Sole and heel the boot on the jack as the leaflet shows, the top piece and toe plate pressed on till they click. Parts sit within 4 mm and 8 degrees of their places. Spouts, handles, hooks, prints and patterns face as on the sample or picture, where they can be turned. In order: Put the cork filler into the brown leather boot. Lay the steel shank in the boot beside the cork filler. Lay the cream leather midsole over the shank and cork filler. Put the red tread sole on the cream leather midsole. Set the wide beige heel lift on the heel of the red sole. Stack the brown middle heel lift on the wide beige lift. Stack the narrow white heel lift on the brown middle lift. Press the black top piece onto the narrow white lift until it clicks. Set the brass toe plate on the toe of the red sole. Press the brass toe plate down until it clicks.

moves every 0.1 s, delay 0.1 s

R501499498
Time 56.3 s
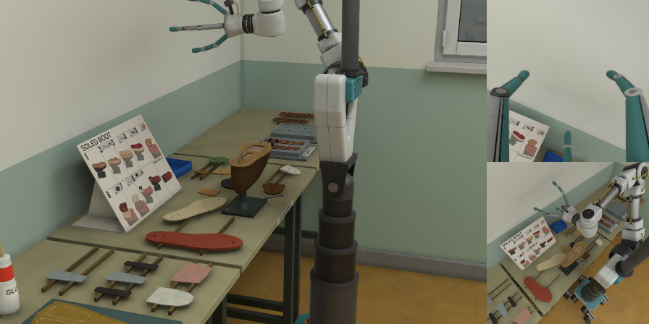C517 R455556803407507536536501593175t500404700i583548700m417548700e550524857

R501497498t500506500i495497500m505497500
R501494498t500512500i490494500m510494500
R501492498t500512500i490494500m510494500
Rt500511500i491495500m509495500
Rt500511500i490495500m510495500
Rt500511500i491495500m509495500
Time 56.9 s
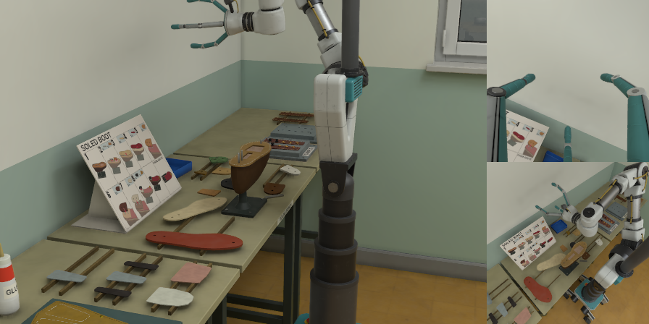C517 R456555803407507536536501593150t500419700i571541700m429541700e550523857

Rt500511500i491495500m509495500
Rt500511500i491494500m509494500
Rt500511500i491494500m509494500
Rt500511500i490494500m510494500
R501499497t500511500i490495500m510495500
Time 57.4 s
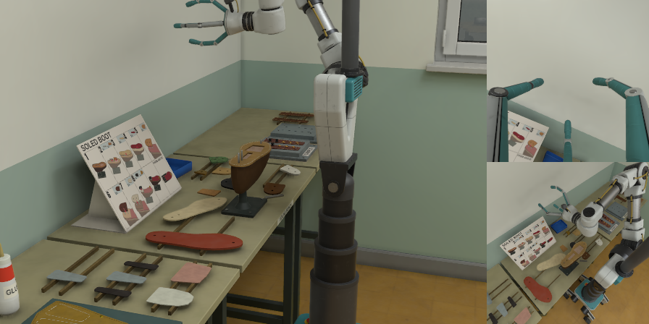C517 R456555803407507536536501593114t500438700i555532700m445532700e551523857

R501498496t500511500i490495500m510495500
Rt500512500i490494500m510494500
Rt500512500i490494500m510494500
Rt500505500i491495500m509495500
Rt500503500i496497500m504497500
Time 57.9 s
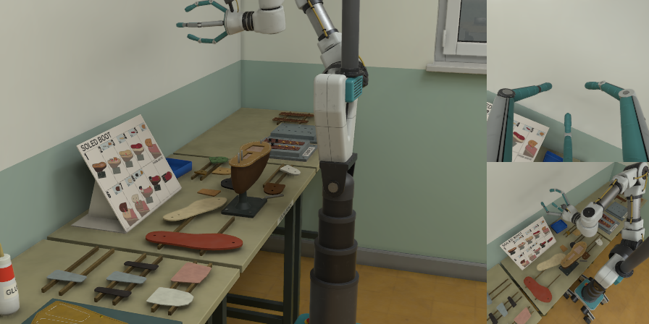C517 R456554802407507536536501593076t500457700i539523700m461523700e550523857

Rt500504499i496498499m504498499
Rt500501500i499499500m501499500
B497506500
Rt500499500 B492517500
B486529500
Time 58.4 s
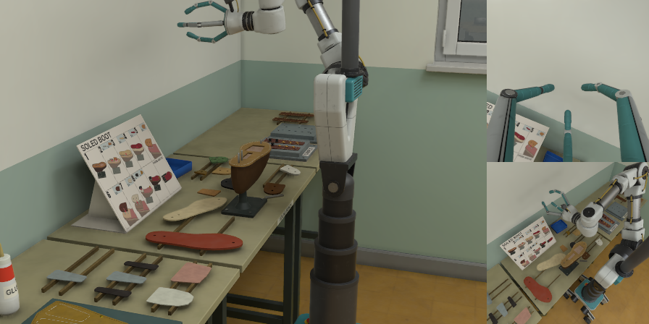C517 R456554802407507536536501593066t500461700i534519700m466519700e550523856

R500499489 B481540500
B477550500
B474556500
B472559500
B472559501
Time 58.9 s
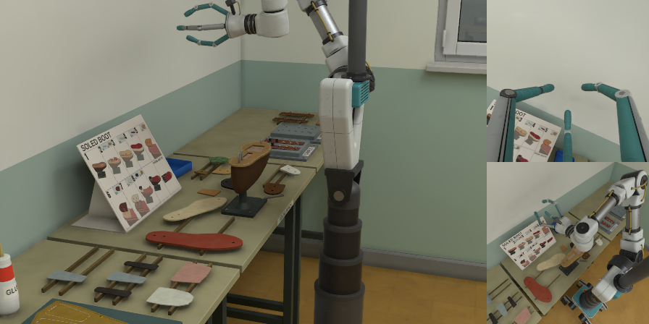C517 R457554778407507535536501593066t500461699i534519700m466519700e550523830

B472557501
B474553500
B478547500
B482538500
B487527500
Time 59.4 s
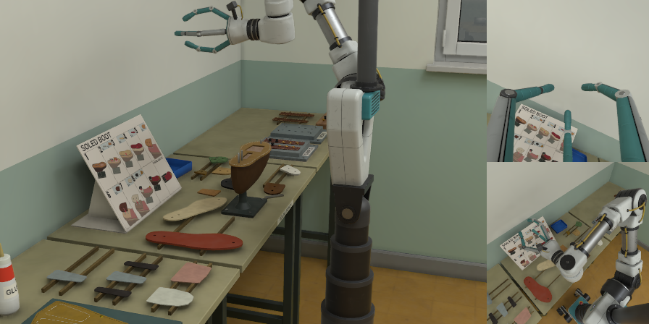C517 R459554745407507535536501593066t500461699i534519700m466519700e554523801

B492515500
hold
hold
hold
hold
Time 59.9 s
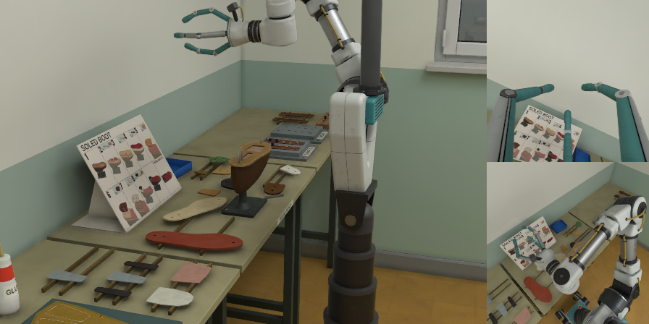C517 R459554737407507536536501593066t500461699i534519700m466519700e555524794

hold
hold
hold
hold
hold
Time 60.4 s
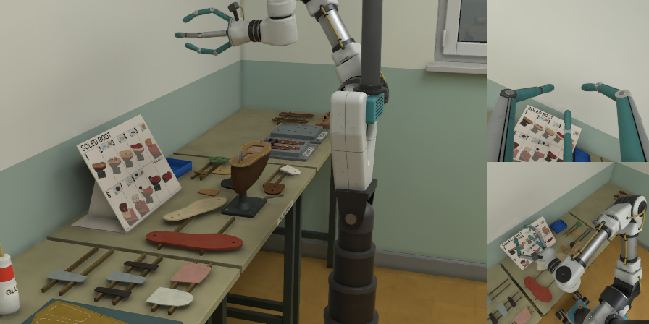C517 R460554737407507535536501593066t500461699i534519700m466519700e554523792

hold
hold
R501495498e494503506
R502487498e487502510
R502477498e483498512
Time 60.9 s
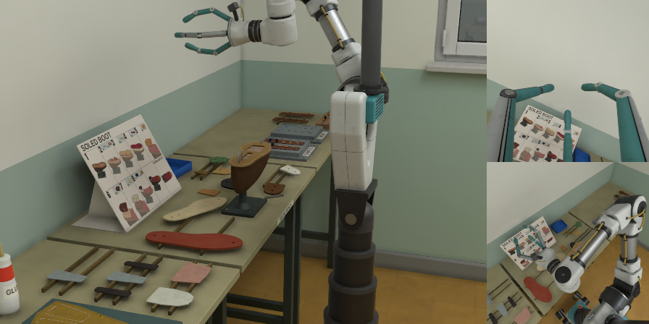C517 R460554737407507535536501593066t500461699i534519700m466519700e554523792

R501469498e483494512
R501466498e485491511
R500467498e487489509
R500470499e489487508
R500473499e489487507
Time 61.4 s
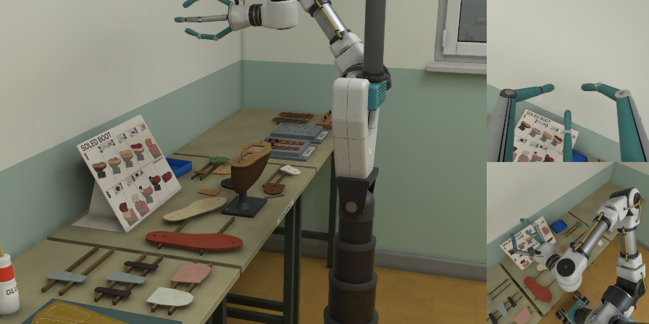C517 R460542737407507535536501593066t500461699i534519700m466519700e548521796

R500477498e488488506
R500485498e488494506
R500493498e491500505
hold
hold
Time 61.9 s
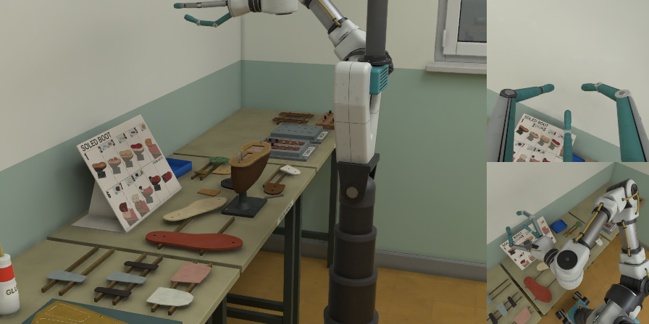C517 R460534738407507535536501593066t500461699i534519700m466519700e543516798

hold
hold
R499501500500500499500
R494512507500501494500
R487530520499503486500
R479553534498505477500
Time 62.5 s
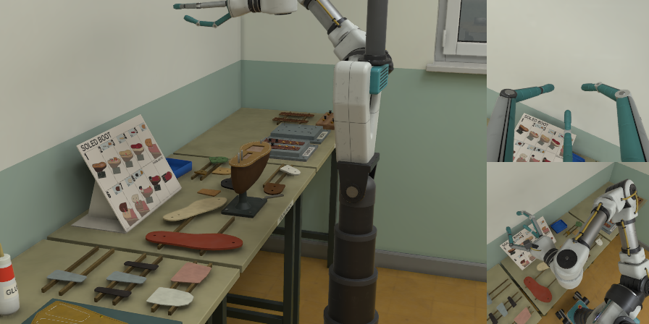C517 R459536738407509536536500593066t500461699i534519700m466519700e542517799

R475576546496505467500
R476597554493504460500
R482613557489503455500
R492623556485501453500
R503625551482500455500e506568542
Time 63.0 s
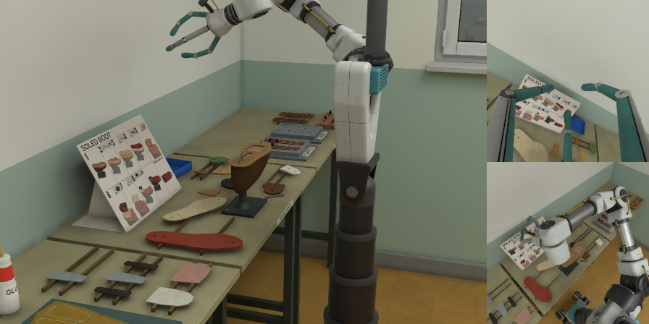C517 R451571757424551539539489591066t500461699i534519700m466519700e539534812

R512619544480499459500e512564538
R519605536480499465500e516558533
R520588528481499472500e516550526
R518567519484499479500e515540520
R513544512489500486500
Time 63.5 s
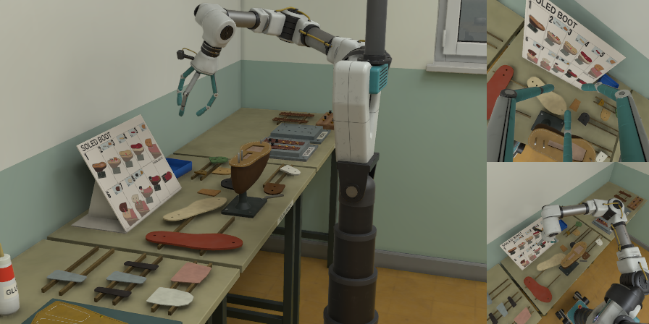C517 R458622775466592518533494594066t500461699i534519700m466519700e543560827

R508522505494500493500
R504507500
hold
hold
hold
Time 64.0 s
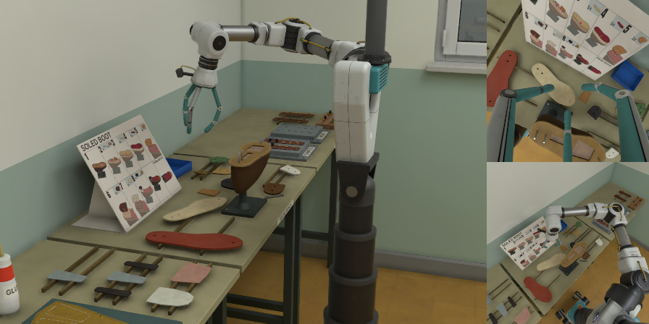C517 R462634778478597508532500595066t500461699i534519700m466519700e545567830

hold
hold
hold
R500498498
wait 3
R503499502502496501500
R505503506504490502500
R508516512507483504500
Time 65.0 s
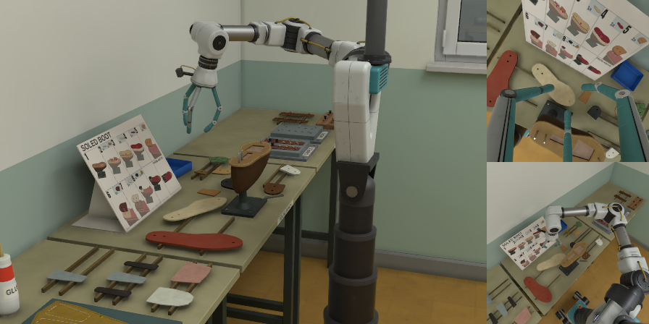C517 R462633778477597508532500595066t500461699i534519700m466519700e545567830

R509531517509478506500
R510546523512473507500
R510555526514469507500
R510559528515465505500
R511558528514463501500e531521513
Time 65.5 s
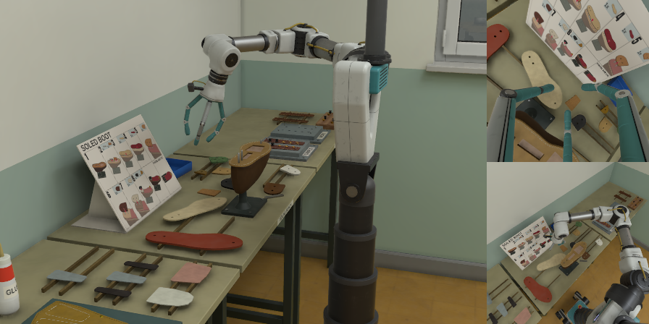C517 R464647786467593512501487599066t500461699i534519700m466519700e555573836

R510553529513463495500e524516510
R509547529511464490500e514512505
R507541528508466486500
R506537526506468483500
R505534525503470482500
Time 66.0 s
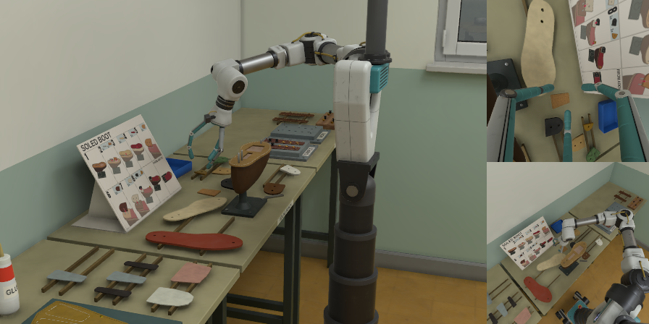C517 R468669798467594510450474583066t500461699i534519700m466519700e563580839

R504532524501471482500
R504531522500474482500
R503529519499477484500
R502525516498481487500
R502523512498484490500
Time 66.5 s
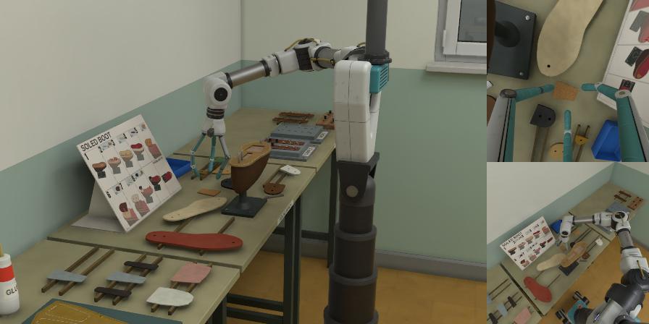C517 R471683809490599503417490555066t500461699i534519700m466519700e558585837

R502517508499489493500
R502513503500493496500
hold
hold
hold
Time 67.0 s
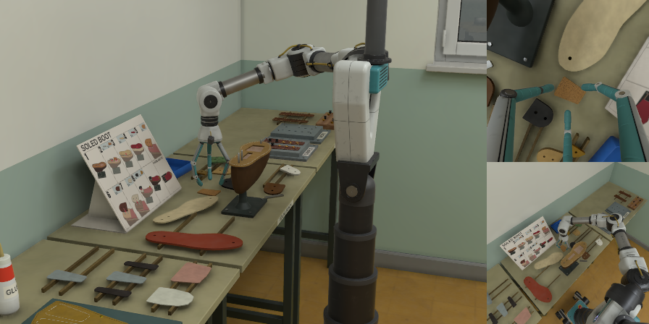C517 R473691812500600500409500541066t500461699i534519700m466519700e553589835

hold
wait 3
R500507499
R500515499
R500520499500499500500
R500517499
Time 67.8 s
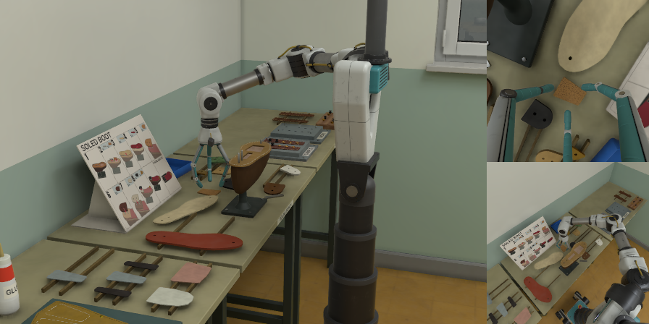C517 R472694812500600500409500541066t500461699i534519700m466519700e553590835

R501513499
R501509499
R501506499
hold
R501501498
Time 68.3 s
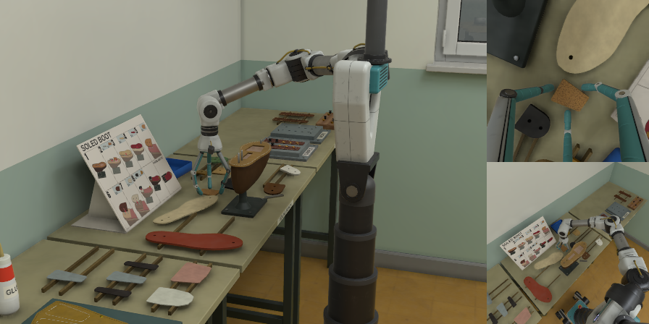C517 R472700812500600500408500540065t500461699i534519700m466519700e552593834

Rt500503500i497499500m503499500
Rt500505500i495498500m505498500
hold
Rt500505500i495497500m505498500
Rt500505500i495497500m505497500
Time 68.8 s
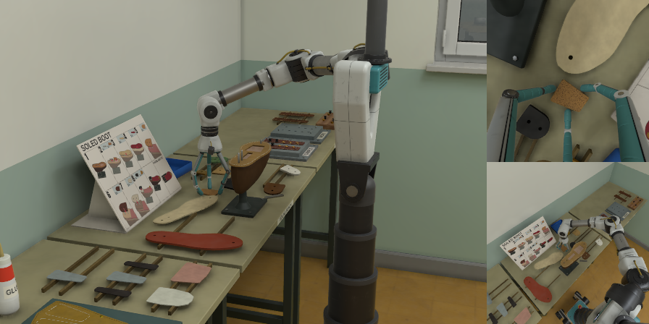C517 R472700812500600500408500540058t500465699i531518700m469518700e552593834

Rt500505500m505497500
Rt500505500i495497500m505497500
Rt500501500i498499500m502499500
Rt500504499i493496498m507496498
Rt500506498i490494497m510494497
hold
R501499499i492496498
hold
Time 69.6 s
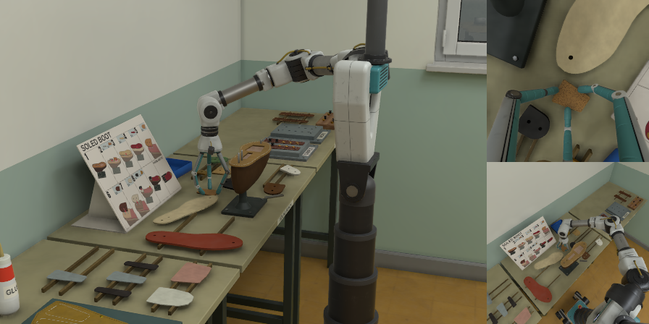C517 R472700812500600500408500540047t500472699i526515699m473515699e552593834

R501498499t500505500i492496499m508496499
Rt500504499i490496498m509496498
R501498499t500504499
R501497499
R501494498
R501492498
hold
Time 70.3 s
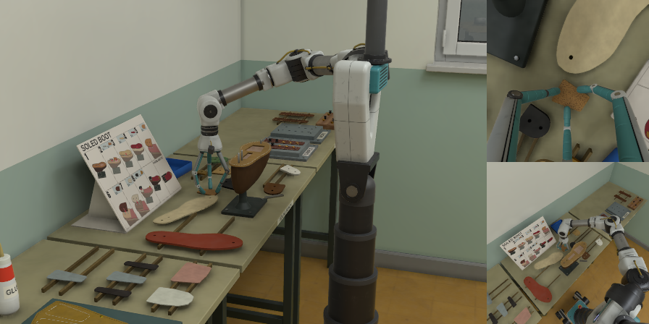C517 R472699812500600500408500540042t500475698i525514699m474513699e552592834

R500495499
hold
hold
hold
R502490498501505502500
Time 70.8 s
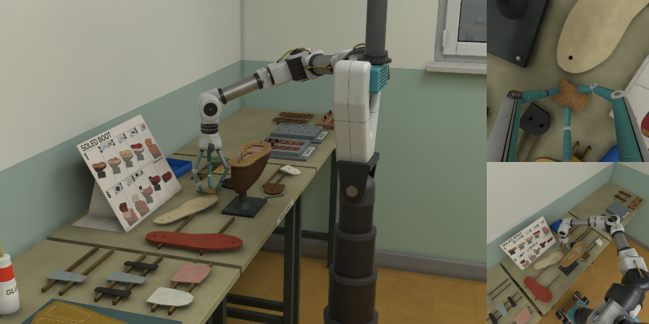C517 R472697812500600500408500540042t500475698i525514699m474513699e552592834

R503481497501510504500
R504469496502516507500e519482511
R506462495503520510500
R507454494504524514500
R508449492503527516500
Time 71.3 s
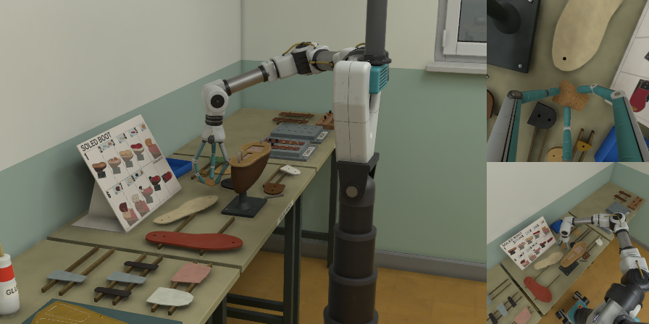C517 R473686811490599505420489559042t500475698i525514699m474513699e560585838

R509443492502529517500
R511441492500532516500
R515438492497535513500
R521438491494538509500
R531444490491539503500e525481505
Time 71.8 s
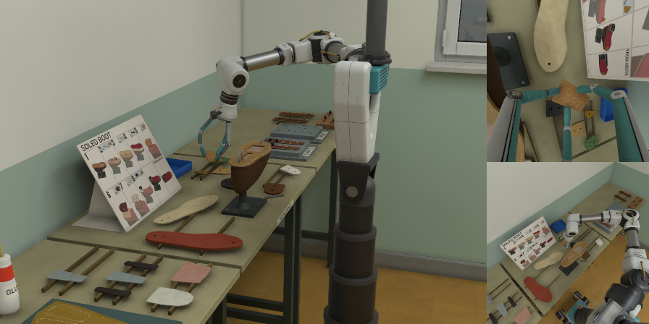C517 R476664809473595513454476586042t500475698i525514699m474513699e571578842

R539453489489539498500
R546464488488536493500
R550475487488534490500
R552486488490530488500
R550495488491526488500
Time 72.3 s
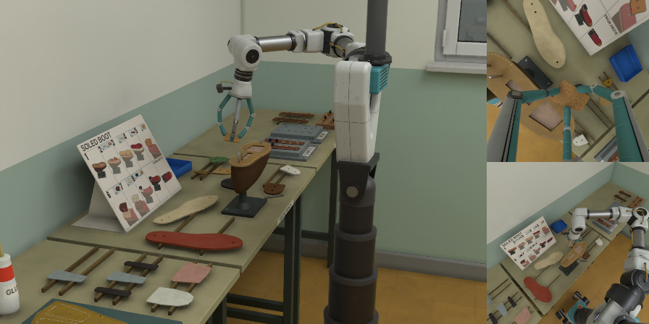C517 R496647804486599509509492599042t500475698i525514699m474513699e582572844

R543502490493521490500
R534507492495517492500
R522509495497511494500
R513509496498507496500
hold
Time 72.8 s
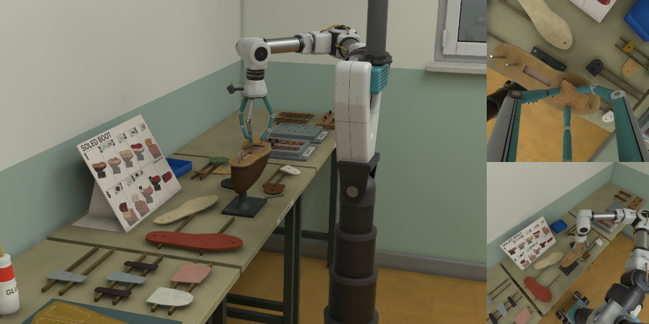C517 R510649801498600503530497595042t500475698i525514699m474513699e587574844

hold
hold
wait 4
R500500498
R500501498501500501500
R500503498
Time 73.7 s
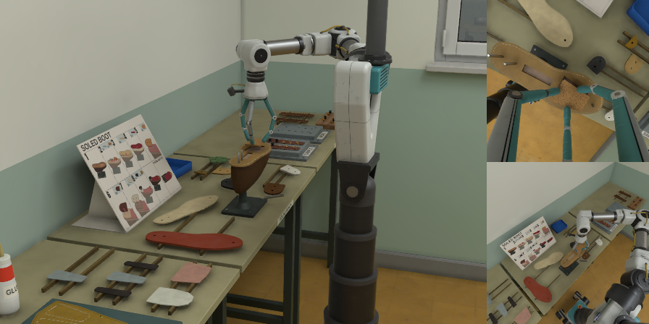C517 R511651801499600503532498595042t500475698i525514699m474513699e587575844

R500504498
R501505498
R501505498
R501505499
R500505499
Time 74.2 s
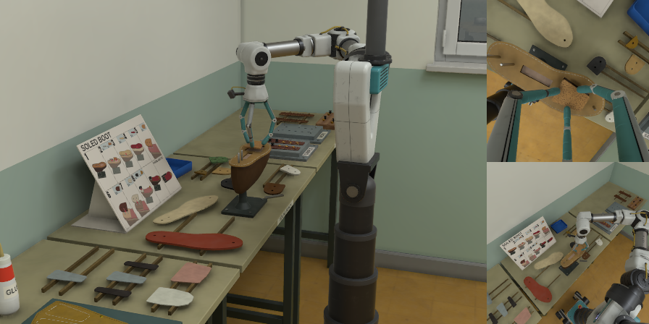C517 R511653801499600503532497595042t500475698i525514699m474513699e587575844

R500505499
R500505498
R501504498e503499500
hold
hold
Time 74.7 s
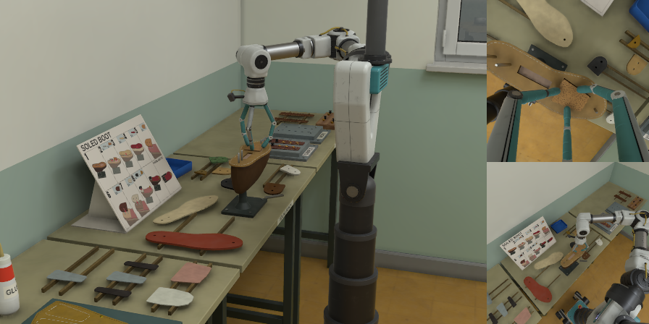C517 R511655801499600503532497595040t500476698i524513698m475513698e587576845

Rt500505500i494497499m507497499
Rt500505500i496497500
Rt500498502i502501503m498501503
Rt500499502i501501503m498501503
Rt500501502i500500502m500500502
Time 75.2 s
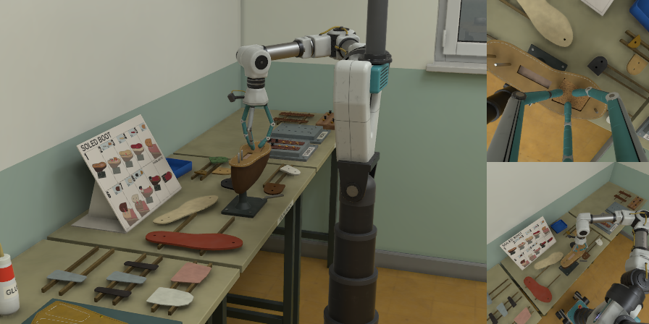C517 R511656801499600504532497595025t500480698i516509698m483510698e587575845

Ri497498501m503498501
Rt500505500i496497500m504498500
Rt500505500i496497500m504498500
Rt500505500i495497500m505497500
R501499499500499500500t500505500i495498500
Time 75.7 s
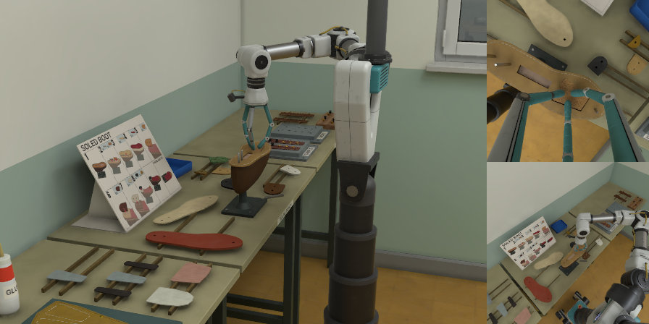C517 R511656801499600504532497595012t500487700i510506700m488507699e587575844

R501499499500497500500t500505500i495498500m504497500
R500499500500496500500t500505500i495497500m505497500
Rt500505500i496497500
R500499499500498500500t500505500i496498500m505498500
Rt500503499i496498499m504498499
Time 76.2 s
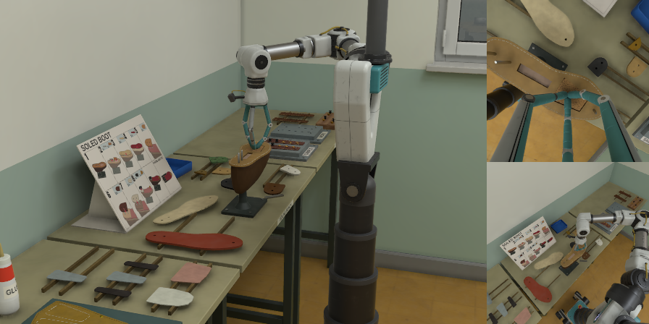C517 R511656802499600503528497596000t500494700i505503700m494503700e587575845

Rt500506498i492495497m507496497
Rm507496497
hold
hold
R501499499
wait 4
Rt500503498i495496497m505497498
Rt500499499i500499498m500500499
R500498499t500495499i505503499m496502499
Rt500495500m496503500
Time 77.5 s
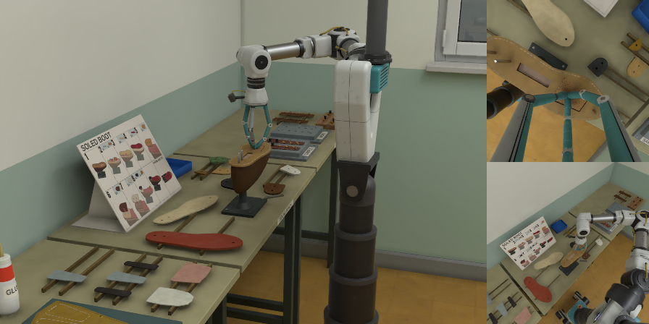C517 R511656802499600503528497596000t500494699i505503700m494503700e587575845

hold
hold
R501496498
R501492498
R501487498
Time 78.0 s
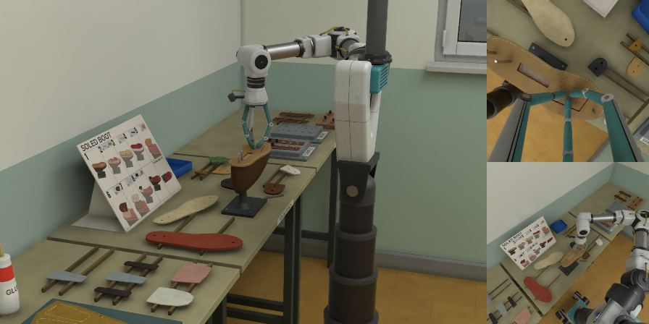C517 R511655802499600503528497596009t500489699i509506699m491506700e587575845

R501483499
R500485499
hold
R501496498
R501498498
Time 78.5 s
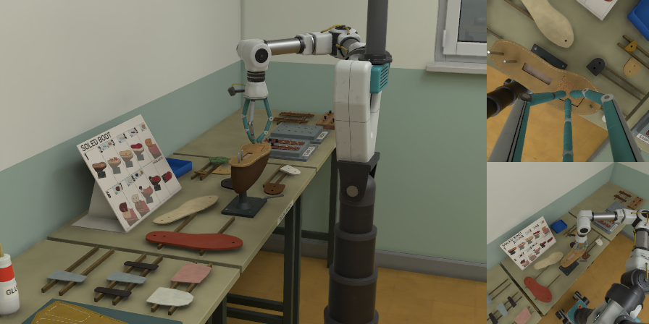C517 R511650802499600503528497596009t500489699i509506699m491506700e588574845

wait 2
R505493502500500501500
R510487507500499502500t500497500i503501500m497501500
R520484517500498504500t500495500i505502500m495503500
R530486526500497507500m496502500
R538494537499496509500
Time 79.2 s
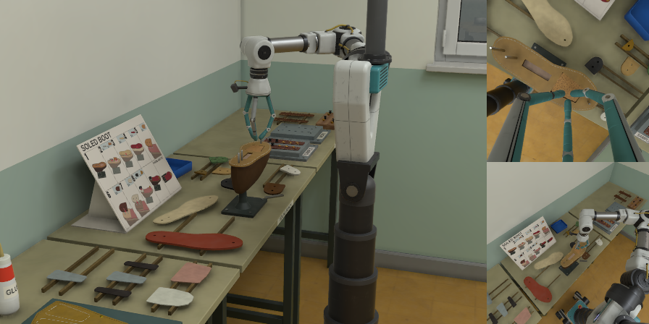C517 R514647805496600503527498596017t500485699i513507699m487508700e598575845

R541504544499495511500
R540516547498495512500
R536528544498494513500
R530541535497493513500
R523551522496493513500e559513472
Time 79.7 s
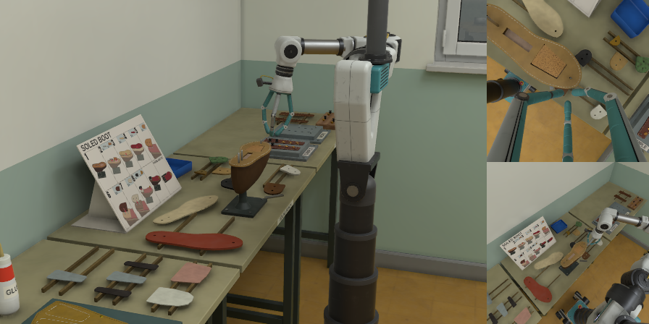C517 R528650822481598500520504598019t500484699i514508699m486508700e628580839

R515557503495493513500e541510478
R508558486494494512500e527507485
R504555471494494510500e513504492
R501550461494495509500
R500543457494496507500
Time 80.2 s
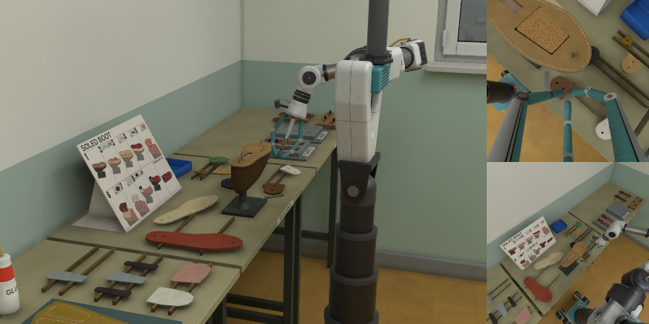C517 R533673823465593490509514599019t500484699i514508699m486508700e645584831

R499536457494497506500
R498529464495498504500
R497523471496498503500
R496517480
R497511487
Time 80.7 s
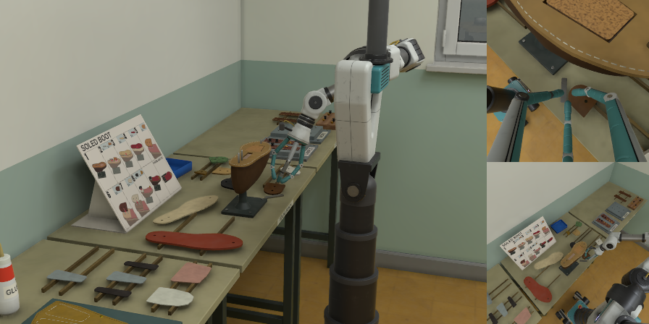C517 R532689806458589481503523597019t500484699i514508699m486508700e639584834

R498505493
hold
R500500498
hold
hold
hold
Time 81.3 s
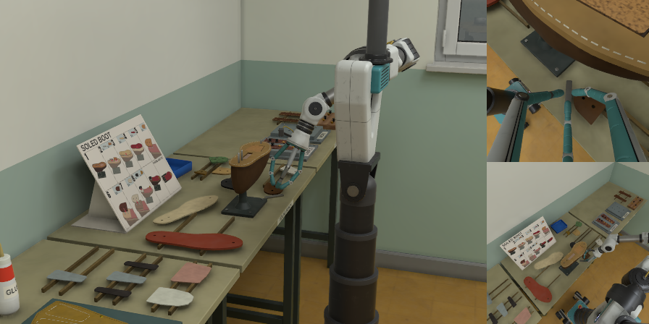C517 R531692804458588480502523597019t500484699i514508699m486508700e637584835

hold
R498506498
R496513498
R496516498
R497512498
R499507498
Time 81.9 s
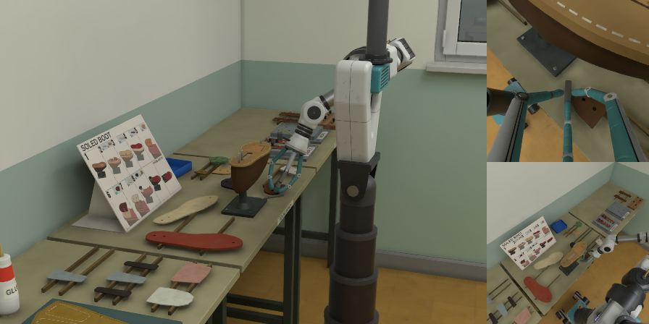C517 R530696804458588480502523597019t500484699i514508699m486508700e634584837

R501504498
R503502496
R507500494
R511499490
R515499488
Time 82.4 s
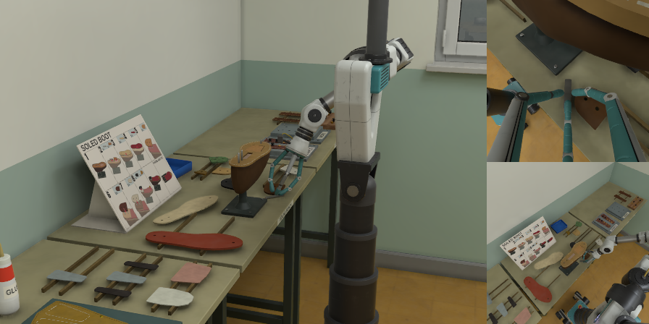C517 R531698803458588480502523597018t500484699i514508699m488507699e633584837

R516499487m497501500
R515499488m497501501
R511499491
R508499493m497502501
R504497495
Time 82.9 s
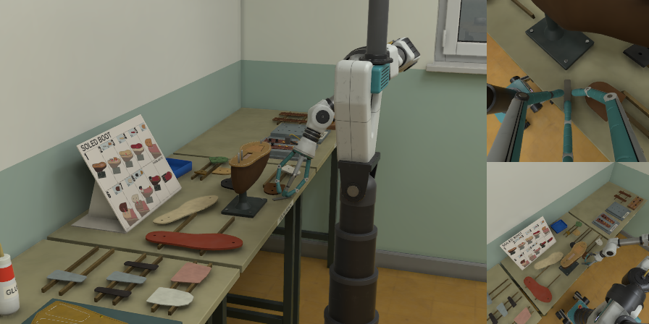C517 R537697799457588480502523597019t500484699i514508699m487508699e638584835

R502493497
R500488497
R500485497m500499500
R500488497m501499500
Rm502499500
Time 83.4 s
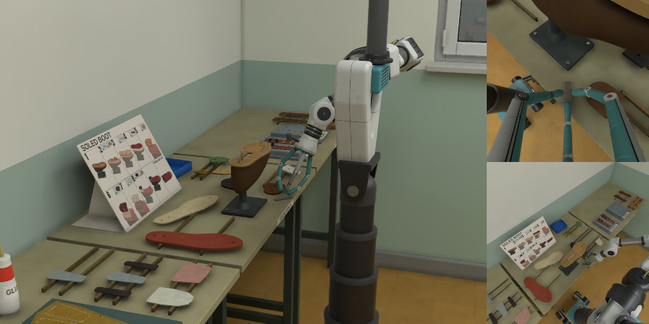C517 R537694798457588480502523597021t500484699i514508699m484509700e640583834

hold
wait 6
R499499498
hold
hold
hold
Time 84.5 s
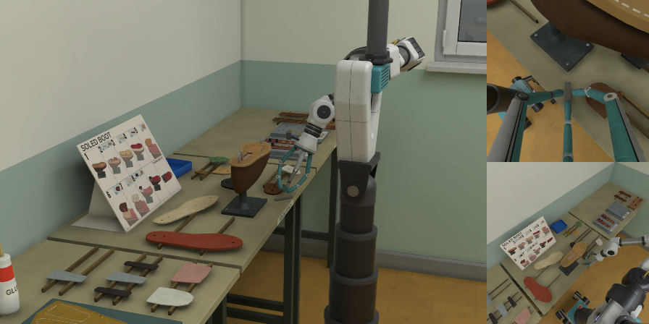C517 R537693798458588480502523597019t500484699i514508699m486508700e641583833

hold
R510495505497501497500
R520492511493501495500
R526490515491502494500
R524490513492501495500
R516493508495501497500
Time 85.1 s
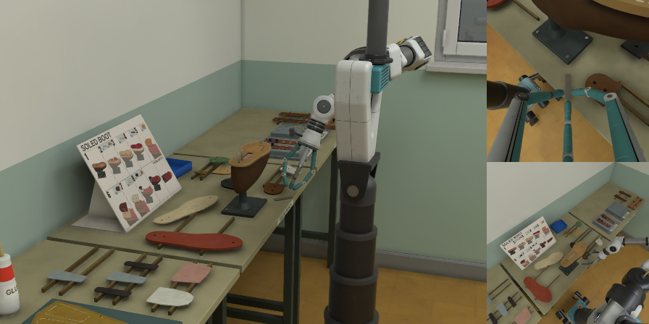C517 R543691802462589474505530595019t500484699i514508699m486508700e646582831

hold
hold
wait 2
Rt500496501i504502501m496502501
Rt500476505i520512505m480512505
Rt500449506i544526506m456526506
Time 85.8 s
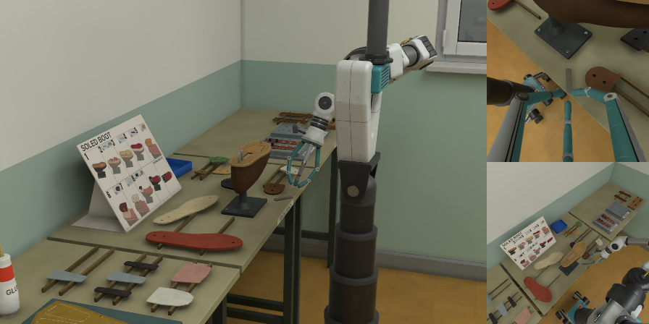C517 R547690803463589472506533594021t500483699i515508700m485509700e650581828

Rt500440500i552530500m443533499
Rt500450495i546527494m454527494
Rt500472495
Rt500488497m491505497
hold
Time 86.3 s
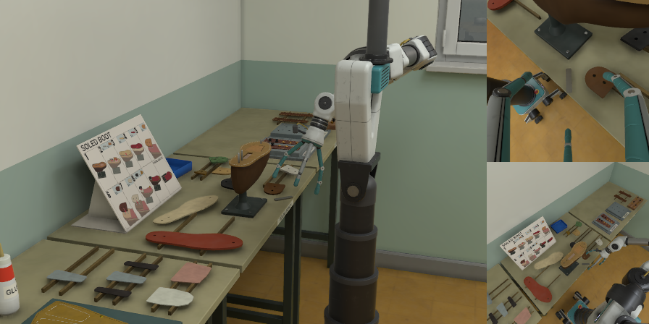C517 R547690803463589472506533594174t500407701i580547700m419547700e650581828

hold
R501499499499502498500t500506500i495497500m504497500
R501499499498505497500t500511500i490494500m509494500
R502499499497507496500t500512500i490494500m510494500
R502499499497509495500t500512500i490494500m509495500
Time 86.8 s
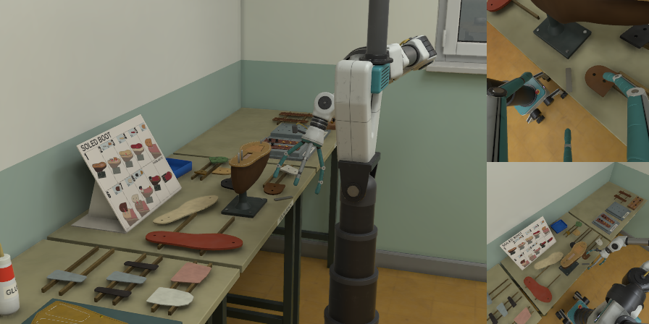C517 R547690804464589472510534594161t500413700i575543700m424543700e650581828

R502498499496510495500t500512500i490494500m510495500
R502498499496511494500t500512500i490494500m509495500
R502498499495512494500t500512500i490494500m509495500
R502498499495513493500t500512500i490494500m509494500
R502498499495514492500t500512500i490494500m509494500
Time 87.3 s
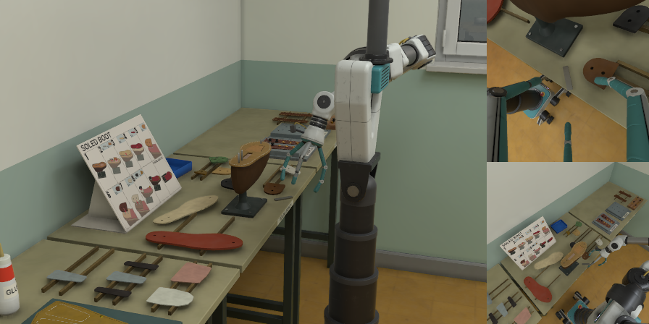C517 R548690804467590471527538589123t500433700i558534700m439535700e649580829

R502498499495515491500t500512500i490494500m510494500
R502499499495516491500t500512500i490494500m510495500
R501499499495516491500t500512500i490494500m510495500
R501498498494517490500t500512496i490494500m510494500
R501498498494517489500t500512484i490494489m510494498
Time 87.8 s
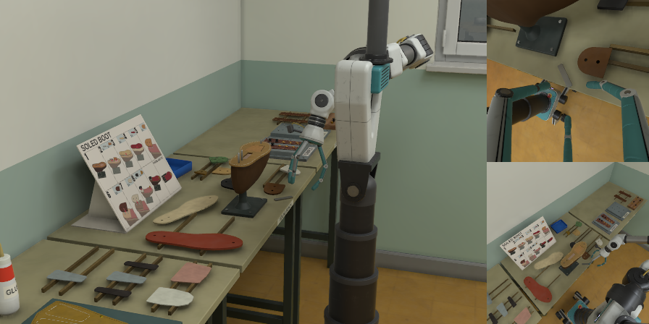C517 R549690804472591471550540577085t500454699i542524700m455526700e647580830

R501498498494518489500t500512474i490494479m510494488
R500499498495518489500t500511475i490494471m510494478
R500499498495519488500t500511485i491495480m510494472
R499499498495519488500t500509495i491495490m509495481
R499498498495520487500t500502499i498499498m508496491
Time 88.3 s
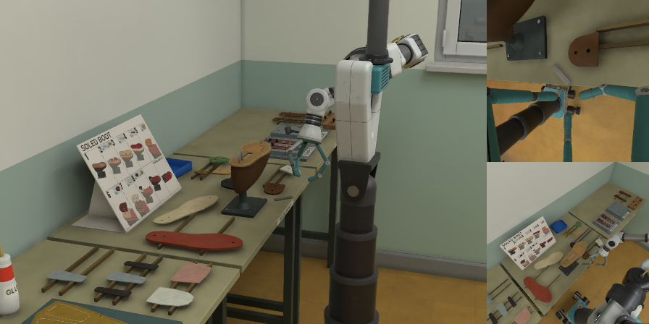C517 R550690803480593469577534554039t500476668i523513668m476514669e642580833

R499499498495521487500t500502499i497498499m502499498
R499499497496521487500i499500499m501500499
R498499497497521487500t500504498i496498498m502498498
R497499497497521487500t500500501i499500500m502499500
R497499497498521487500t500501500i498499500m502499500
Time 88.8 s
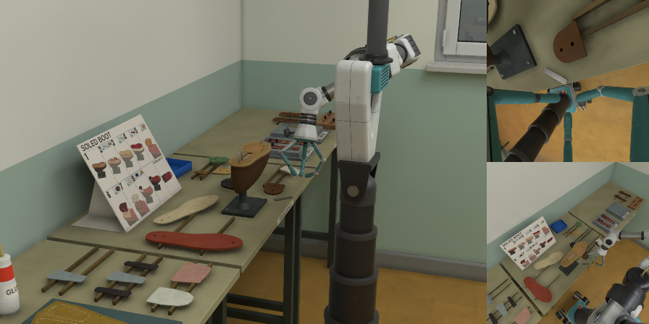C517 R550690803487594469593522529031t500479666i519511666m480512666e638581835

R496500497498522487500t500499501i501500501m500500501
R496500496499522488500
R496500496500522488500
R496500495501521488500
R495500495501521489500
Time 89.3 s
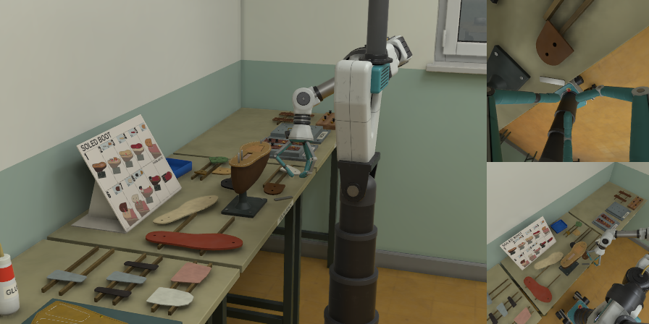C517 R548690802495595469600505498032t500478667i519511667m480511667e632582838

R495500495502522489500
R494500495503522490500
R494500494503521491500
R493500494504521492500
R493501494504521493500
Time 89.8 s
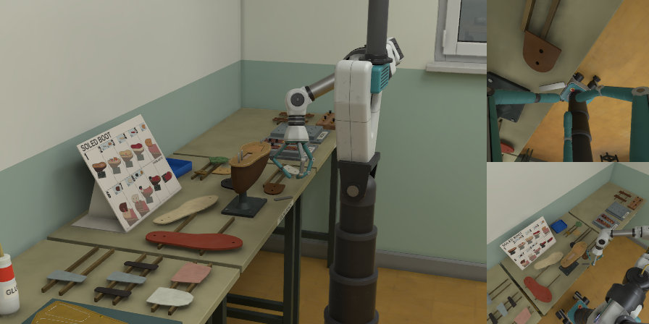C517 R546691801500596473593490464032t500478667i519511667m480511667e624584841

R493501494505520493500
R493501494506520494500
R493501493506519495500
R493501494507519496500
R493501493507518497500
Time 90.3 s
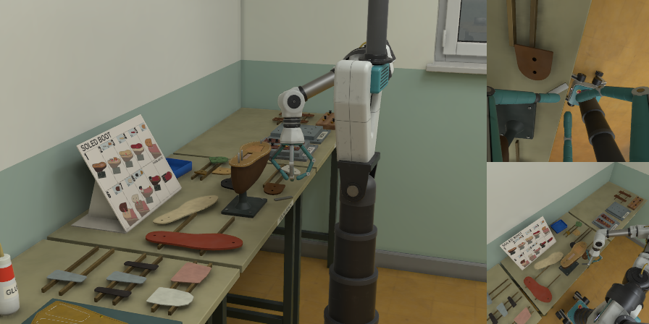C517 R543692799502598481578487439032t500478667i519511667m480511667e618585842

R493501494507518498500e488500503
R493501493507517499500e488498503
R493501493507516500500
R494501493507515500500
R494501494507514501500
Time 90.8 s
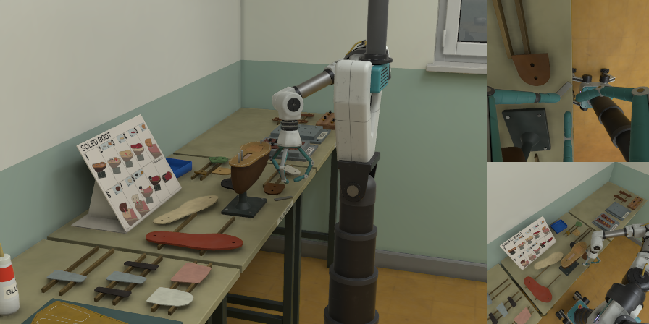C517 R540693798500599490562492422032t500478667i519511667m480511667e612586843

R494501494506513501500
R495500495506512501500
R495500495505511501500
R496500495505509502500
R497500496504506502500
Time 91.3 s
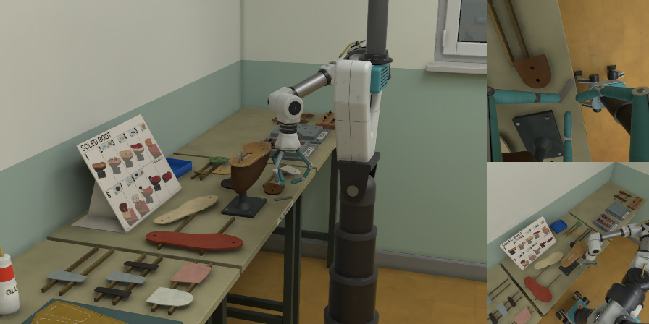C517 R537694797497600499545500411032t500478667i519511667m480511667e606587844

R499499497502503501500
R500499498
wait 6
R501499499
R502499499
hold
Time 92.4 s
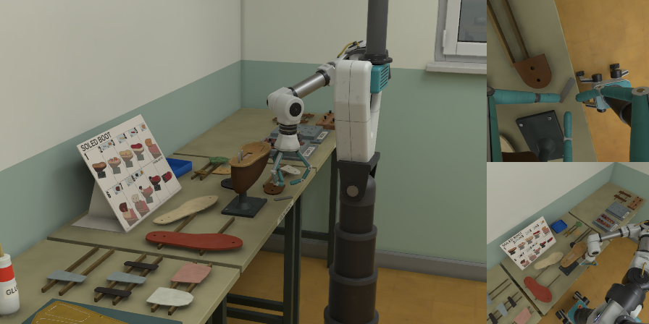C517 R537694797497600500543502410032t500478667i519511667m480511667e605587844

hold
hold
hold
R500517499
R500533499500499500500
R500537498
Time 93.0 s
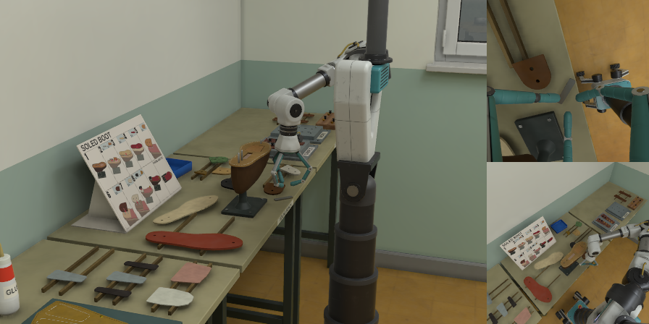C517 R537699797497600500543502410032t500478667i519511667m480511667e603588844

R500528499
R500517498
R501511498
R500507498
R500505499
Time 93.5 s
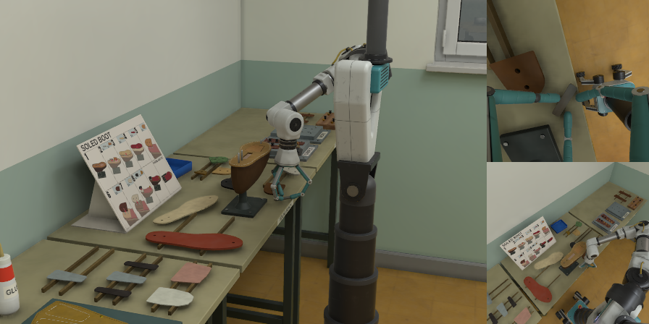C517 R537707796497600500544502410032t500478667i519511667m480511667e600591844

R500503499
hold
Rt500502500i498499500m502499500
Rt500504500i496498500m504498500
Ri496498501m504498500
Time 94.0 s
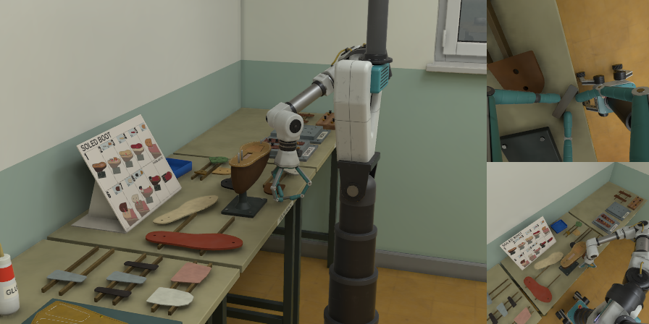C517 R537708797497600501544502410028t500480667i518510667m482510667e599592844

Rt500504501i496498501m504498500
Rt500504501i496498501m504498500
Rt500504501i496498501m504497500
Rt500498500i500499500m504497500
Rt500498500i501500500m504497500
Rm504497500
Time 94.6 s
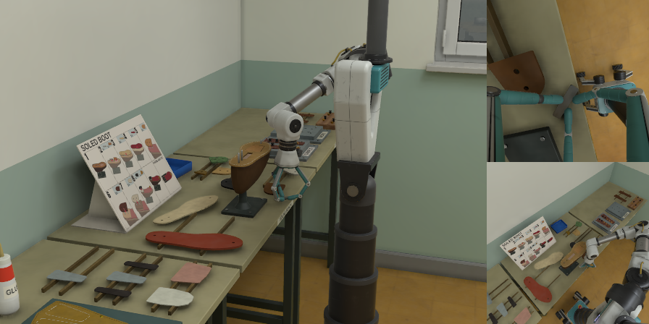C517 R537708797497600500544502410018t500484667i513508668m487508668e599592844

Rm504497500
Rt500502499i498499499m502498498
Rt500504498i495497497m503497497
R501500499i495497498
R501497499i497498499
R501494499i499498500m502496499
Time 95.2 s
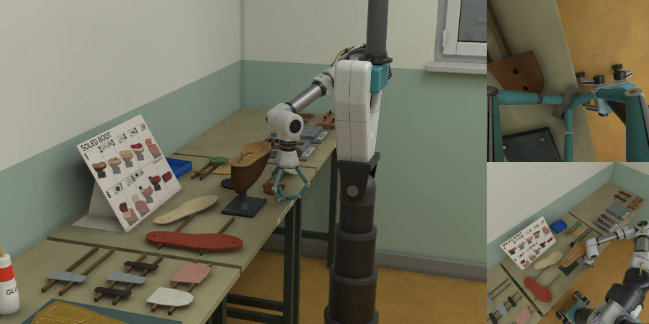C517 R537708797497600500544502410014t500483666i510507665m491507666e599592844

R501491499i498498499m503497498
R501489498t500503499m502497499
R501491498m502497499
Rt500504499
hold
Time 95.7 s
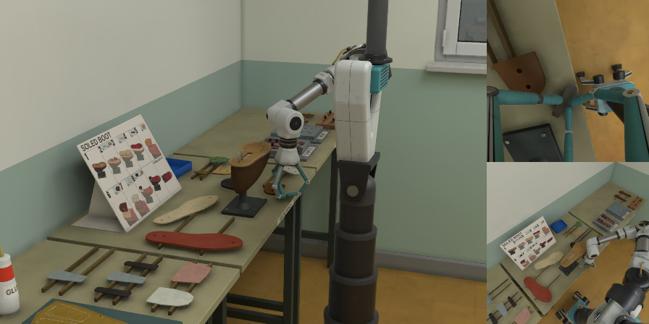C517 R537705797497600500544502410011t500483666i508506665m493506666e601591844

hold
hold
R503493504t500505498i498498500m503495498
R506486511499500500500t500506497i497498499m504495497
R511479523i497498499m504494497
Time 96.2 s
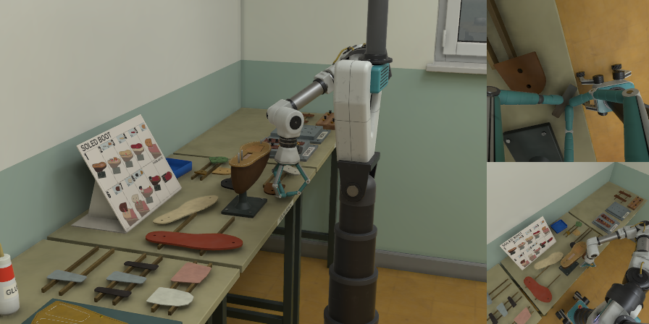C517 R537705797497600500544502410009t500484667i507505665m494506666e601591844

R514475533498500501500t500507497i497498499m505494497
R515471543497499502500
R514467550497498503500
R511464553498497504500
R507461552499497505500
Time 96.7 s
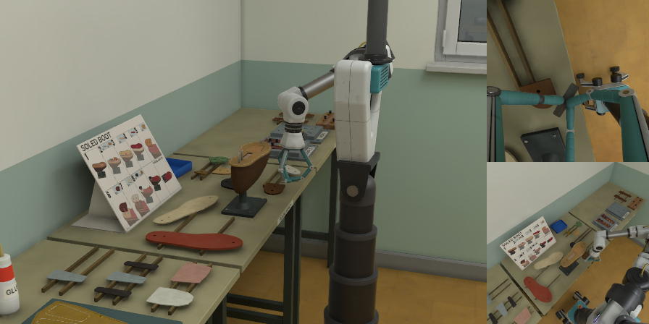C517 R542693813495600497545499411006t500485667i504502664m496507666e625583840

R500459549501495506500e539492485
R492456545502493507500e529496487
R483453538504491508500e519499491
R474451529506490509500
R466451516508488509500
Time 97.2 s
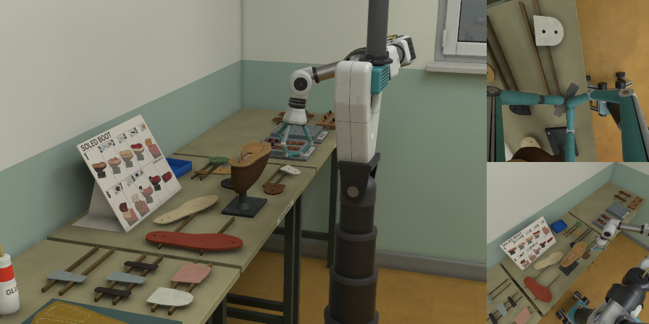C517 R541678832486599497552504414005t500485667i504502664m496508666e636581836

R460453504510486509500
R455456490510485508500
R453461478511485506500
R454466467510485504500
R456471459510485502500
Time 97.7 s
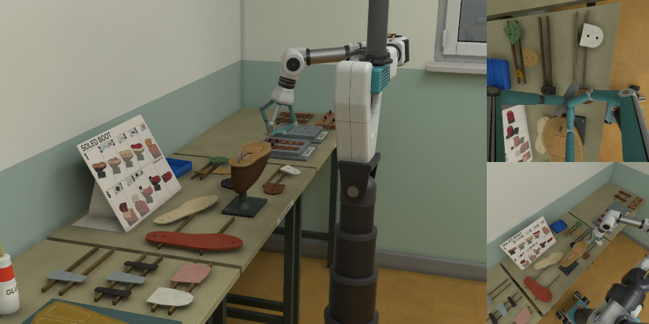C517 R521657833474596506567523429005t500485667i504501664m496508666e626580840

R460477452508484500500e449494514
R464482447507484498500
R470488442505485496500
R476494438503485494500
R483500436500486491500
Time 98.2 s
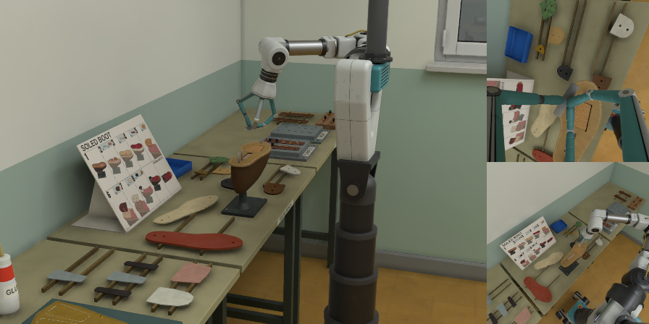C517 R506650816473596511580528447005t500485667i504501664m496508666e606579844

R490504436498486489500
R498510441496488487500
R504514448494489487500e457495495
R508517459494492489500e471496495
R509517470495494492500e482498496
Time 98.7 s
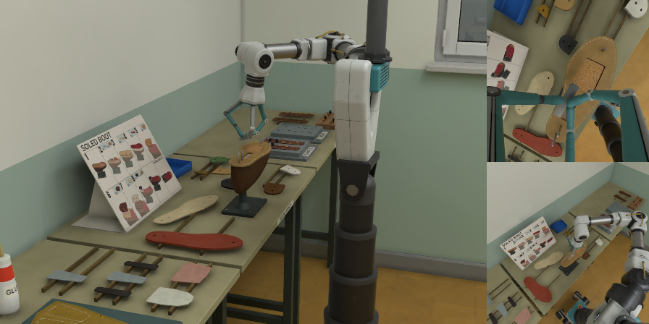C517 R503653790487599504592514463005t500485667i504501664m496508666e580579844

R508514481496496495500
R506511490497498497500
R503506495
hold
hold
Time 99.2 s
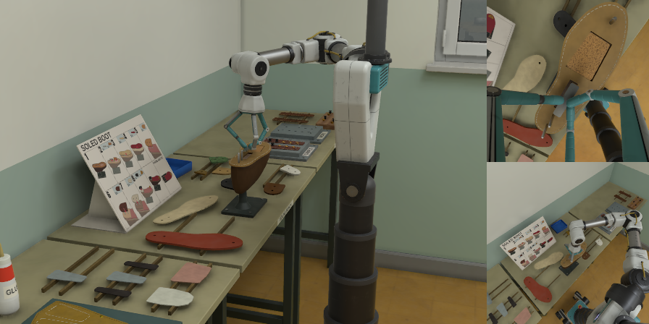C517 R506659782495600498595504468005t500485667i504501664m496508666e575579843

hold
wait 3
R500499498501500499500
R498501497
R498502496
R498504496501500500500
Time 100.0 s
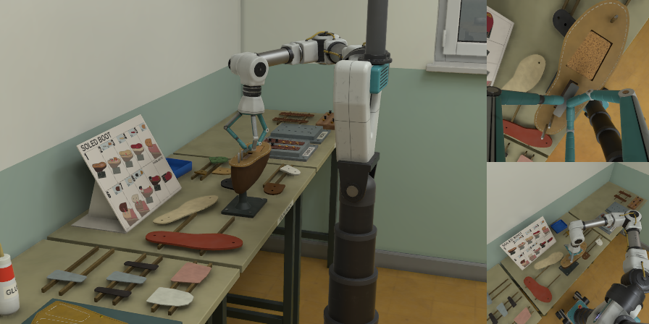C517 R506659782496600498595503468005t500485667i504501664m496508666e574579842

R500505497
R501505498
R501505498
R501505498
R501505498
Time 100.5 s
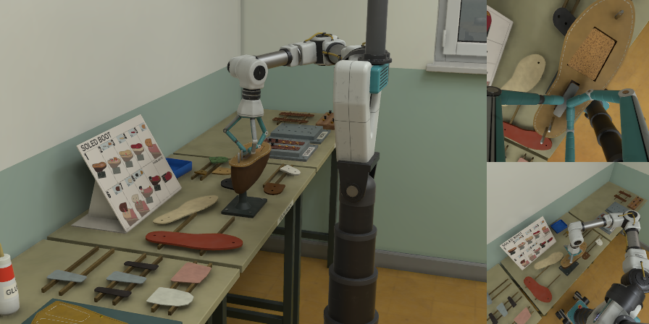C517 R505662781496600499595504468005t500485667i504501664m496508666e572580842

R500505499
R500504499
hold
hold
R501499498
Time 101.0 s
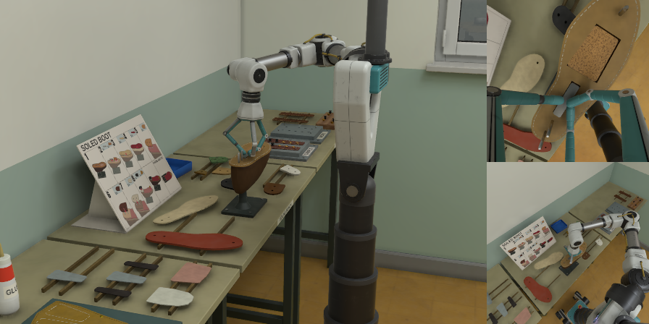C517 R505664781496600499595504468005t500485667i504501664m496508666e572581842

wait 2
Rt500505498i500501500m502494498
Rt500501499i505504502m496498500
Rt500497500i510507503m490501501
Rt500496501i511507503m488502502
Rt500496501m490503502
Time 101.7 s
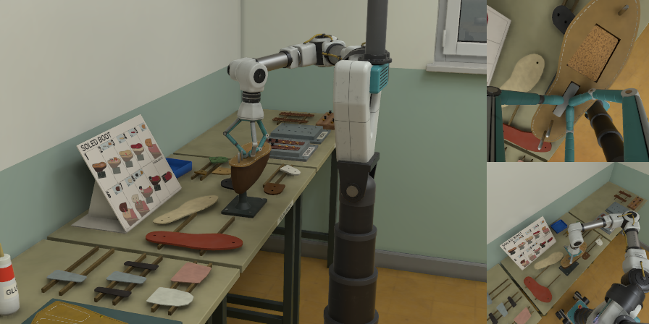C517 R505664781496600499595504468011t500485666i509505666m492507666e572581842

Ri503502501m496502501
R500497499m499500500
R500493499
R500488499
R501483498
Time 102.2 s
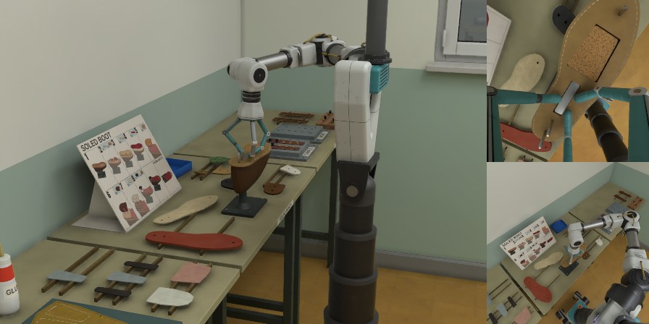C517 R505663781496600499595504468025t500481667i516510667m483510668e572581842

R501484498
R501489498
hold
hold
hold
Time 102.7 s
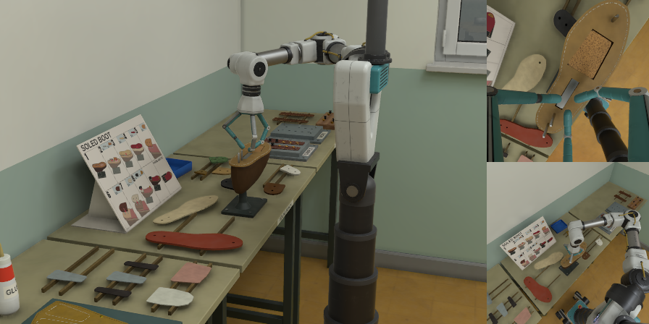C517 R505659781496600499595504468025t500481667i516510667m483509668e572579842

R501493498
R501487498
R500484498
R500486499
R500491499
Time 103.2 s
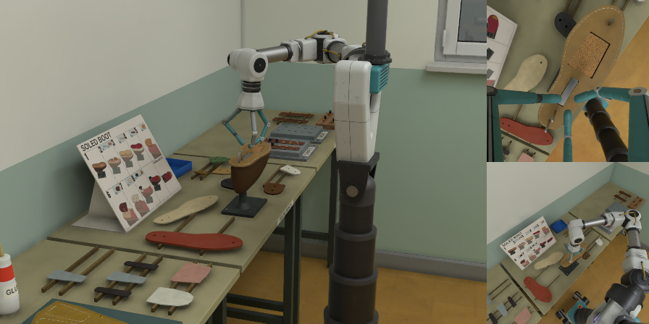C517 R505655781496600499595504468025t500481667i516510667m483509668e573578842

hold
R501497498
R501498498
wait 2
Rt500497504i502501504m498501504
Rt500481519i516509519m484509519
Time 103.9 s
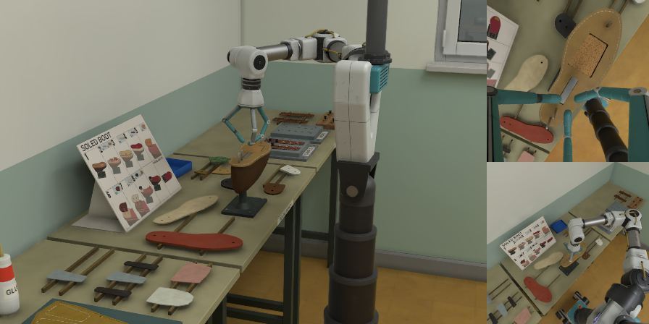C517 R505653781496600499595504468027t500480669i517510669m483510669e573578842

Rt500453530i540523530m460523530
Rt500438524i549529525m451529525
Rt500451510i541523511m460524511
Ri521512502m478513502
Rt500491499i513507499m487507499
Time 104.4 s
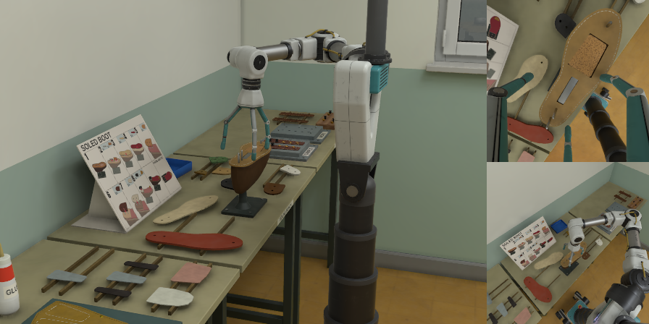C517 R505653781496600499595504468167t500407700i577544701m423545701e573578842

hold
Rt500498500
R499495498500499501500t500506500i494497500m505497500
R496488497501496502500t500513500i490494500m510494500
R488481496502493505500t500512500i490495500m509495500
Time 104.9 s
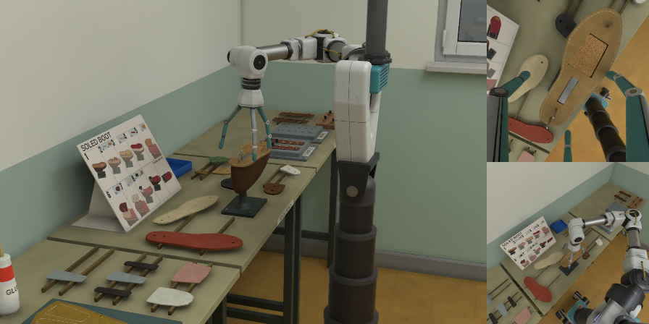C517 R505653781495600499595504469170t500409700i579545700m421546700e573578842

R479475493503490508500t500511500i491495500m509495500e494489498
R470474492505488511500t500512500i490494500m509495500e490488497
R463476492506486514500t500512500i491494500m509495500e489487496
R459482492508485515500t500512500i491494500m509495500
R458488494509484515500t500505500i490495500m509495500
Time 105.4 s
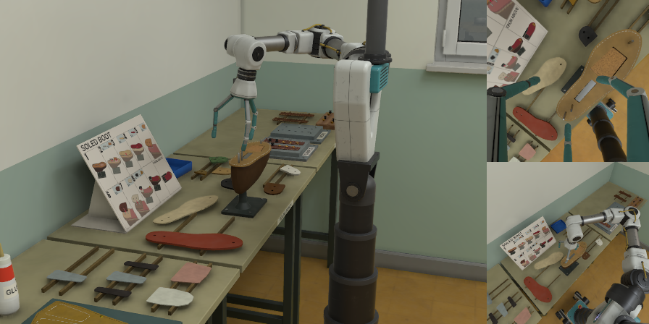C517 R493644779482598503597519485131t500430700i563536700m436537700e568573841

R458497496510484515500t500505500i496498500m508495500
R459505498511484515500t500504500i496498500m503498500
R460513500511485514500t500501500i499499500
R461520502512484513500t500506500i490494500m508496500
R463528505513484511500t500501500i499499500m501500500
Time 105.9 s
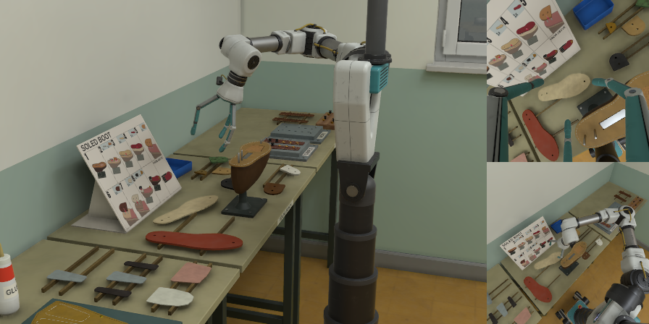C517 R474644779461591510592538511114t500437700i555532700m444532700e561573838

R465536508514484510500t500504500i496498500m504498500e490513497
R467543510515484509500t500498500i504502500m497501500
R469548512515483507500
R470552513515483505500
R472554514515482504500
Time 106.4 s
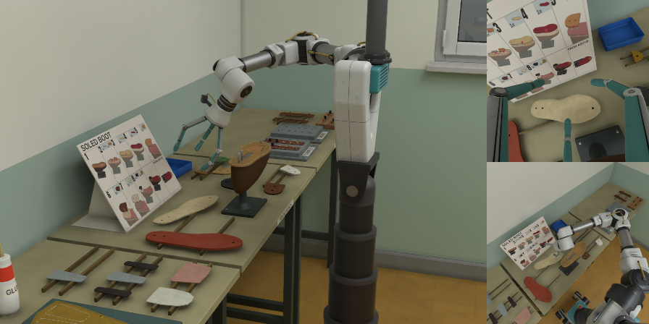C517 R458660784447583517580544541110t500438700i553530700m446531700e555579836

R473551515515483503500e488520493
R474545514514483502500e488515493
R475536511512485501500
R477526508509488501500
R481518505506491500500
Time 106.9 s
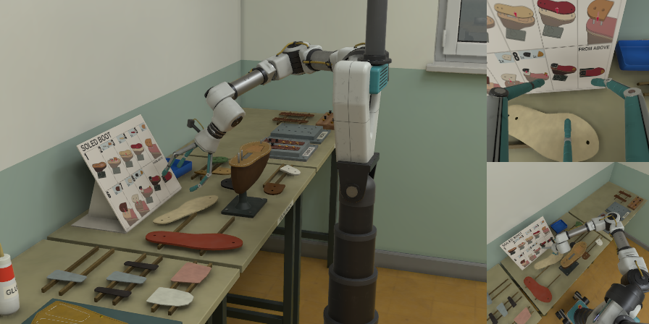C517 R446680791440578519566535566111t500438700i554531700m446531700e549586833

R486511503
R492506501502497500500
hold
hold
hold
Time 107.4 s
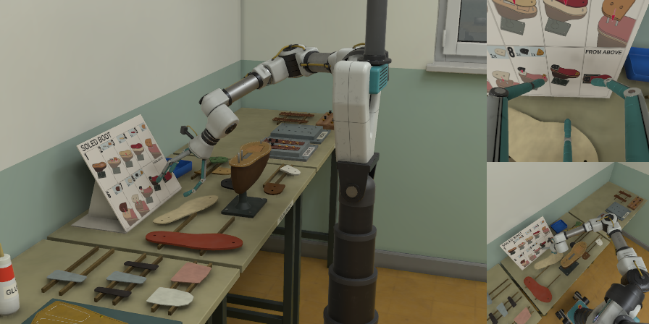C517 R441684792439577519562532572111t500438700i554531700m446531700e546588831

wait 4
R500509498
R500517498
R500518498
R501511498
R502503493
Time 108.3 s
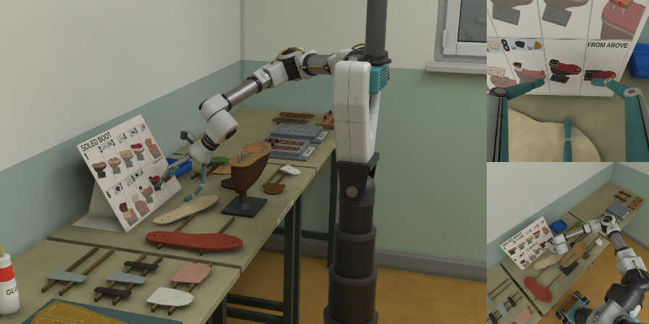C517 R441689792439577519562532572111t500438700i554531700m446531700e545591830

R504500488
R504499483
R505500482m499501499
R505500480m498501499e493501495
R506499479
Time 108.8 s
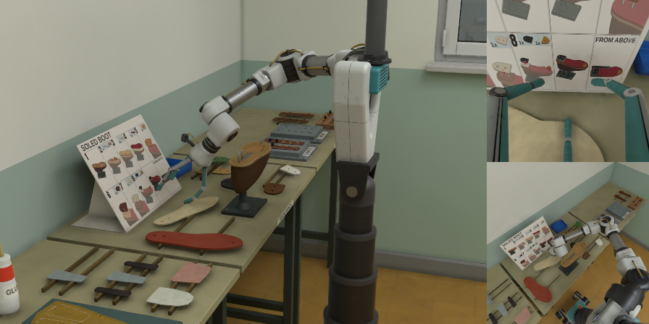C517 R443690787439577519562532572110t500438700i554531700m448531699e543593829

R506499477
R506499477m497501500
R505496478m497501500
R504494480m496501500
R503494485
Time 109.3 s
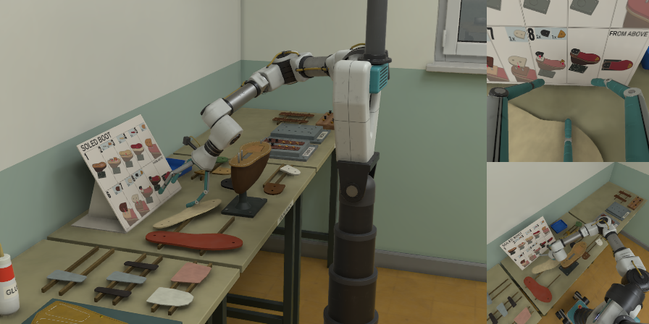C517 R444690778439577519562532572111t500438700i554531700m446532699e540593826

R503495490m499500500
R502495495m501499501
R501492499
R500488501m501500500
R500485501
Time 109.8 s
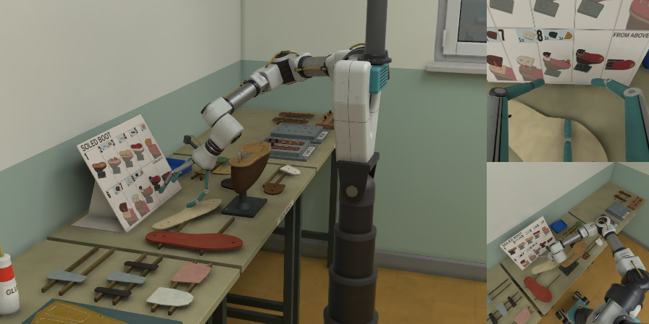C517 R445687776439577519562532572111t500438700i554531700m445531700e539593826

R500488500
hold
hold
hold
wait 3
R506494497497503499500t500494500i505503500m495503500
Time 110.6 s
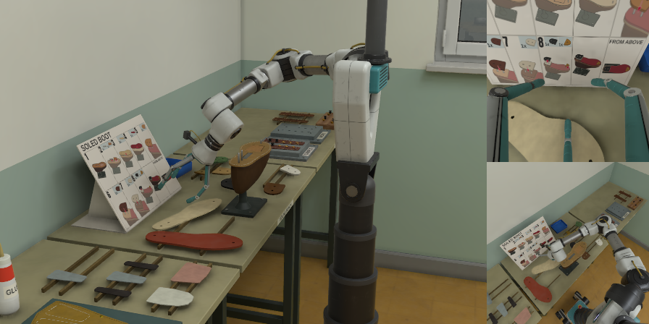C517 R445684776439577519562532572111t500438700i554531700m446531699e540591826

R513491496494506497500t500490500i509506500m491505500
R520492495491510494500e507496505
R524497494489513491500e506496505
R523500495487516487500m499500500
R520501496486518484500
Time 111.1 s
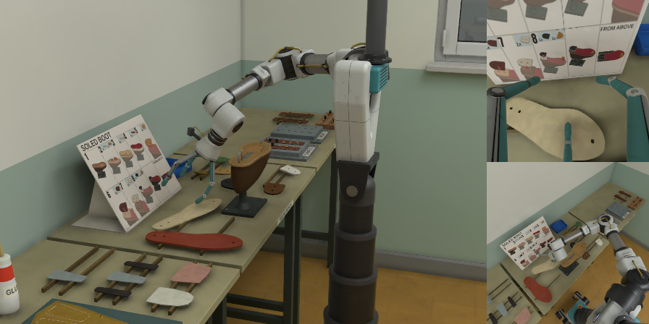C517 R452683775446583517572534561131t500428700i562536700m437536700e541590828

R516499497486518482500
R514499497487518481500
R512499497488517481500
R512500497489517480500
R512501498491516480500
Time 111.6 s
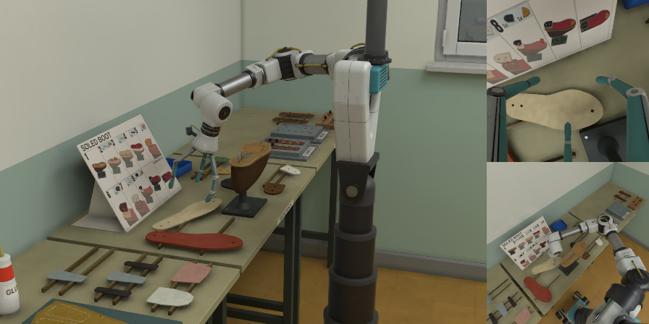C517 R460684774473596510592522533131t500428700i563536700m437536700e540590827

R511502498492516480500
R511504499493515481500
R510505499494514482500
R508506499495511485500
R507507498497509488500
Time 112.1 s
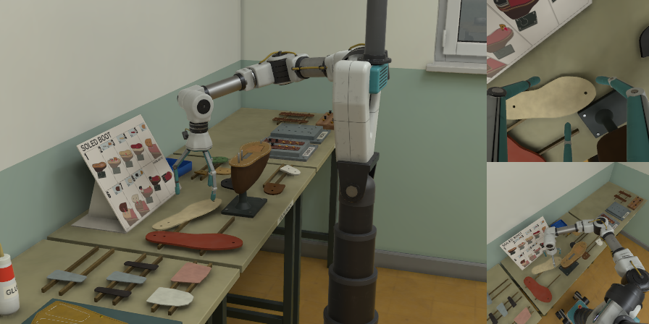C517 R466686773502600502599498511131t500428700i563536700m437536700e536593823

R505507498498506491500
R504506499499504495500
R502504499
R502502499500501499500
R501500499
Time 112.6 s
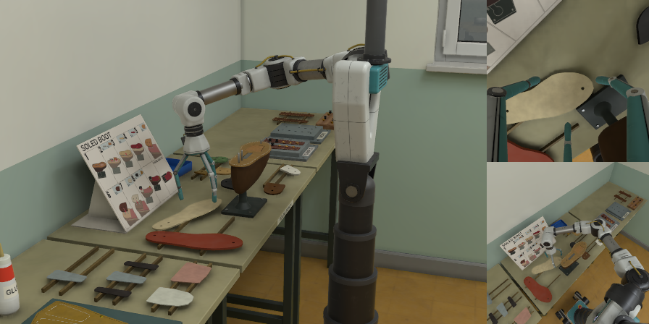C517 R468689773512599498599488503131t500428700i563536700m437536700e533596820

hold
hold
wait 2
R502507499
R503515499501501501500
R503519499
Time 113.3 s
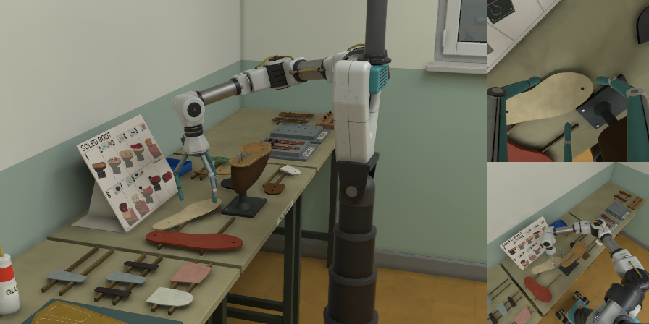C517 R468689773513599498599487503131t500428700i563536700m437536700e533597820

R503517498
R502513498500500500500
R502510498
R501506499
R501503499
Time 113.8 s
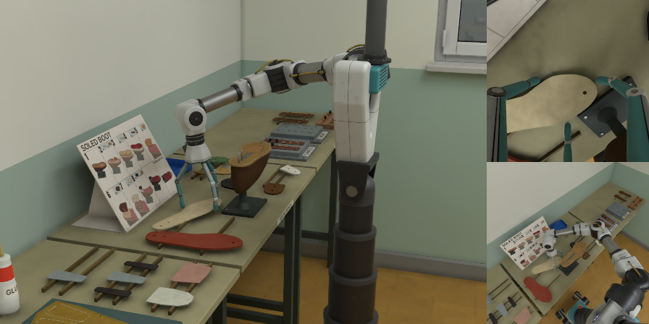C517 R469697773513599498599487502131t500428700i563536700m437536700e533600819

R501501499
hold
Rt500505500i496498500m505497500
Rt500511500i491495500m510495500
Rt500511500i491494500m510495500
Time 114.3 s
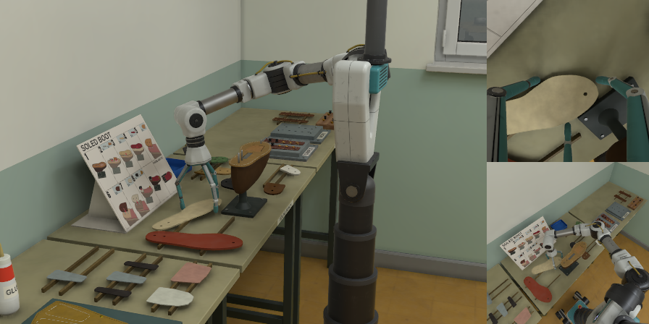C517 R470698773513599498599488502125t500431700i560535700m440534700e533601819

Rt500501500i498499500m503498500
Rt500504501i493496501m509493501
Rt500510501i487493501m515490501
R500498498t500512500
R500497499
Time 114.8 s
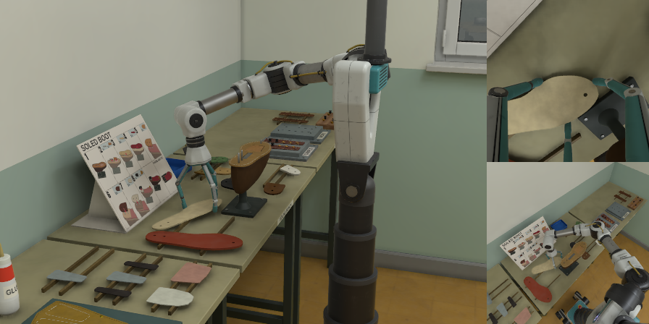C517 R470698773512599498599488502116t500435700i556532700m444533700e533601819

R501494499m514490500
R501490499i488494500m515489500
R501490498
hold
R501496499
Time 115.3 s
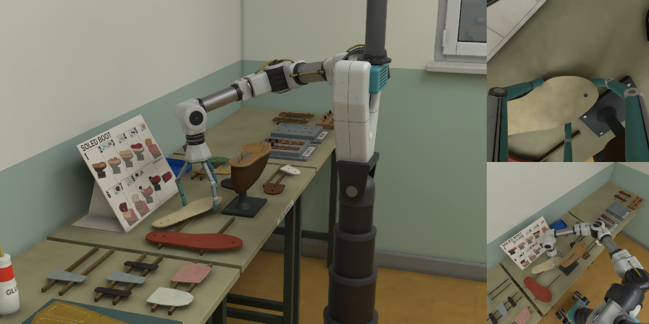C517 R470695772513599499599488502116t500436699i555532700m443533700e533600819

hold
hold
Ri488495500m514488500
R500497499
R500490502501499502500
R499481506502498505500
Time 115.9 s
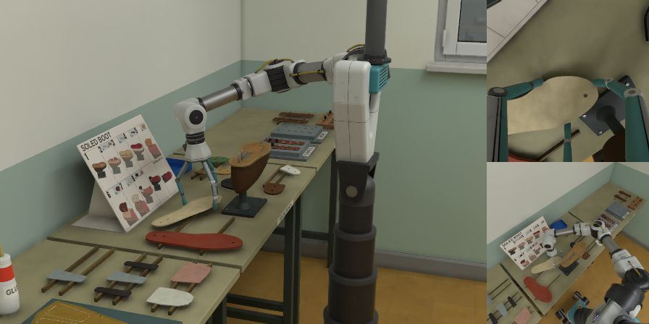C517 R470695773512599499599488503116t500436699i554533700m443532700e533599820

R499470514504498509500
R499462521506497513500e521473522
R500456527507497516500e528469526
R501452531509496519500
R503450533509495520500i490494500
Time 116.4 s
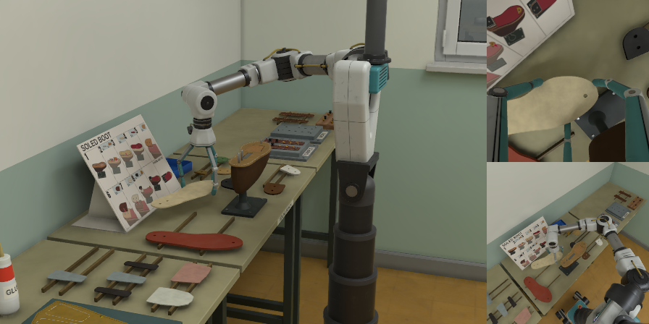C517 R468682781497600506600503506116t500436699i554533700m443532700e539591826

R505449534509494521500
R508447534508493520500
R513446533507491518500
R523447530505489512500
R533450526503488506500
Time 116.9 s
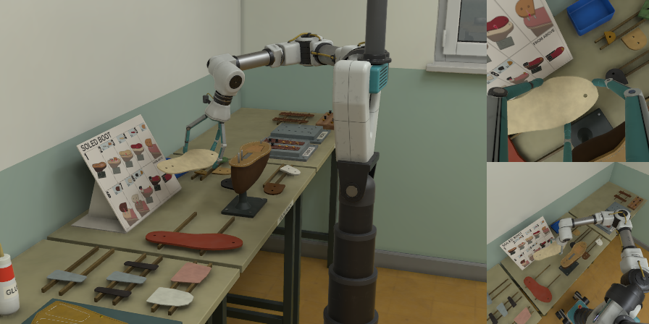C517 R469660797467593516594530518116t500436699i554532700m443532700e559580838

R544457521500488497500
R552466517497488490500
R557476514495489484500
R559482513495490481500e540495505
R557489512495492480500e532496503
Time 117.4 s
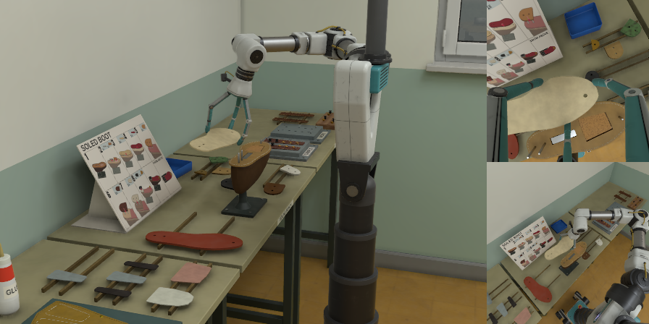C517 R489645805473596509592523533116t500436699i554532700m443532700e583575844

R552494511496494481500
R543500510497496483500
R534504509498497487500
R522506506499498491500
R513506504t499510500i491495500m516489500
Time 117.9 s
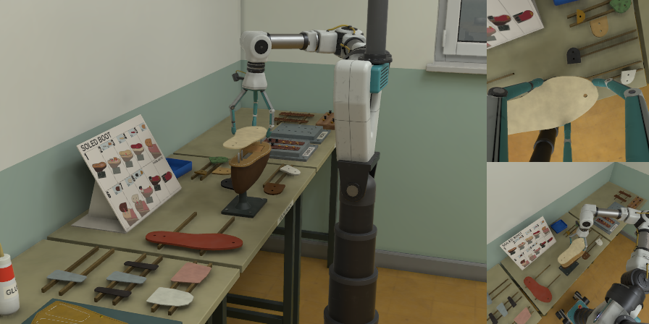C517 R510645809496600503592503540116t500436699i554532700m443532700e592575845

R506504501500499498500
hold
Rt499511500
Rt499511500
Rt499511500
Rt499510500i491495500
Rt499510500
Rt499510501
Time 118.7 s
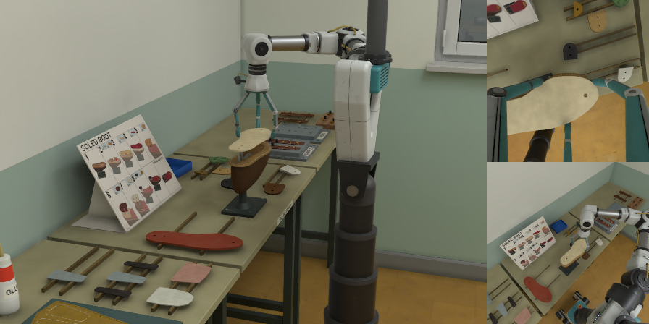C517 R512647810499600502591500541116t500435699i555532700m443532700e594575845

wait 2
R501499498
R501500498500500501500t499511500
R501502498
R501504498
R501505498500500501500
R500506499
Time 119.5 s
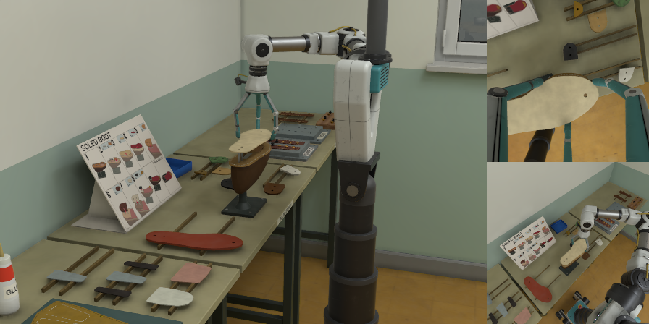C517 R512648810498600502591501541116t500436699i555532700m443533700e594576845

R501506499
R501506499
R501505498
R500505498
R500505498
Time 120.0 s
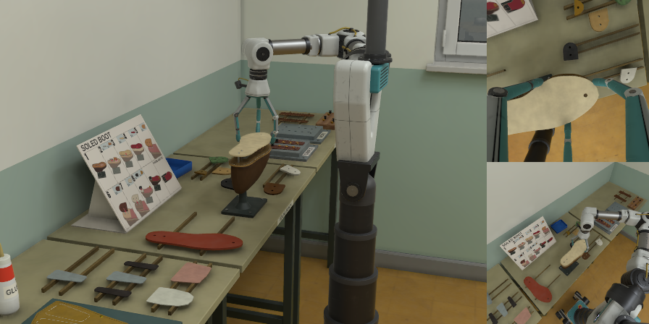C517 R512651810497600503591501541116t500436699i555532700m443533700e595577845

R500506498
R501506498
R501506498t499511500i491496500m514487500
R501505499
R501505499
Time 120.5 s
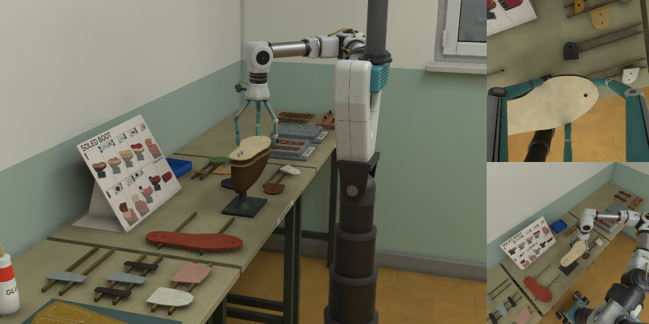C517 R512654810497600502591501541116t500436699i555532700m443533700e595577845

R500505499
R500506498t499511501i491496501m514489500
R500506498
R501506498
R501504498
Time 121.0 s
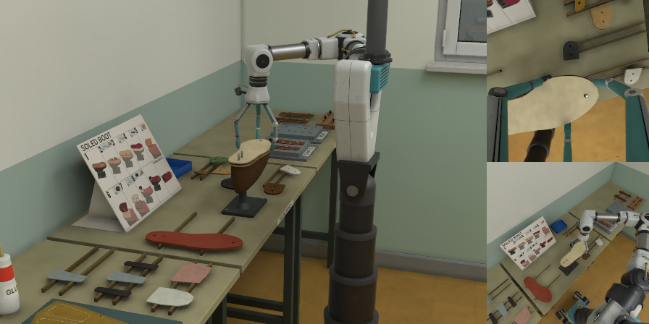C517 R512657810497600502591501541116t500436700i555533700m443533699e594578845

hold
R500499499
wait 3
R501499498
hold
Rt499509500i492496500m513489500
Rt500504500i496498500m506495500
R500498499t500499500i500501500m499500500
R500496499i501501500m499501500
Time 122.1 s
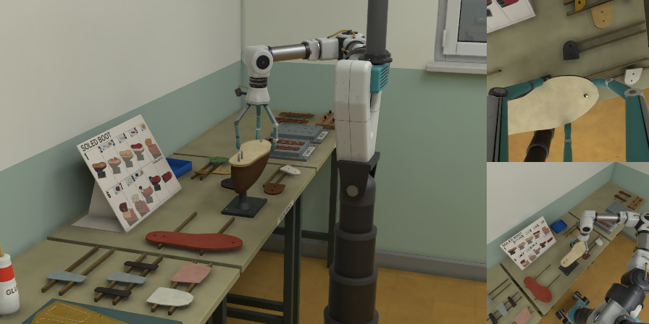C517 R512657810497600503591501541117t500436700i555533700m443533699e594578845

R500494498t500499500i501501500m499501500
R501489498t500498500i502501500m499501500
R501483498t500497500i503502500m497501500
R501483498t500497500i503501500m498501500
R501488498t500498500m499500500
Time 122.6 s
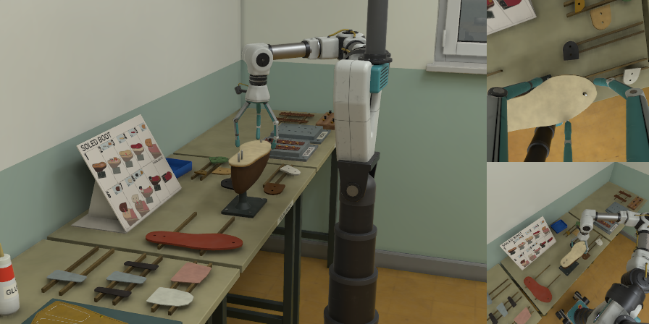C517 R512655810497600503591502541123t500433700i558535700m440535699e595578845

Rt500498500
Ri501500500
R500498499
hold
R499497497501499500500
R497493491501498501500
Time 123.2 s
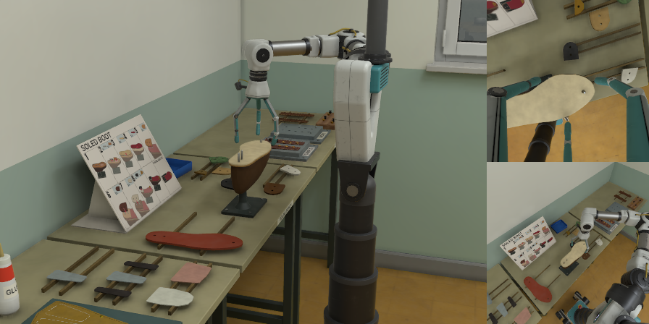C517 R512652810497600502591502541127t500430700i560535700m439535699e595577845

R493487482501497502500t500498500i503501500m499501500
R487483470501496503500
R481481459501496505500
R476481449501495506500
R473482443501495507500e460490495
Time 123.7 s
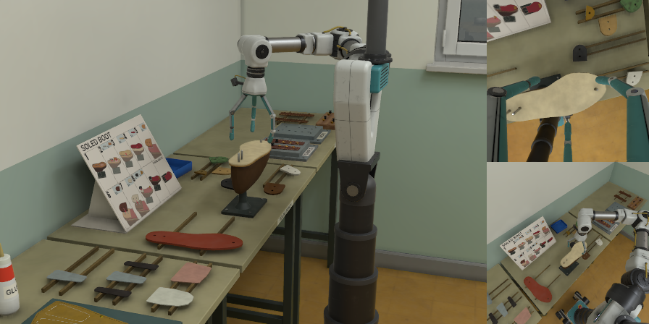C517 R506646799492600504589505546131t500428700i563536700m438536699e585575844

R472483440500494508500e457489492
R470485440500494509500e455489489
R470488440500494510500e455492487
R470490439500494511500e455492485
R470493439500493512500
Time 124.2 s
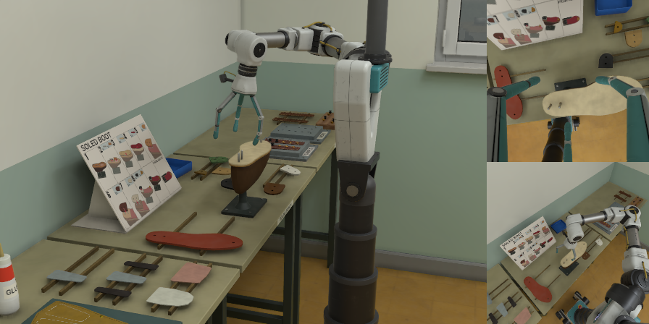C517 R492640774479598503583516553131t500428700i563536700m438536699e563570839

R470496439500493512500
R470502440499492513500
R471508440499491513500
R473518442498490512500
R478528445498489510500
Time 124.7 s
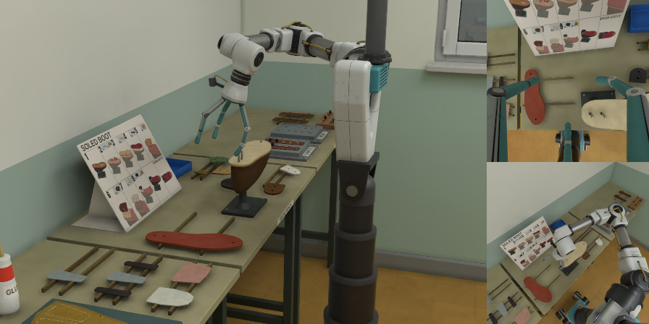C517 R478641749462593500572530562131t500428700i563536700m438536699e543571829

R486539450499489506500e469521479
R495547456500489502500e472524479
R504551459501489496500e472526476
R510553460502489491500e471528472
R513552458503489486500e468527467
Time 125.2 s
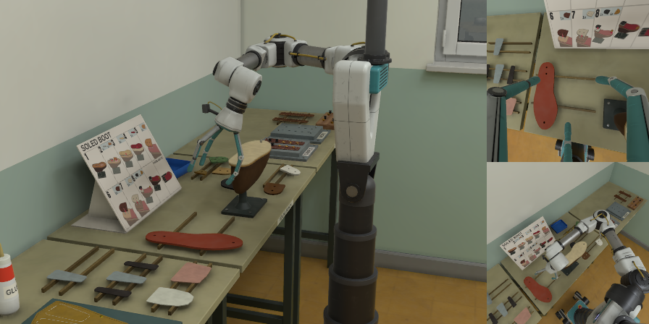C517 R475658732461592494562531572131t500428700i563536700m438536699e532578821

R514549456504489483500
R514545453505490480500
R513540452505491480500
R511536452505492481500
R509531455505492483500
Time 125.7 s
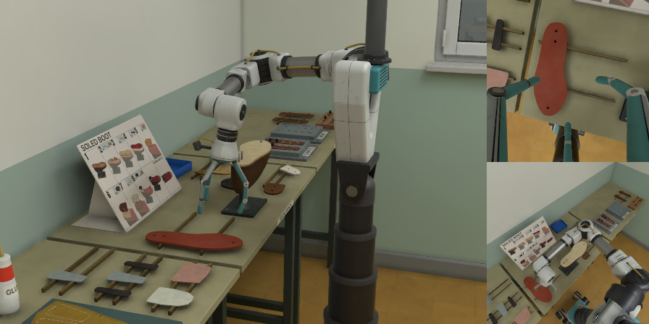C517 R481679714487599496556511582131t500428700i563536700m438536699e516589803

R508526462504494486500
R506521471503495489500
R504515481501497493500
R502510490
R501505495500499499500
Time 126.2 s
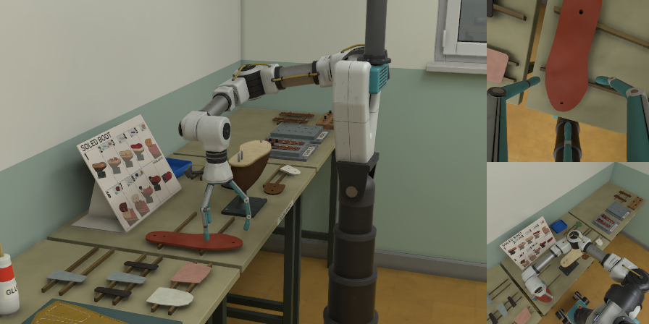C517 R485689701505600500551497586131t500428700i563536700m438536699e508598784

hold
hold
hold
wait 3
R501507499
R501515499
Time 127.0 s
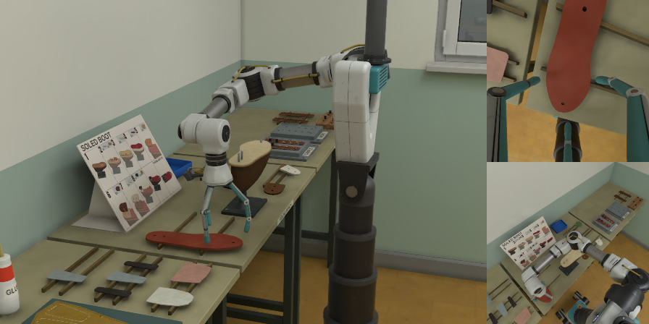C517 R485690700505600500550497587131t500428700i563536700m438536699e508599783

R501520499
R501518499
R501513499
R501510499
R501507499
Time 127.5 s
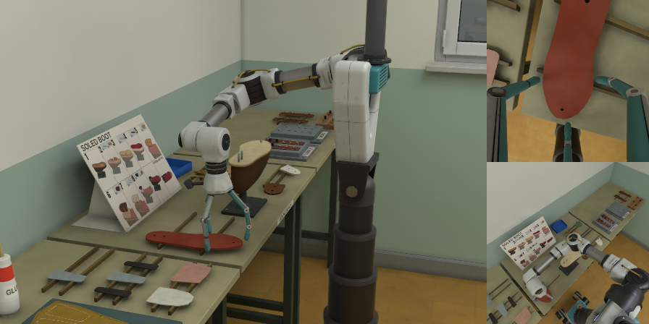C517 R485697700505600500550497587131t500428700i563536700m438536699e508603782

hold
hold
hold
Rt500505500i496498500m505497500
Rt500510500i491495500m510494500
Rt500511500i491495500
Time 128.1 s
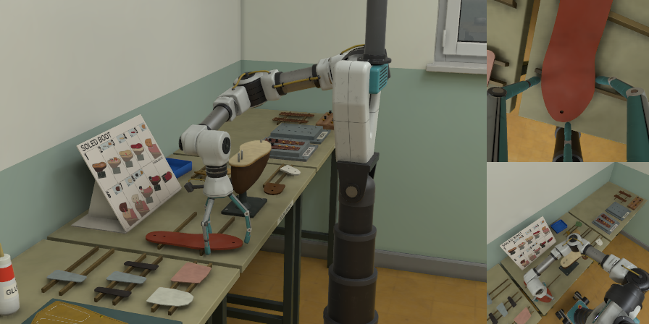C517 R485698700505600500550497587125t500431700i560535700m441534699e508604782

Rt500499500i501500500m501500500
Rt500505500i493495500m509495500
Rt500513500i483490500m518489500
Rt500520499i475486499m524485499
hold
hold
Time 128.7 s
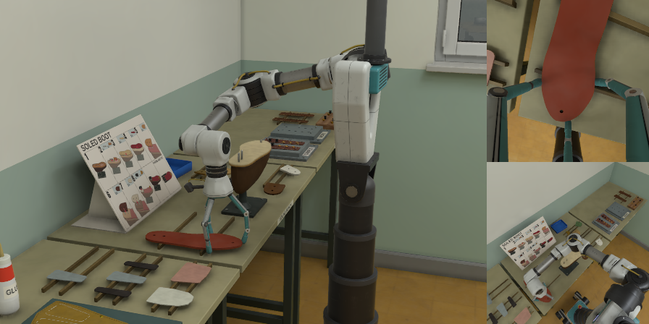C517 R485699700505600500550497587113t500438699i554533700m446532699e508604782

R501497499t500516500i479485499
R501494498i480486499
R501490498t500515501i482487500m521487500
R500490499t500514501m519487500
Rt500514500i482488500
R501496499t500517500i480488500m520487500
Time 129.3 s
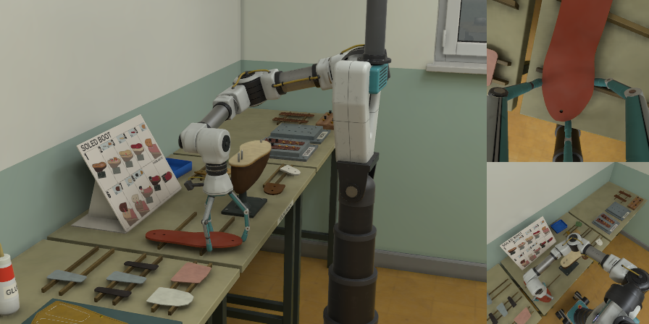C517 R485697700506600500550497587112t500437700i555531700m447531699e508603782

Rm521487499
Ri480487500
hold
R500497500i480487499m521486499
R499491503501498502500
R497483507501495504500
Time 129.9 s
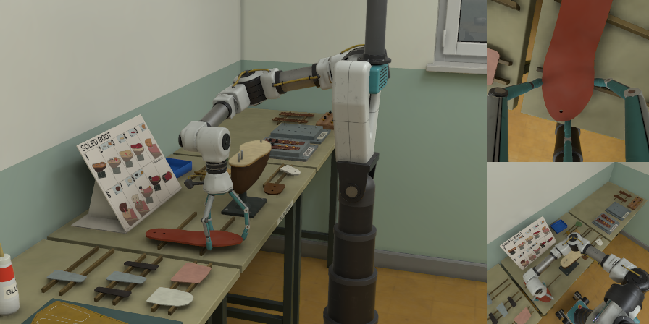C517 R485696701506600500550497587112t500437700i554531700m447531700e508602783

R494474516501491507500
R492466525502488510500
R489461533503486513500
R487457539504485515500
R486456542504485517500
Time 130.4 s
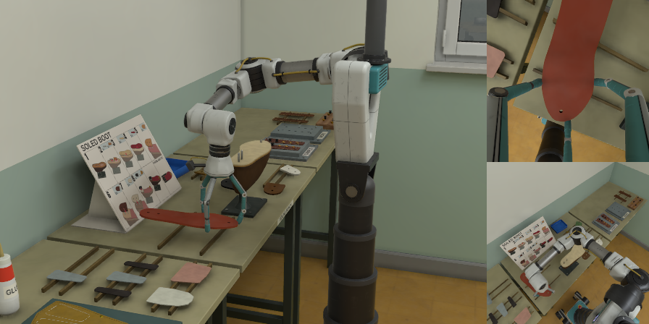C517 R481682712491600503535501594112t500437700i554531700m447531700e511590793

R485455544504485517500
R486456544505484516500
R486456545506484515500
R487457545507483515500
R488457547507483514500i481486499e540467543
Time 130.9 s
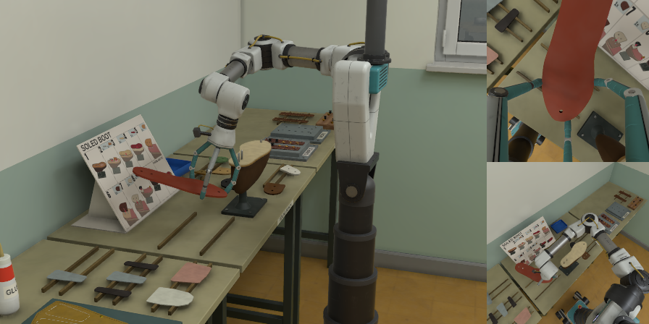C517 R474666729470595504514500599112t500437700i554531700m447531700e519578807

R490458549507482512500e546470544
R494460551508481510500e551472543
R499463553509480507500
R505466554509479504500
R512470554509479500500m520485499
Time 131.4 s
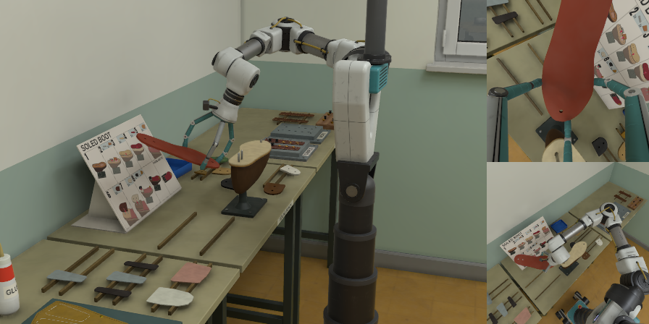C517 R470649751455589504487489599112t500437700i555531700m447531700e537565824

R519475553508480496500
R525480552508481492500
R530485550507481490500
R533489549507482488500
R536493548506482487500e550504515
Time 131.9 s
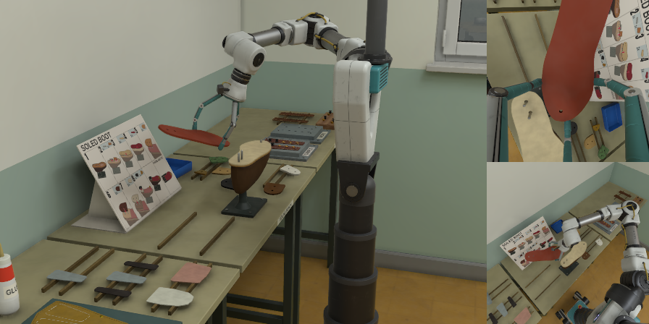C517 R479641774461592502459481589112t500437700i554531700m446530700e562563837

R538496547506483486500
R539498546505483485500
R540501546505483484500
R541503546504484484500
R539506543504485485500
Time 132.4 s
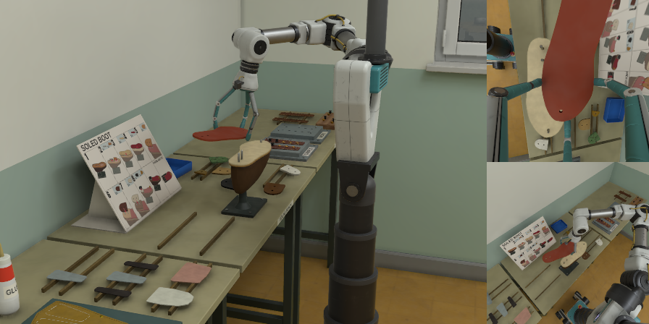C517 R496641794481598502434486574112t500437700i554531700m446530700e581565843

R536507538503486486500
R530508531503488489500e522506502
R523509524502490491500e516504501
R515508515501493494500
R509507508
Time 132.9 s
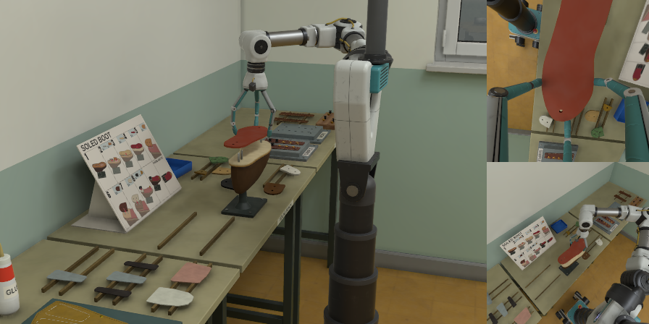C517 R511645810499600504420496560112t500437700i554531700m446530700e592568844

R505504503500498498500
hold
hold
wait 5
Rt500518500i482485499
R500498498
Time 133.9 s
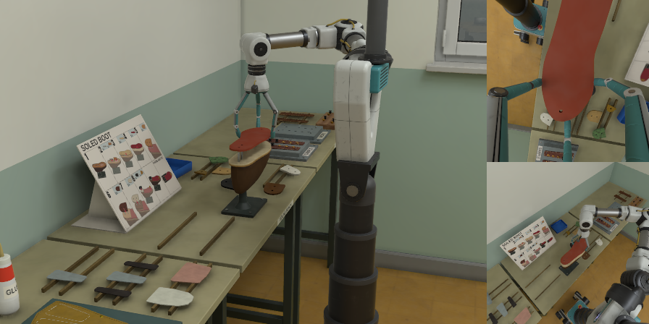C517 R512647811500600505419498558112t500437700i555531700m447530700e592569844

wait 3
R500500498499499500500
R500502497
R500504497
R500504498500500500500
R501505499
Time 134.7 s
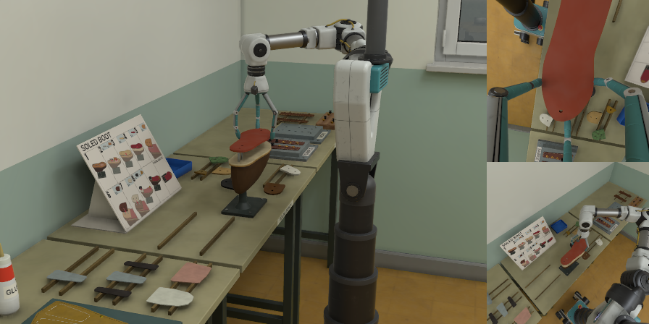C517 R512648811501600504418498558112t500437700i555530700m447530700e592569844

R501505499
R501505498
R501505498i481486499m519485499
R500505498
R501505498
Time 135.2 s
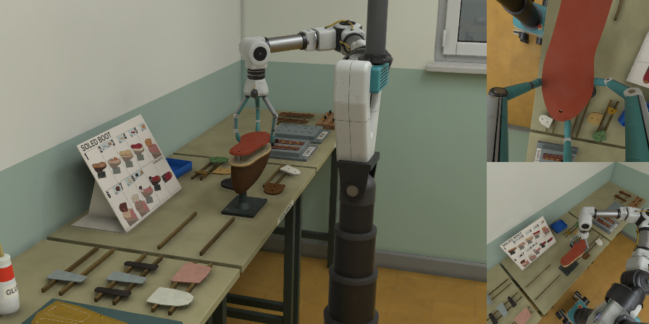C517 R512650811501600504418498558112t500437700i555530700m447530700e592570844

R501505498
R501506498
R500506498
R500506498
R500505498
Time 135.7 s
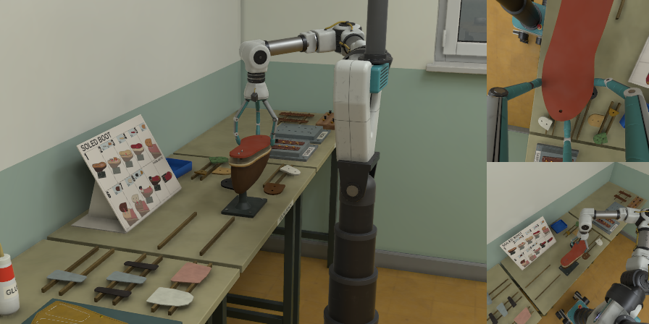C517 R512653811501600504418498558111t500437700i554530700m446530700e592571845

R500505498
R501505498
R501505498
R501498498
Rt500517500i484485500m520486499
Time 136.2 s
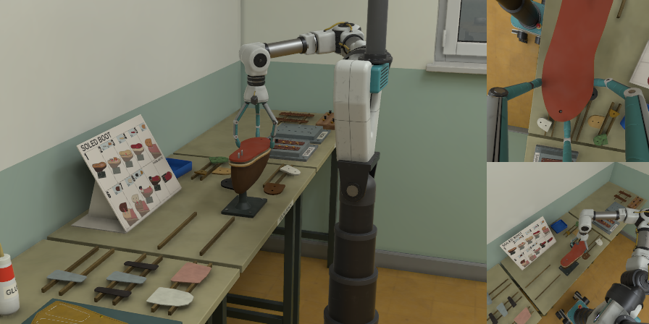C517 R512655811500600504418498558111t500437700i554531700m446530700e591571845

hold
hold
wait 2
Rt500513500i488489500m514490500
R501497498t500504500i497497500m504497500
R501495498t500499500i501500500m499500500
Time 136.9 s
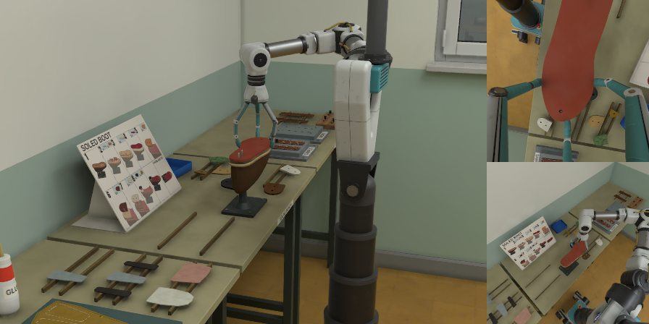C517 R512655811500600504418498558112t500436700i554531700m446530700e591571845

R500493498t500499500i501500500m499500500
R500486498t500499500i501500500m499500500
R500481498t500498500i501500500m499501500
R501483498t500498500i502501500m498501500
R501490499t500498500m498501500
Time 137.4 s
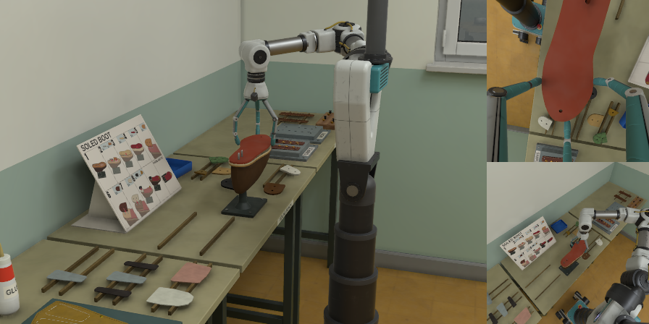C517 R512652811500600504418498558119t500433699i557533700m443531699e591571844

Rt500499500m498502500
hold
Rt500501500
hold
R500496501501500501500
R498490506503500502500
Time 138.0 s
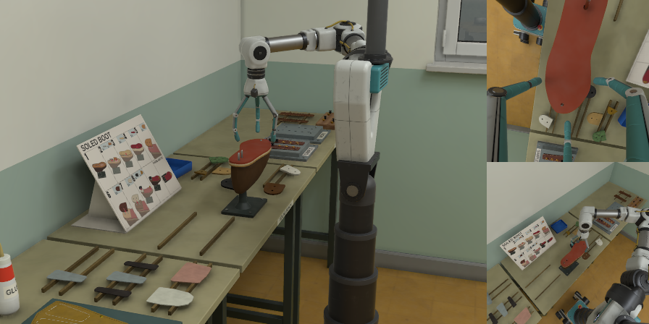C517 R512650811501600504418498558122t500432699i558533700m441533699e592570844

R495484515505500505500t500506500i496498500m505498500
R491481526508500508500t500511500i491495500m510495500
R487483538511500511500t500512500i490494500m511494500
R484487548514501514500t500512500i490494500m510494500
R481493553515501516500t500512500i490494500m510494500
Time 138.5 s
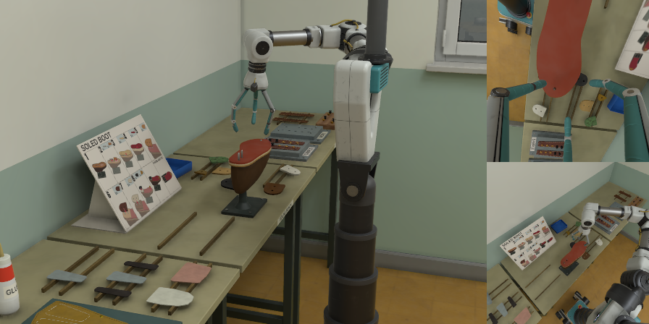C517 R508644821491599514419485557099t500445699i549528700m452528699e596570845

R479499555516502517500t500512500i490494500m510494500
R478508554516502517500t500512500i490494500m510494500
R477517552515503516500t500501500i498499500m502499500
R477528548513503515500t500509499i488494498m512493498
R478537543510504513500t500503500i498499500m502499500e502508500
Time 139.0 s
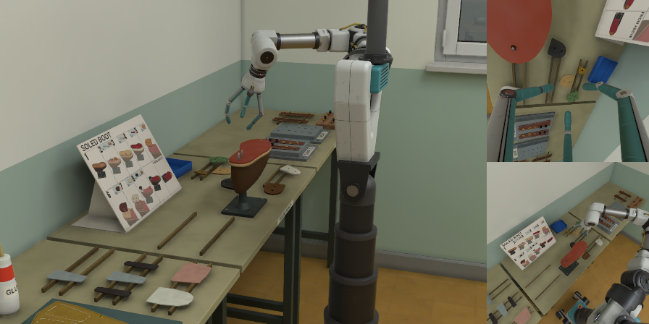C517 R497646846470589535428455553070t500459699i536521700m464521699e604573844

R480545537507505511500t500502500i497499500m502499500
R482551531504505508500t500499501i501500501
R483556525500506505500
R484558523497506502500t500501500
R485555522494506500500
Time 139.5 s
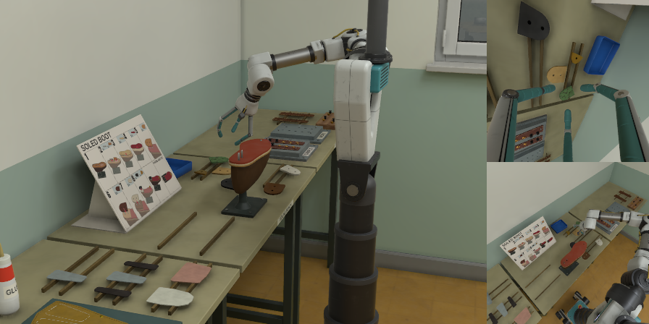C517 R488666862462582543438443554060t500463700i532518700m468518699e600577845

R487550524492506498500e467510499
R488541524492505497500
R489531523493504497500
R491521518495503498500
R495513511
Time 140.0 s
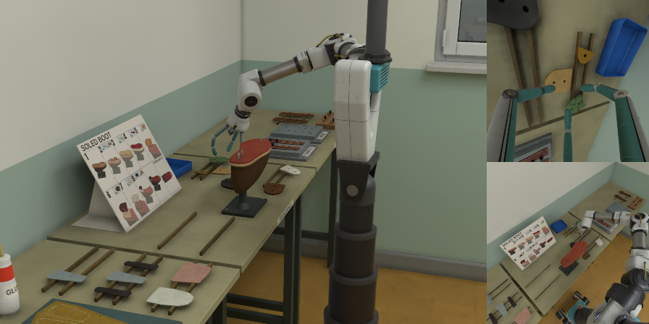C517 R483687872469588537441452565060t500464699i532518700m468518699e585581844

R497507505
hold
hold
hold
hold
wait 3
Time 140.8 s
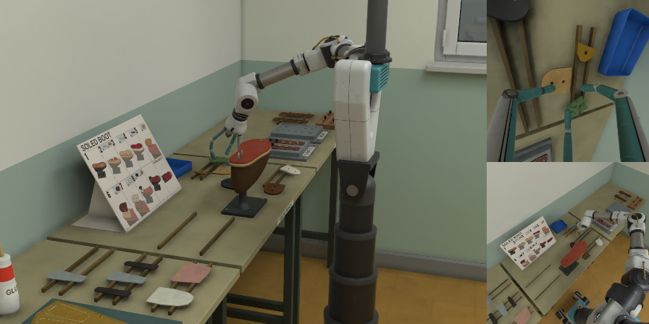C517 R482689874469588536442453566060t500464699i532518700m468518699e583582844

R499506501
R498514502
R498517502
R498513500
R500507499
R502503498
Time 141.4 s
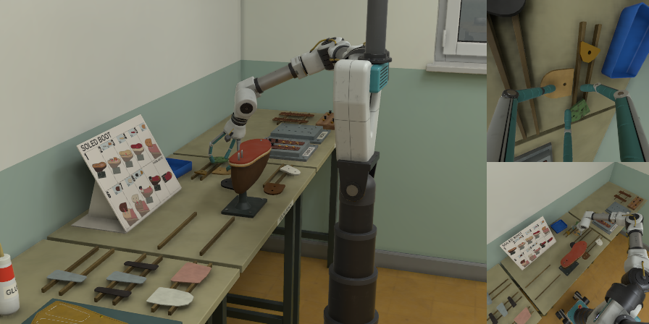C517 R481694875469588536441453566060t500464699i532518700m468518699e581584844

R506501497
R510500496
R513499495
R514498494t500498501
R510496495t500497501
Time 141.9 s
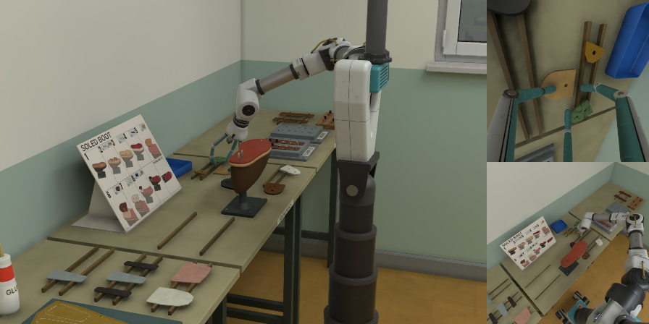C517 R483695874469588536442453566059t500466699i532518700m468518699e583584844

R505493497
R502488498
R501485498t500498500
R501487498t500500499
hold
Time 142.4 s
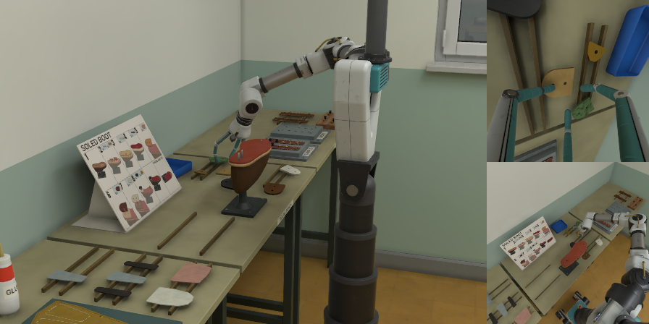C517 R486692874469588536442453566061t500462700i532518700m468518699e586583844

Rt500501500
R500498499
hold
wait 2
R501498496497502499500t500495500i505503500m496503501
R501497495494505499500t500489500i510506500m491505501
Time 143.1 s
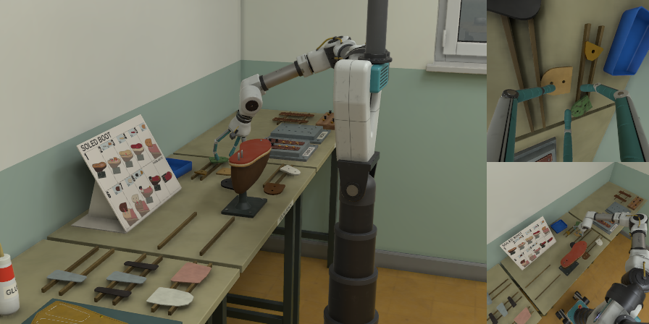C517 R486690874469588536442453566060t500463700i532518700m468518699e587583845

R501497494491510497500t500489500m491505500
R500497494488513496500t500494500
R498497495485517495500
R498498496483519494500
R499498497483520493500
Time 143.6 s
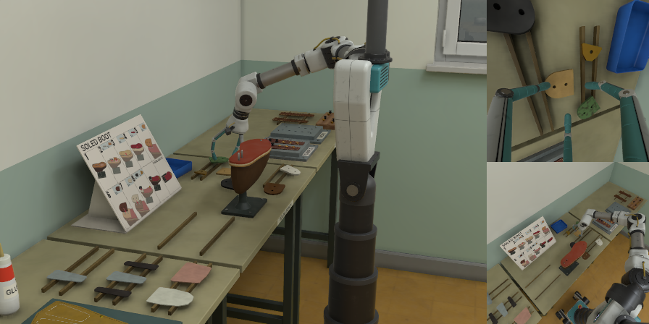C517 R486690872477593527450465579083t500452700i541524700m458524699e583583844

R499498497484519492500
R499498498485518492500
R500498498486517492500
R500499497489514493500
R500499497491511494500
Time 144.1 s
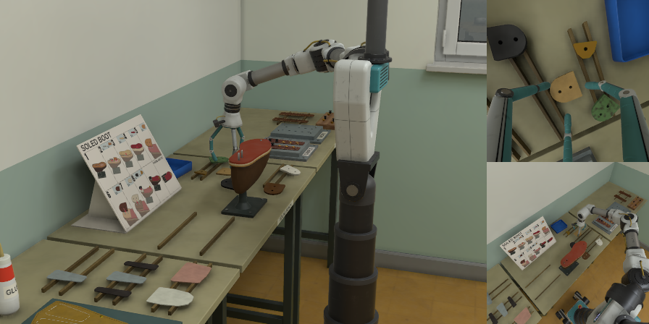C517 R487691870495600507474492596083t500452700i541524700m458524699e571587841

R500500498494508496500
R501500498497505497500
R501500498
hold
R501498499500500500500
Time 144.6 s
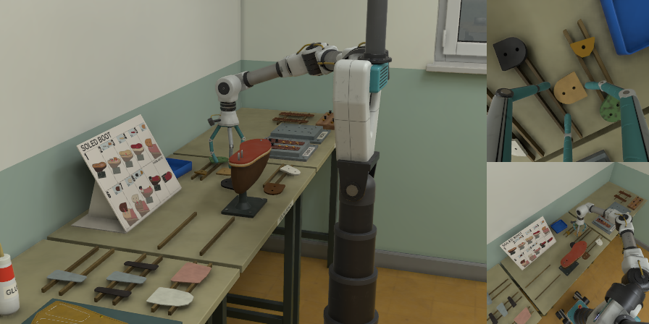C517 R487691869500600500483500599083t500452700i541524700m458524699e567588840

R501498499
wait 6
R501498499
hold
hold
R501506498
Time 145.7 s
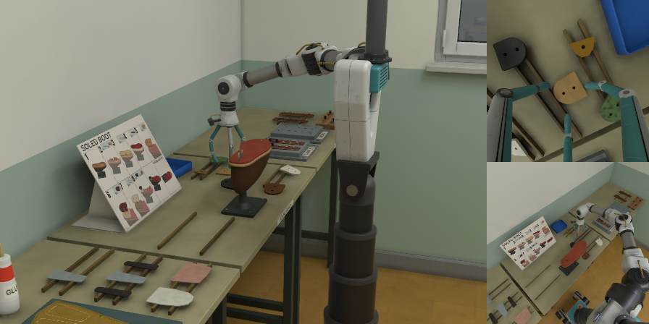C517 R487691869500600500483500599083t500452700i541524700m458524699e567588840

R501514498
R501519498
R501518499
R501514498
R501509498
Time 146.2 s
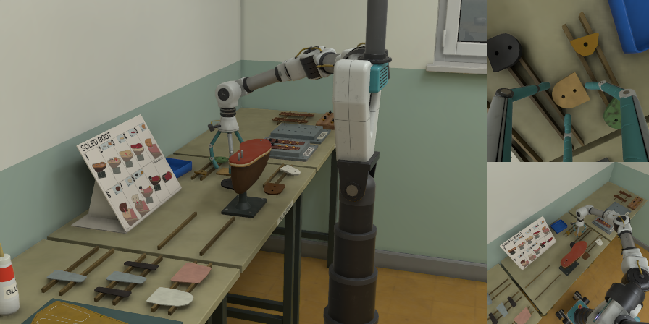C517 R487698869500600500483500599083t500452700i541524700m458524699e565591839

R500505498e495503497
R500502499
hold
hold
Ri501501500
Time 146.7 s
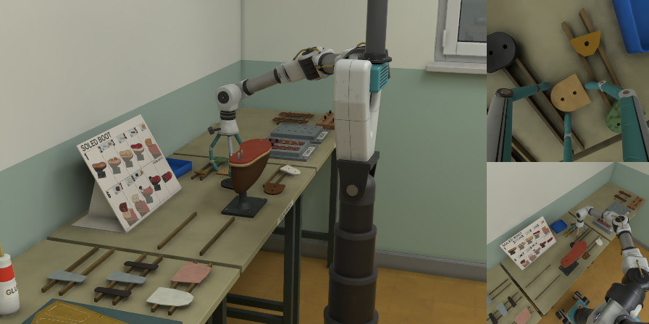C517 R487700869500600500483500599083t500452700i541524700m458524699e564592839

Rt500503500i498499500m502499500
Rt500505500i496498500m504498500
Rt500505500
Rt500505500i496498500m504497500
Rt500505500i496498500m504497500
Rt500505500i496498500m504498500
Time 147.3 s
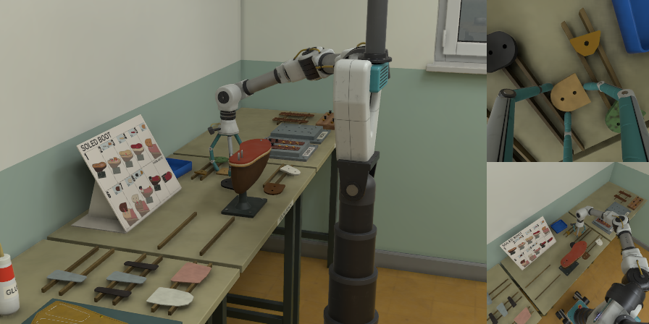C517 R487700869500600500483500599073t500458700i538522699m462522699e564592839

Rt500501500i496498500m504498500
Rt500504499i495497499m505497499
Rt500508498i489494498m510494498
Rt500509498i489493498m511494498
R501499498
R501498498
R501497498
hold
R501496498t500506500i491495499m508494499
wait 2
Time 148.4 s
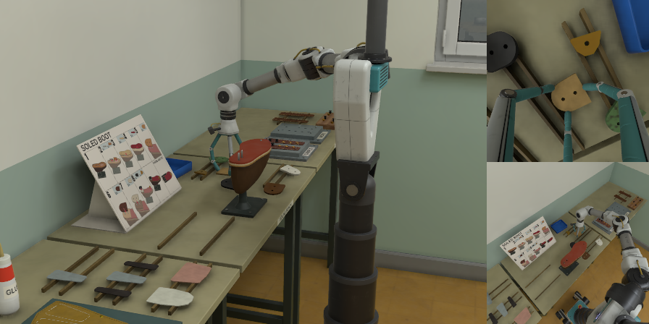C517 R487699869500600500483500599067t500462699i536521699m465520699e564592839

R501499498t500507499i491495499m509496499
R501498498t500506499m510495499
R501496498
R501493499
Ri490495498m509495498
hold
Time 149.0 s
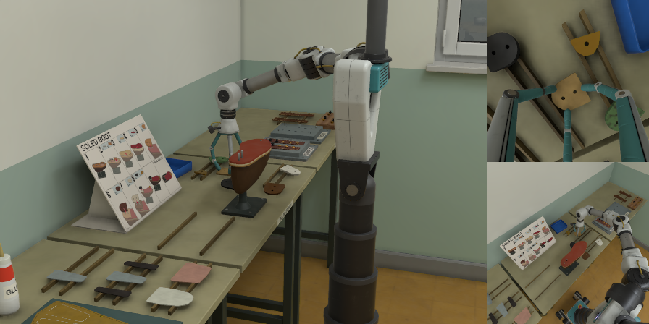C517 R487698869500600500483500599054t500470698i533518699m471516699e565591839

hold
hold
R502498498
hold
R501498498
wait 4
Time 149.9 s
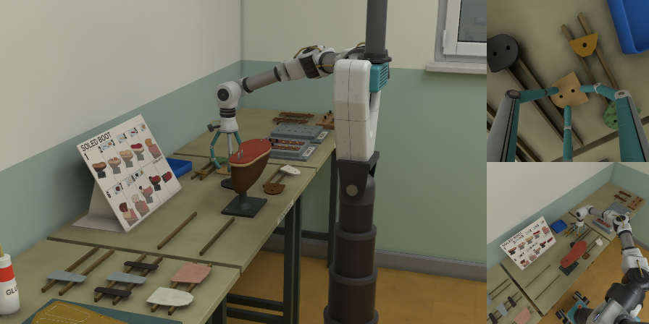C517 R486697869500600500483500599047t500472698i531518699m477513697e565591839

hold
R503490498
R503482497t500496501i496498500m496503501
R503479497t500487501i504502500m488507502
R503484497t500482501i511506501m483510502
R501490498t500486501i512506501m486508501
Ri507504500
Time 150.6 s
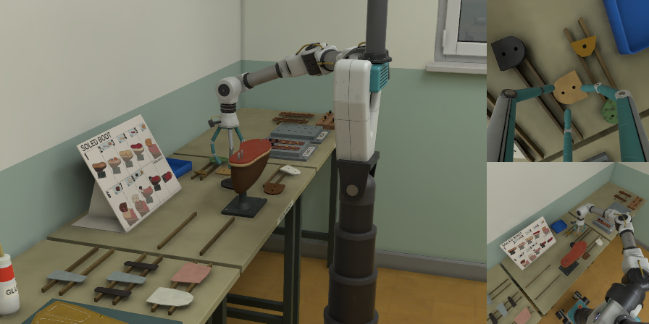C517 R487692869500600500483500599068t500459699i535520699m466520699e567588840

hold
Rt500499500
hold
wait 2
R500506496500501500500
R499514495500502500500
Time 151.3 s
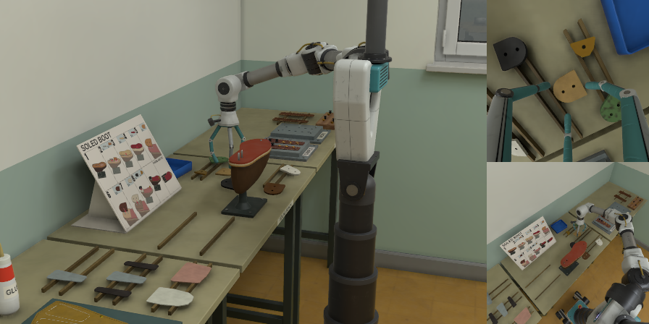C517 R487692869500600500483500599083t500452700i542524699m459524699e567588840

R499519495
R499517497
R500513497
R500509498
R501505498
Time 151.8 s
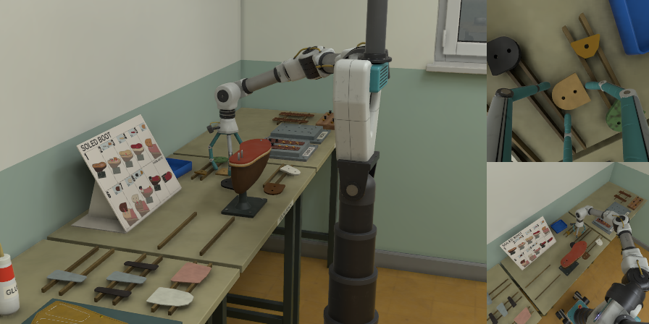C517 R486699868500600500484500599083t500452700i542524699m458524699e564591839

R501503498
hold
hold
Rt500505499i496497500m504497500
hold
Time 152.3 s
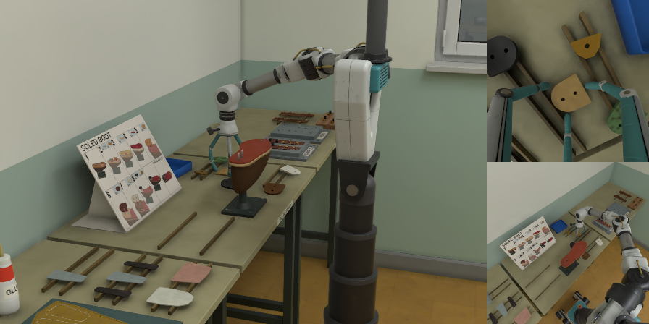C517 R486700868500600500485500599082t500453700i541524699m458524699e564592839

Rt500505500
Rt500505500i496498500m504498500
Ri496498500m504498500
Rt500505500i496498500m504498500
Rt500505500i496498500m504498500
Rt500500501i499500500m501500500
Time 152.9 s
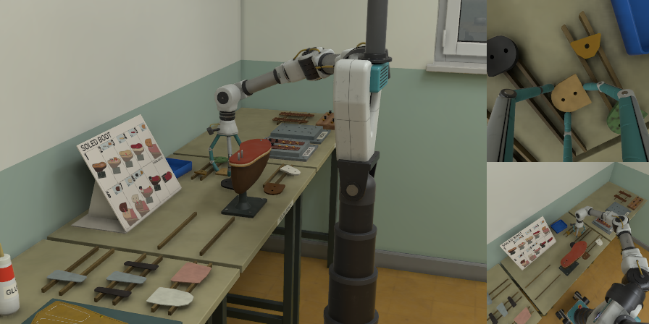C517 R486700868500600500485500599071t500461699i537522699m462522699e564592839

Rt500503499i494496499m506496499
Rt500508498i488493498m512493498
R501499499
R501498499i489493499
R501497499m510494499
R501496498
Rt500505499i492495499m508496499
R501496498
Rt500506500i492495499m509495499
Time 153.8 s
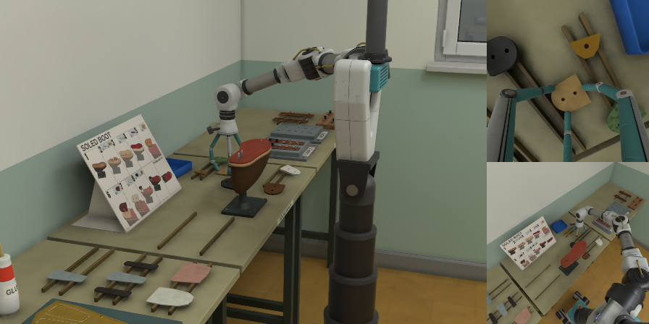C517 R486699868500600500485500599060t500466698i533519699m467519699e564592839

Ri491495499m509495499
R501497499
R501494499t500506499
R501493499
hold
R501496498
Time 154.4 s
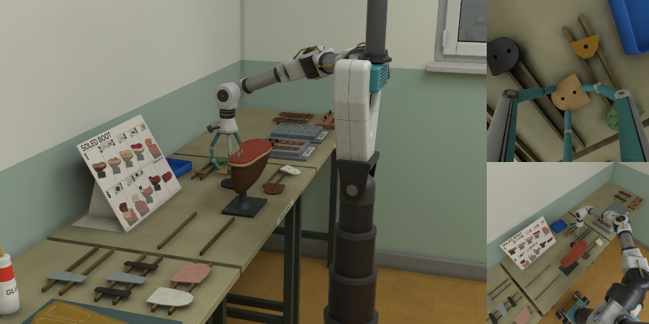C517 R486698868500600500485500599059t500466699i532518699m468519699e565591839

hold
hold
R501494497501503501500
R500490494501506502500
R499484488503510504500
R498480481504513507500
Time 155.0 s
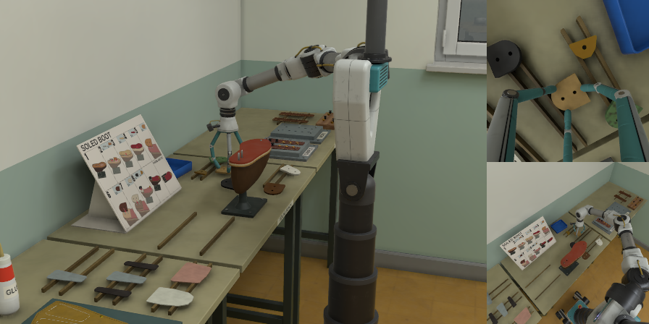C517 R486696867499600501488499599059t500466699i532518699m468519699e566590840

R496476474505515510500
R494473468506516513500
R493470464506516515500
R492469461506516515500
R492467460505516516500e523483505
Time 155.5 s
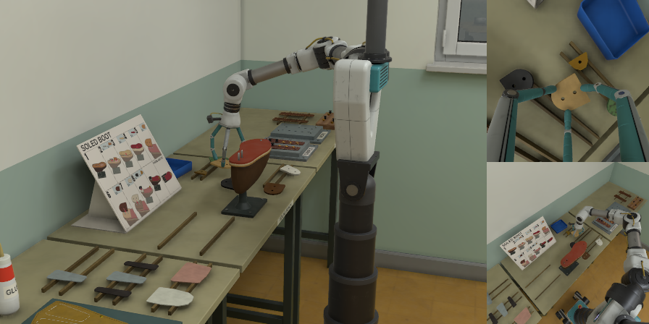C517 R483686857484598511511491599059t500466699i532518699m468519699e577583843

R492466459505516516500
R493464458503517516500
R494461457502517516500
R495457455499518514500
R497455453497519513500
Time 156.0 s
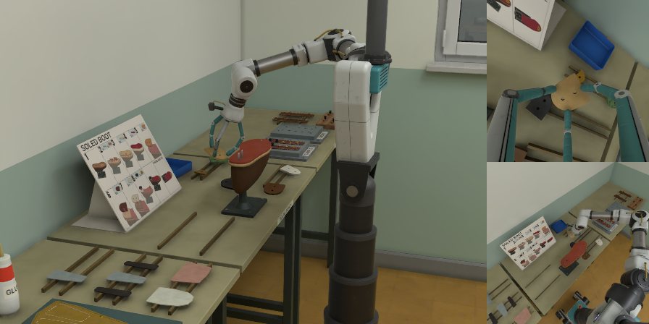C517 R478671841466591523536491593059t500466699i532518699m468519699e585577844

R500455451494520510500
R504456449492520507500
R508459448490520503500
R511463448488520499500
R513468448487520497500e482486496
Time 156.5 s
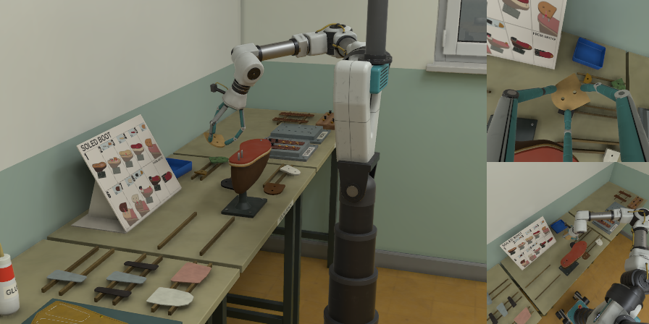C517 R479653821462589525561505579059t500466699i532518699m468519699e584572844

R514472448487519495500e479487495
R516477447487518493500e478485494
R517480447487518492500e476490493
R518484447488518491500e476490493
R519487446489518490500
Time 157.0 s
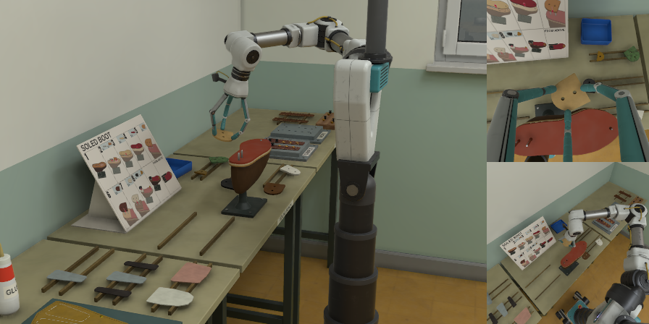C517 R485644799475595516581512557059t500466699i532518699m468519699e574566842

R520490445489518489500
R520494445490518489500
R519498448491517489500
R517501452492515490500
R515504460494513491500
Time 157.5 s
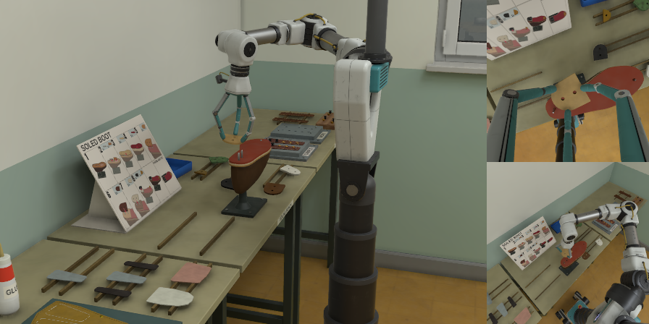C517 R495641774494600505595504531059t500466699i532518699m468519699e558564836

R512506468495511493500
R508507479497508496500
R505506487498505498500
R503504493499503499500
hold
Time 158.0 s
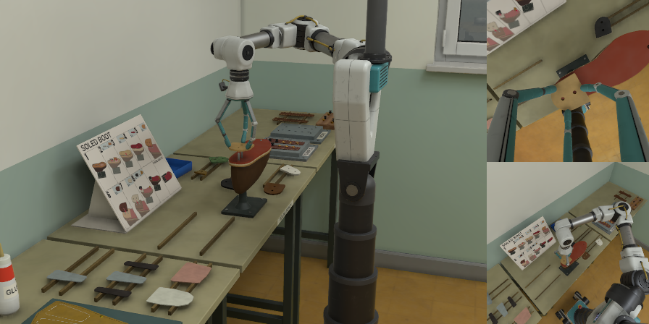C517 R499644765501600501598499520059t500466699i532518699m468519699e553565834

hold
hold
R501499499
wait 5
R500499499
hold
hold
hold
R501500498
R500501498501500500500
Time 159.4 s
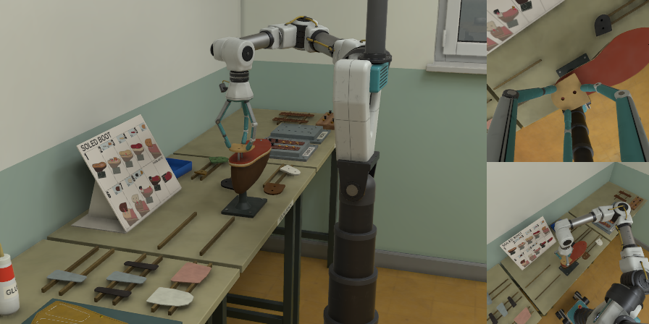C517 R498644765501600500598499520059t500466699i532518699m468519699e553565834

R500502498
R500504498
R500505498
R500506498
R500506498
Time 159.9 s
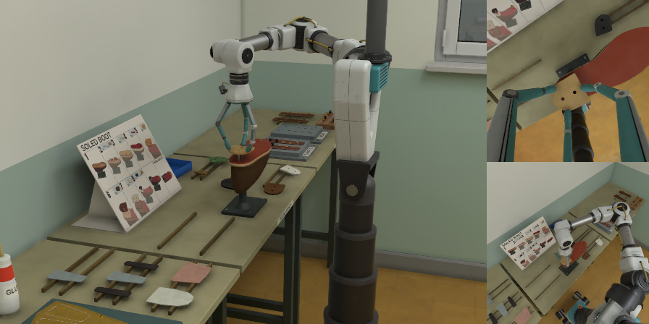C517 R498646765501600501598499520059t500466699i532518699m468519699e552566834

R500506498
R501506498e503502502
R501506498e503502502
R501506498e503502502
R501507498e502502501
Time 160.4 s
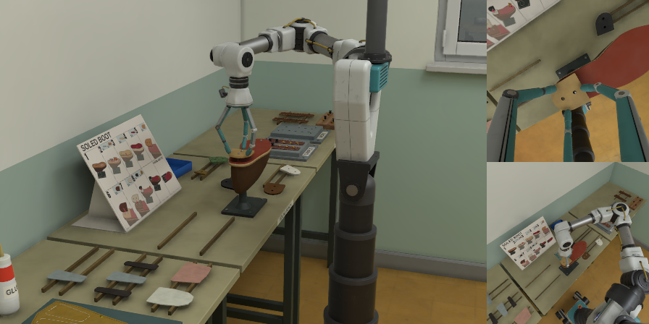C517 R498649765501600501598499520059t500467699i532518699m468519699e552567834

R501507498e502502501
R500506498e502505502
R500505498e503506503
R500504498e503503502
Re503503502
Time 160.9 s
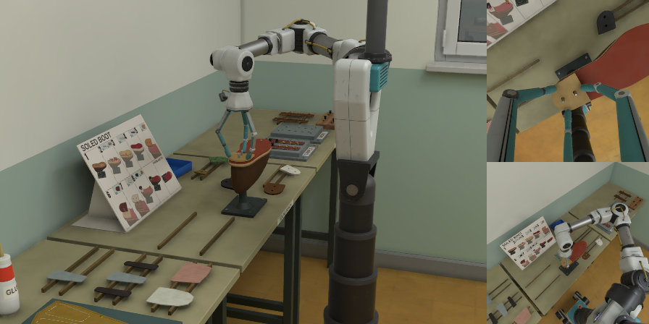C517 R498652765501600501598499520059t500467699i532518699m468519699e551568833

hold
R501499498
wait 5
R500498498t500505499i491496498m508495499
Rt500501500i496498499m503498500
R500496498t500494501i501501500m498501500
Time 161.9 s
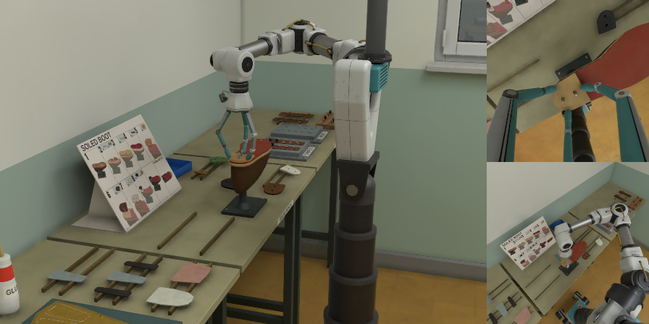C517 R498652765501600501598499520059t500467699i533518699m468519699e551568833

R501493498t500492501i503503500m496502500
R501487499i504503500m495503500
R501482499t500497500i503502500
R501484499
hold
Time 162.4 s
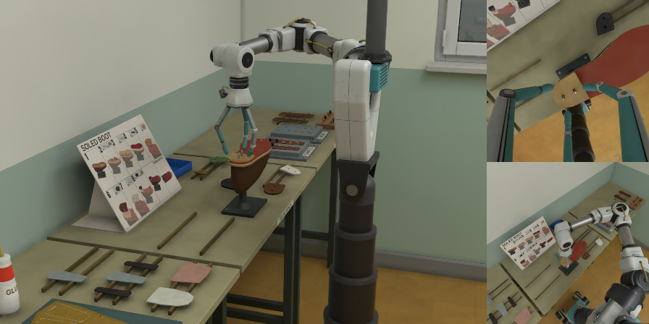C517 R498648765501600501598499520071t500458700i536521699m464521699e552567834

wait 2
R500499499
hold
R502495501501501501500
R505488504502503501500
R512480512503506502500t500505500i496497500m504498500
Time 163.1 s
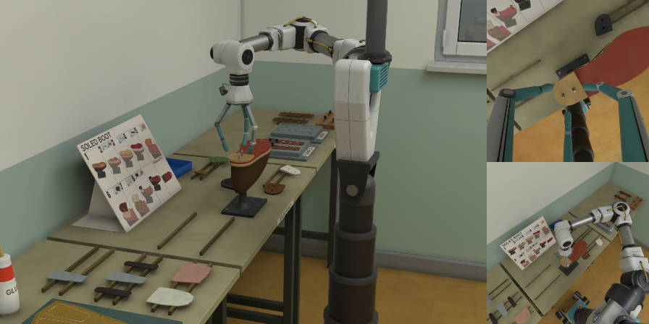C517 R498646766500600502598499519071t500458699i536521699m464521699e552566834

R520476523505507504500
R527476536507509505500t500504500i496498500m504498500
R532480547508510506500t500503500i496498500m504498500e559494520
R535486554508511506500t500508499i491495499m509494499e568500520
R535493558508511505500t500499500i500500501m500499500e573507519
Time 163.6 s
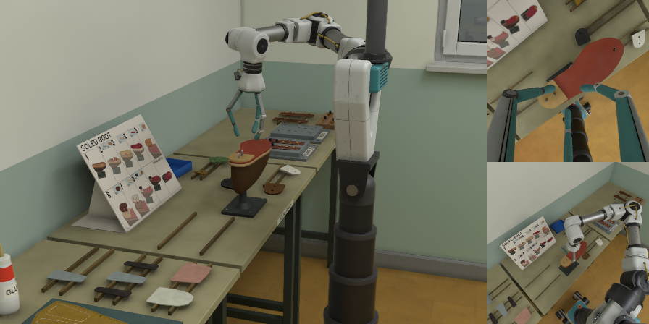C517 R507638779495599510600505508058t500465699i530518699m469518699e566562839

R534500559507511505500t500497500i503502500e575515515
R532506560507512505500
R530513560507512505500
R529518559506513505500
R528523558505514505500
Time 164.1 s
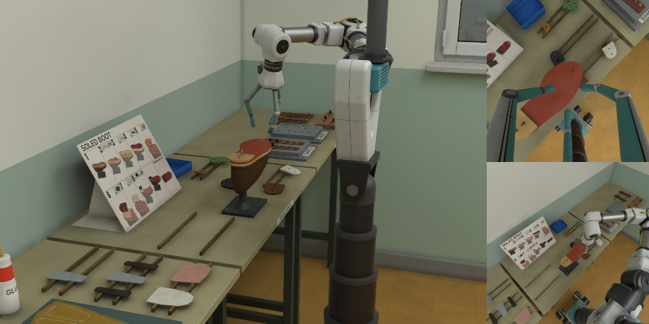C517 R521640806489597520599513492060t500463699i532518699m469518699e596568844

R526528556505516505500
R524534554504517506500
R523540550504519507500
R521547544503521508500
R519553536503523509500
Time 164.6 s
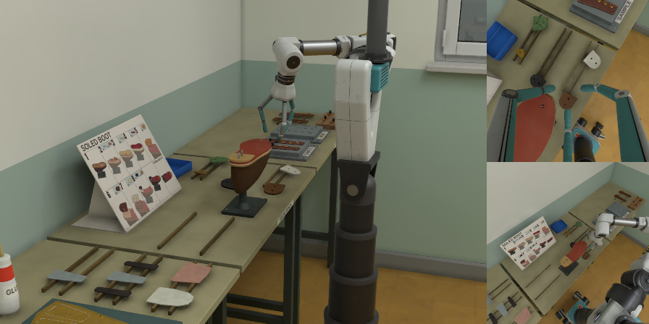C517 R532656832487595529591523466060t500463699i532519699m468518699e624579841

R515559522502526511500
R511562504502529513500
R507560482501529514500
R502552461501528514500
R498541448500524514500e449502513
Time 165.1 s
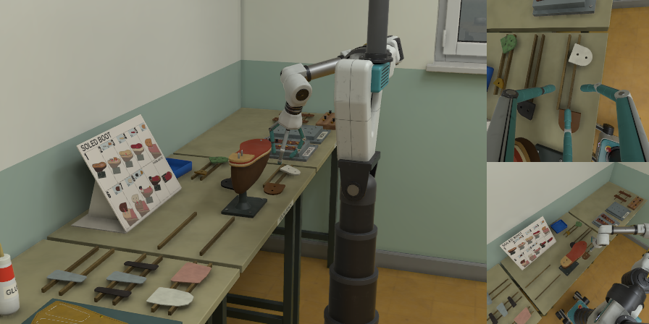C517 R536680833484591537566538435060t500463699i532519699m468518699e622582841

R495530443500521513500
R494521447500516511500
R495515455499513509500
R496511466499509506500
R497508479499506504500
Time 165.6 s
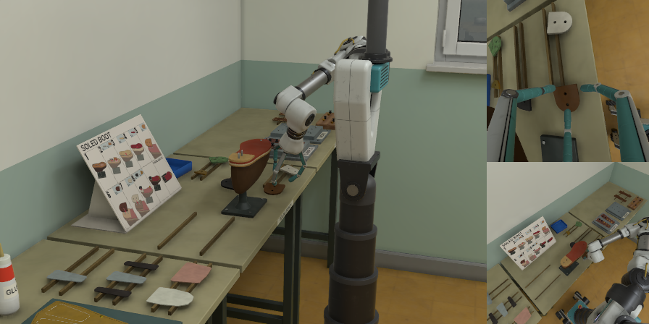C517 R533690815480589542544546423060t500463699i532519699m468518699e601583845

R498506489500503502500
hold
hold
hold
hold
hold
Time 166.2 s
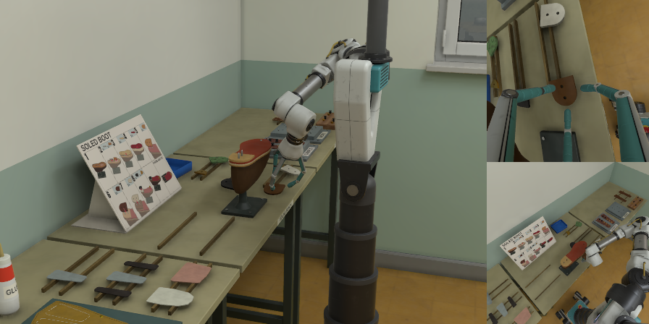C517 R533692811479588542540547421060t500463699i532519699m468518699e593586845

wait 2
R501508499
R501517498
R501518498
R500511499e498502500
R501503505e509497501
R502500510e516495501
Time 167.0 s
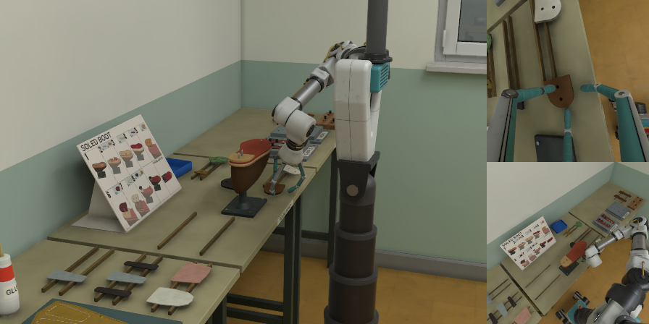C517 R533697811479588542540547421060t500463699i532519699m468518699e590588844

R502499515e521494501
R502499517
R501496520
R501493523
R502493525
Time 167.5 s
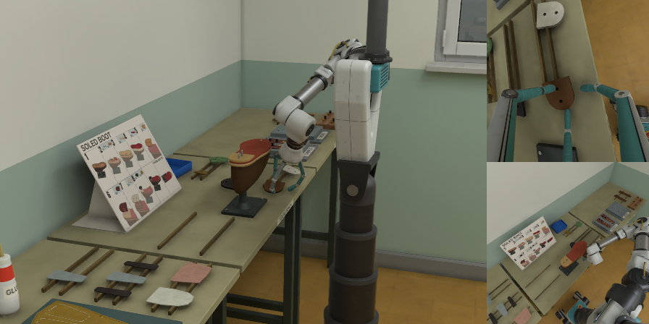C517 R533697818479588542540547421062t500463699i532518699m466520699e599585845

R502495527m505495500
R502495524
R502494523t500501500i499499500
R502496523t500505499i494496499m510493498
R502498521t500508499i490494498m513492498
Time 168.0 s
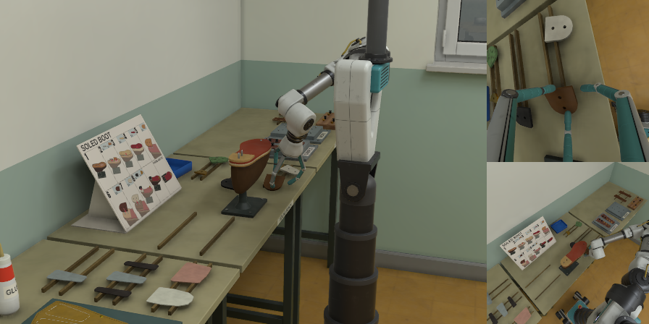C517 R534695827478588541540547421063t500464699i531518699m464521700e609584844

R502501517t500507499i491495498m516491498
R502501514t500495501i506503501m505497501
R502501509i509505502m504499501
R500494499m495503502
R501488495m496504501
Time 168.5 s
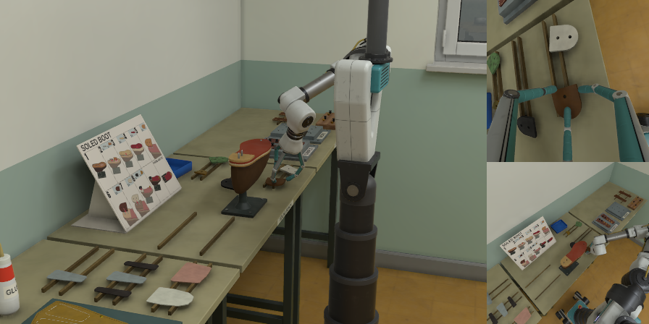C517 R534694834479588541540547421054t500465699i529517699m472515699e615583843

R500485495
R500487497m499501500
hold
hold
hold
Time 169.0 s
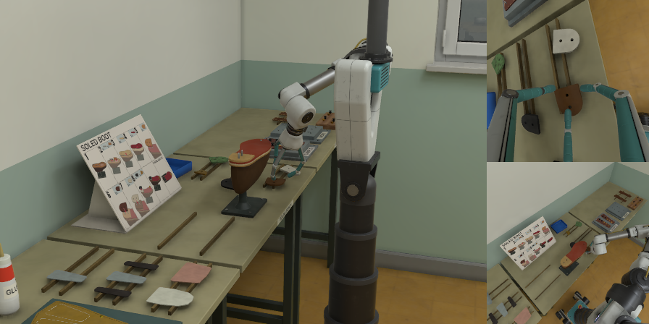C517 R534690833479588542540547421060t500464699i531518699m468519700e616583843

hold
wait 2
R500498499499497498500t500494500i505503500m495502500
R500497499498493496500t500488500i510506500m490505500
R499496499496487493500t500488500i510506500m490506500
R498496500495482491500
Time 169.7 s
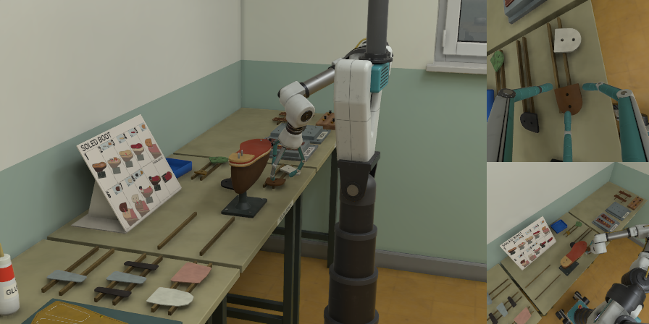C517 R534690833480589540545545423077t500455699i539522699m461522700e617583843

R498497500493478489500t500498500
R497497500493474488500
R497497500492472488500
R497497500492470488500
R497496500492470489500
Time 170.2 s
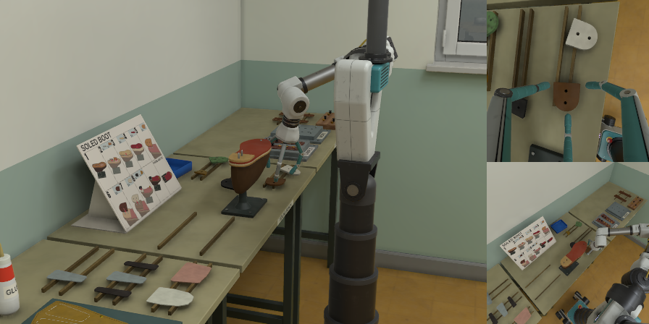C517 R533690832484596524575528440085t500451699i542524699m458525700e620582842

R496496500492470490500
R496496500492472491500
R496496500492475492500
R497497499493479494500
R497498499494483495500
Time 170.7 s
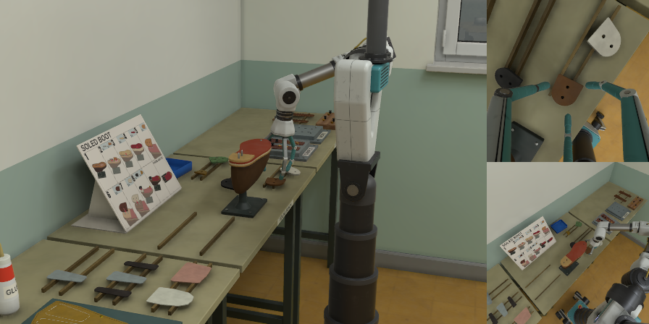C517 R532689832491599507595510472085t500451699i542524699m458525700e619582842

R498499499496488497500
R499499499497492498500
hold
hold
hold
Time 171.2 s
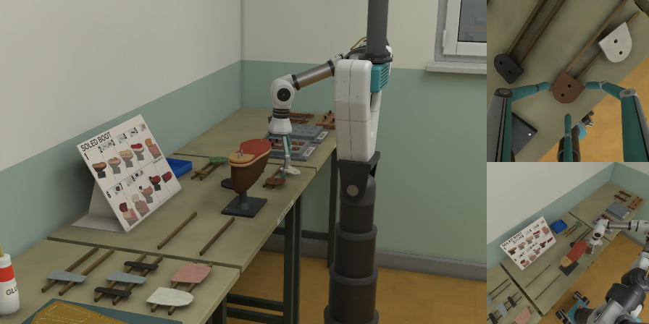C517 R531689832495600501599505486085t500451699i542524699m458525700e617582843

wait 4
R500507499e496499502
R500515499e492499502
R499519499
R499518499
R500513499
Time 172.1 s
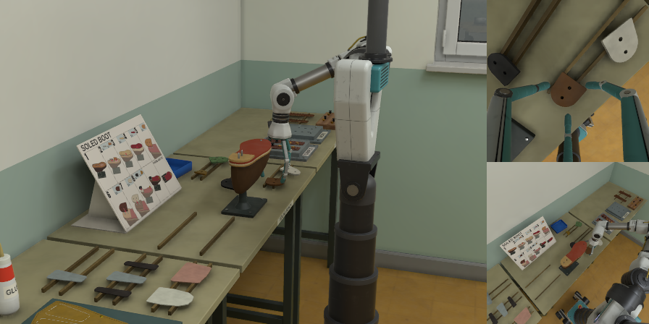C517 R531694832495600501599505486085t500451699i542524699m458525700e613582843

R500510499
R500506498
R500503498
hold
hold
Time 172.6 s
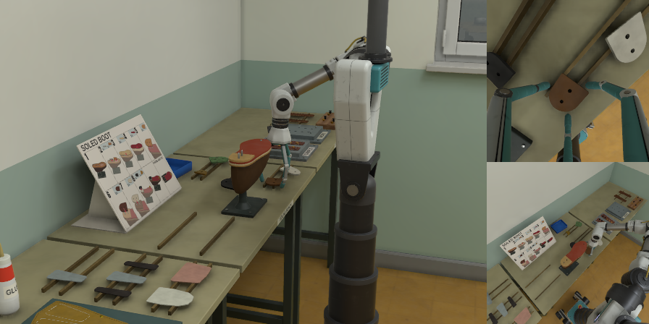C517 R531698832495600501599505486085t500451699i542524699m458525700e612582844

Rt500503500i498499500m502498500
Rt500508500i493496500m507496500
Rt500512500i490494500m510494500
Rt500502500i497498500m503498500
Rt500501500i498499500m502499500
hold
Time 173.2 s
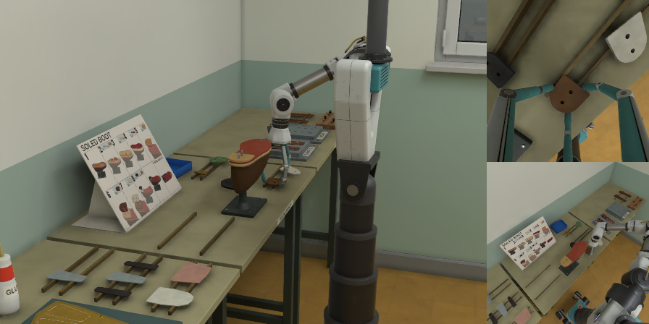C517 R531698832495600501599505486071t500458699i536521699m463521700e612582844

Rt500503500
R501497499t500502500
R501496499i497499500m503498500
R501492498
R501490498m503498499
R500491498
Rm503499499
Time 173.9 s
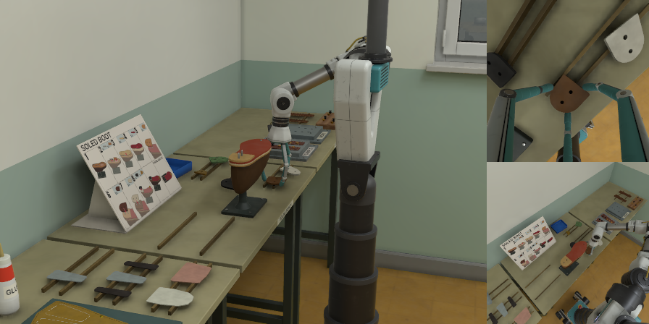C517 R531696832495600501599506486070t500459700i536521700m464521700e613582843

hold
hold
R500490501502500502500
R499480505503500504500
R496467511506501508500
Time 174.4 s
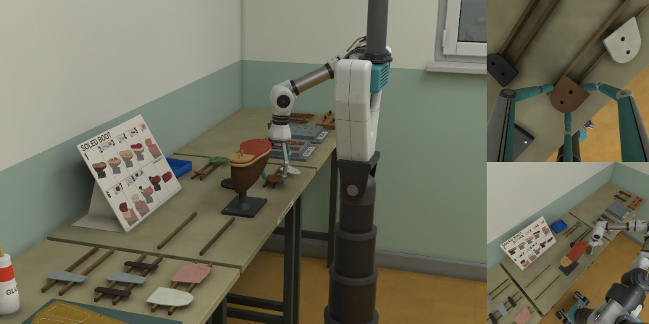C517 R531694832494600502599506486070t500459700i536521700m464521699e614582843

R493457517508501511500
R489449521510501515500
R484443524512500517500
R480441524513500517500
R476440521513501516500
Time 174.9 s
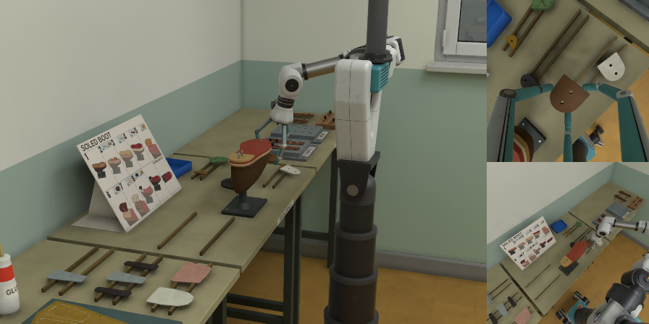C517 R524672843473595516595529488070t500459700i536521700m464521699e630582839

R472440513512501514500
R468441504511502512500
R466445487508502508500
R465450471
R468460454500501498500
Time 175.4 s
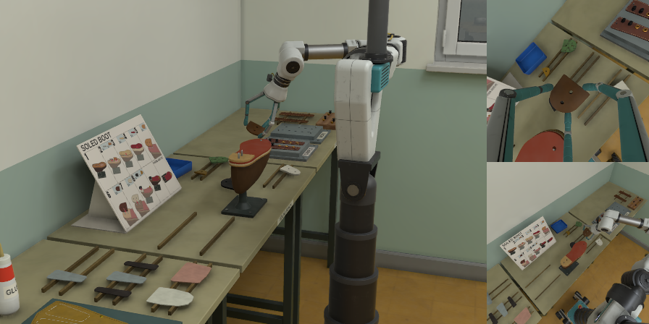C517 R512650845460587529589544491070t500459700i536521700m464521699e629581839

R472470443497501494500
R478479435495501491500e438474510
R482486432493501490500
R487491430492501489500
R490495429491501489500
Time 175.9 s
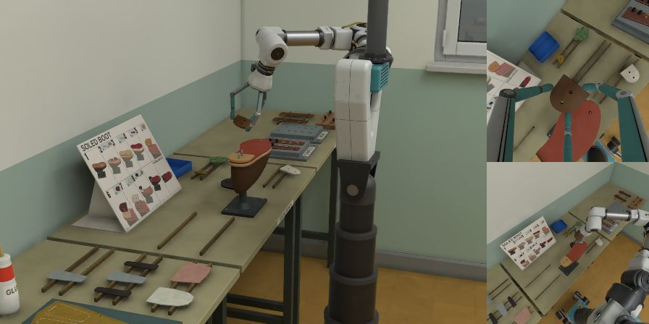C517 R501640818470592524593534487070t500459700i536521700m464521699e599569844

R493498429491500489500
R494500429491500489500e444485493
R497502430490500490500e447487489
R498503430490501490500
R499505434491501491500
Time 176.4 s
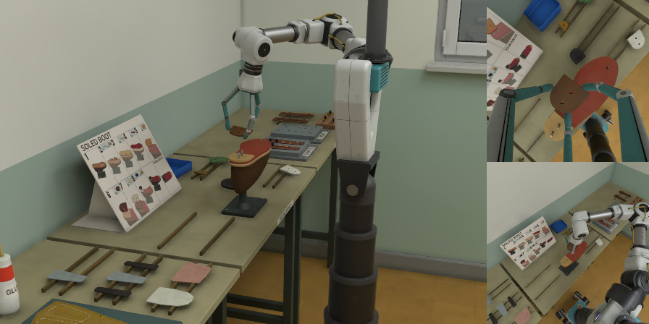C517 R499641791483598513597519483070t500459700i536521700m464521699e578564842

R500507440492500492500
R501509450493500494500
R501509461494500496500
R501509474496500497500
R501507484
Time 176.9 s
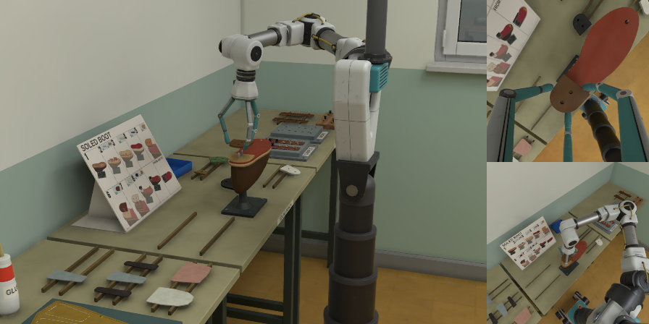C517 R499644769493600503598507481070t500459700i536521700m464521699e559563836

R501505492498500499500
R501502496499500500500
hold
hold
hold
hold
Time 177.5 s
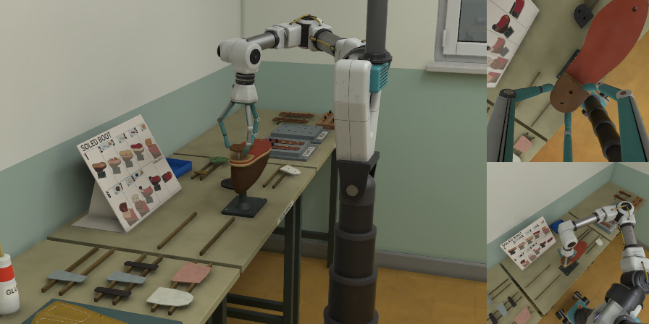C517 R499646766494600500598506481070t500459700i536521700m464521699e557564836

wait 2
R501501499501499500500
R500503498
R501504498
R500505498
R501505499
R501505499
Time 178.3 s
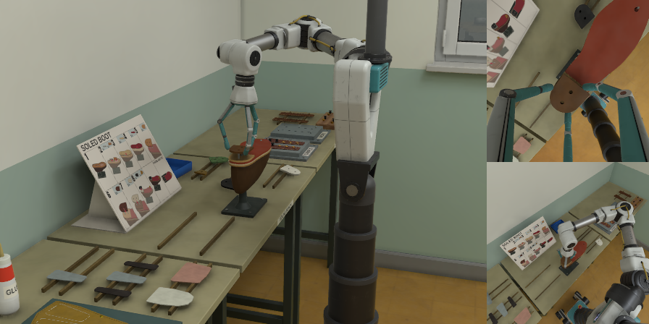C517 R499648766494600501598506482070t500459700i536521700m464521699e556565835

R501505498
R501505498
R500506498
R500505499
R500505499e503501502
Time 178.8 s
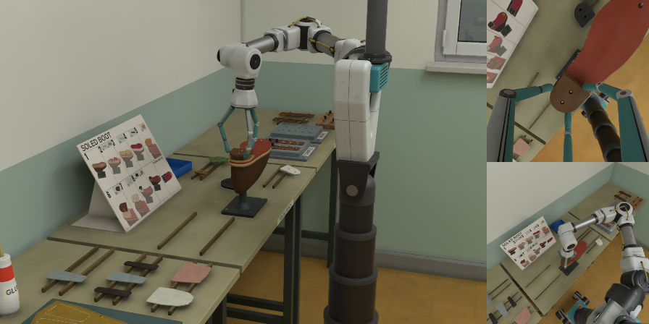C517 R499650766494600501598506482070t500459700i536521700m464521699e556566835

R501504498e503501502
R501502498e503499501
hold
Ri498498499
hold
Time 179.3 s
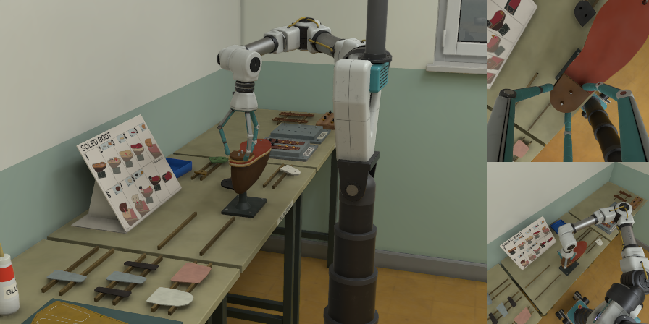C517 R499652766494600501598506482070t500459700i536521700m464521699e555566835

Rm502498500
Ri498499500m502499500
Rt500501500i499500500m501500500
R501498499t500499500i501500500m500501500
R501496499t500498500i501501500m499501500
R501493499t500498500i502501500m498501500
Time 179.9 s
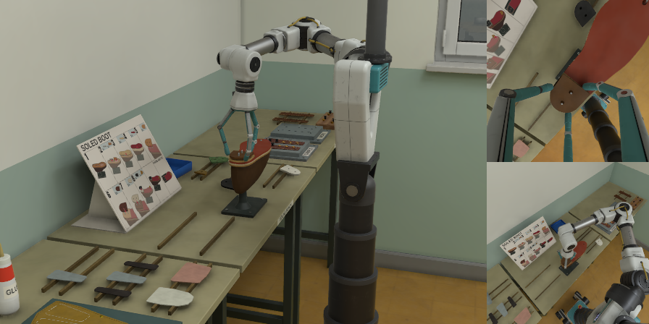C517 R499652766494600501598506482072t500458700i537521699m463522700e555566835

R500487498t500496500i503502500m497501500
R500482498t500496500i503502500m496502500
R500484498m497501500
hold
Ri501501500
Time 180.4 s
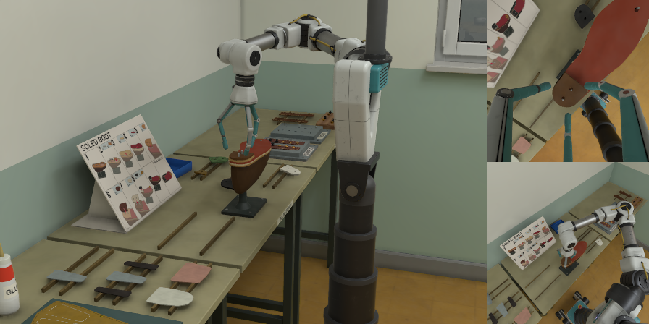C517 R499647766494600501598506482080t500453700i540523699m459524699e556564835

hold
hold
R502494506501501501500
R503490514502502502500t500502500i498499500m502499500
R504486528503502503500t500505500i494497500m506497500
R505486539504502504500t500502500i498499500m502499500
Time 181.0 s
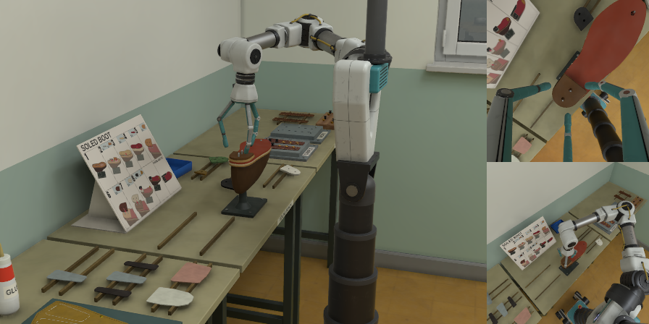C517 R500645769493600502598507481079t500454700i540523699m460523699e560563837

R506487551505503506500
R507489558506503507500e556503516
R509491562508503507500
R509493563508502507500
R510496563509502507500
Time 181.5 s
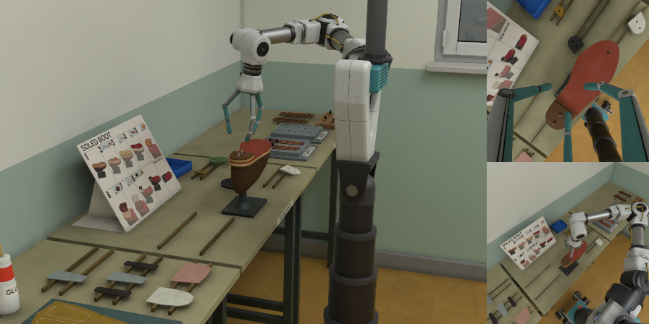C517 R501641790486599509596516478075t500456700i538522699m462522699e577564842

R510497564509502508500
R513499563509503508500
R514502562509503508500
R517506561509504508500
R519510561509504508500
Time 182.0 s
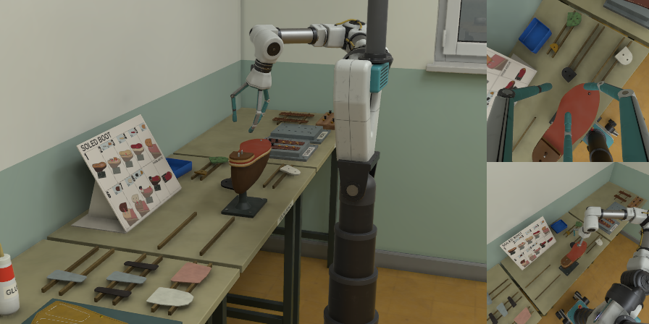C517 R505640818476595521593529478075t500456700i538522699m462522699e601570844

R523515558509505508500
R526520555508505508500
R531527548507505507500
R535533542505506506500
R539539532501506504500e552519479
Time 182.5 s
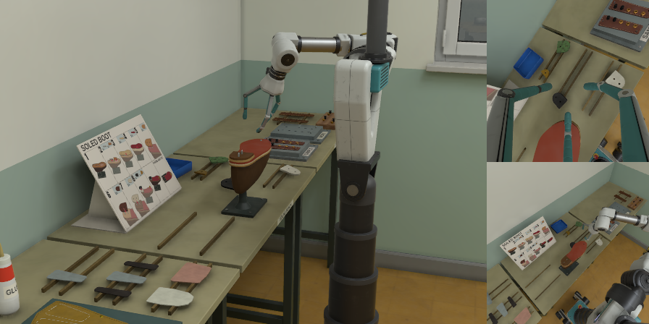C517 R516648845467588534587543475075t500456700i538522699m462522699e628580839

R541543525498506502500e547518479
R542545519494506500500
R542547515491506498500
R543547516487506497500
R541547517485505496500
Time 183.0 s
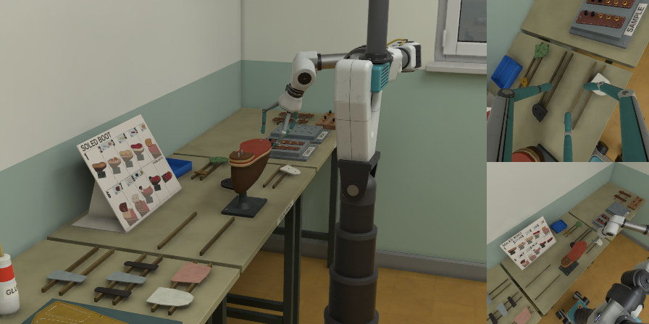C517 R531665855468589533584543467075t500456700i538522699m462522699e642585833

R538543521484504495500e513504492
R532539523485504495500e505504497
R524533522487503496500
R517527519490502497500
R509519513
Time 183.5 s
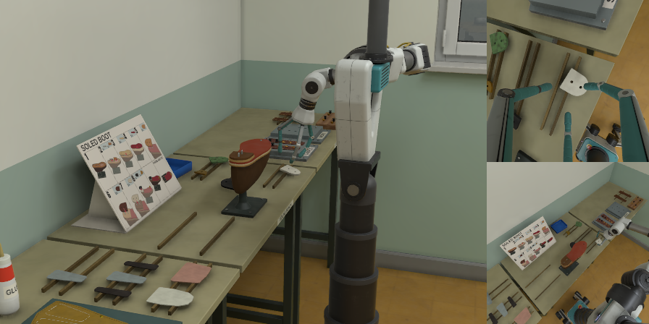C517 R547684862475596514584528453075t500456700i538522699m462522699e647587830

R504512507497501499500
hold
hold
hold
R501499498
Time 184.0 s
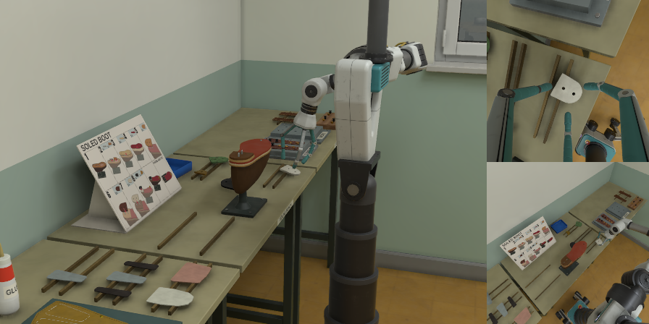C517 R549690866477597509584524451075t500456700i538522699m462522699e644586831

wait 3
R498507499
R497514500
R496518501
R496517501
R497513500
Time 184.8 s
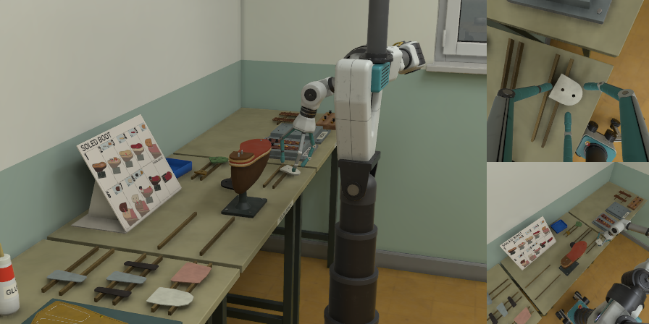C517 R548695866477597509584524451075t500456700i538522699m462522699e641585833

R498509499
R499505499
R499503499
hold
R500500498500499500500
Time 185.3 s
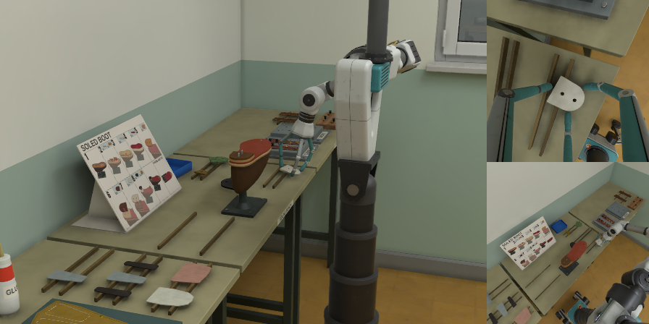C517 R547698867477597509584524451075t500456700i538522699m462522699e638585835

Ri501500501
Rt500503500i498499501m502499500
Rt500508500i493496501m507496500
Rt500501500i499499501m501499500
Rt500505499i493496499m507496499
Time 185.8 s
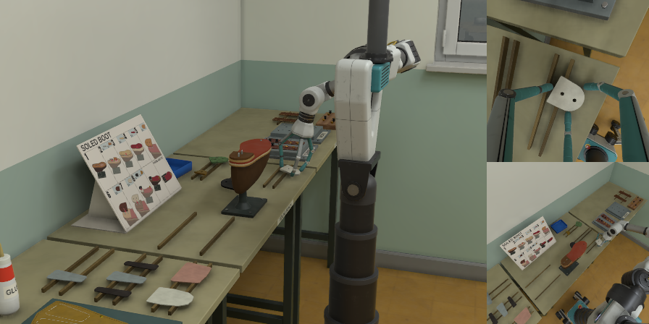C517 R547698867478597509584524451070t500459700i537521699m464521699e638585835

Rt500507499i490494499m509495499
R500498498m509495499
R500496498
R500493498t500506499
R500490498m509495498
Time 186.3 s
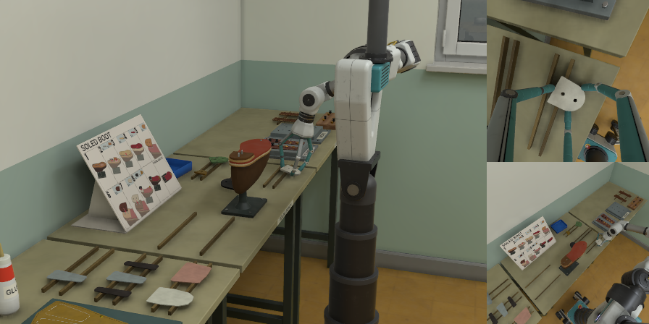C517 R547698867477597509584524451063t500462699i534519699m467519699e638585835

R500491498
hold
hold
hold
R497490497502503501500
R492481495503506503500
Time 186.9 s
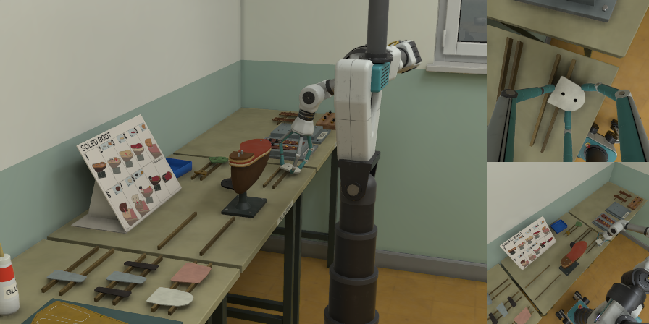C517 R547696866477597509584524452063t500463699i534519700m467519699e639585834

R481471491506509505500
R470465489508512507500i490496498
R459460486510514509500
R453457484510516511500
R450455481509517512500
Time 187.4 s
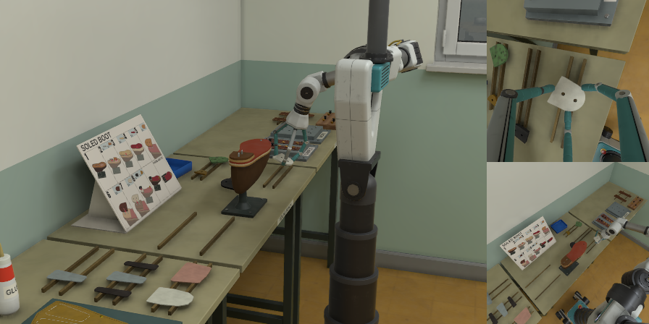C517 R538685865472594520575534443063t500463699i533520699m467519699e640585834

R450454480508518513500
R451454476506519513500
R453454473503519513500
R456454467500519513500i491495498m509496498
R460454462497519512500
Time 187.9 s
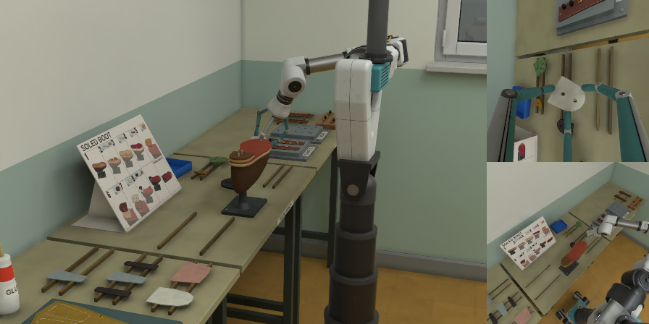C517 R517666858464585538551552432063t500463699i533520699m467519699e628581839

R465457455493519510500
R470459450490519508500
R476464444487519505500e455482507
R481468439485519503500e454480505
R486474436484518500500e452478502
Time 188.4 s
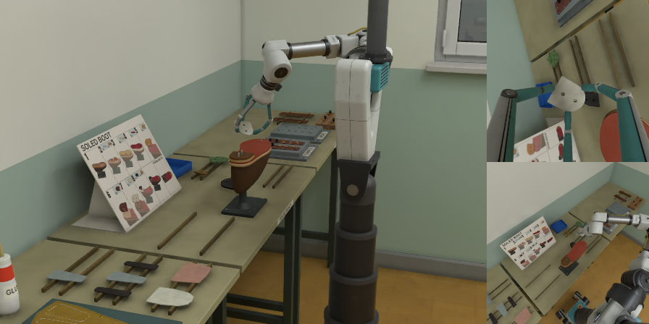C517 R502649840463584540523550417063t500463699i533519699m467519699e609575844

R489478434483518498500
R493483433483517496500
R495486432482517494500
R497491431483516493500
R498494431483516492500e453490491
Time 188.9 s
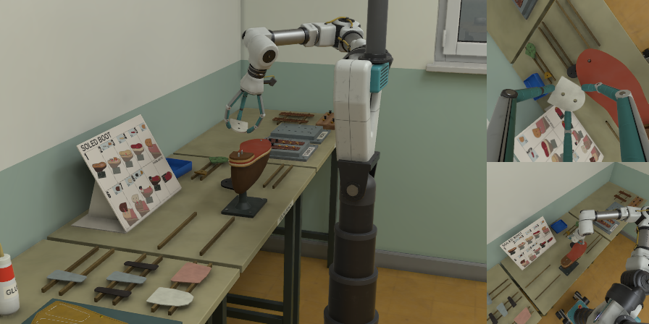C517 R498641809476594526498526403063t500463699i533519699m467519699e583566843

R500499431484515490500m510497499e454493490
R501501431484515489500e455495488
R501505435485514489500e458500487
R501507441487513490500
R501509451490511491500
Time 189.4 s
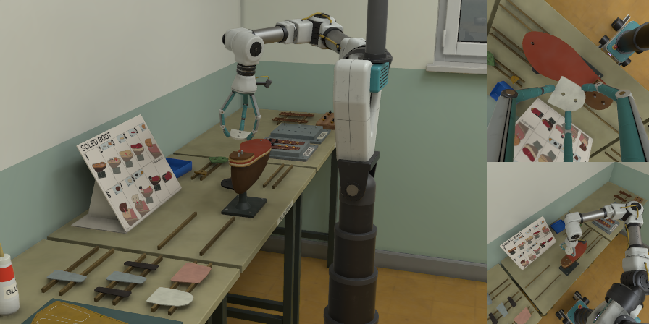C517 R498641780494600507478506403063t500463699i534519699m467520699e562563837

R502510462493508493500
R502509474495506495500
R502508485i490496498m509495498
R501505493
hold
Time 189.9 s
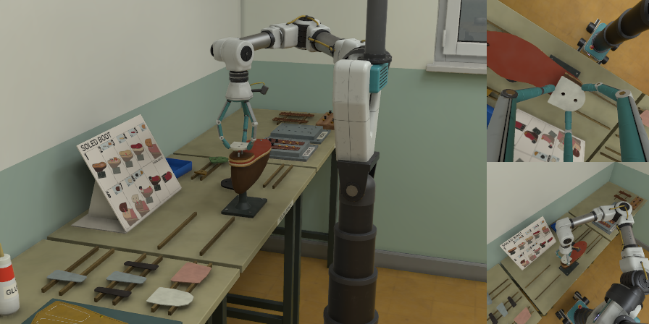C517 R499645767502600499469500405063t500463699i534520699m467520699e554565835

hold
hold
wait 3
R501500498
R501501498
R501503498
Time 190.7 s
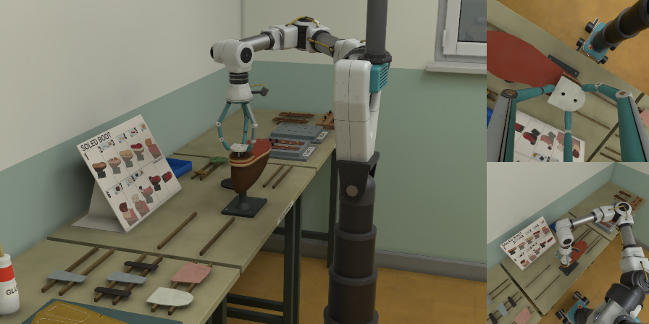C517 R499646767502600499469499405063t500463699i533520699m467519699e554566835

R501504498
R501504498
R501504499
R501504499
R501505499
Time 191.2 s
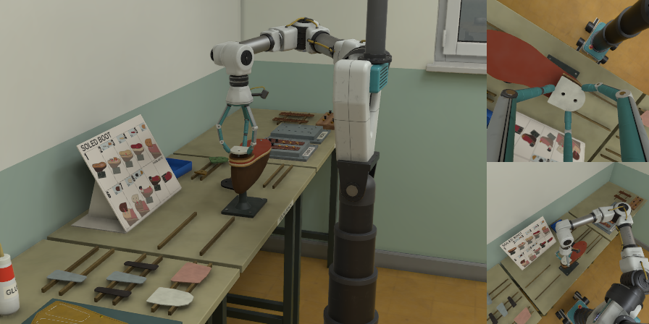C517 R499648767502600499469499405063t500463699i533520699m467519699e554567835

R501505498
R500505498
R500504498
hold
hold
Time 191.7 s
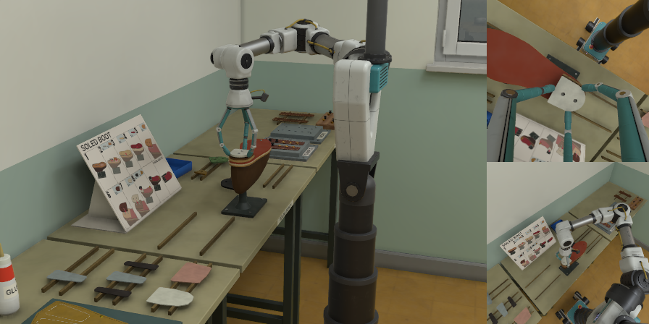C517 R499651766502600499469499405063t500463699i533520699m467519699e554568835

hold
R501498499t500504500i493496499m507497499
R501497499t500501500i498499500m502499500
R501496499t500499500i501500500m499500500
R500494498t500499500i501501500m499501500
R500487498t500498500i501501500m499501500
R500482498t500498500i502501500m498501500
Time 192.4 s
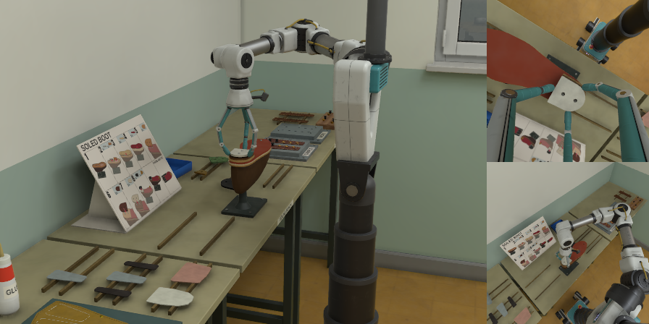C517 R499650767502600499469499405066t500461699i535520699m466520699e554568835

R501484498t500496500i503502500m497502500
Ri502501500
R501496499t500497500m498501500
hold
hold
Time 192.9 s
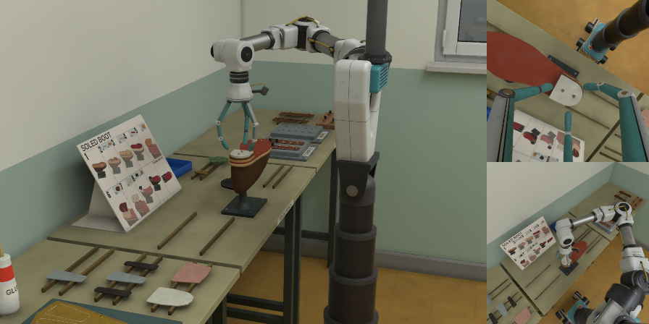C517 R499645767502600499469499405074t500456699i537522699m462522699e554566835

hold
R499493502502498502500
R496488507503496504500t500498500i503501500m498501500
R492485516505494508500
R488487525506493511500t500498500
R484491535508491514500e529495511
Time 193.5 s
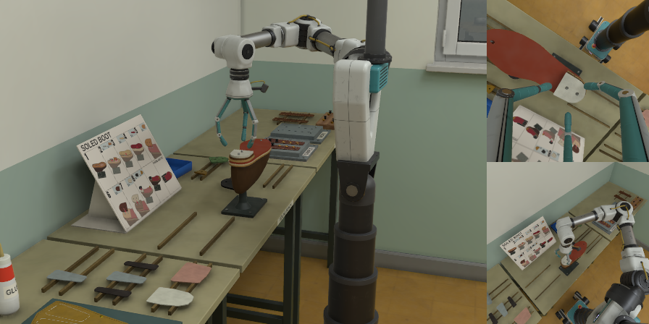C517 R498643769498600501472501404077t500455699i539523699m461523699e556564835

R480496542509489515500
R476502548511487515500
R474506551511487514500
R474511552511487512500
R474515553511487510500
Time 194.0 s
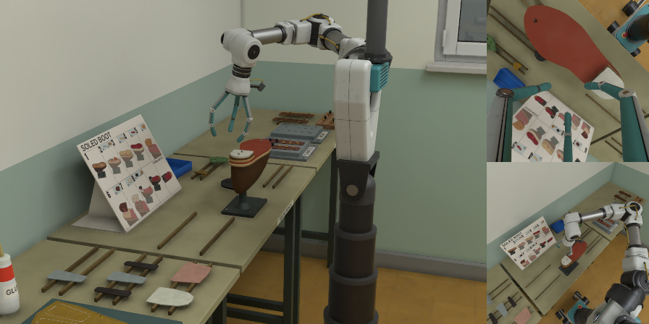C517 R487642788477597512487509401079t500454699i540523699m461523699e568564840

R476520553511486507500
R477523552511486505500e519513506
R478527551510486502500e513512504
R481532549509486500500e509511503
R486537546508485495500
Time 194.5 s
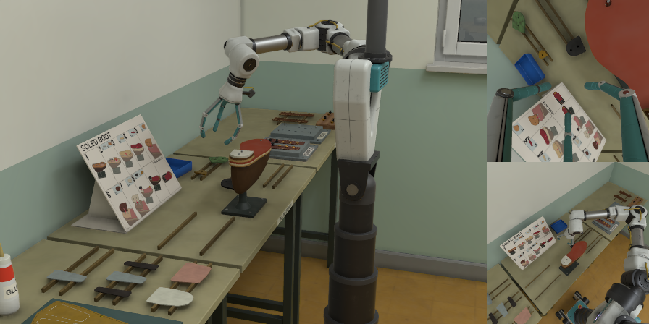C517 R475651813465591520507524403079t500454699i540523699m461523699e576570843

R491541543507486491500
R499544535505487487500
R506545527503489484500
R515544517501491481500
R522541508499494479500
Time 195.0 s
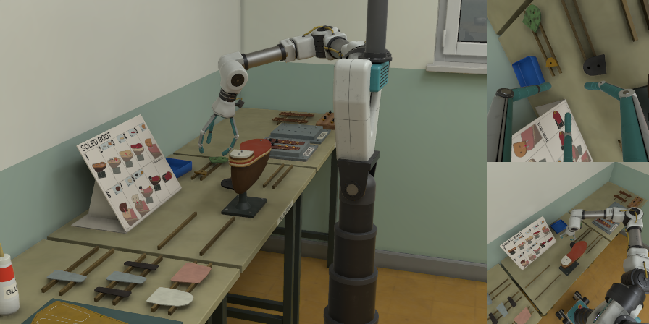C517 R474668829474594521528528408079t500454699i540523699m461523699e573575842

R526537501498496480500e479510494
R528533496498498481500
R526528493499499485500
R522524493499500488500
R515518494
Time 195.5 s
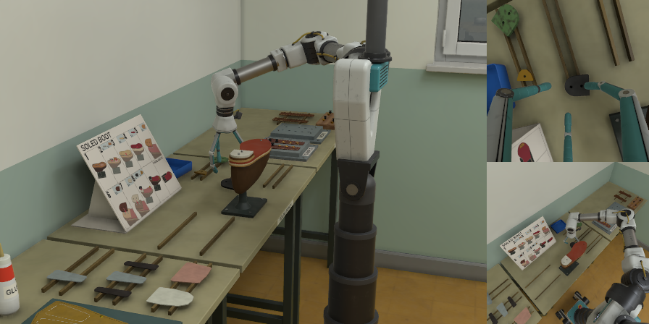C517 R485684830500598518540517410079t500454699i540523699m461523699e565579840

R509512497500501496500
hold
hold
hold
hold
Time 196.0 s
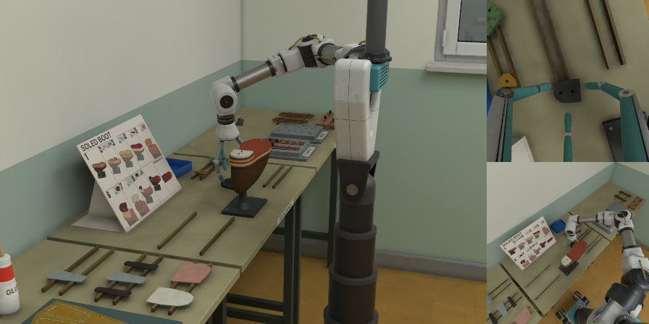C517 R490690829506598517540513409079t500454699i540523699m461523699e563581839

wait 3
R501507500
R502515501
R502520502
R502518502
R502513501
R502509500
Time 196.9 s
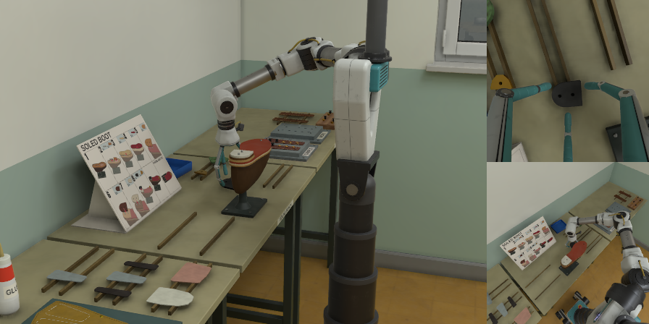C517 R490695830507598517540513409079t500454699i540523699m461523699e562584839

R501506499
hold
hold
R501500499
Rt500505500i495497500m504497500
Rt500511500i490495500m509494500
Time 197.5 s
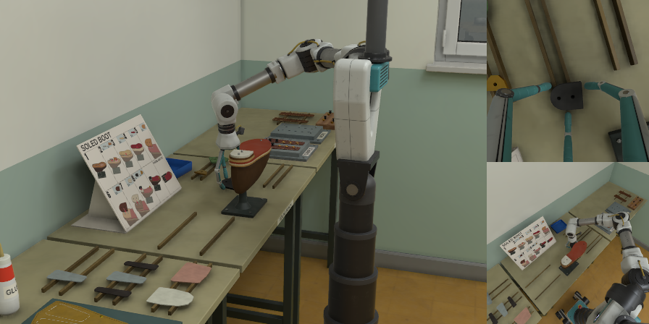C517 R490698830506598517540513409078t500454699i540523699m462523699e562585839

R501500499500500499500t500512500i490494500m509494501
Rt500504500i495497500m505497500
R501499499t500503499i494496499m505497499
R501499499500500500500
hold
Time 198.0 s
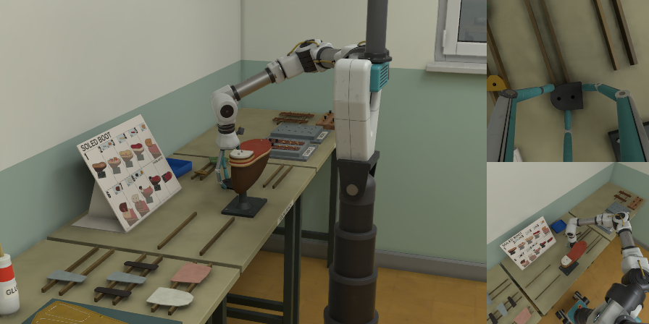C517 R490698830507598517540513409064t500461699i534520700m467519699e562585839

R501497499
R500494498
R500490497
R500490497
hold
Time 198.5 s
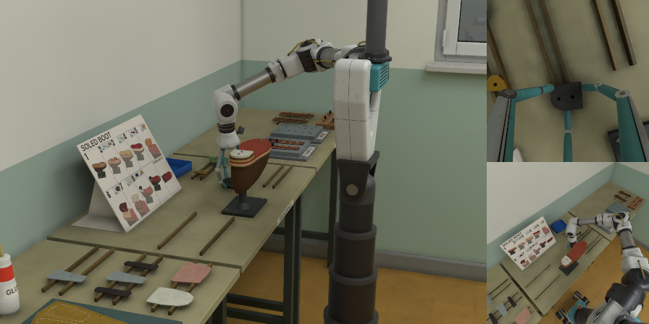C517 R490697830507598517540513409064t500461699i533519700m467519699e562585839

R500496498
hold
hold
hold
R497491497501495501500i496496499
R493483496501490502500
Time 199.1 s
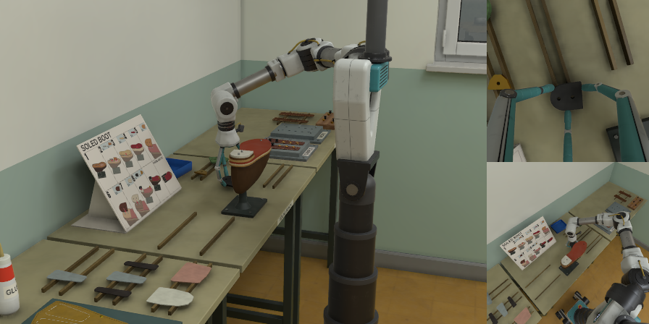C517 R490696830507598517540513409064t500461699i533519699m467519699e562584839

R485474493503485506500
R480468491504481509500e507484503
R475462488506478512500
R474457486507475513500
R476454482508473513500
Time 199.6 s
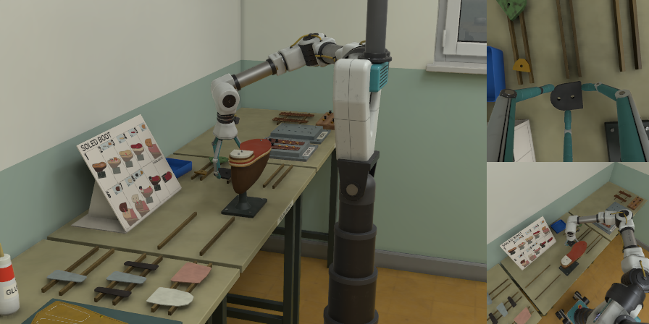C517 R483686828494598521557521420064t500461699i534519699m467519699e564579840

R481451478509470512500
R488449473509467509500
R496447467509464506500e520481504
R505447460509462501500e519478503
R513449455508461496500
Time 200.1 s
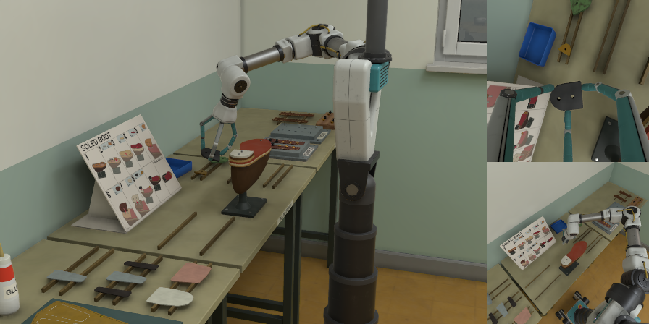C517 R473666819469592524580539455064t500461699i534519699m467519699e571571841

R521455450507461491500
R525460448506463488500
R529467446504465485500
R530472444502467482500
R530479444500469481500e480483491
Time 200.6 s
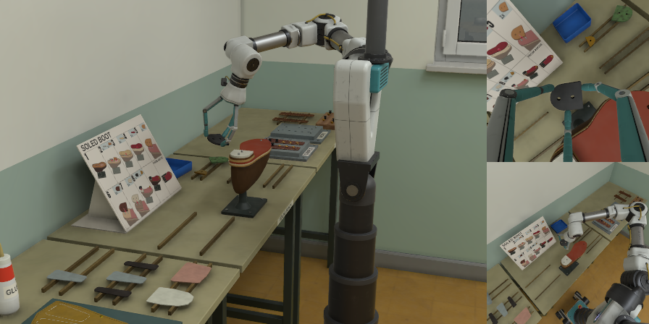C517 R482646796470594514595529513064t500461699i534519699m467519699e571561840

R529484444499471480500
R526490448498474481500
R524496452498478481500
R519503460497483484500
R514507468498488487500
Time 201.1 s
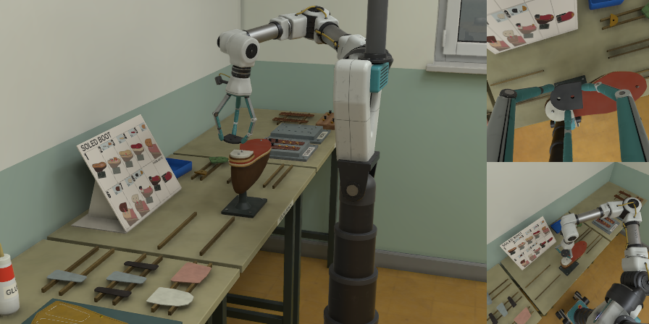C517 R495642774493600505587504549064t500461699i534519699m467519699e558556834

R509509479498492492500
R506508487499495495500
R503505494
hold
hold
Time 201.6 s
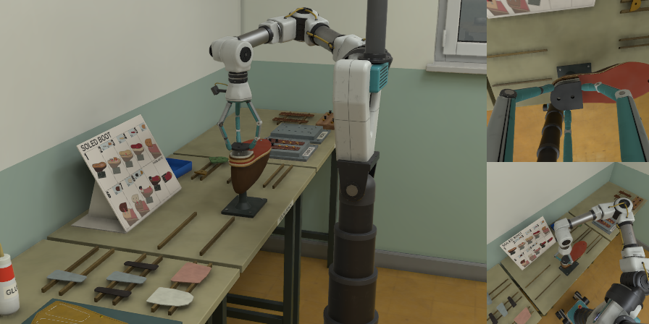C517 R499645767503600503582496558064t500461699i534519699m467519699e552558832

Ri494497499m503496500
hold
hold
Ri496497499m505497499
hold
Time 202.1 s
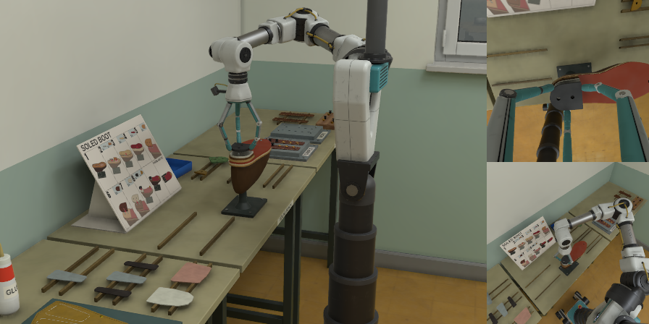C517 R499645767503600502582496557065t500460699i533519699m466518699e552558832

hold
R501500499
R501501499499500500500
R501503499
R501504499499499500500
R500504498
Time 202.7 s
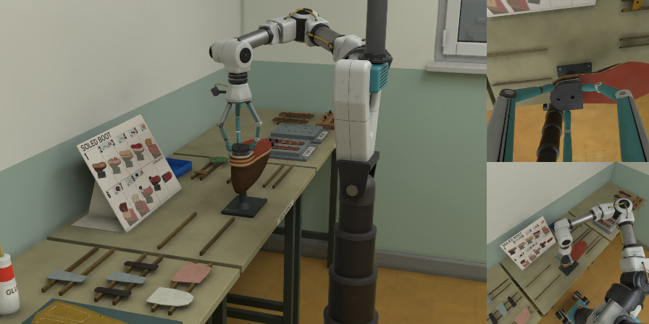C517 R499646767503600502582497557065t500461699i534519699m467518699e553559833

R500504498
R500504498500500500500i496496499m505498499
R501504498
R501503498
hold
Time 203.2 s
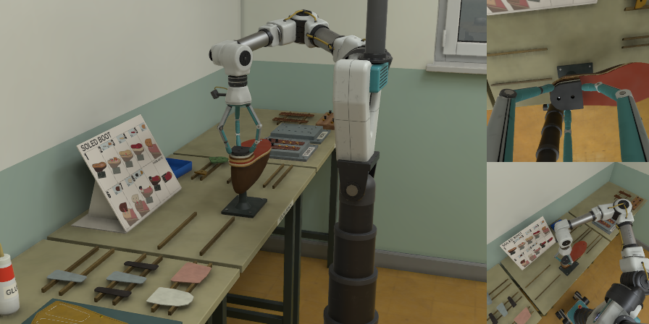C517 R499648767503600501581497558065t500461699i534519699m467519699e552560833

hold
hold
R501501499t500507499i491494498m507494498
R501503499t500516497i479488495m518488495
R501506499t500527494i467481490m530480490
R501508498t500529493i464479489m533479489
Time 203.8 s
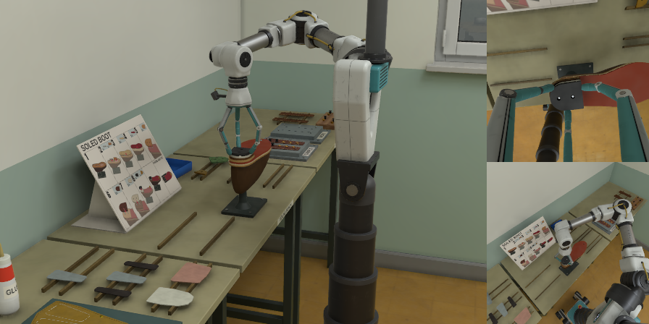C517 R499649767503600501581497558062t500461699i533519699m469519698e552560833

R501510498m533479489
R501512498i466478489m533478489
R501513499t500527494
R501514499t500527493i465479489m533479489
R501514499
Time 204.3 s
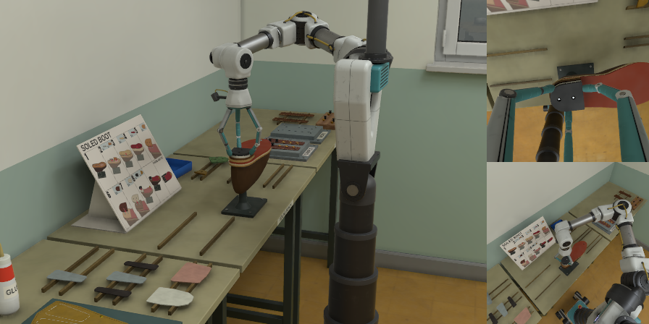C517 R499650767502600501582497558061t500463698i532520698m470519698e552561833

hold
hold
R502506500t500523496i469479491m530480492
R502500500t500519497i475482493m524483494
R502496499t500516498i479484495m520485496e504494501
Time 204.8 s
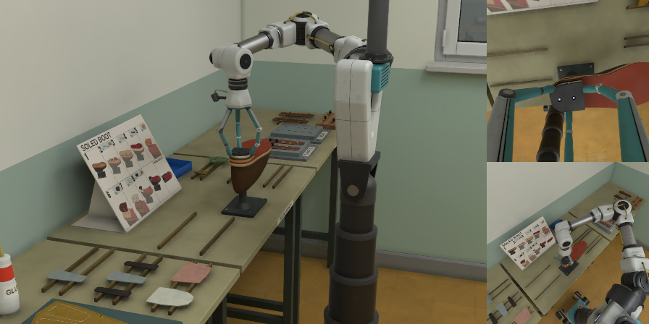C517 R498650767503600501582497558061t500463697i531521699m470520698e552561833

R501493499t500514498i482487495m518487496e503494500
R501493498t500513499i484489497m516489497
R501494498t500512499i486490497m515491497
Rt500509499i489492498m511493498
hold
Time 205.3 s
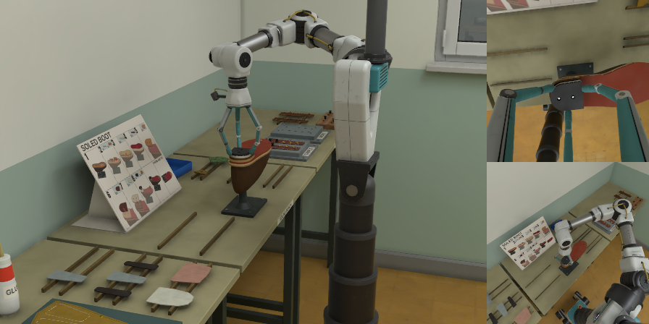C517 R499649767503600501581497558062t500462699i532520699m469519699e552560833

Rt500510498
hold
Rt500505499i494496499m506497499
R501495498t500500501i500499500m501500500
R501494498t500499500i501500500m499500500
R501494498t500499500i501501500m498501500
R501491499t500498500i502501500
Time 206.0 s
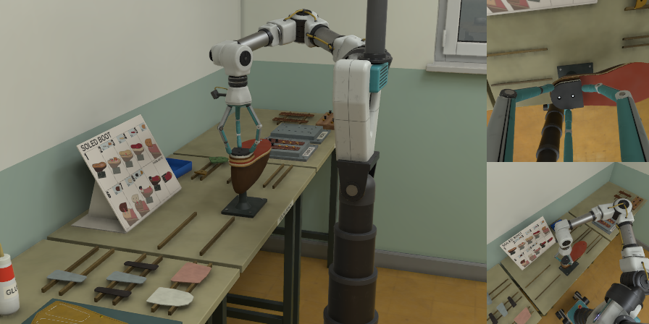C517 R499648767503600501581497558064t500460699i533521700m468520699e552559833

R500485499t500496500i505502500m495502500
R500483499
R501487498t500498500i503500500
R501494498
Rm499500500
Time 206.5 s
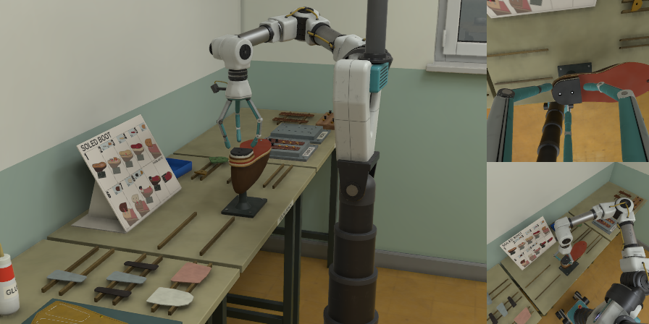C517 R499643767503600501581497558074t500456699i537522700m463522699e553557832

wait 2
Ri501500500
Rt500492502i507504502m493504502
Rt500476504i522512504m478513504
Rt500464502i535520501m465520502
Rt500464499i534520498m465520498
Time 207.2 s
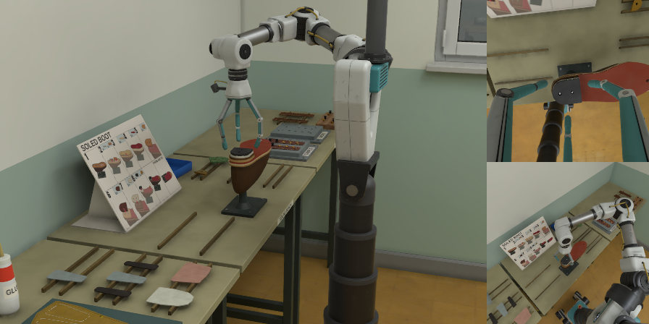C517 R499643767503600501581497558111t500438703i554531703m446531703e553557832

Rt500473496i523513496m477513496
hold
Rt500495499
Rt500499500
R500498499t500504500i498499500m502499500
R499495501501500501500t500509500i493496500m507496500
R496490504501500502500t500512500i490494500m510494500
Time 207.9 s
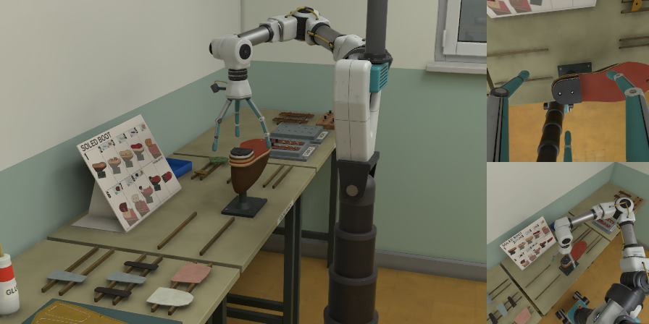C517 R499643767503600501581497558175t500405699i583548700m417548700e553557832

R492487511502500505500t500512500i490495500m510494500
R488486517504500508500t500512500i490495500m510494500
R484486523505500510500t500512500i490495500m510494500
R481487527506500512500t500512500i491494500m510494500
R479489528506500513500t500512500i491494500m510494500
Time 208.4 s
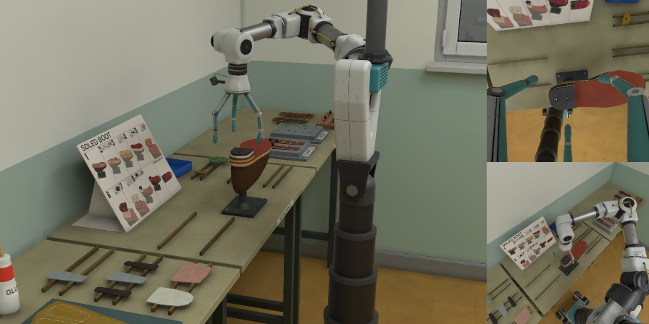C517 R494639773496600505581501558138t500426700i566538700m434538700e557556834

R479492530507500514500t500512500i491494500m510494500e521499508
R480495530507500514500t500512500i490495500m510494500e522498508
R480497531507500514500t500512500i490495500m510494500e522500508
R480500531507499513500t500512500i490495500m510494500e521506509
R480503532507499513500t500512498i490494500m510494500e520509509
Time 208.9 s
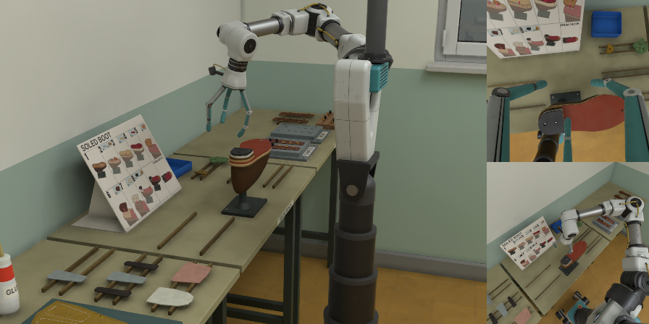C517 R484636786477596514580511559100t500446700i551529700m451528700e565554837

R481506532507500513500t500512487i490494500m510494497
R482508532506500513500t500512477i490494492m511494487
R483512532506500512500t500510474i490494481m511494477
R484515532505500510500t500504487i490494471m507496478
R486518532505500508500t500502493i497498487m502499487
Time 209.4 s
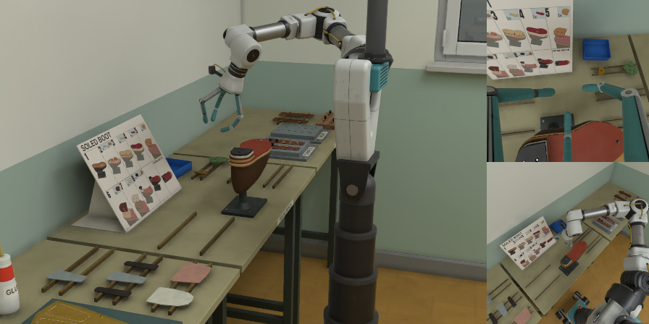C517 R474639803458588523577521561053t500469672i530518685m472516681e573560840

R487521531504500506500i498499489m501500491
R489524530t500503496i498499502m502499500
R491525530501500503500t500500499i499499495m501500497
R492527529500500501500i500500496m500500498
R494528529499500499500e507511503
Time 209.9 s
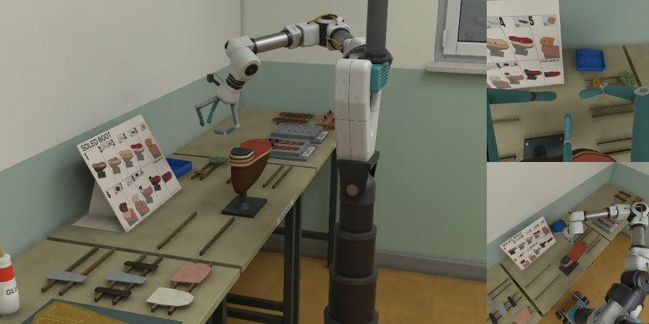C517 R469647815453584526575523561046t500471668i526515673m474515671e576565842

R495529528498500496500
R495529528497500494500
R496529528496500492500
R496528528496500492500
R496528528495500490500
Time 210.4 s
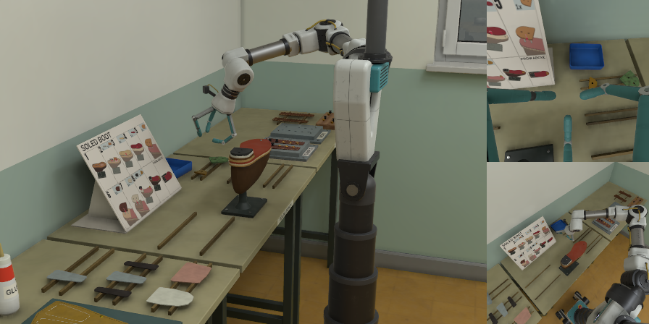C517 R467660828458588523577521561048t500470668i526515668m474515668e576569842

R496528529495500490500
R495527529494500488500
R495526530494500488500
R495524530493500488500
R495524530493500488500
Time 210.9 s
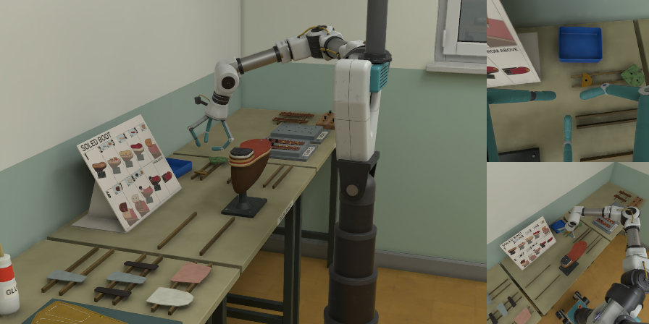C517 R466673840473595516579513559048t500470668i526515668m474515668e569574841

R494524530493500487500
R494523530494500487500
R493522528494500488500
R493520525495500490500
R495517520496500492500
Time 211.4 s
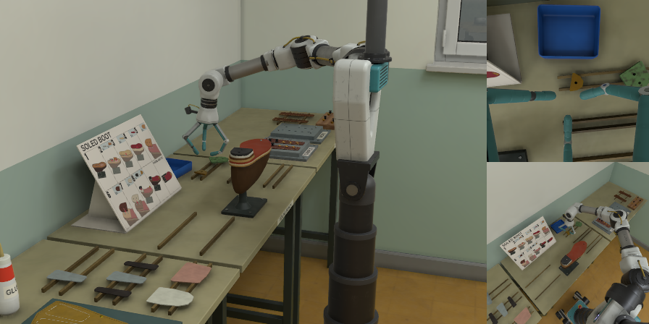C517 R464685854493600504581503558048t500470668i526515668m474515668e552585834

R496515515497500494500
R498510509
R500507504499500498500
R501503501
hold
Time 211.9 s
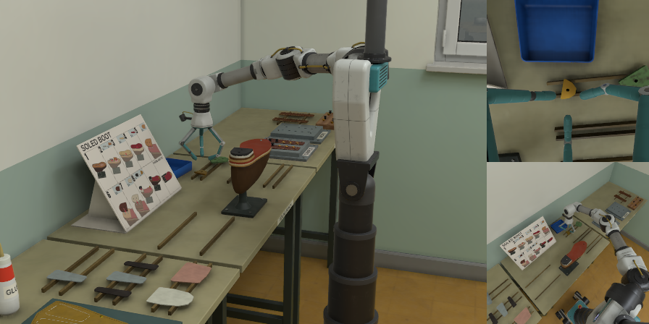C517 R463690859500600500581500558048t500470668i526515668m474515668e544590829

hold
hold
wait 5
R502497498
hold
hold
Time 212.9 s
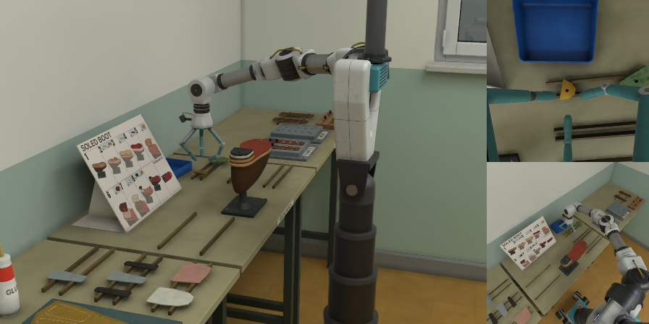C517 R463691859500600500581500558048t500470668i526515668m474515668e544591829

R501498498
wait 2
R501516498
R501532498
R501537498
R501528499
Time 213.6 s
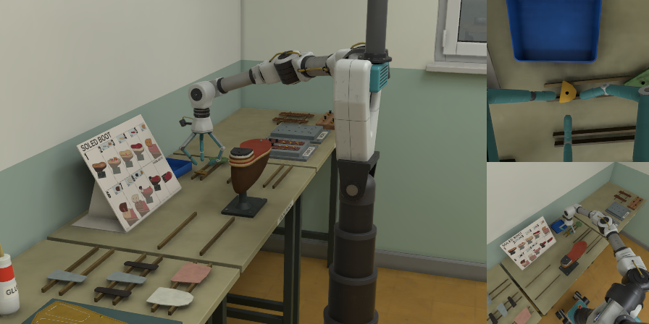C517 R463697859500600500581500558048t500470668i526515668m474515668e542593828

R501516498
R502510498
R501507498
R501506498
hold
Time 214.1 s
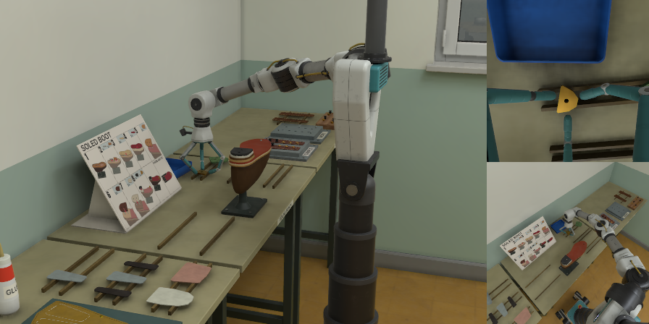C517 R463705859500600500581500558048t500470668i526515668m474515668e540599825

hold
hold
Rt500503500i498499499m502499499
Rt500505500i496498499m504498499
Ri496497500
Rt500505500i496498500m504497500
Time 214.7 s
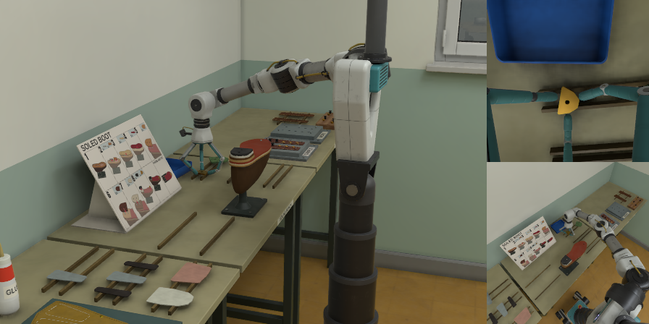C517 R463705859500600500581501558041t500474667i524514667m476514668e540600824

Rt500505500i496498500m504497500
Rt500501500i496498500m504497500
Ri499499500m501500500
Rt500506497i493496496m507496496
Rt500513493i487492492m513493492
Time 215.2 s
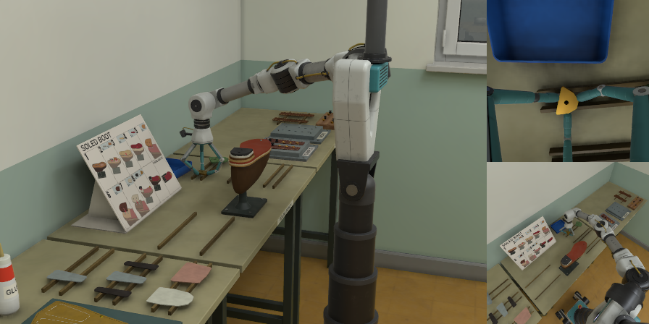C517 R463705859500600500581500558034t500477667i521512668m479512668e540600824

Rt500515491i483490490m517491490
hold
R501495498t500512494
R501492498i484489491m515491492
R502488498
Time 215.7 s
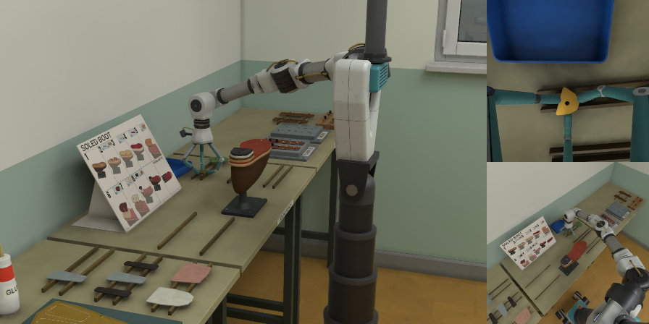C517 R463705859500600500581500558030t500480665i520513666m481511666e540600825

R502487498
R502490498
hold
hold
hold
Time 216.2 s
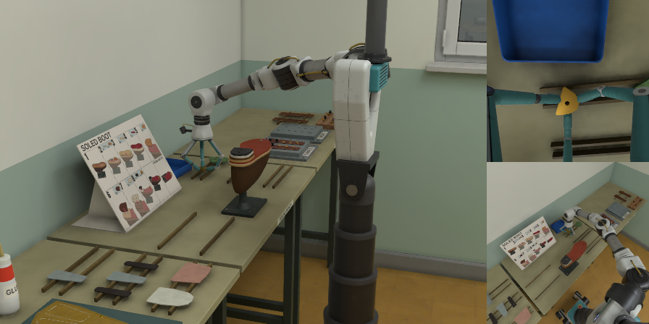C517 R463702859500600500581500558030t500480665i520513666m481511666e541598826

R505491496502499501500
R510483493504498503500
R519475487506497505500e539467529
R527471482508496508500
R534468478511495510500
R538466475513495513500t500511495i484488490m516492492
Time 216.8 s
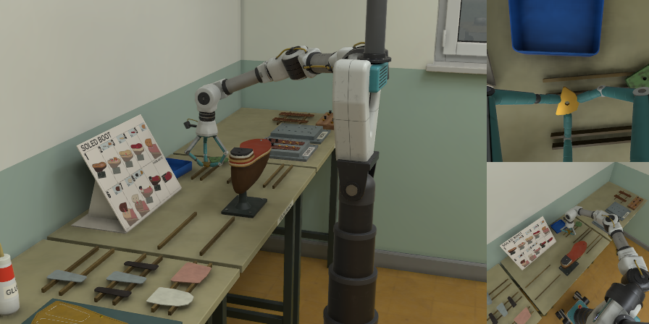C517 R467696857495600506579500561030t500480665i520513666m481511666e552588834

R540463474514495514500
R541460474514494515500
R539456476512493513500
R538453478511492511500
R537451479506491505500
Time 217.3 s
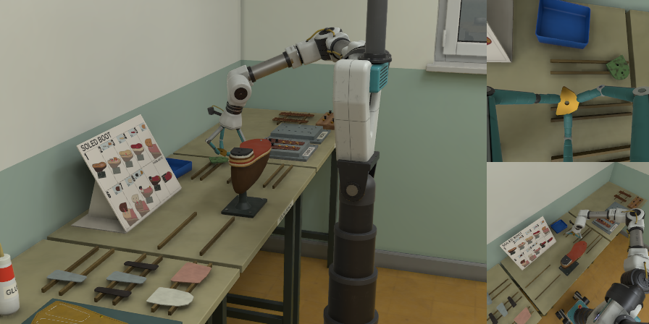C517 R483678848472593526573503568030t500480665i520512666m482511666e586574844

R536451478502490499500
R535456475496490492500
R535464470492490487500
R535472466490491483500e511494499
R536479462489492482500e504493499
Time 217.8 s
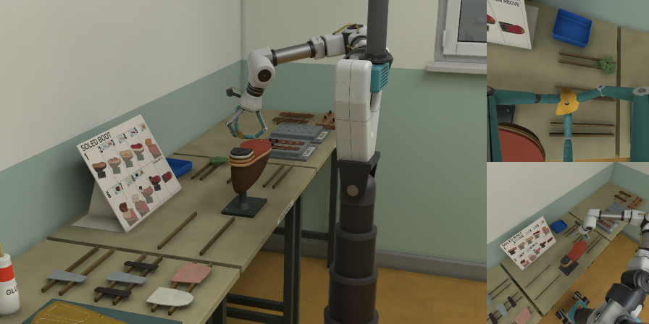C517 R497662840472593523564501577030t500480665i520512666m482511666e601573845

R535485462490494482500
R534490462490495483500
R530496467492496486500
R525501473494497489500
R517504481496498493500
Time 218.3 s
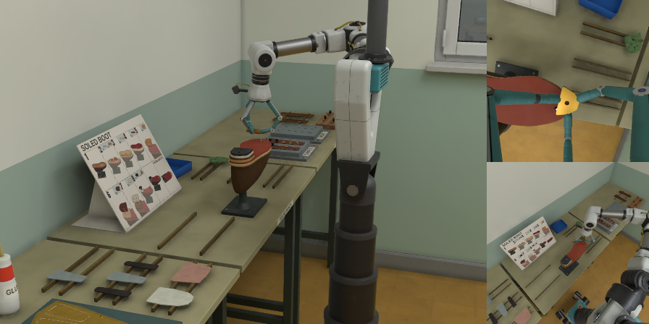C517 R512656824493600507557498582030t500480665i520512666m482511666e601570844

R511505488
R505504494498499498500
hold
hold
hold
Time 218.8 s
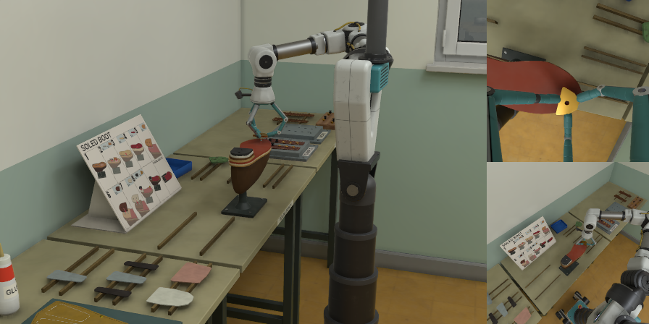C517 R518658819500600503555498584030t500480665i520512666m482511666e600571845

hold
hold
R501499498501500500500
hold
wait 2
R500498499
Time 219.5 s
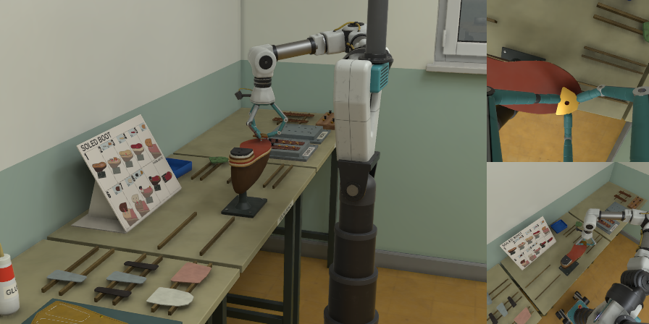C517 R518658819500600503554497584030t500480665i520512666m482511666e600571845

hold
R500500499500501500500
R501501499499502500500
R501503499
R501504499
R501505499500501500500
R500505499
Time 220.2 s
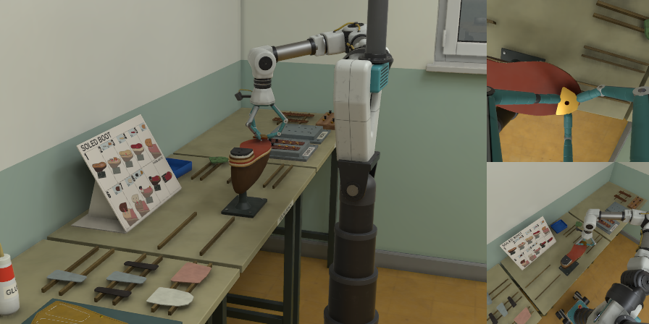C517 R518660819500600502556498583030t500480665i520512666m482511666e600571845

R500503498
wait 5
R500499499
hold
hold
hold
Rt500507497i489493495m509495496
Rt500501500i498499500m502499500
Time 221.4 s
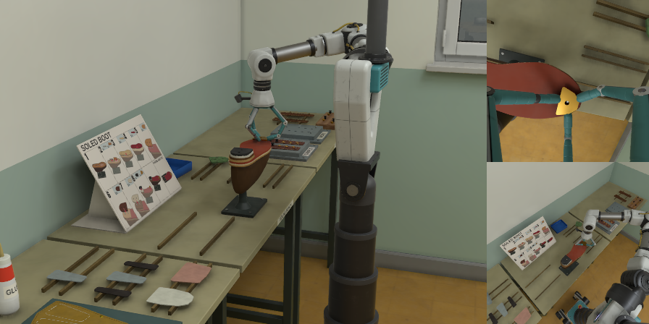C517 R517661819500600502556498583031t500479666i520512666m482511666e600572845

Rt500499500i501500500m499500500
Ri501500500m499501500
Rt500499499i501500499m499501499
Rt500498499i501501499m499501499
Rt500497499i502501499m498501499
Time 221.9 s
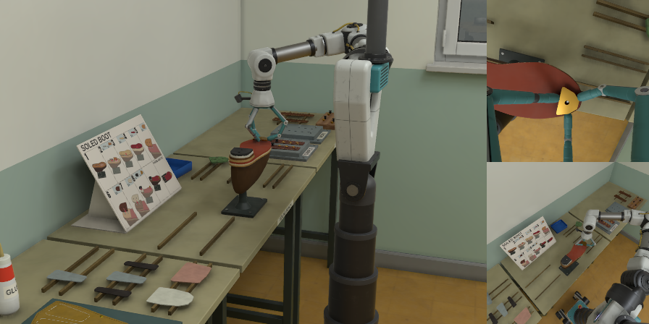C517 R517661819500600502556498583036t500477666i522513667m479512666e600572845

Ri502501500m498501500
Rt500498501i501501501m498501501
Rt500498502m498501501
R501497498t500498502i500500501
R501493498m499500501
R500491498t500504501i497498501m503498501
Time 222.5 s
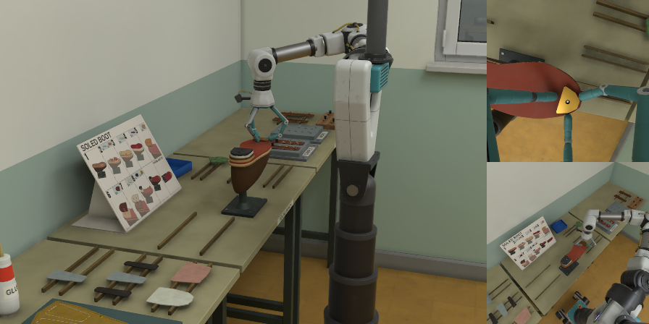C517 R517661819500600502556498583043t500472667i524514667m476514667e600572845

R498491498499500500500t500510500i492495500m508495500
R497494499498500500500t500512500i490494500m510494500
R498497499t500511500i489494500m510494500
Rt500503498i496498498m504498498
Rt500501500i499500500m501500500
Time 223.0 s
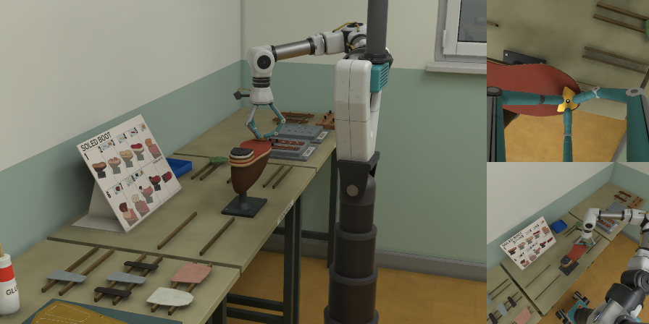C517 R516659819500600501556499583015t500487667i512507668m488507667e600571845

Rt500501500i499499500m501500500
Rt500507497i492495497m508495497
Rt500501500i500499500m500499500
Rt500501500i498499500m501499500
Rt500498502i502501502m498501502
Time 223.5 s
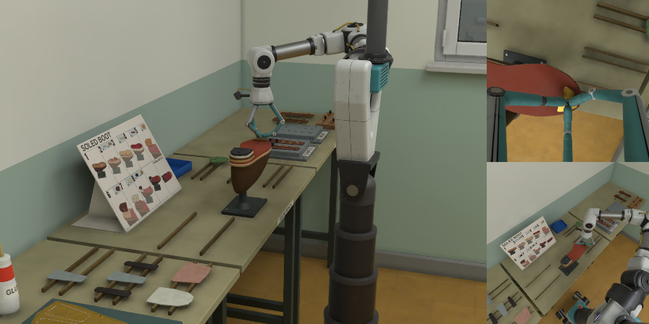C517 R517659819500600500556500583008t500489666i509505666m491505666e600571845

R500500498
Ri501501501
hold
R501500499
R501501499
R501502499
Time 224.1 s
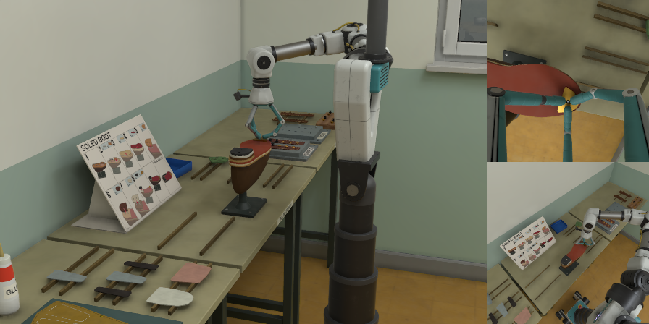C517 R516659819500600500556499583010t500489667i510506667m490505667e600571845

hold
hold
Rt500500501
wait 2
R501500498500494500500t500499501
R501500498500489500500
R501500498500489500500
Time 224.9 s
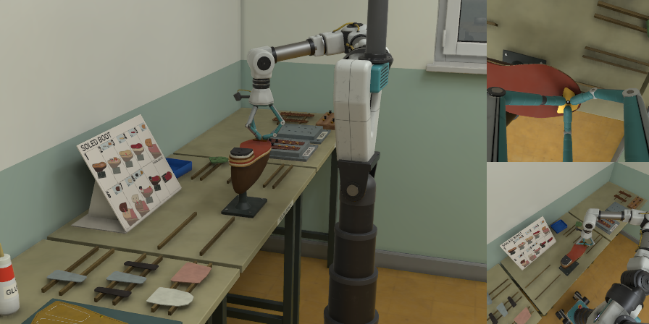C517 R516660819500600500554500584009t500489667i510506667m490505667e600572845

hold
hold
Rt500498501
hold
hold
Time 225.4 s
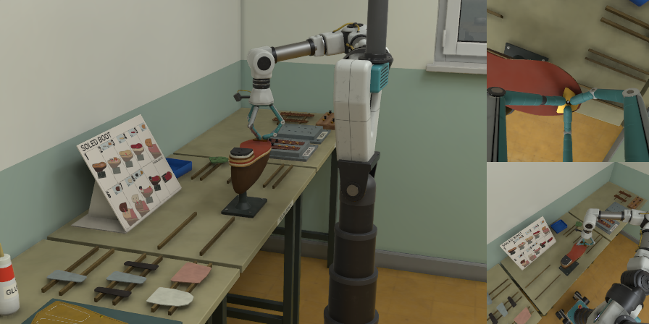C517 R516660819500600500547500588009t500489667i510506667m490505667e600572845

R501502499t500498502
R501506499
R501509499e501500500
R501513499
R501515499m500500501
R501516500t500496504
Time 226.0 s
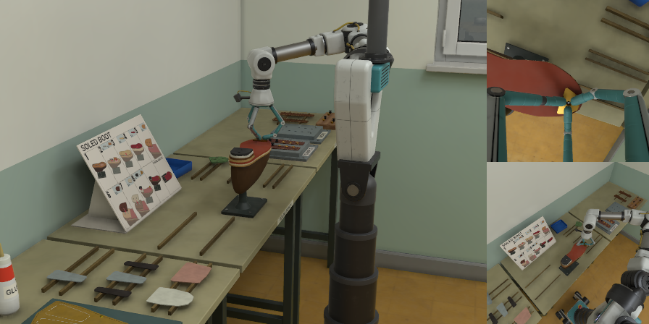C517 R516661818499600500547500588009t500490665i510507666m490506666e599571845

R501516500t500498502i499498501m501499501
Rt500501500i496496499m504497499
Rt500504499i494495498m507495498
Rt500505499i492494497m508494497
hold
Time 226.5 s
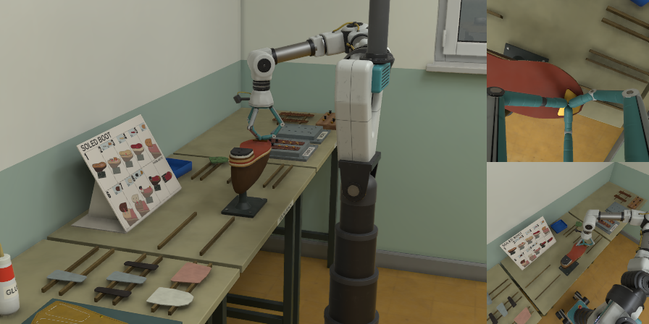C517 R516662818499600500547500588001t500493662i506505662m494504662e599571845

Ri496497501m504498501
R503507501t500499503i498498502m501499502
R503499501t500491505i507503504m493504505
R502492500t500482506i516509505m484509506
R502484499t500482505i519511505m481511505
R501478498t500481504i516510503m483510503
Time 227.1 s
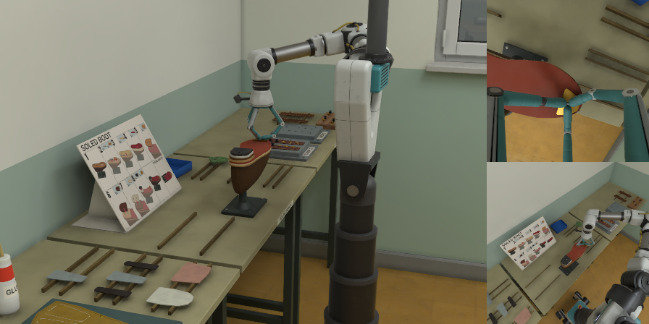C517 R516661819500600500547500588023t500482665i516509666m485508666e600571845

R501475497t500491501i506504501m493504501
R501478497t500497500i501501500m499501500
R501485497t500501500i499499500
R500491498t500502500i499499500
hold
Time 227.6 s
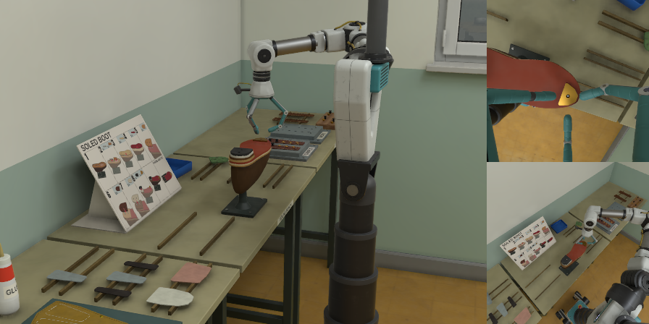C517 R517653819500600500547500588046t500471667i525515667m475514667e601570844

hold
hold
R503493503501500502500t500497503i503501503m498501503
R505486509503500504500t500491518i507504518m493504518
R509476516506500507500t500490529i507504528m494504528
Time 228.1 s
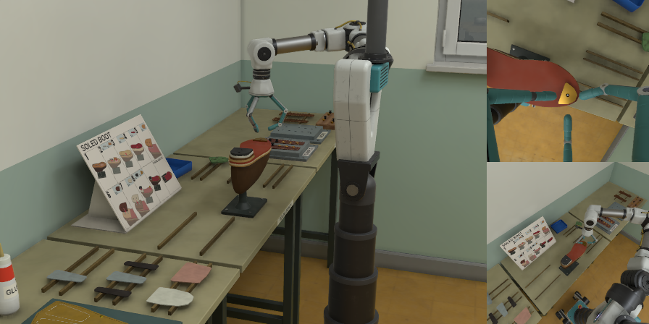C517 R517652819499600501547500588048t500469670i527515670m473515670e601570844

R511469522508500508500t500486524i513508525m487508525
R512465525509500510500t500489511i513508513m487507513
R512464526509500510500t500482503i515509504m485509504
R511468523508500509500t500481501i514508500m485508500
R510473518506500507500t500481501i515509500m485509500
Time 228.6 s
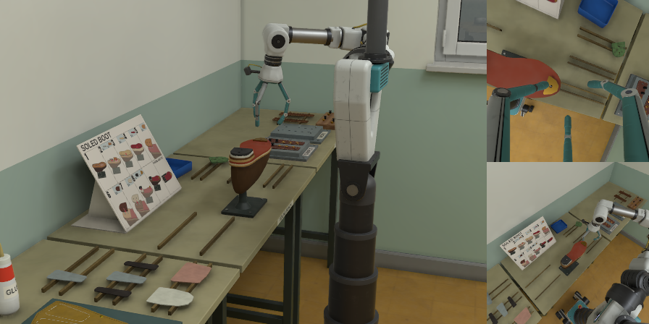C517 R520639830486598512548496588099t500444699i549528700m452528700e614573843

R507481513505500505500t500483500i515509500m485509500
R504487507t500484500i515509500m485509500
R502493503t500484500i515508500m485508500
Rt500484500i514508500m485508500
Rt500486500i512507500m488507500
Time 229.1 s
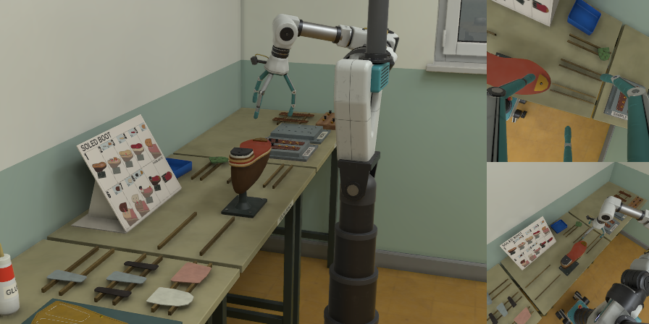C517 R522632835481597517548494588158t500414700i574543700m426543700e621576841

hold
hold
hold
hold
hold
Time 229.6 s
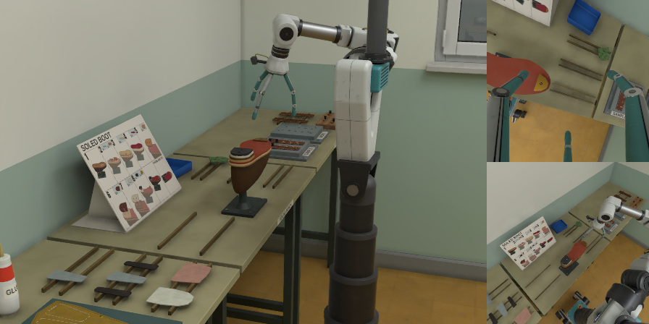C517 R522632835481597517548494588175t500403700i583548700m417548700e621576841

hold
hold
hold
hold
hold
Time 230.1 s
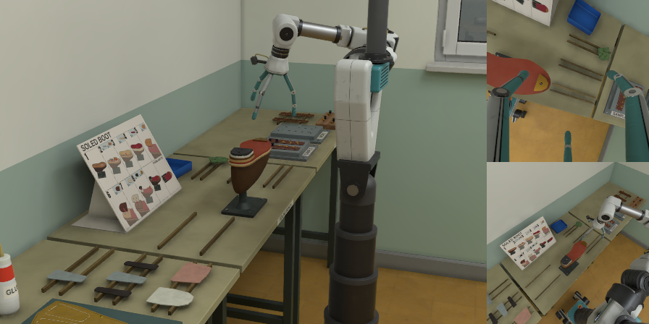C517 R522632835481597517548494588175t500403700i583548700m417548700e621576841

done
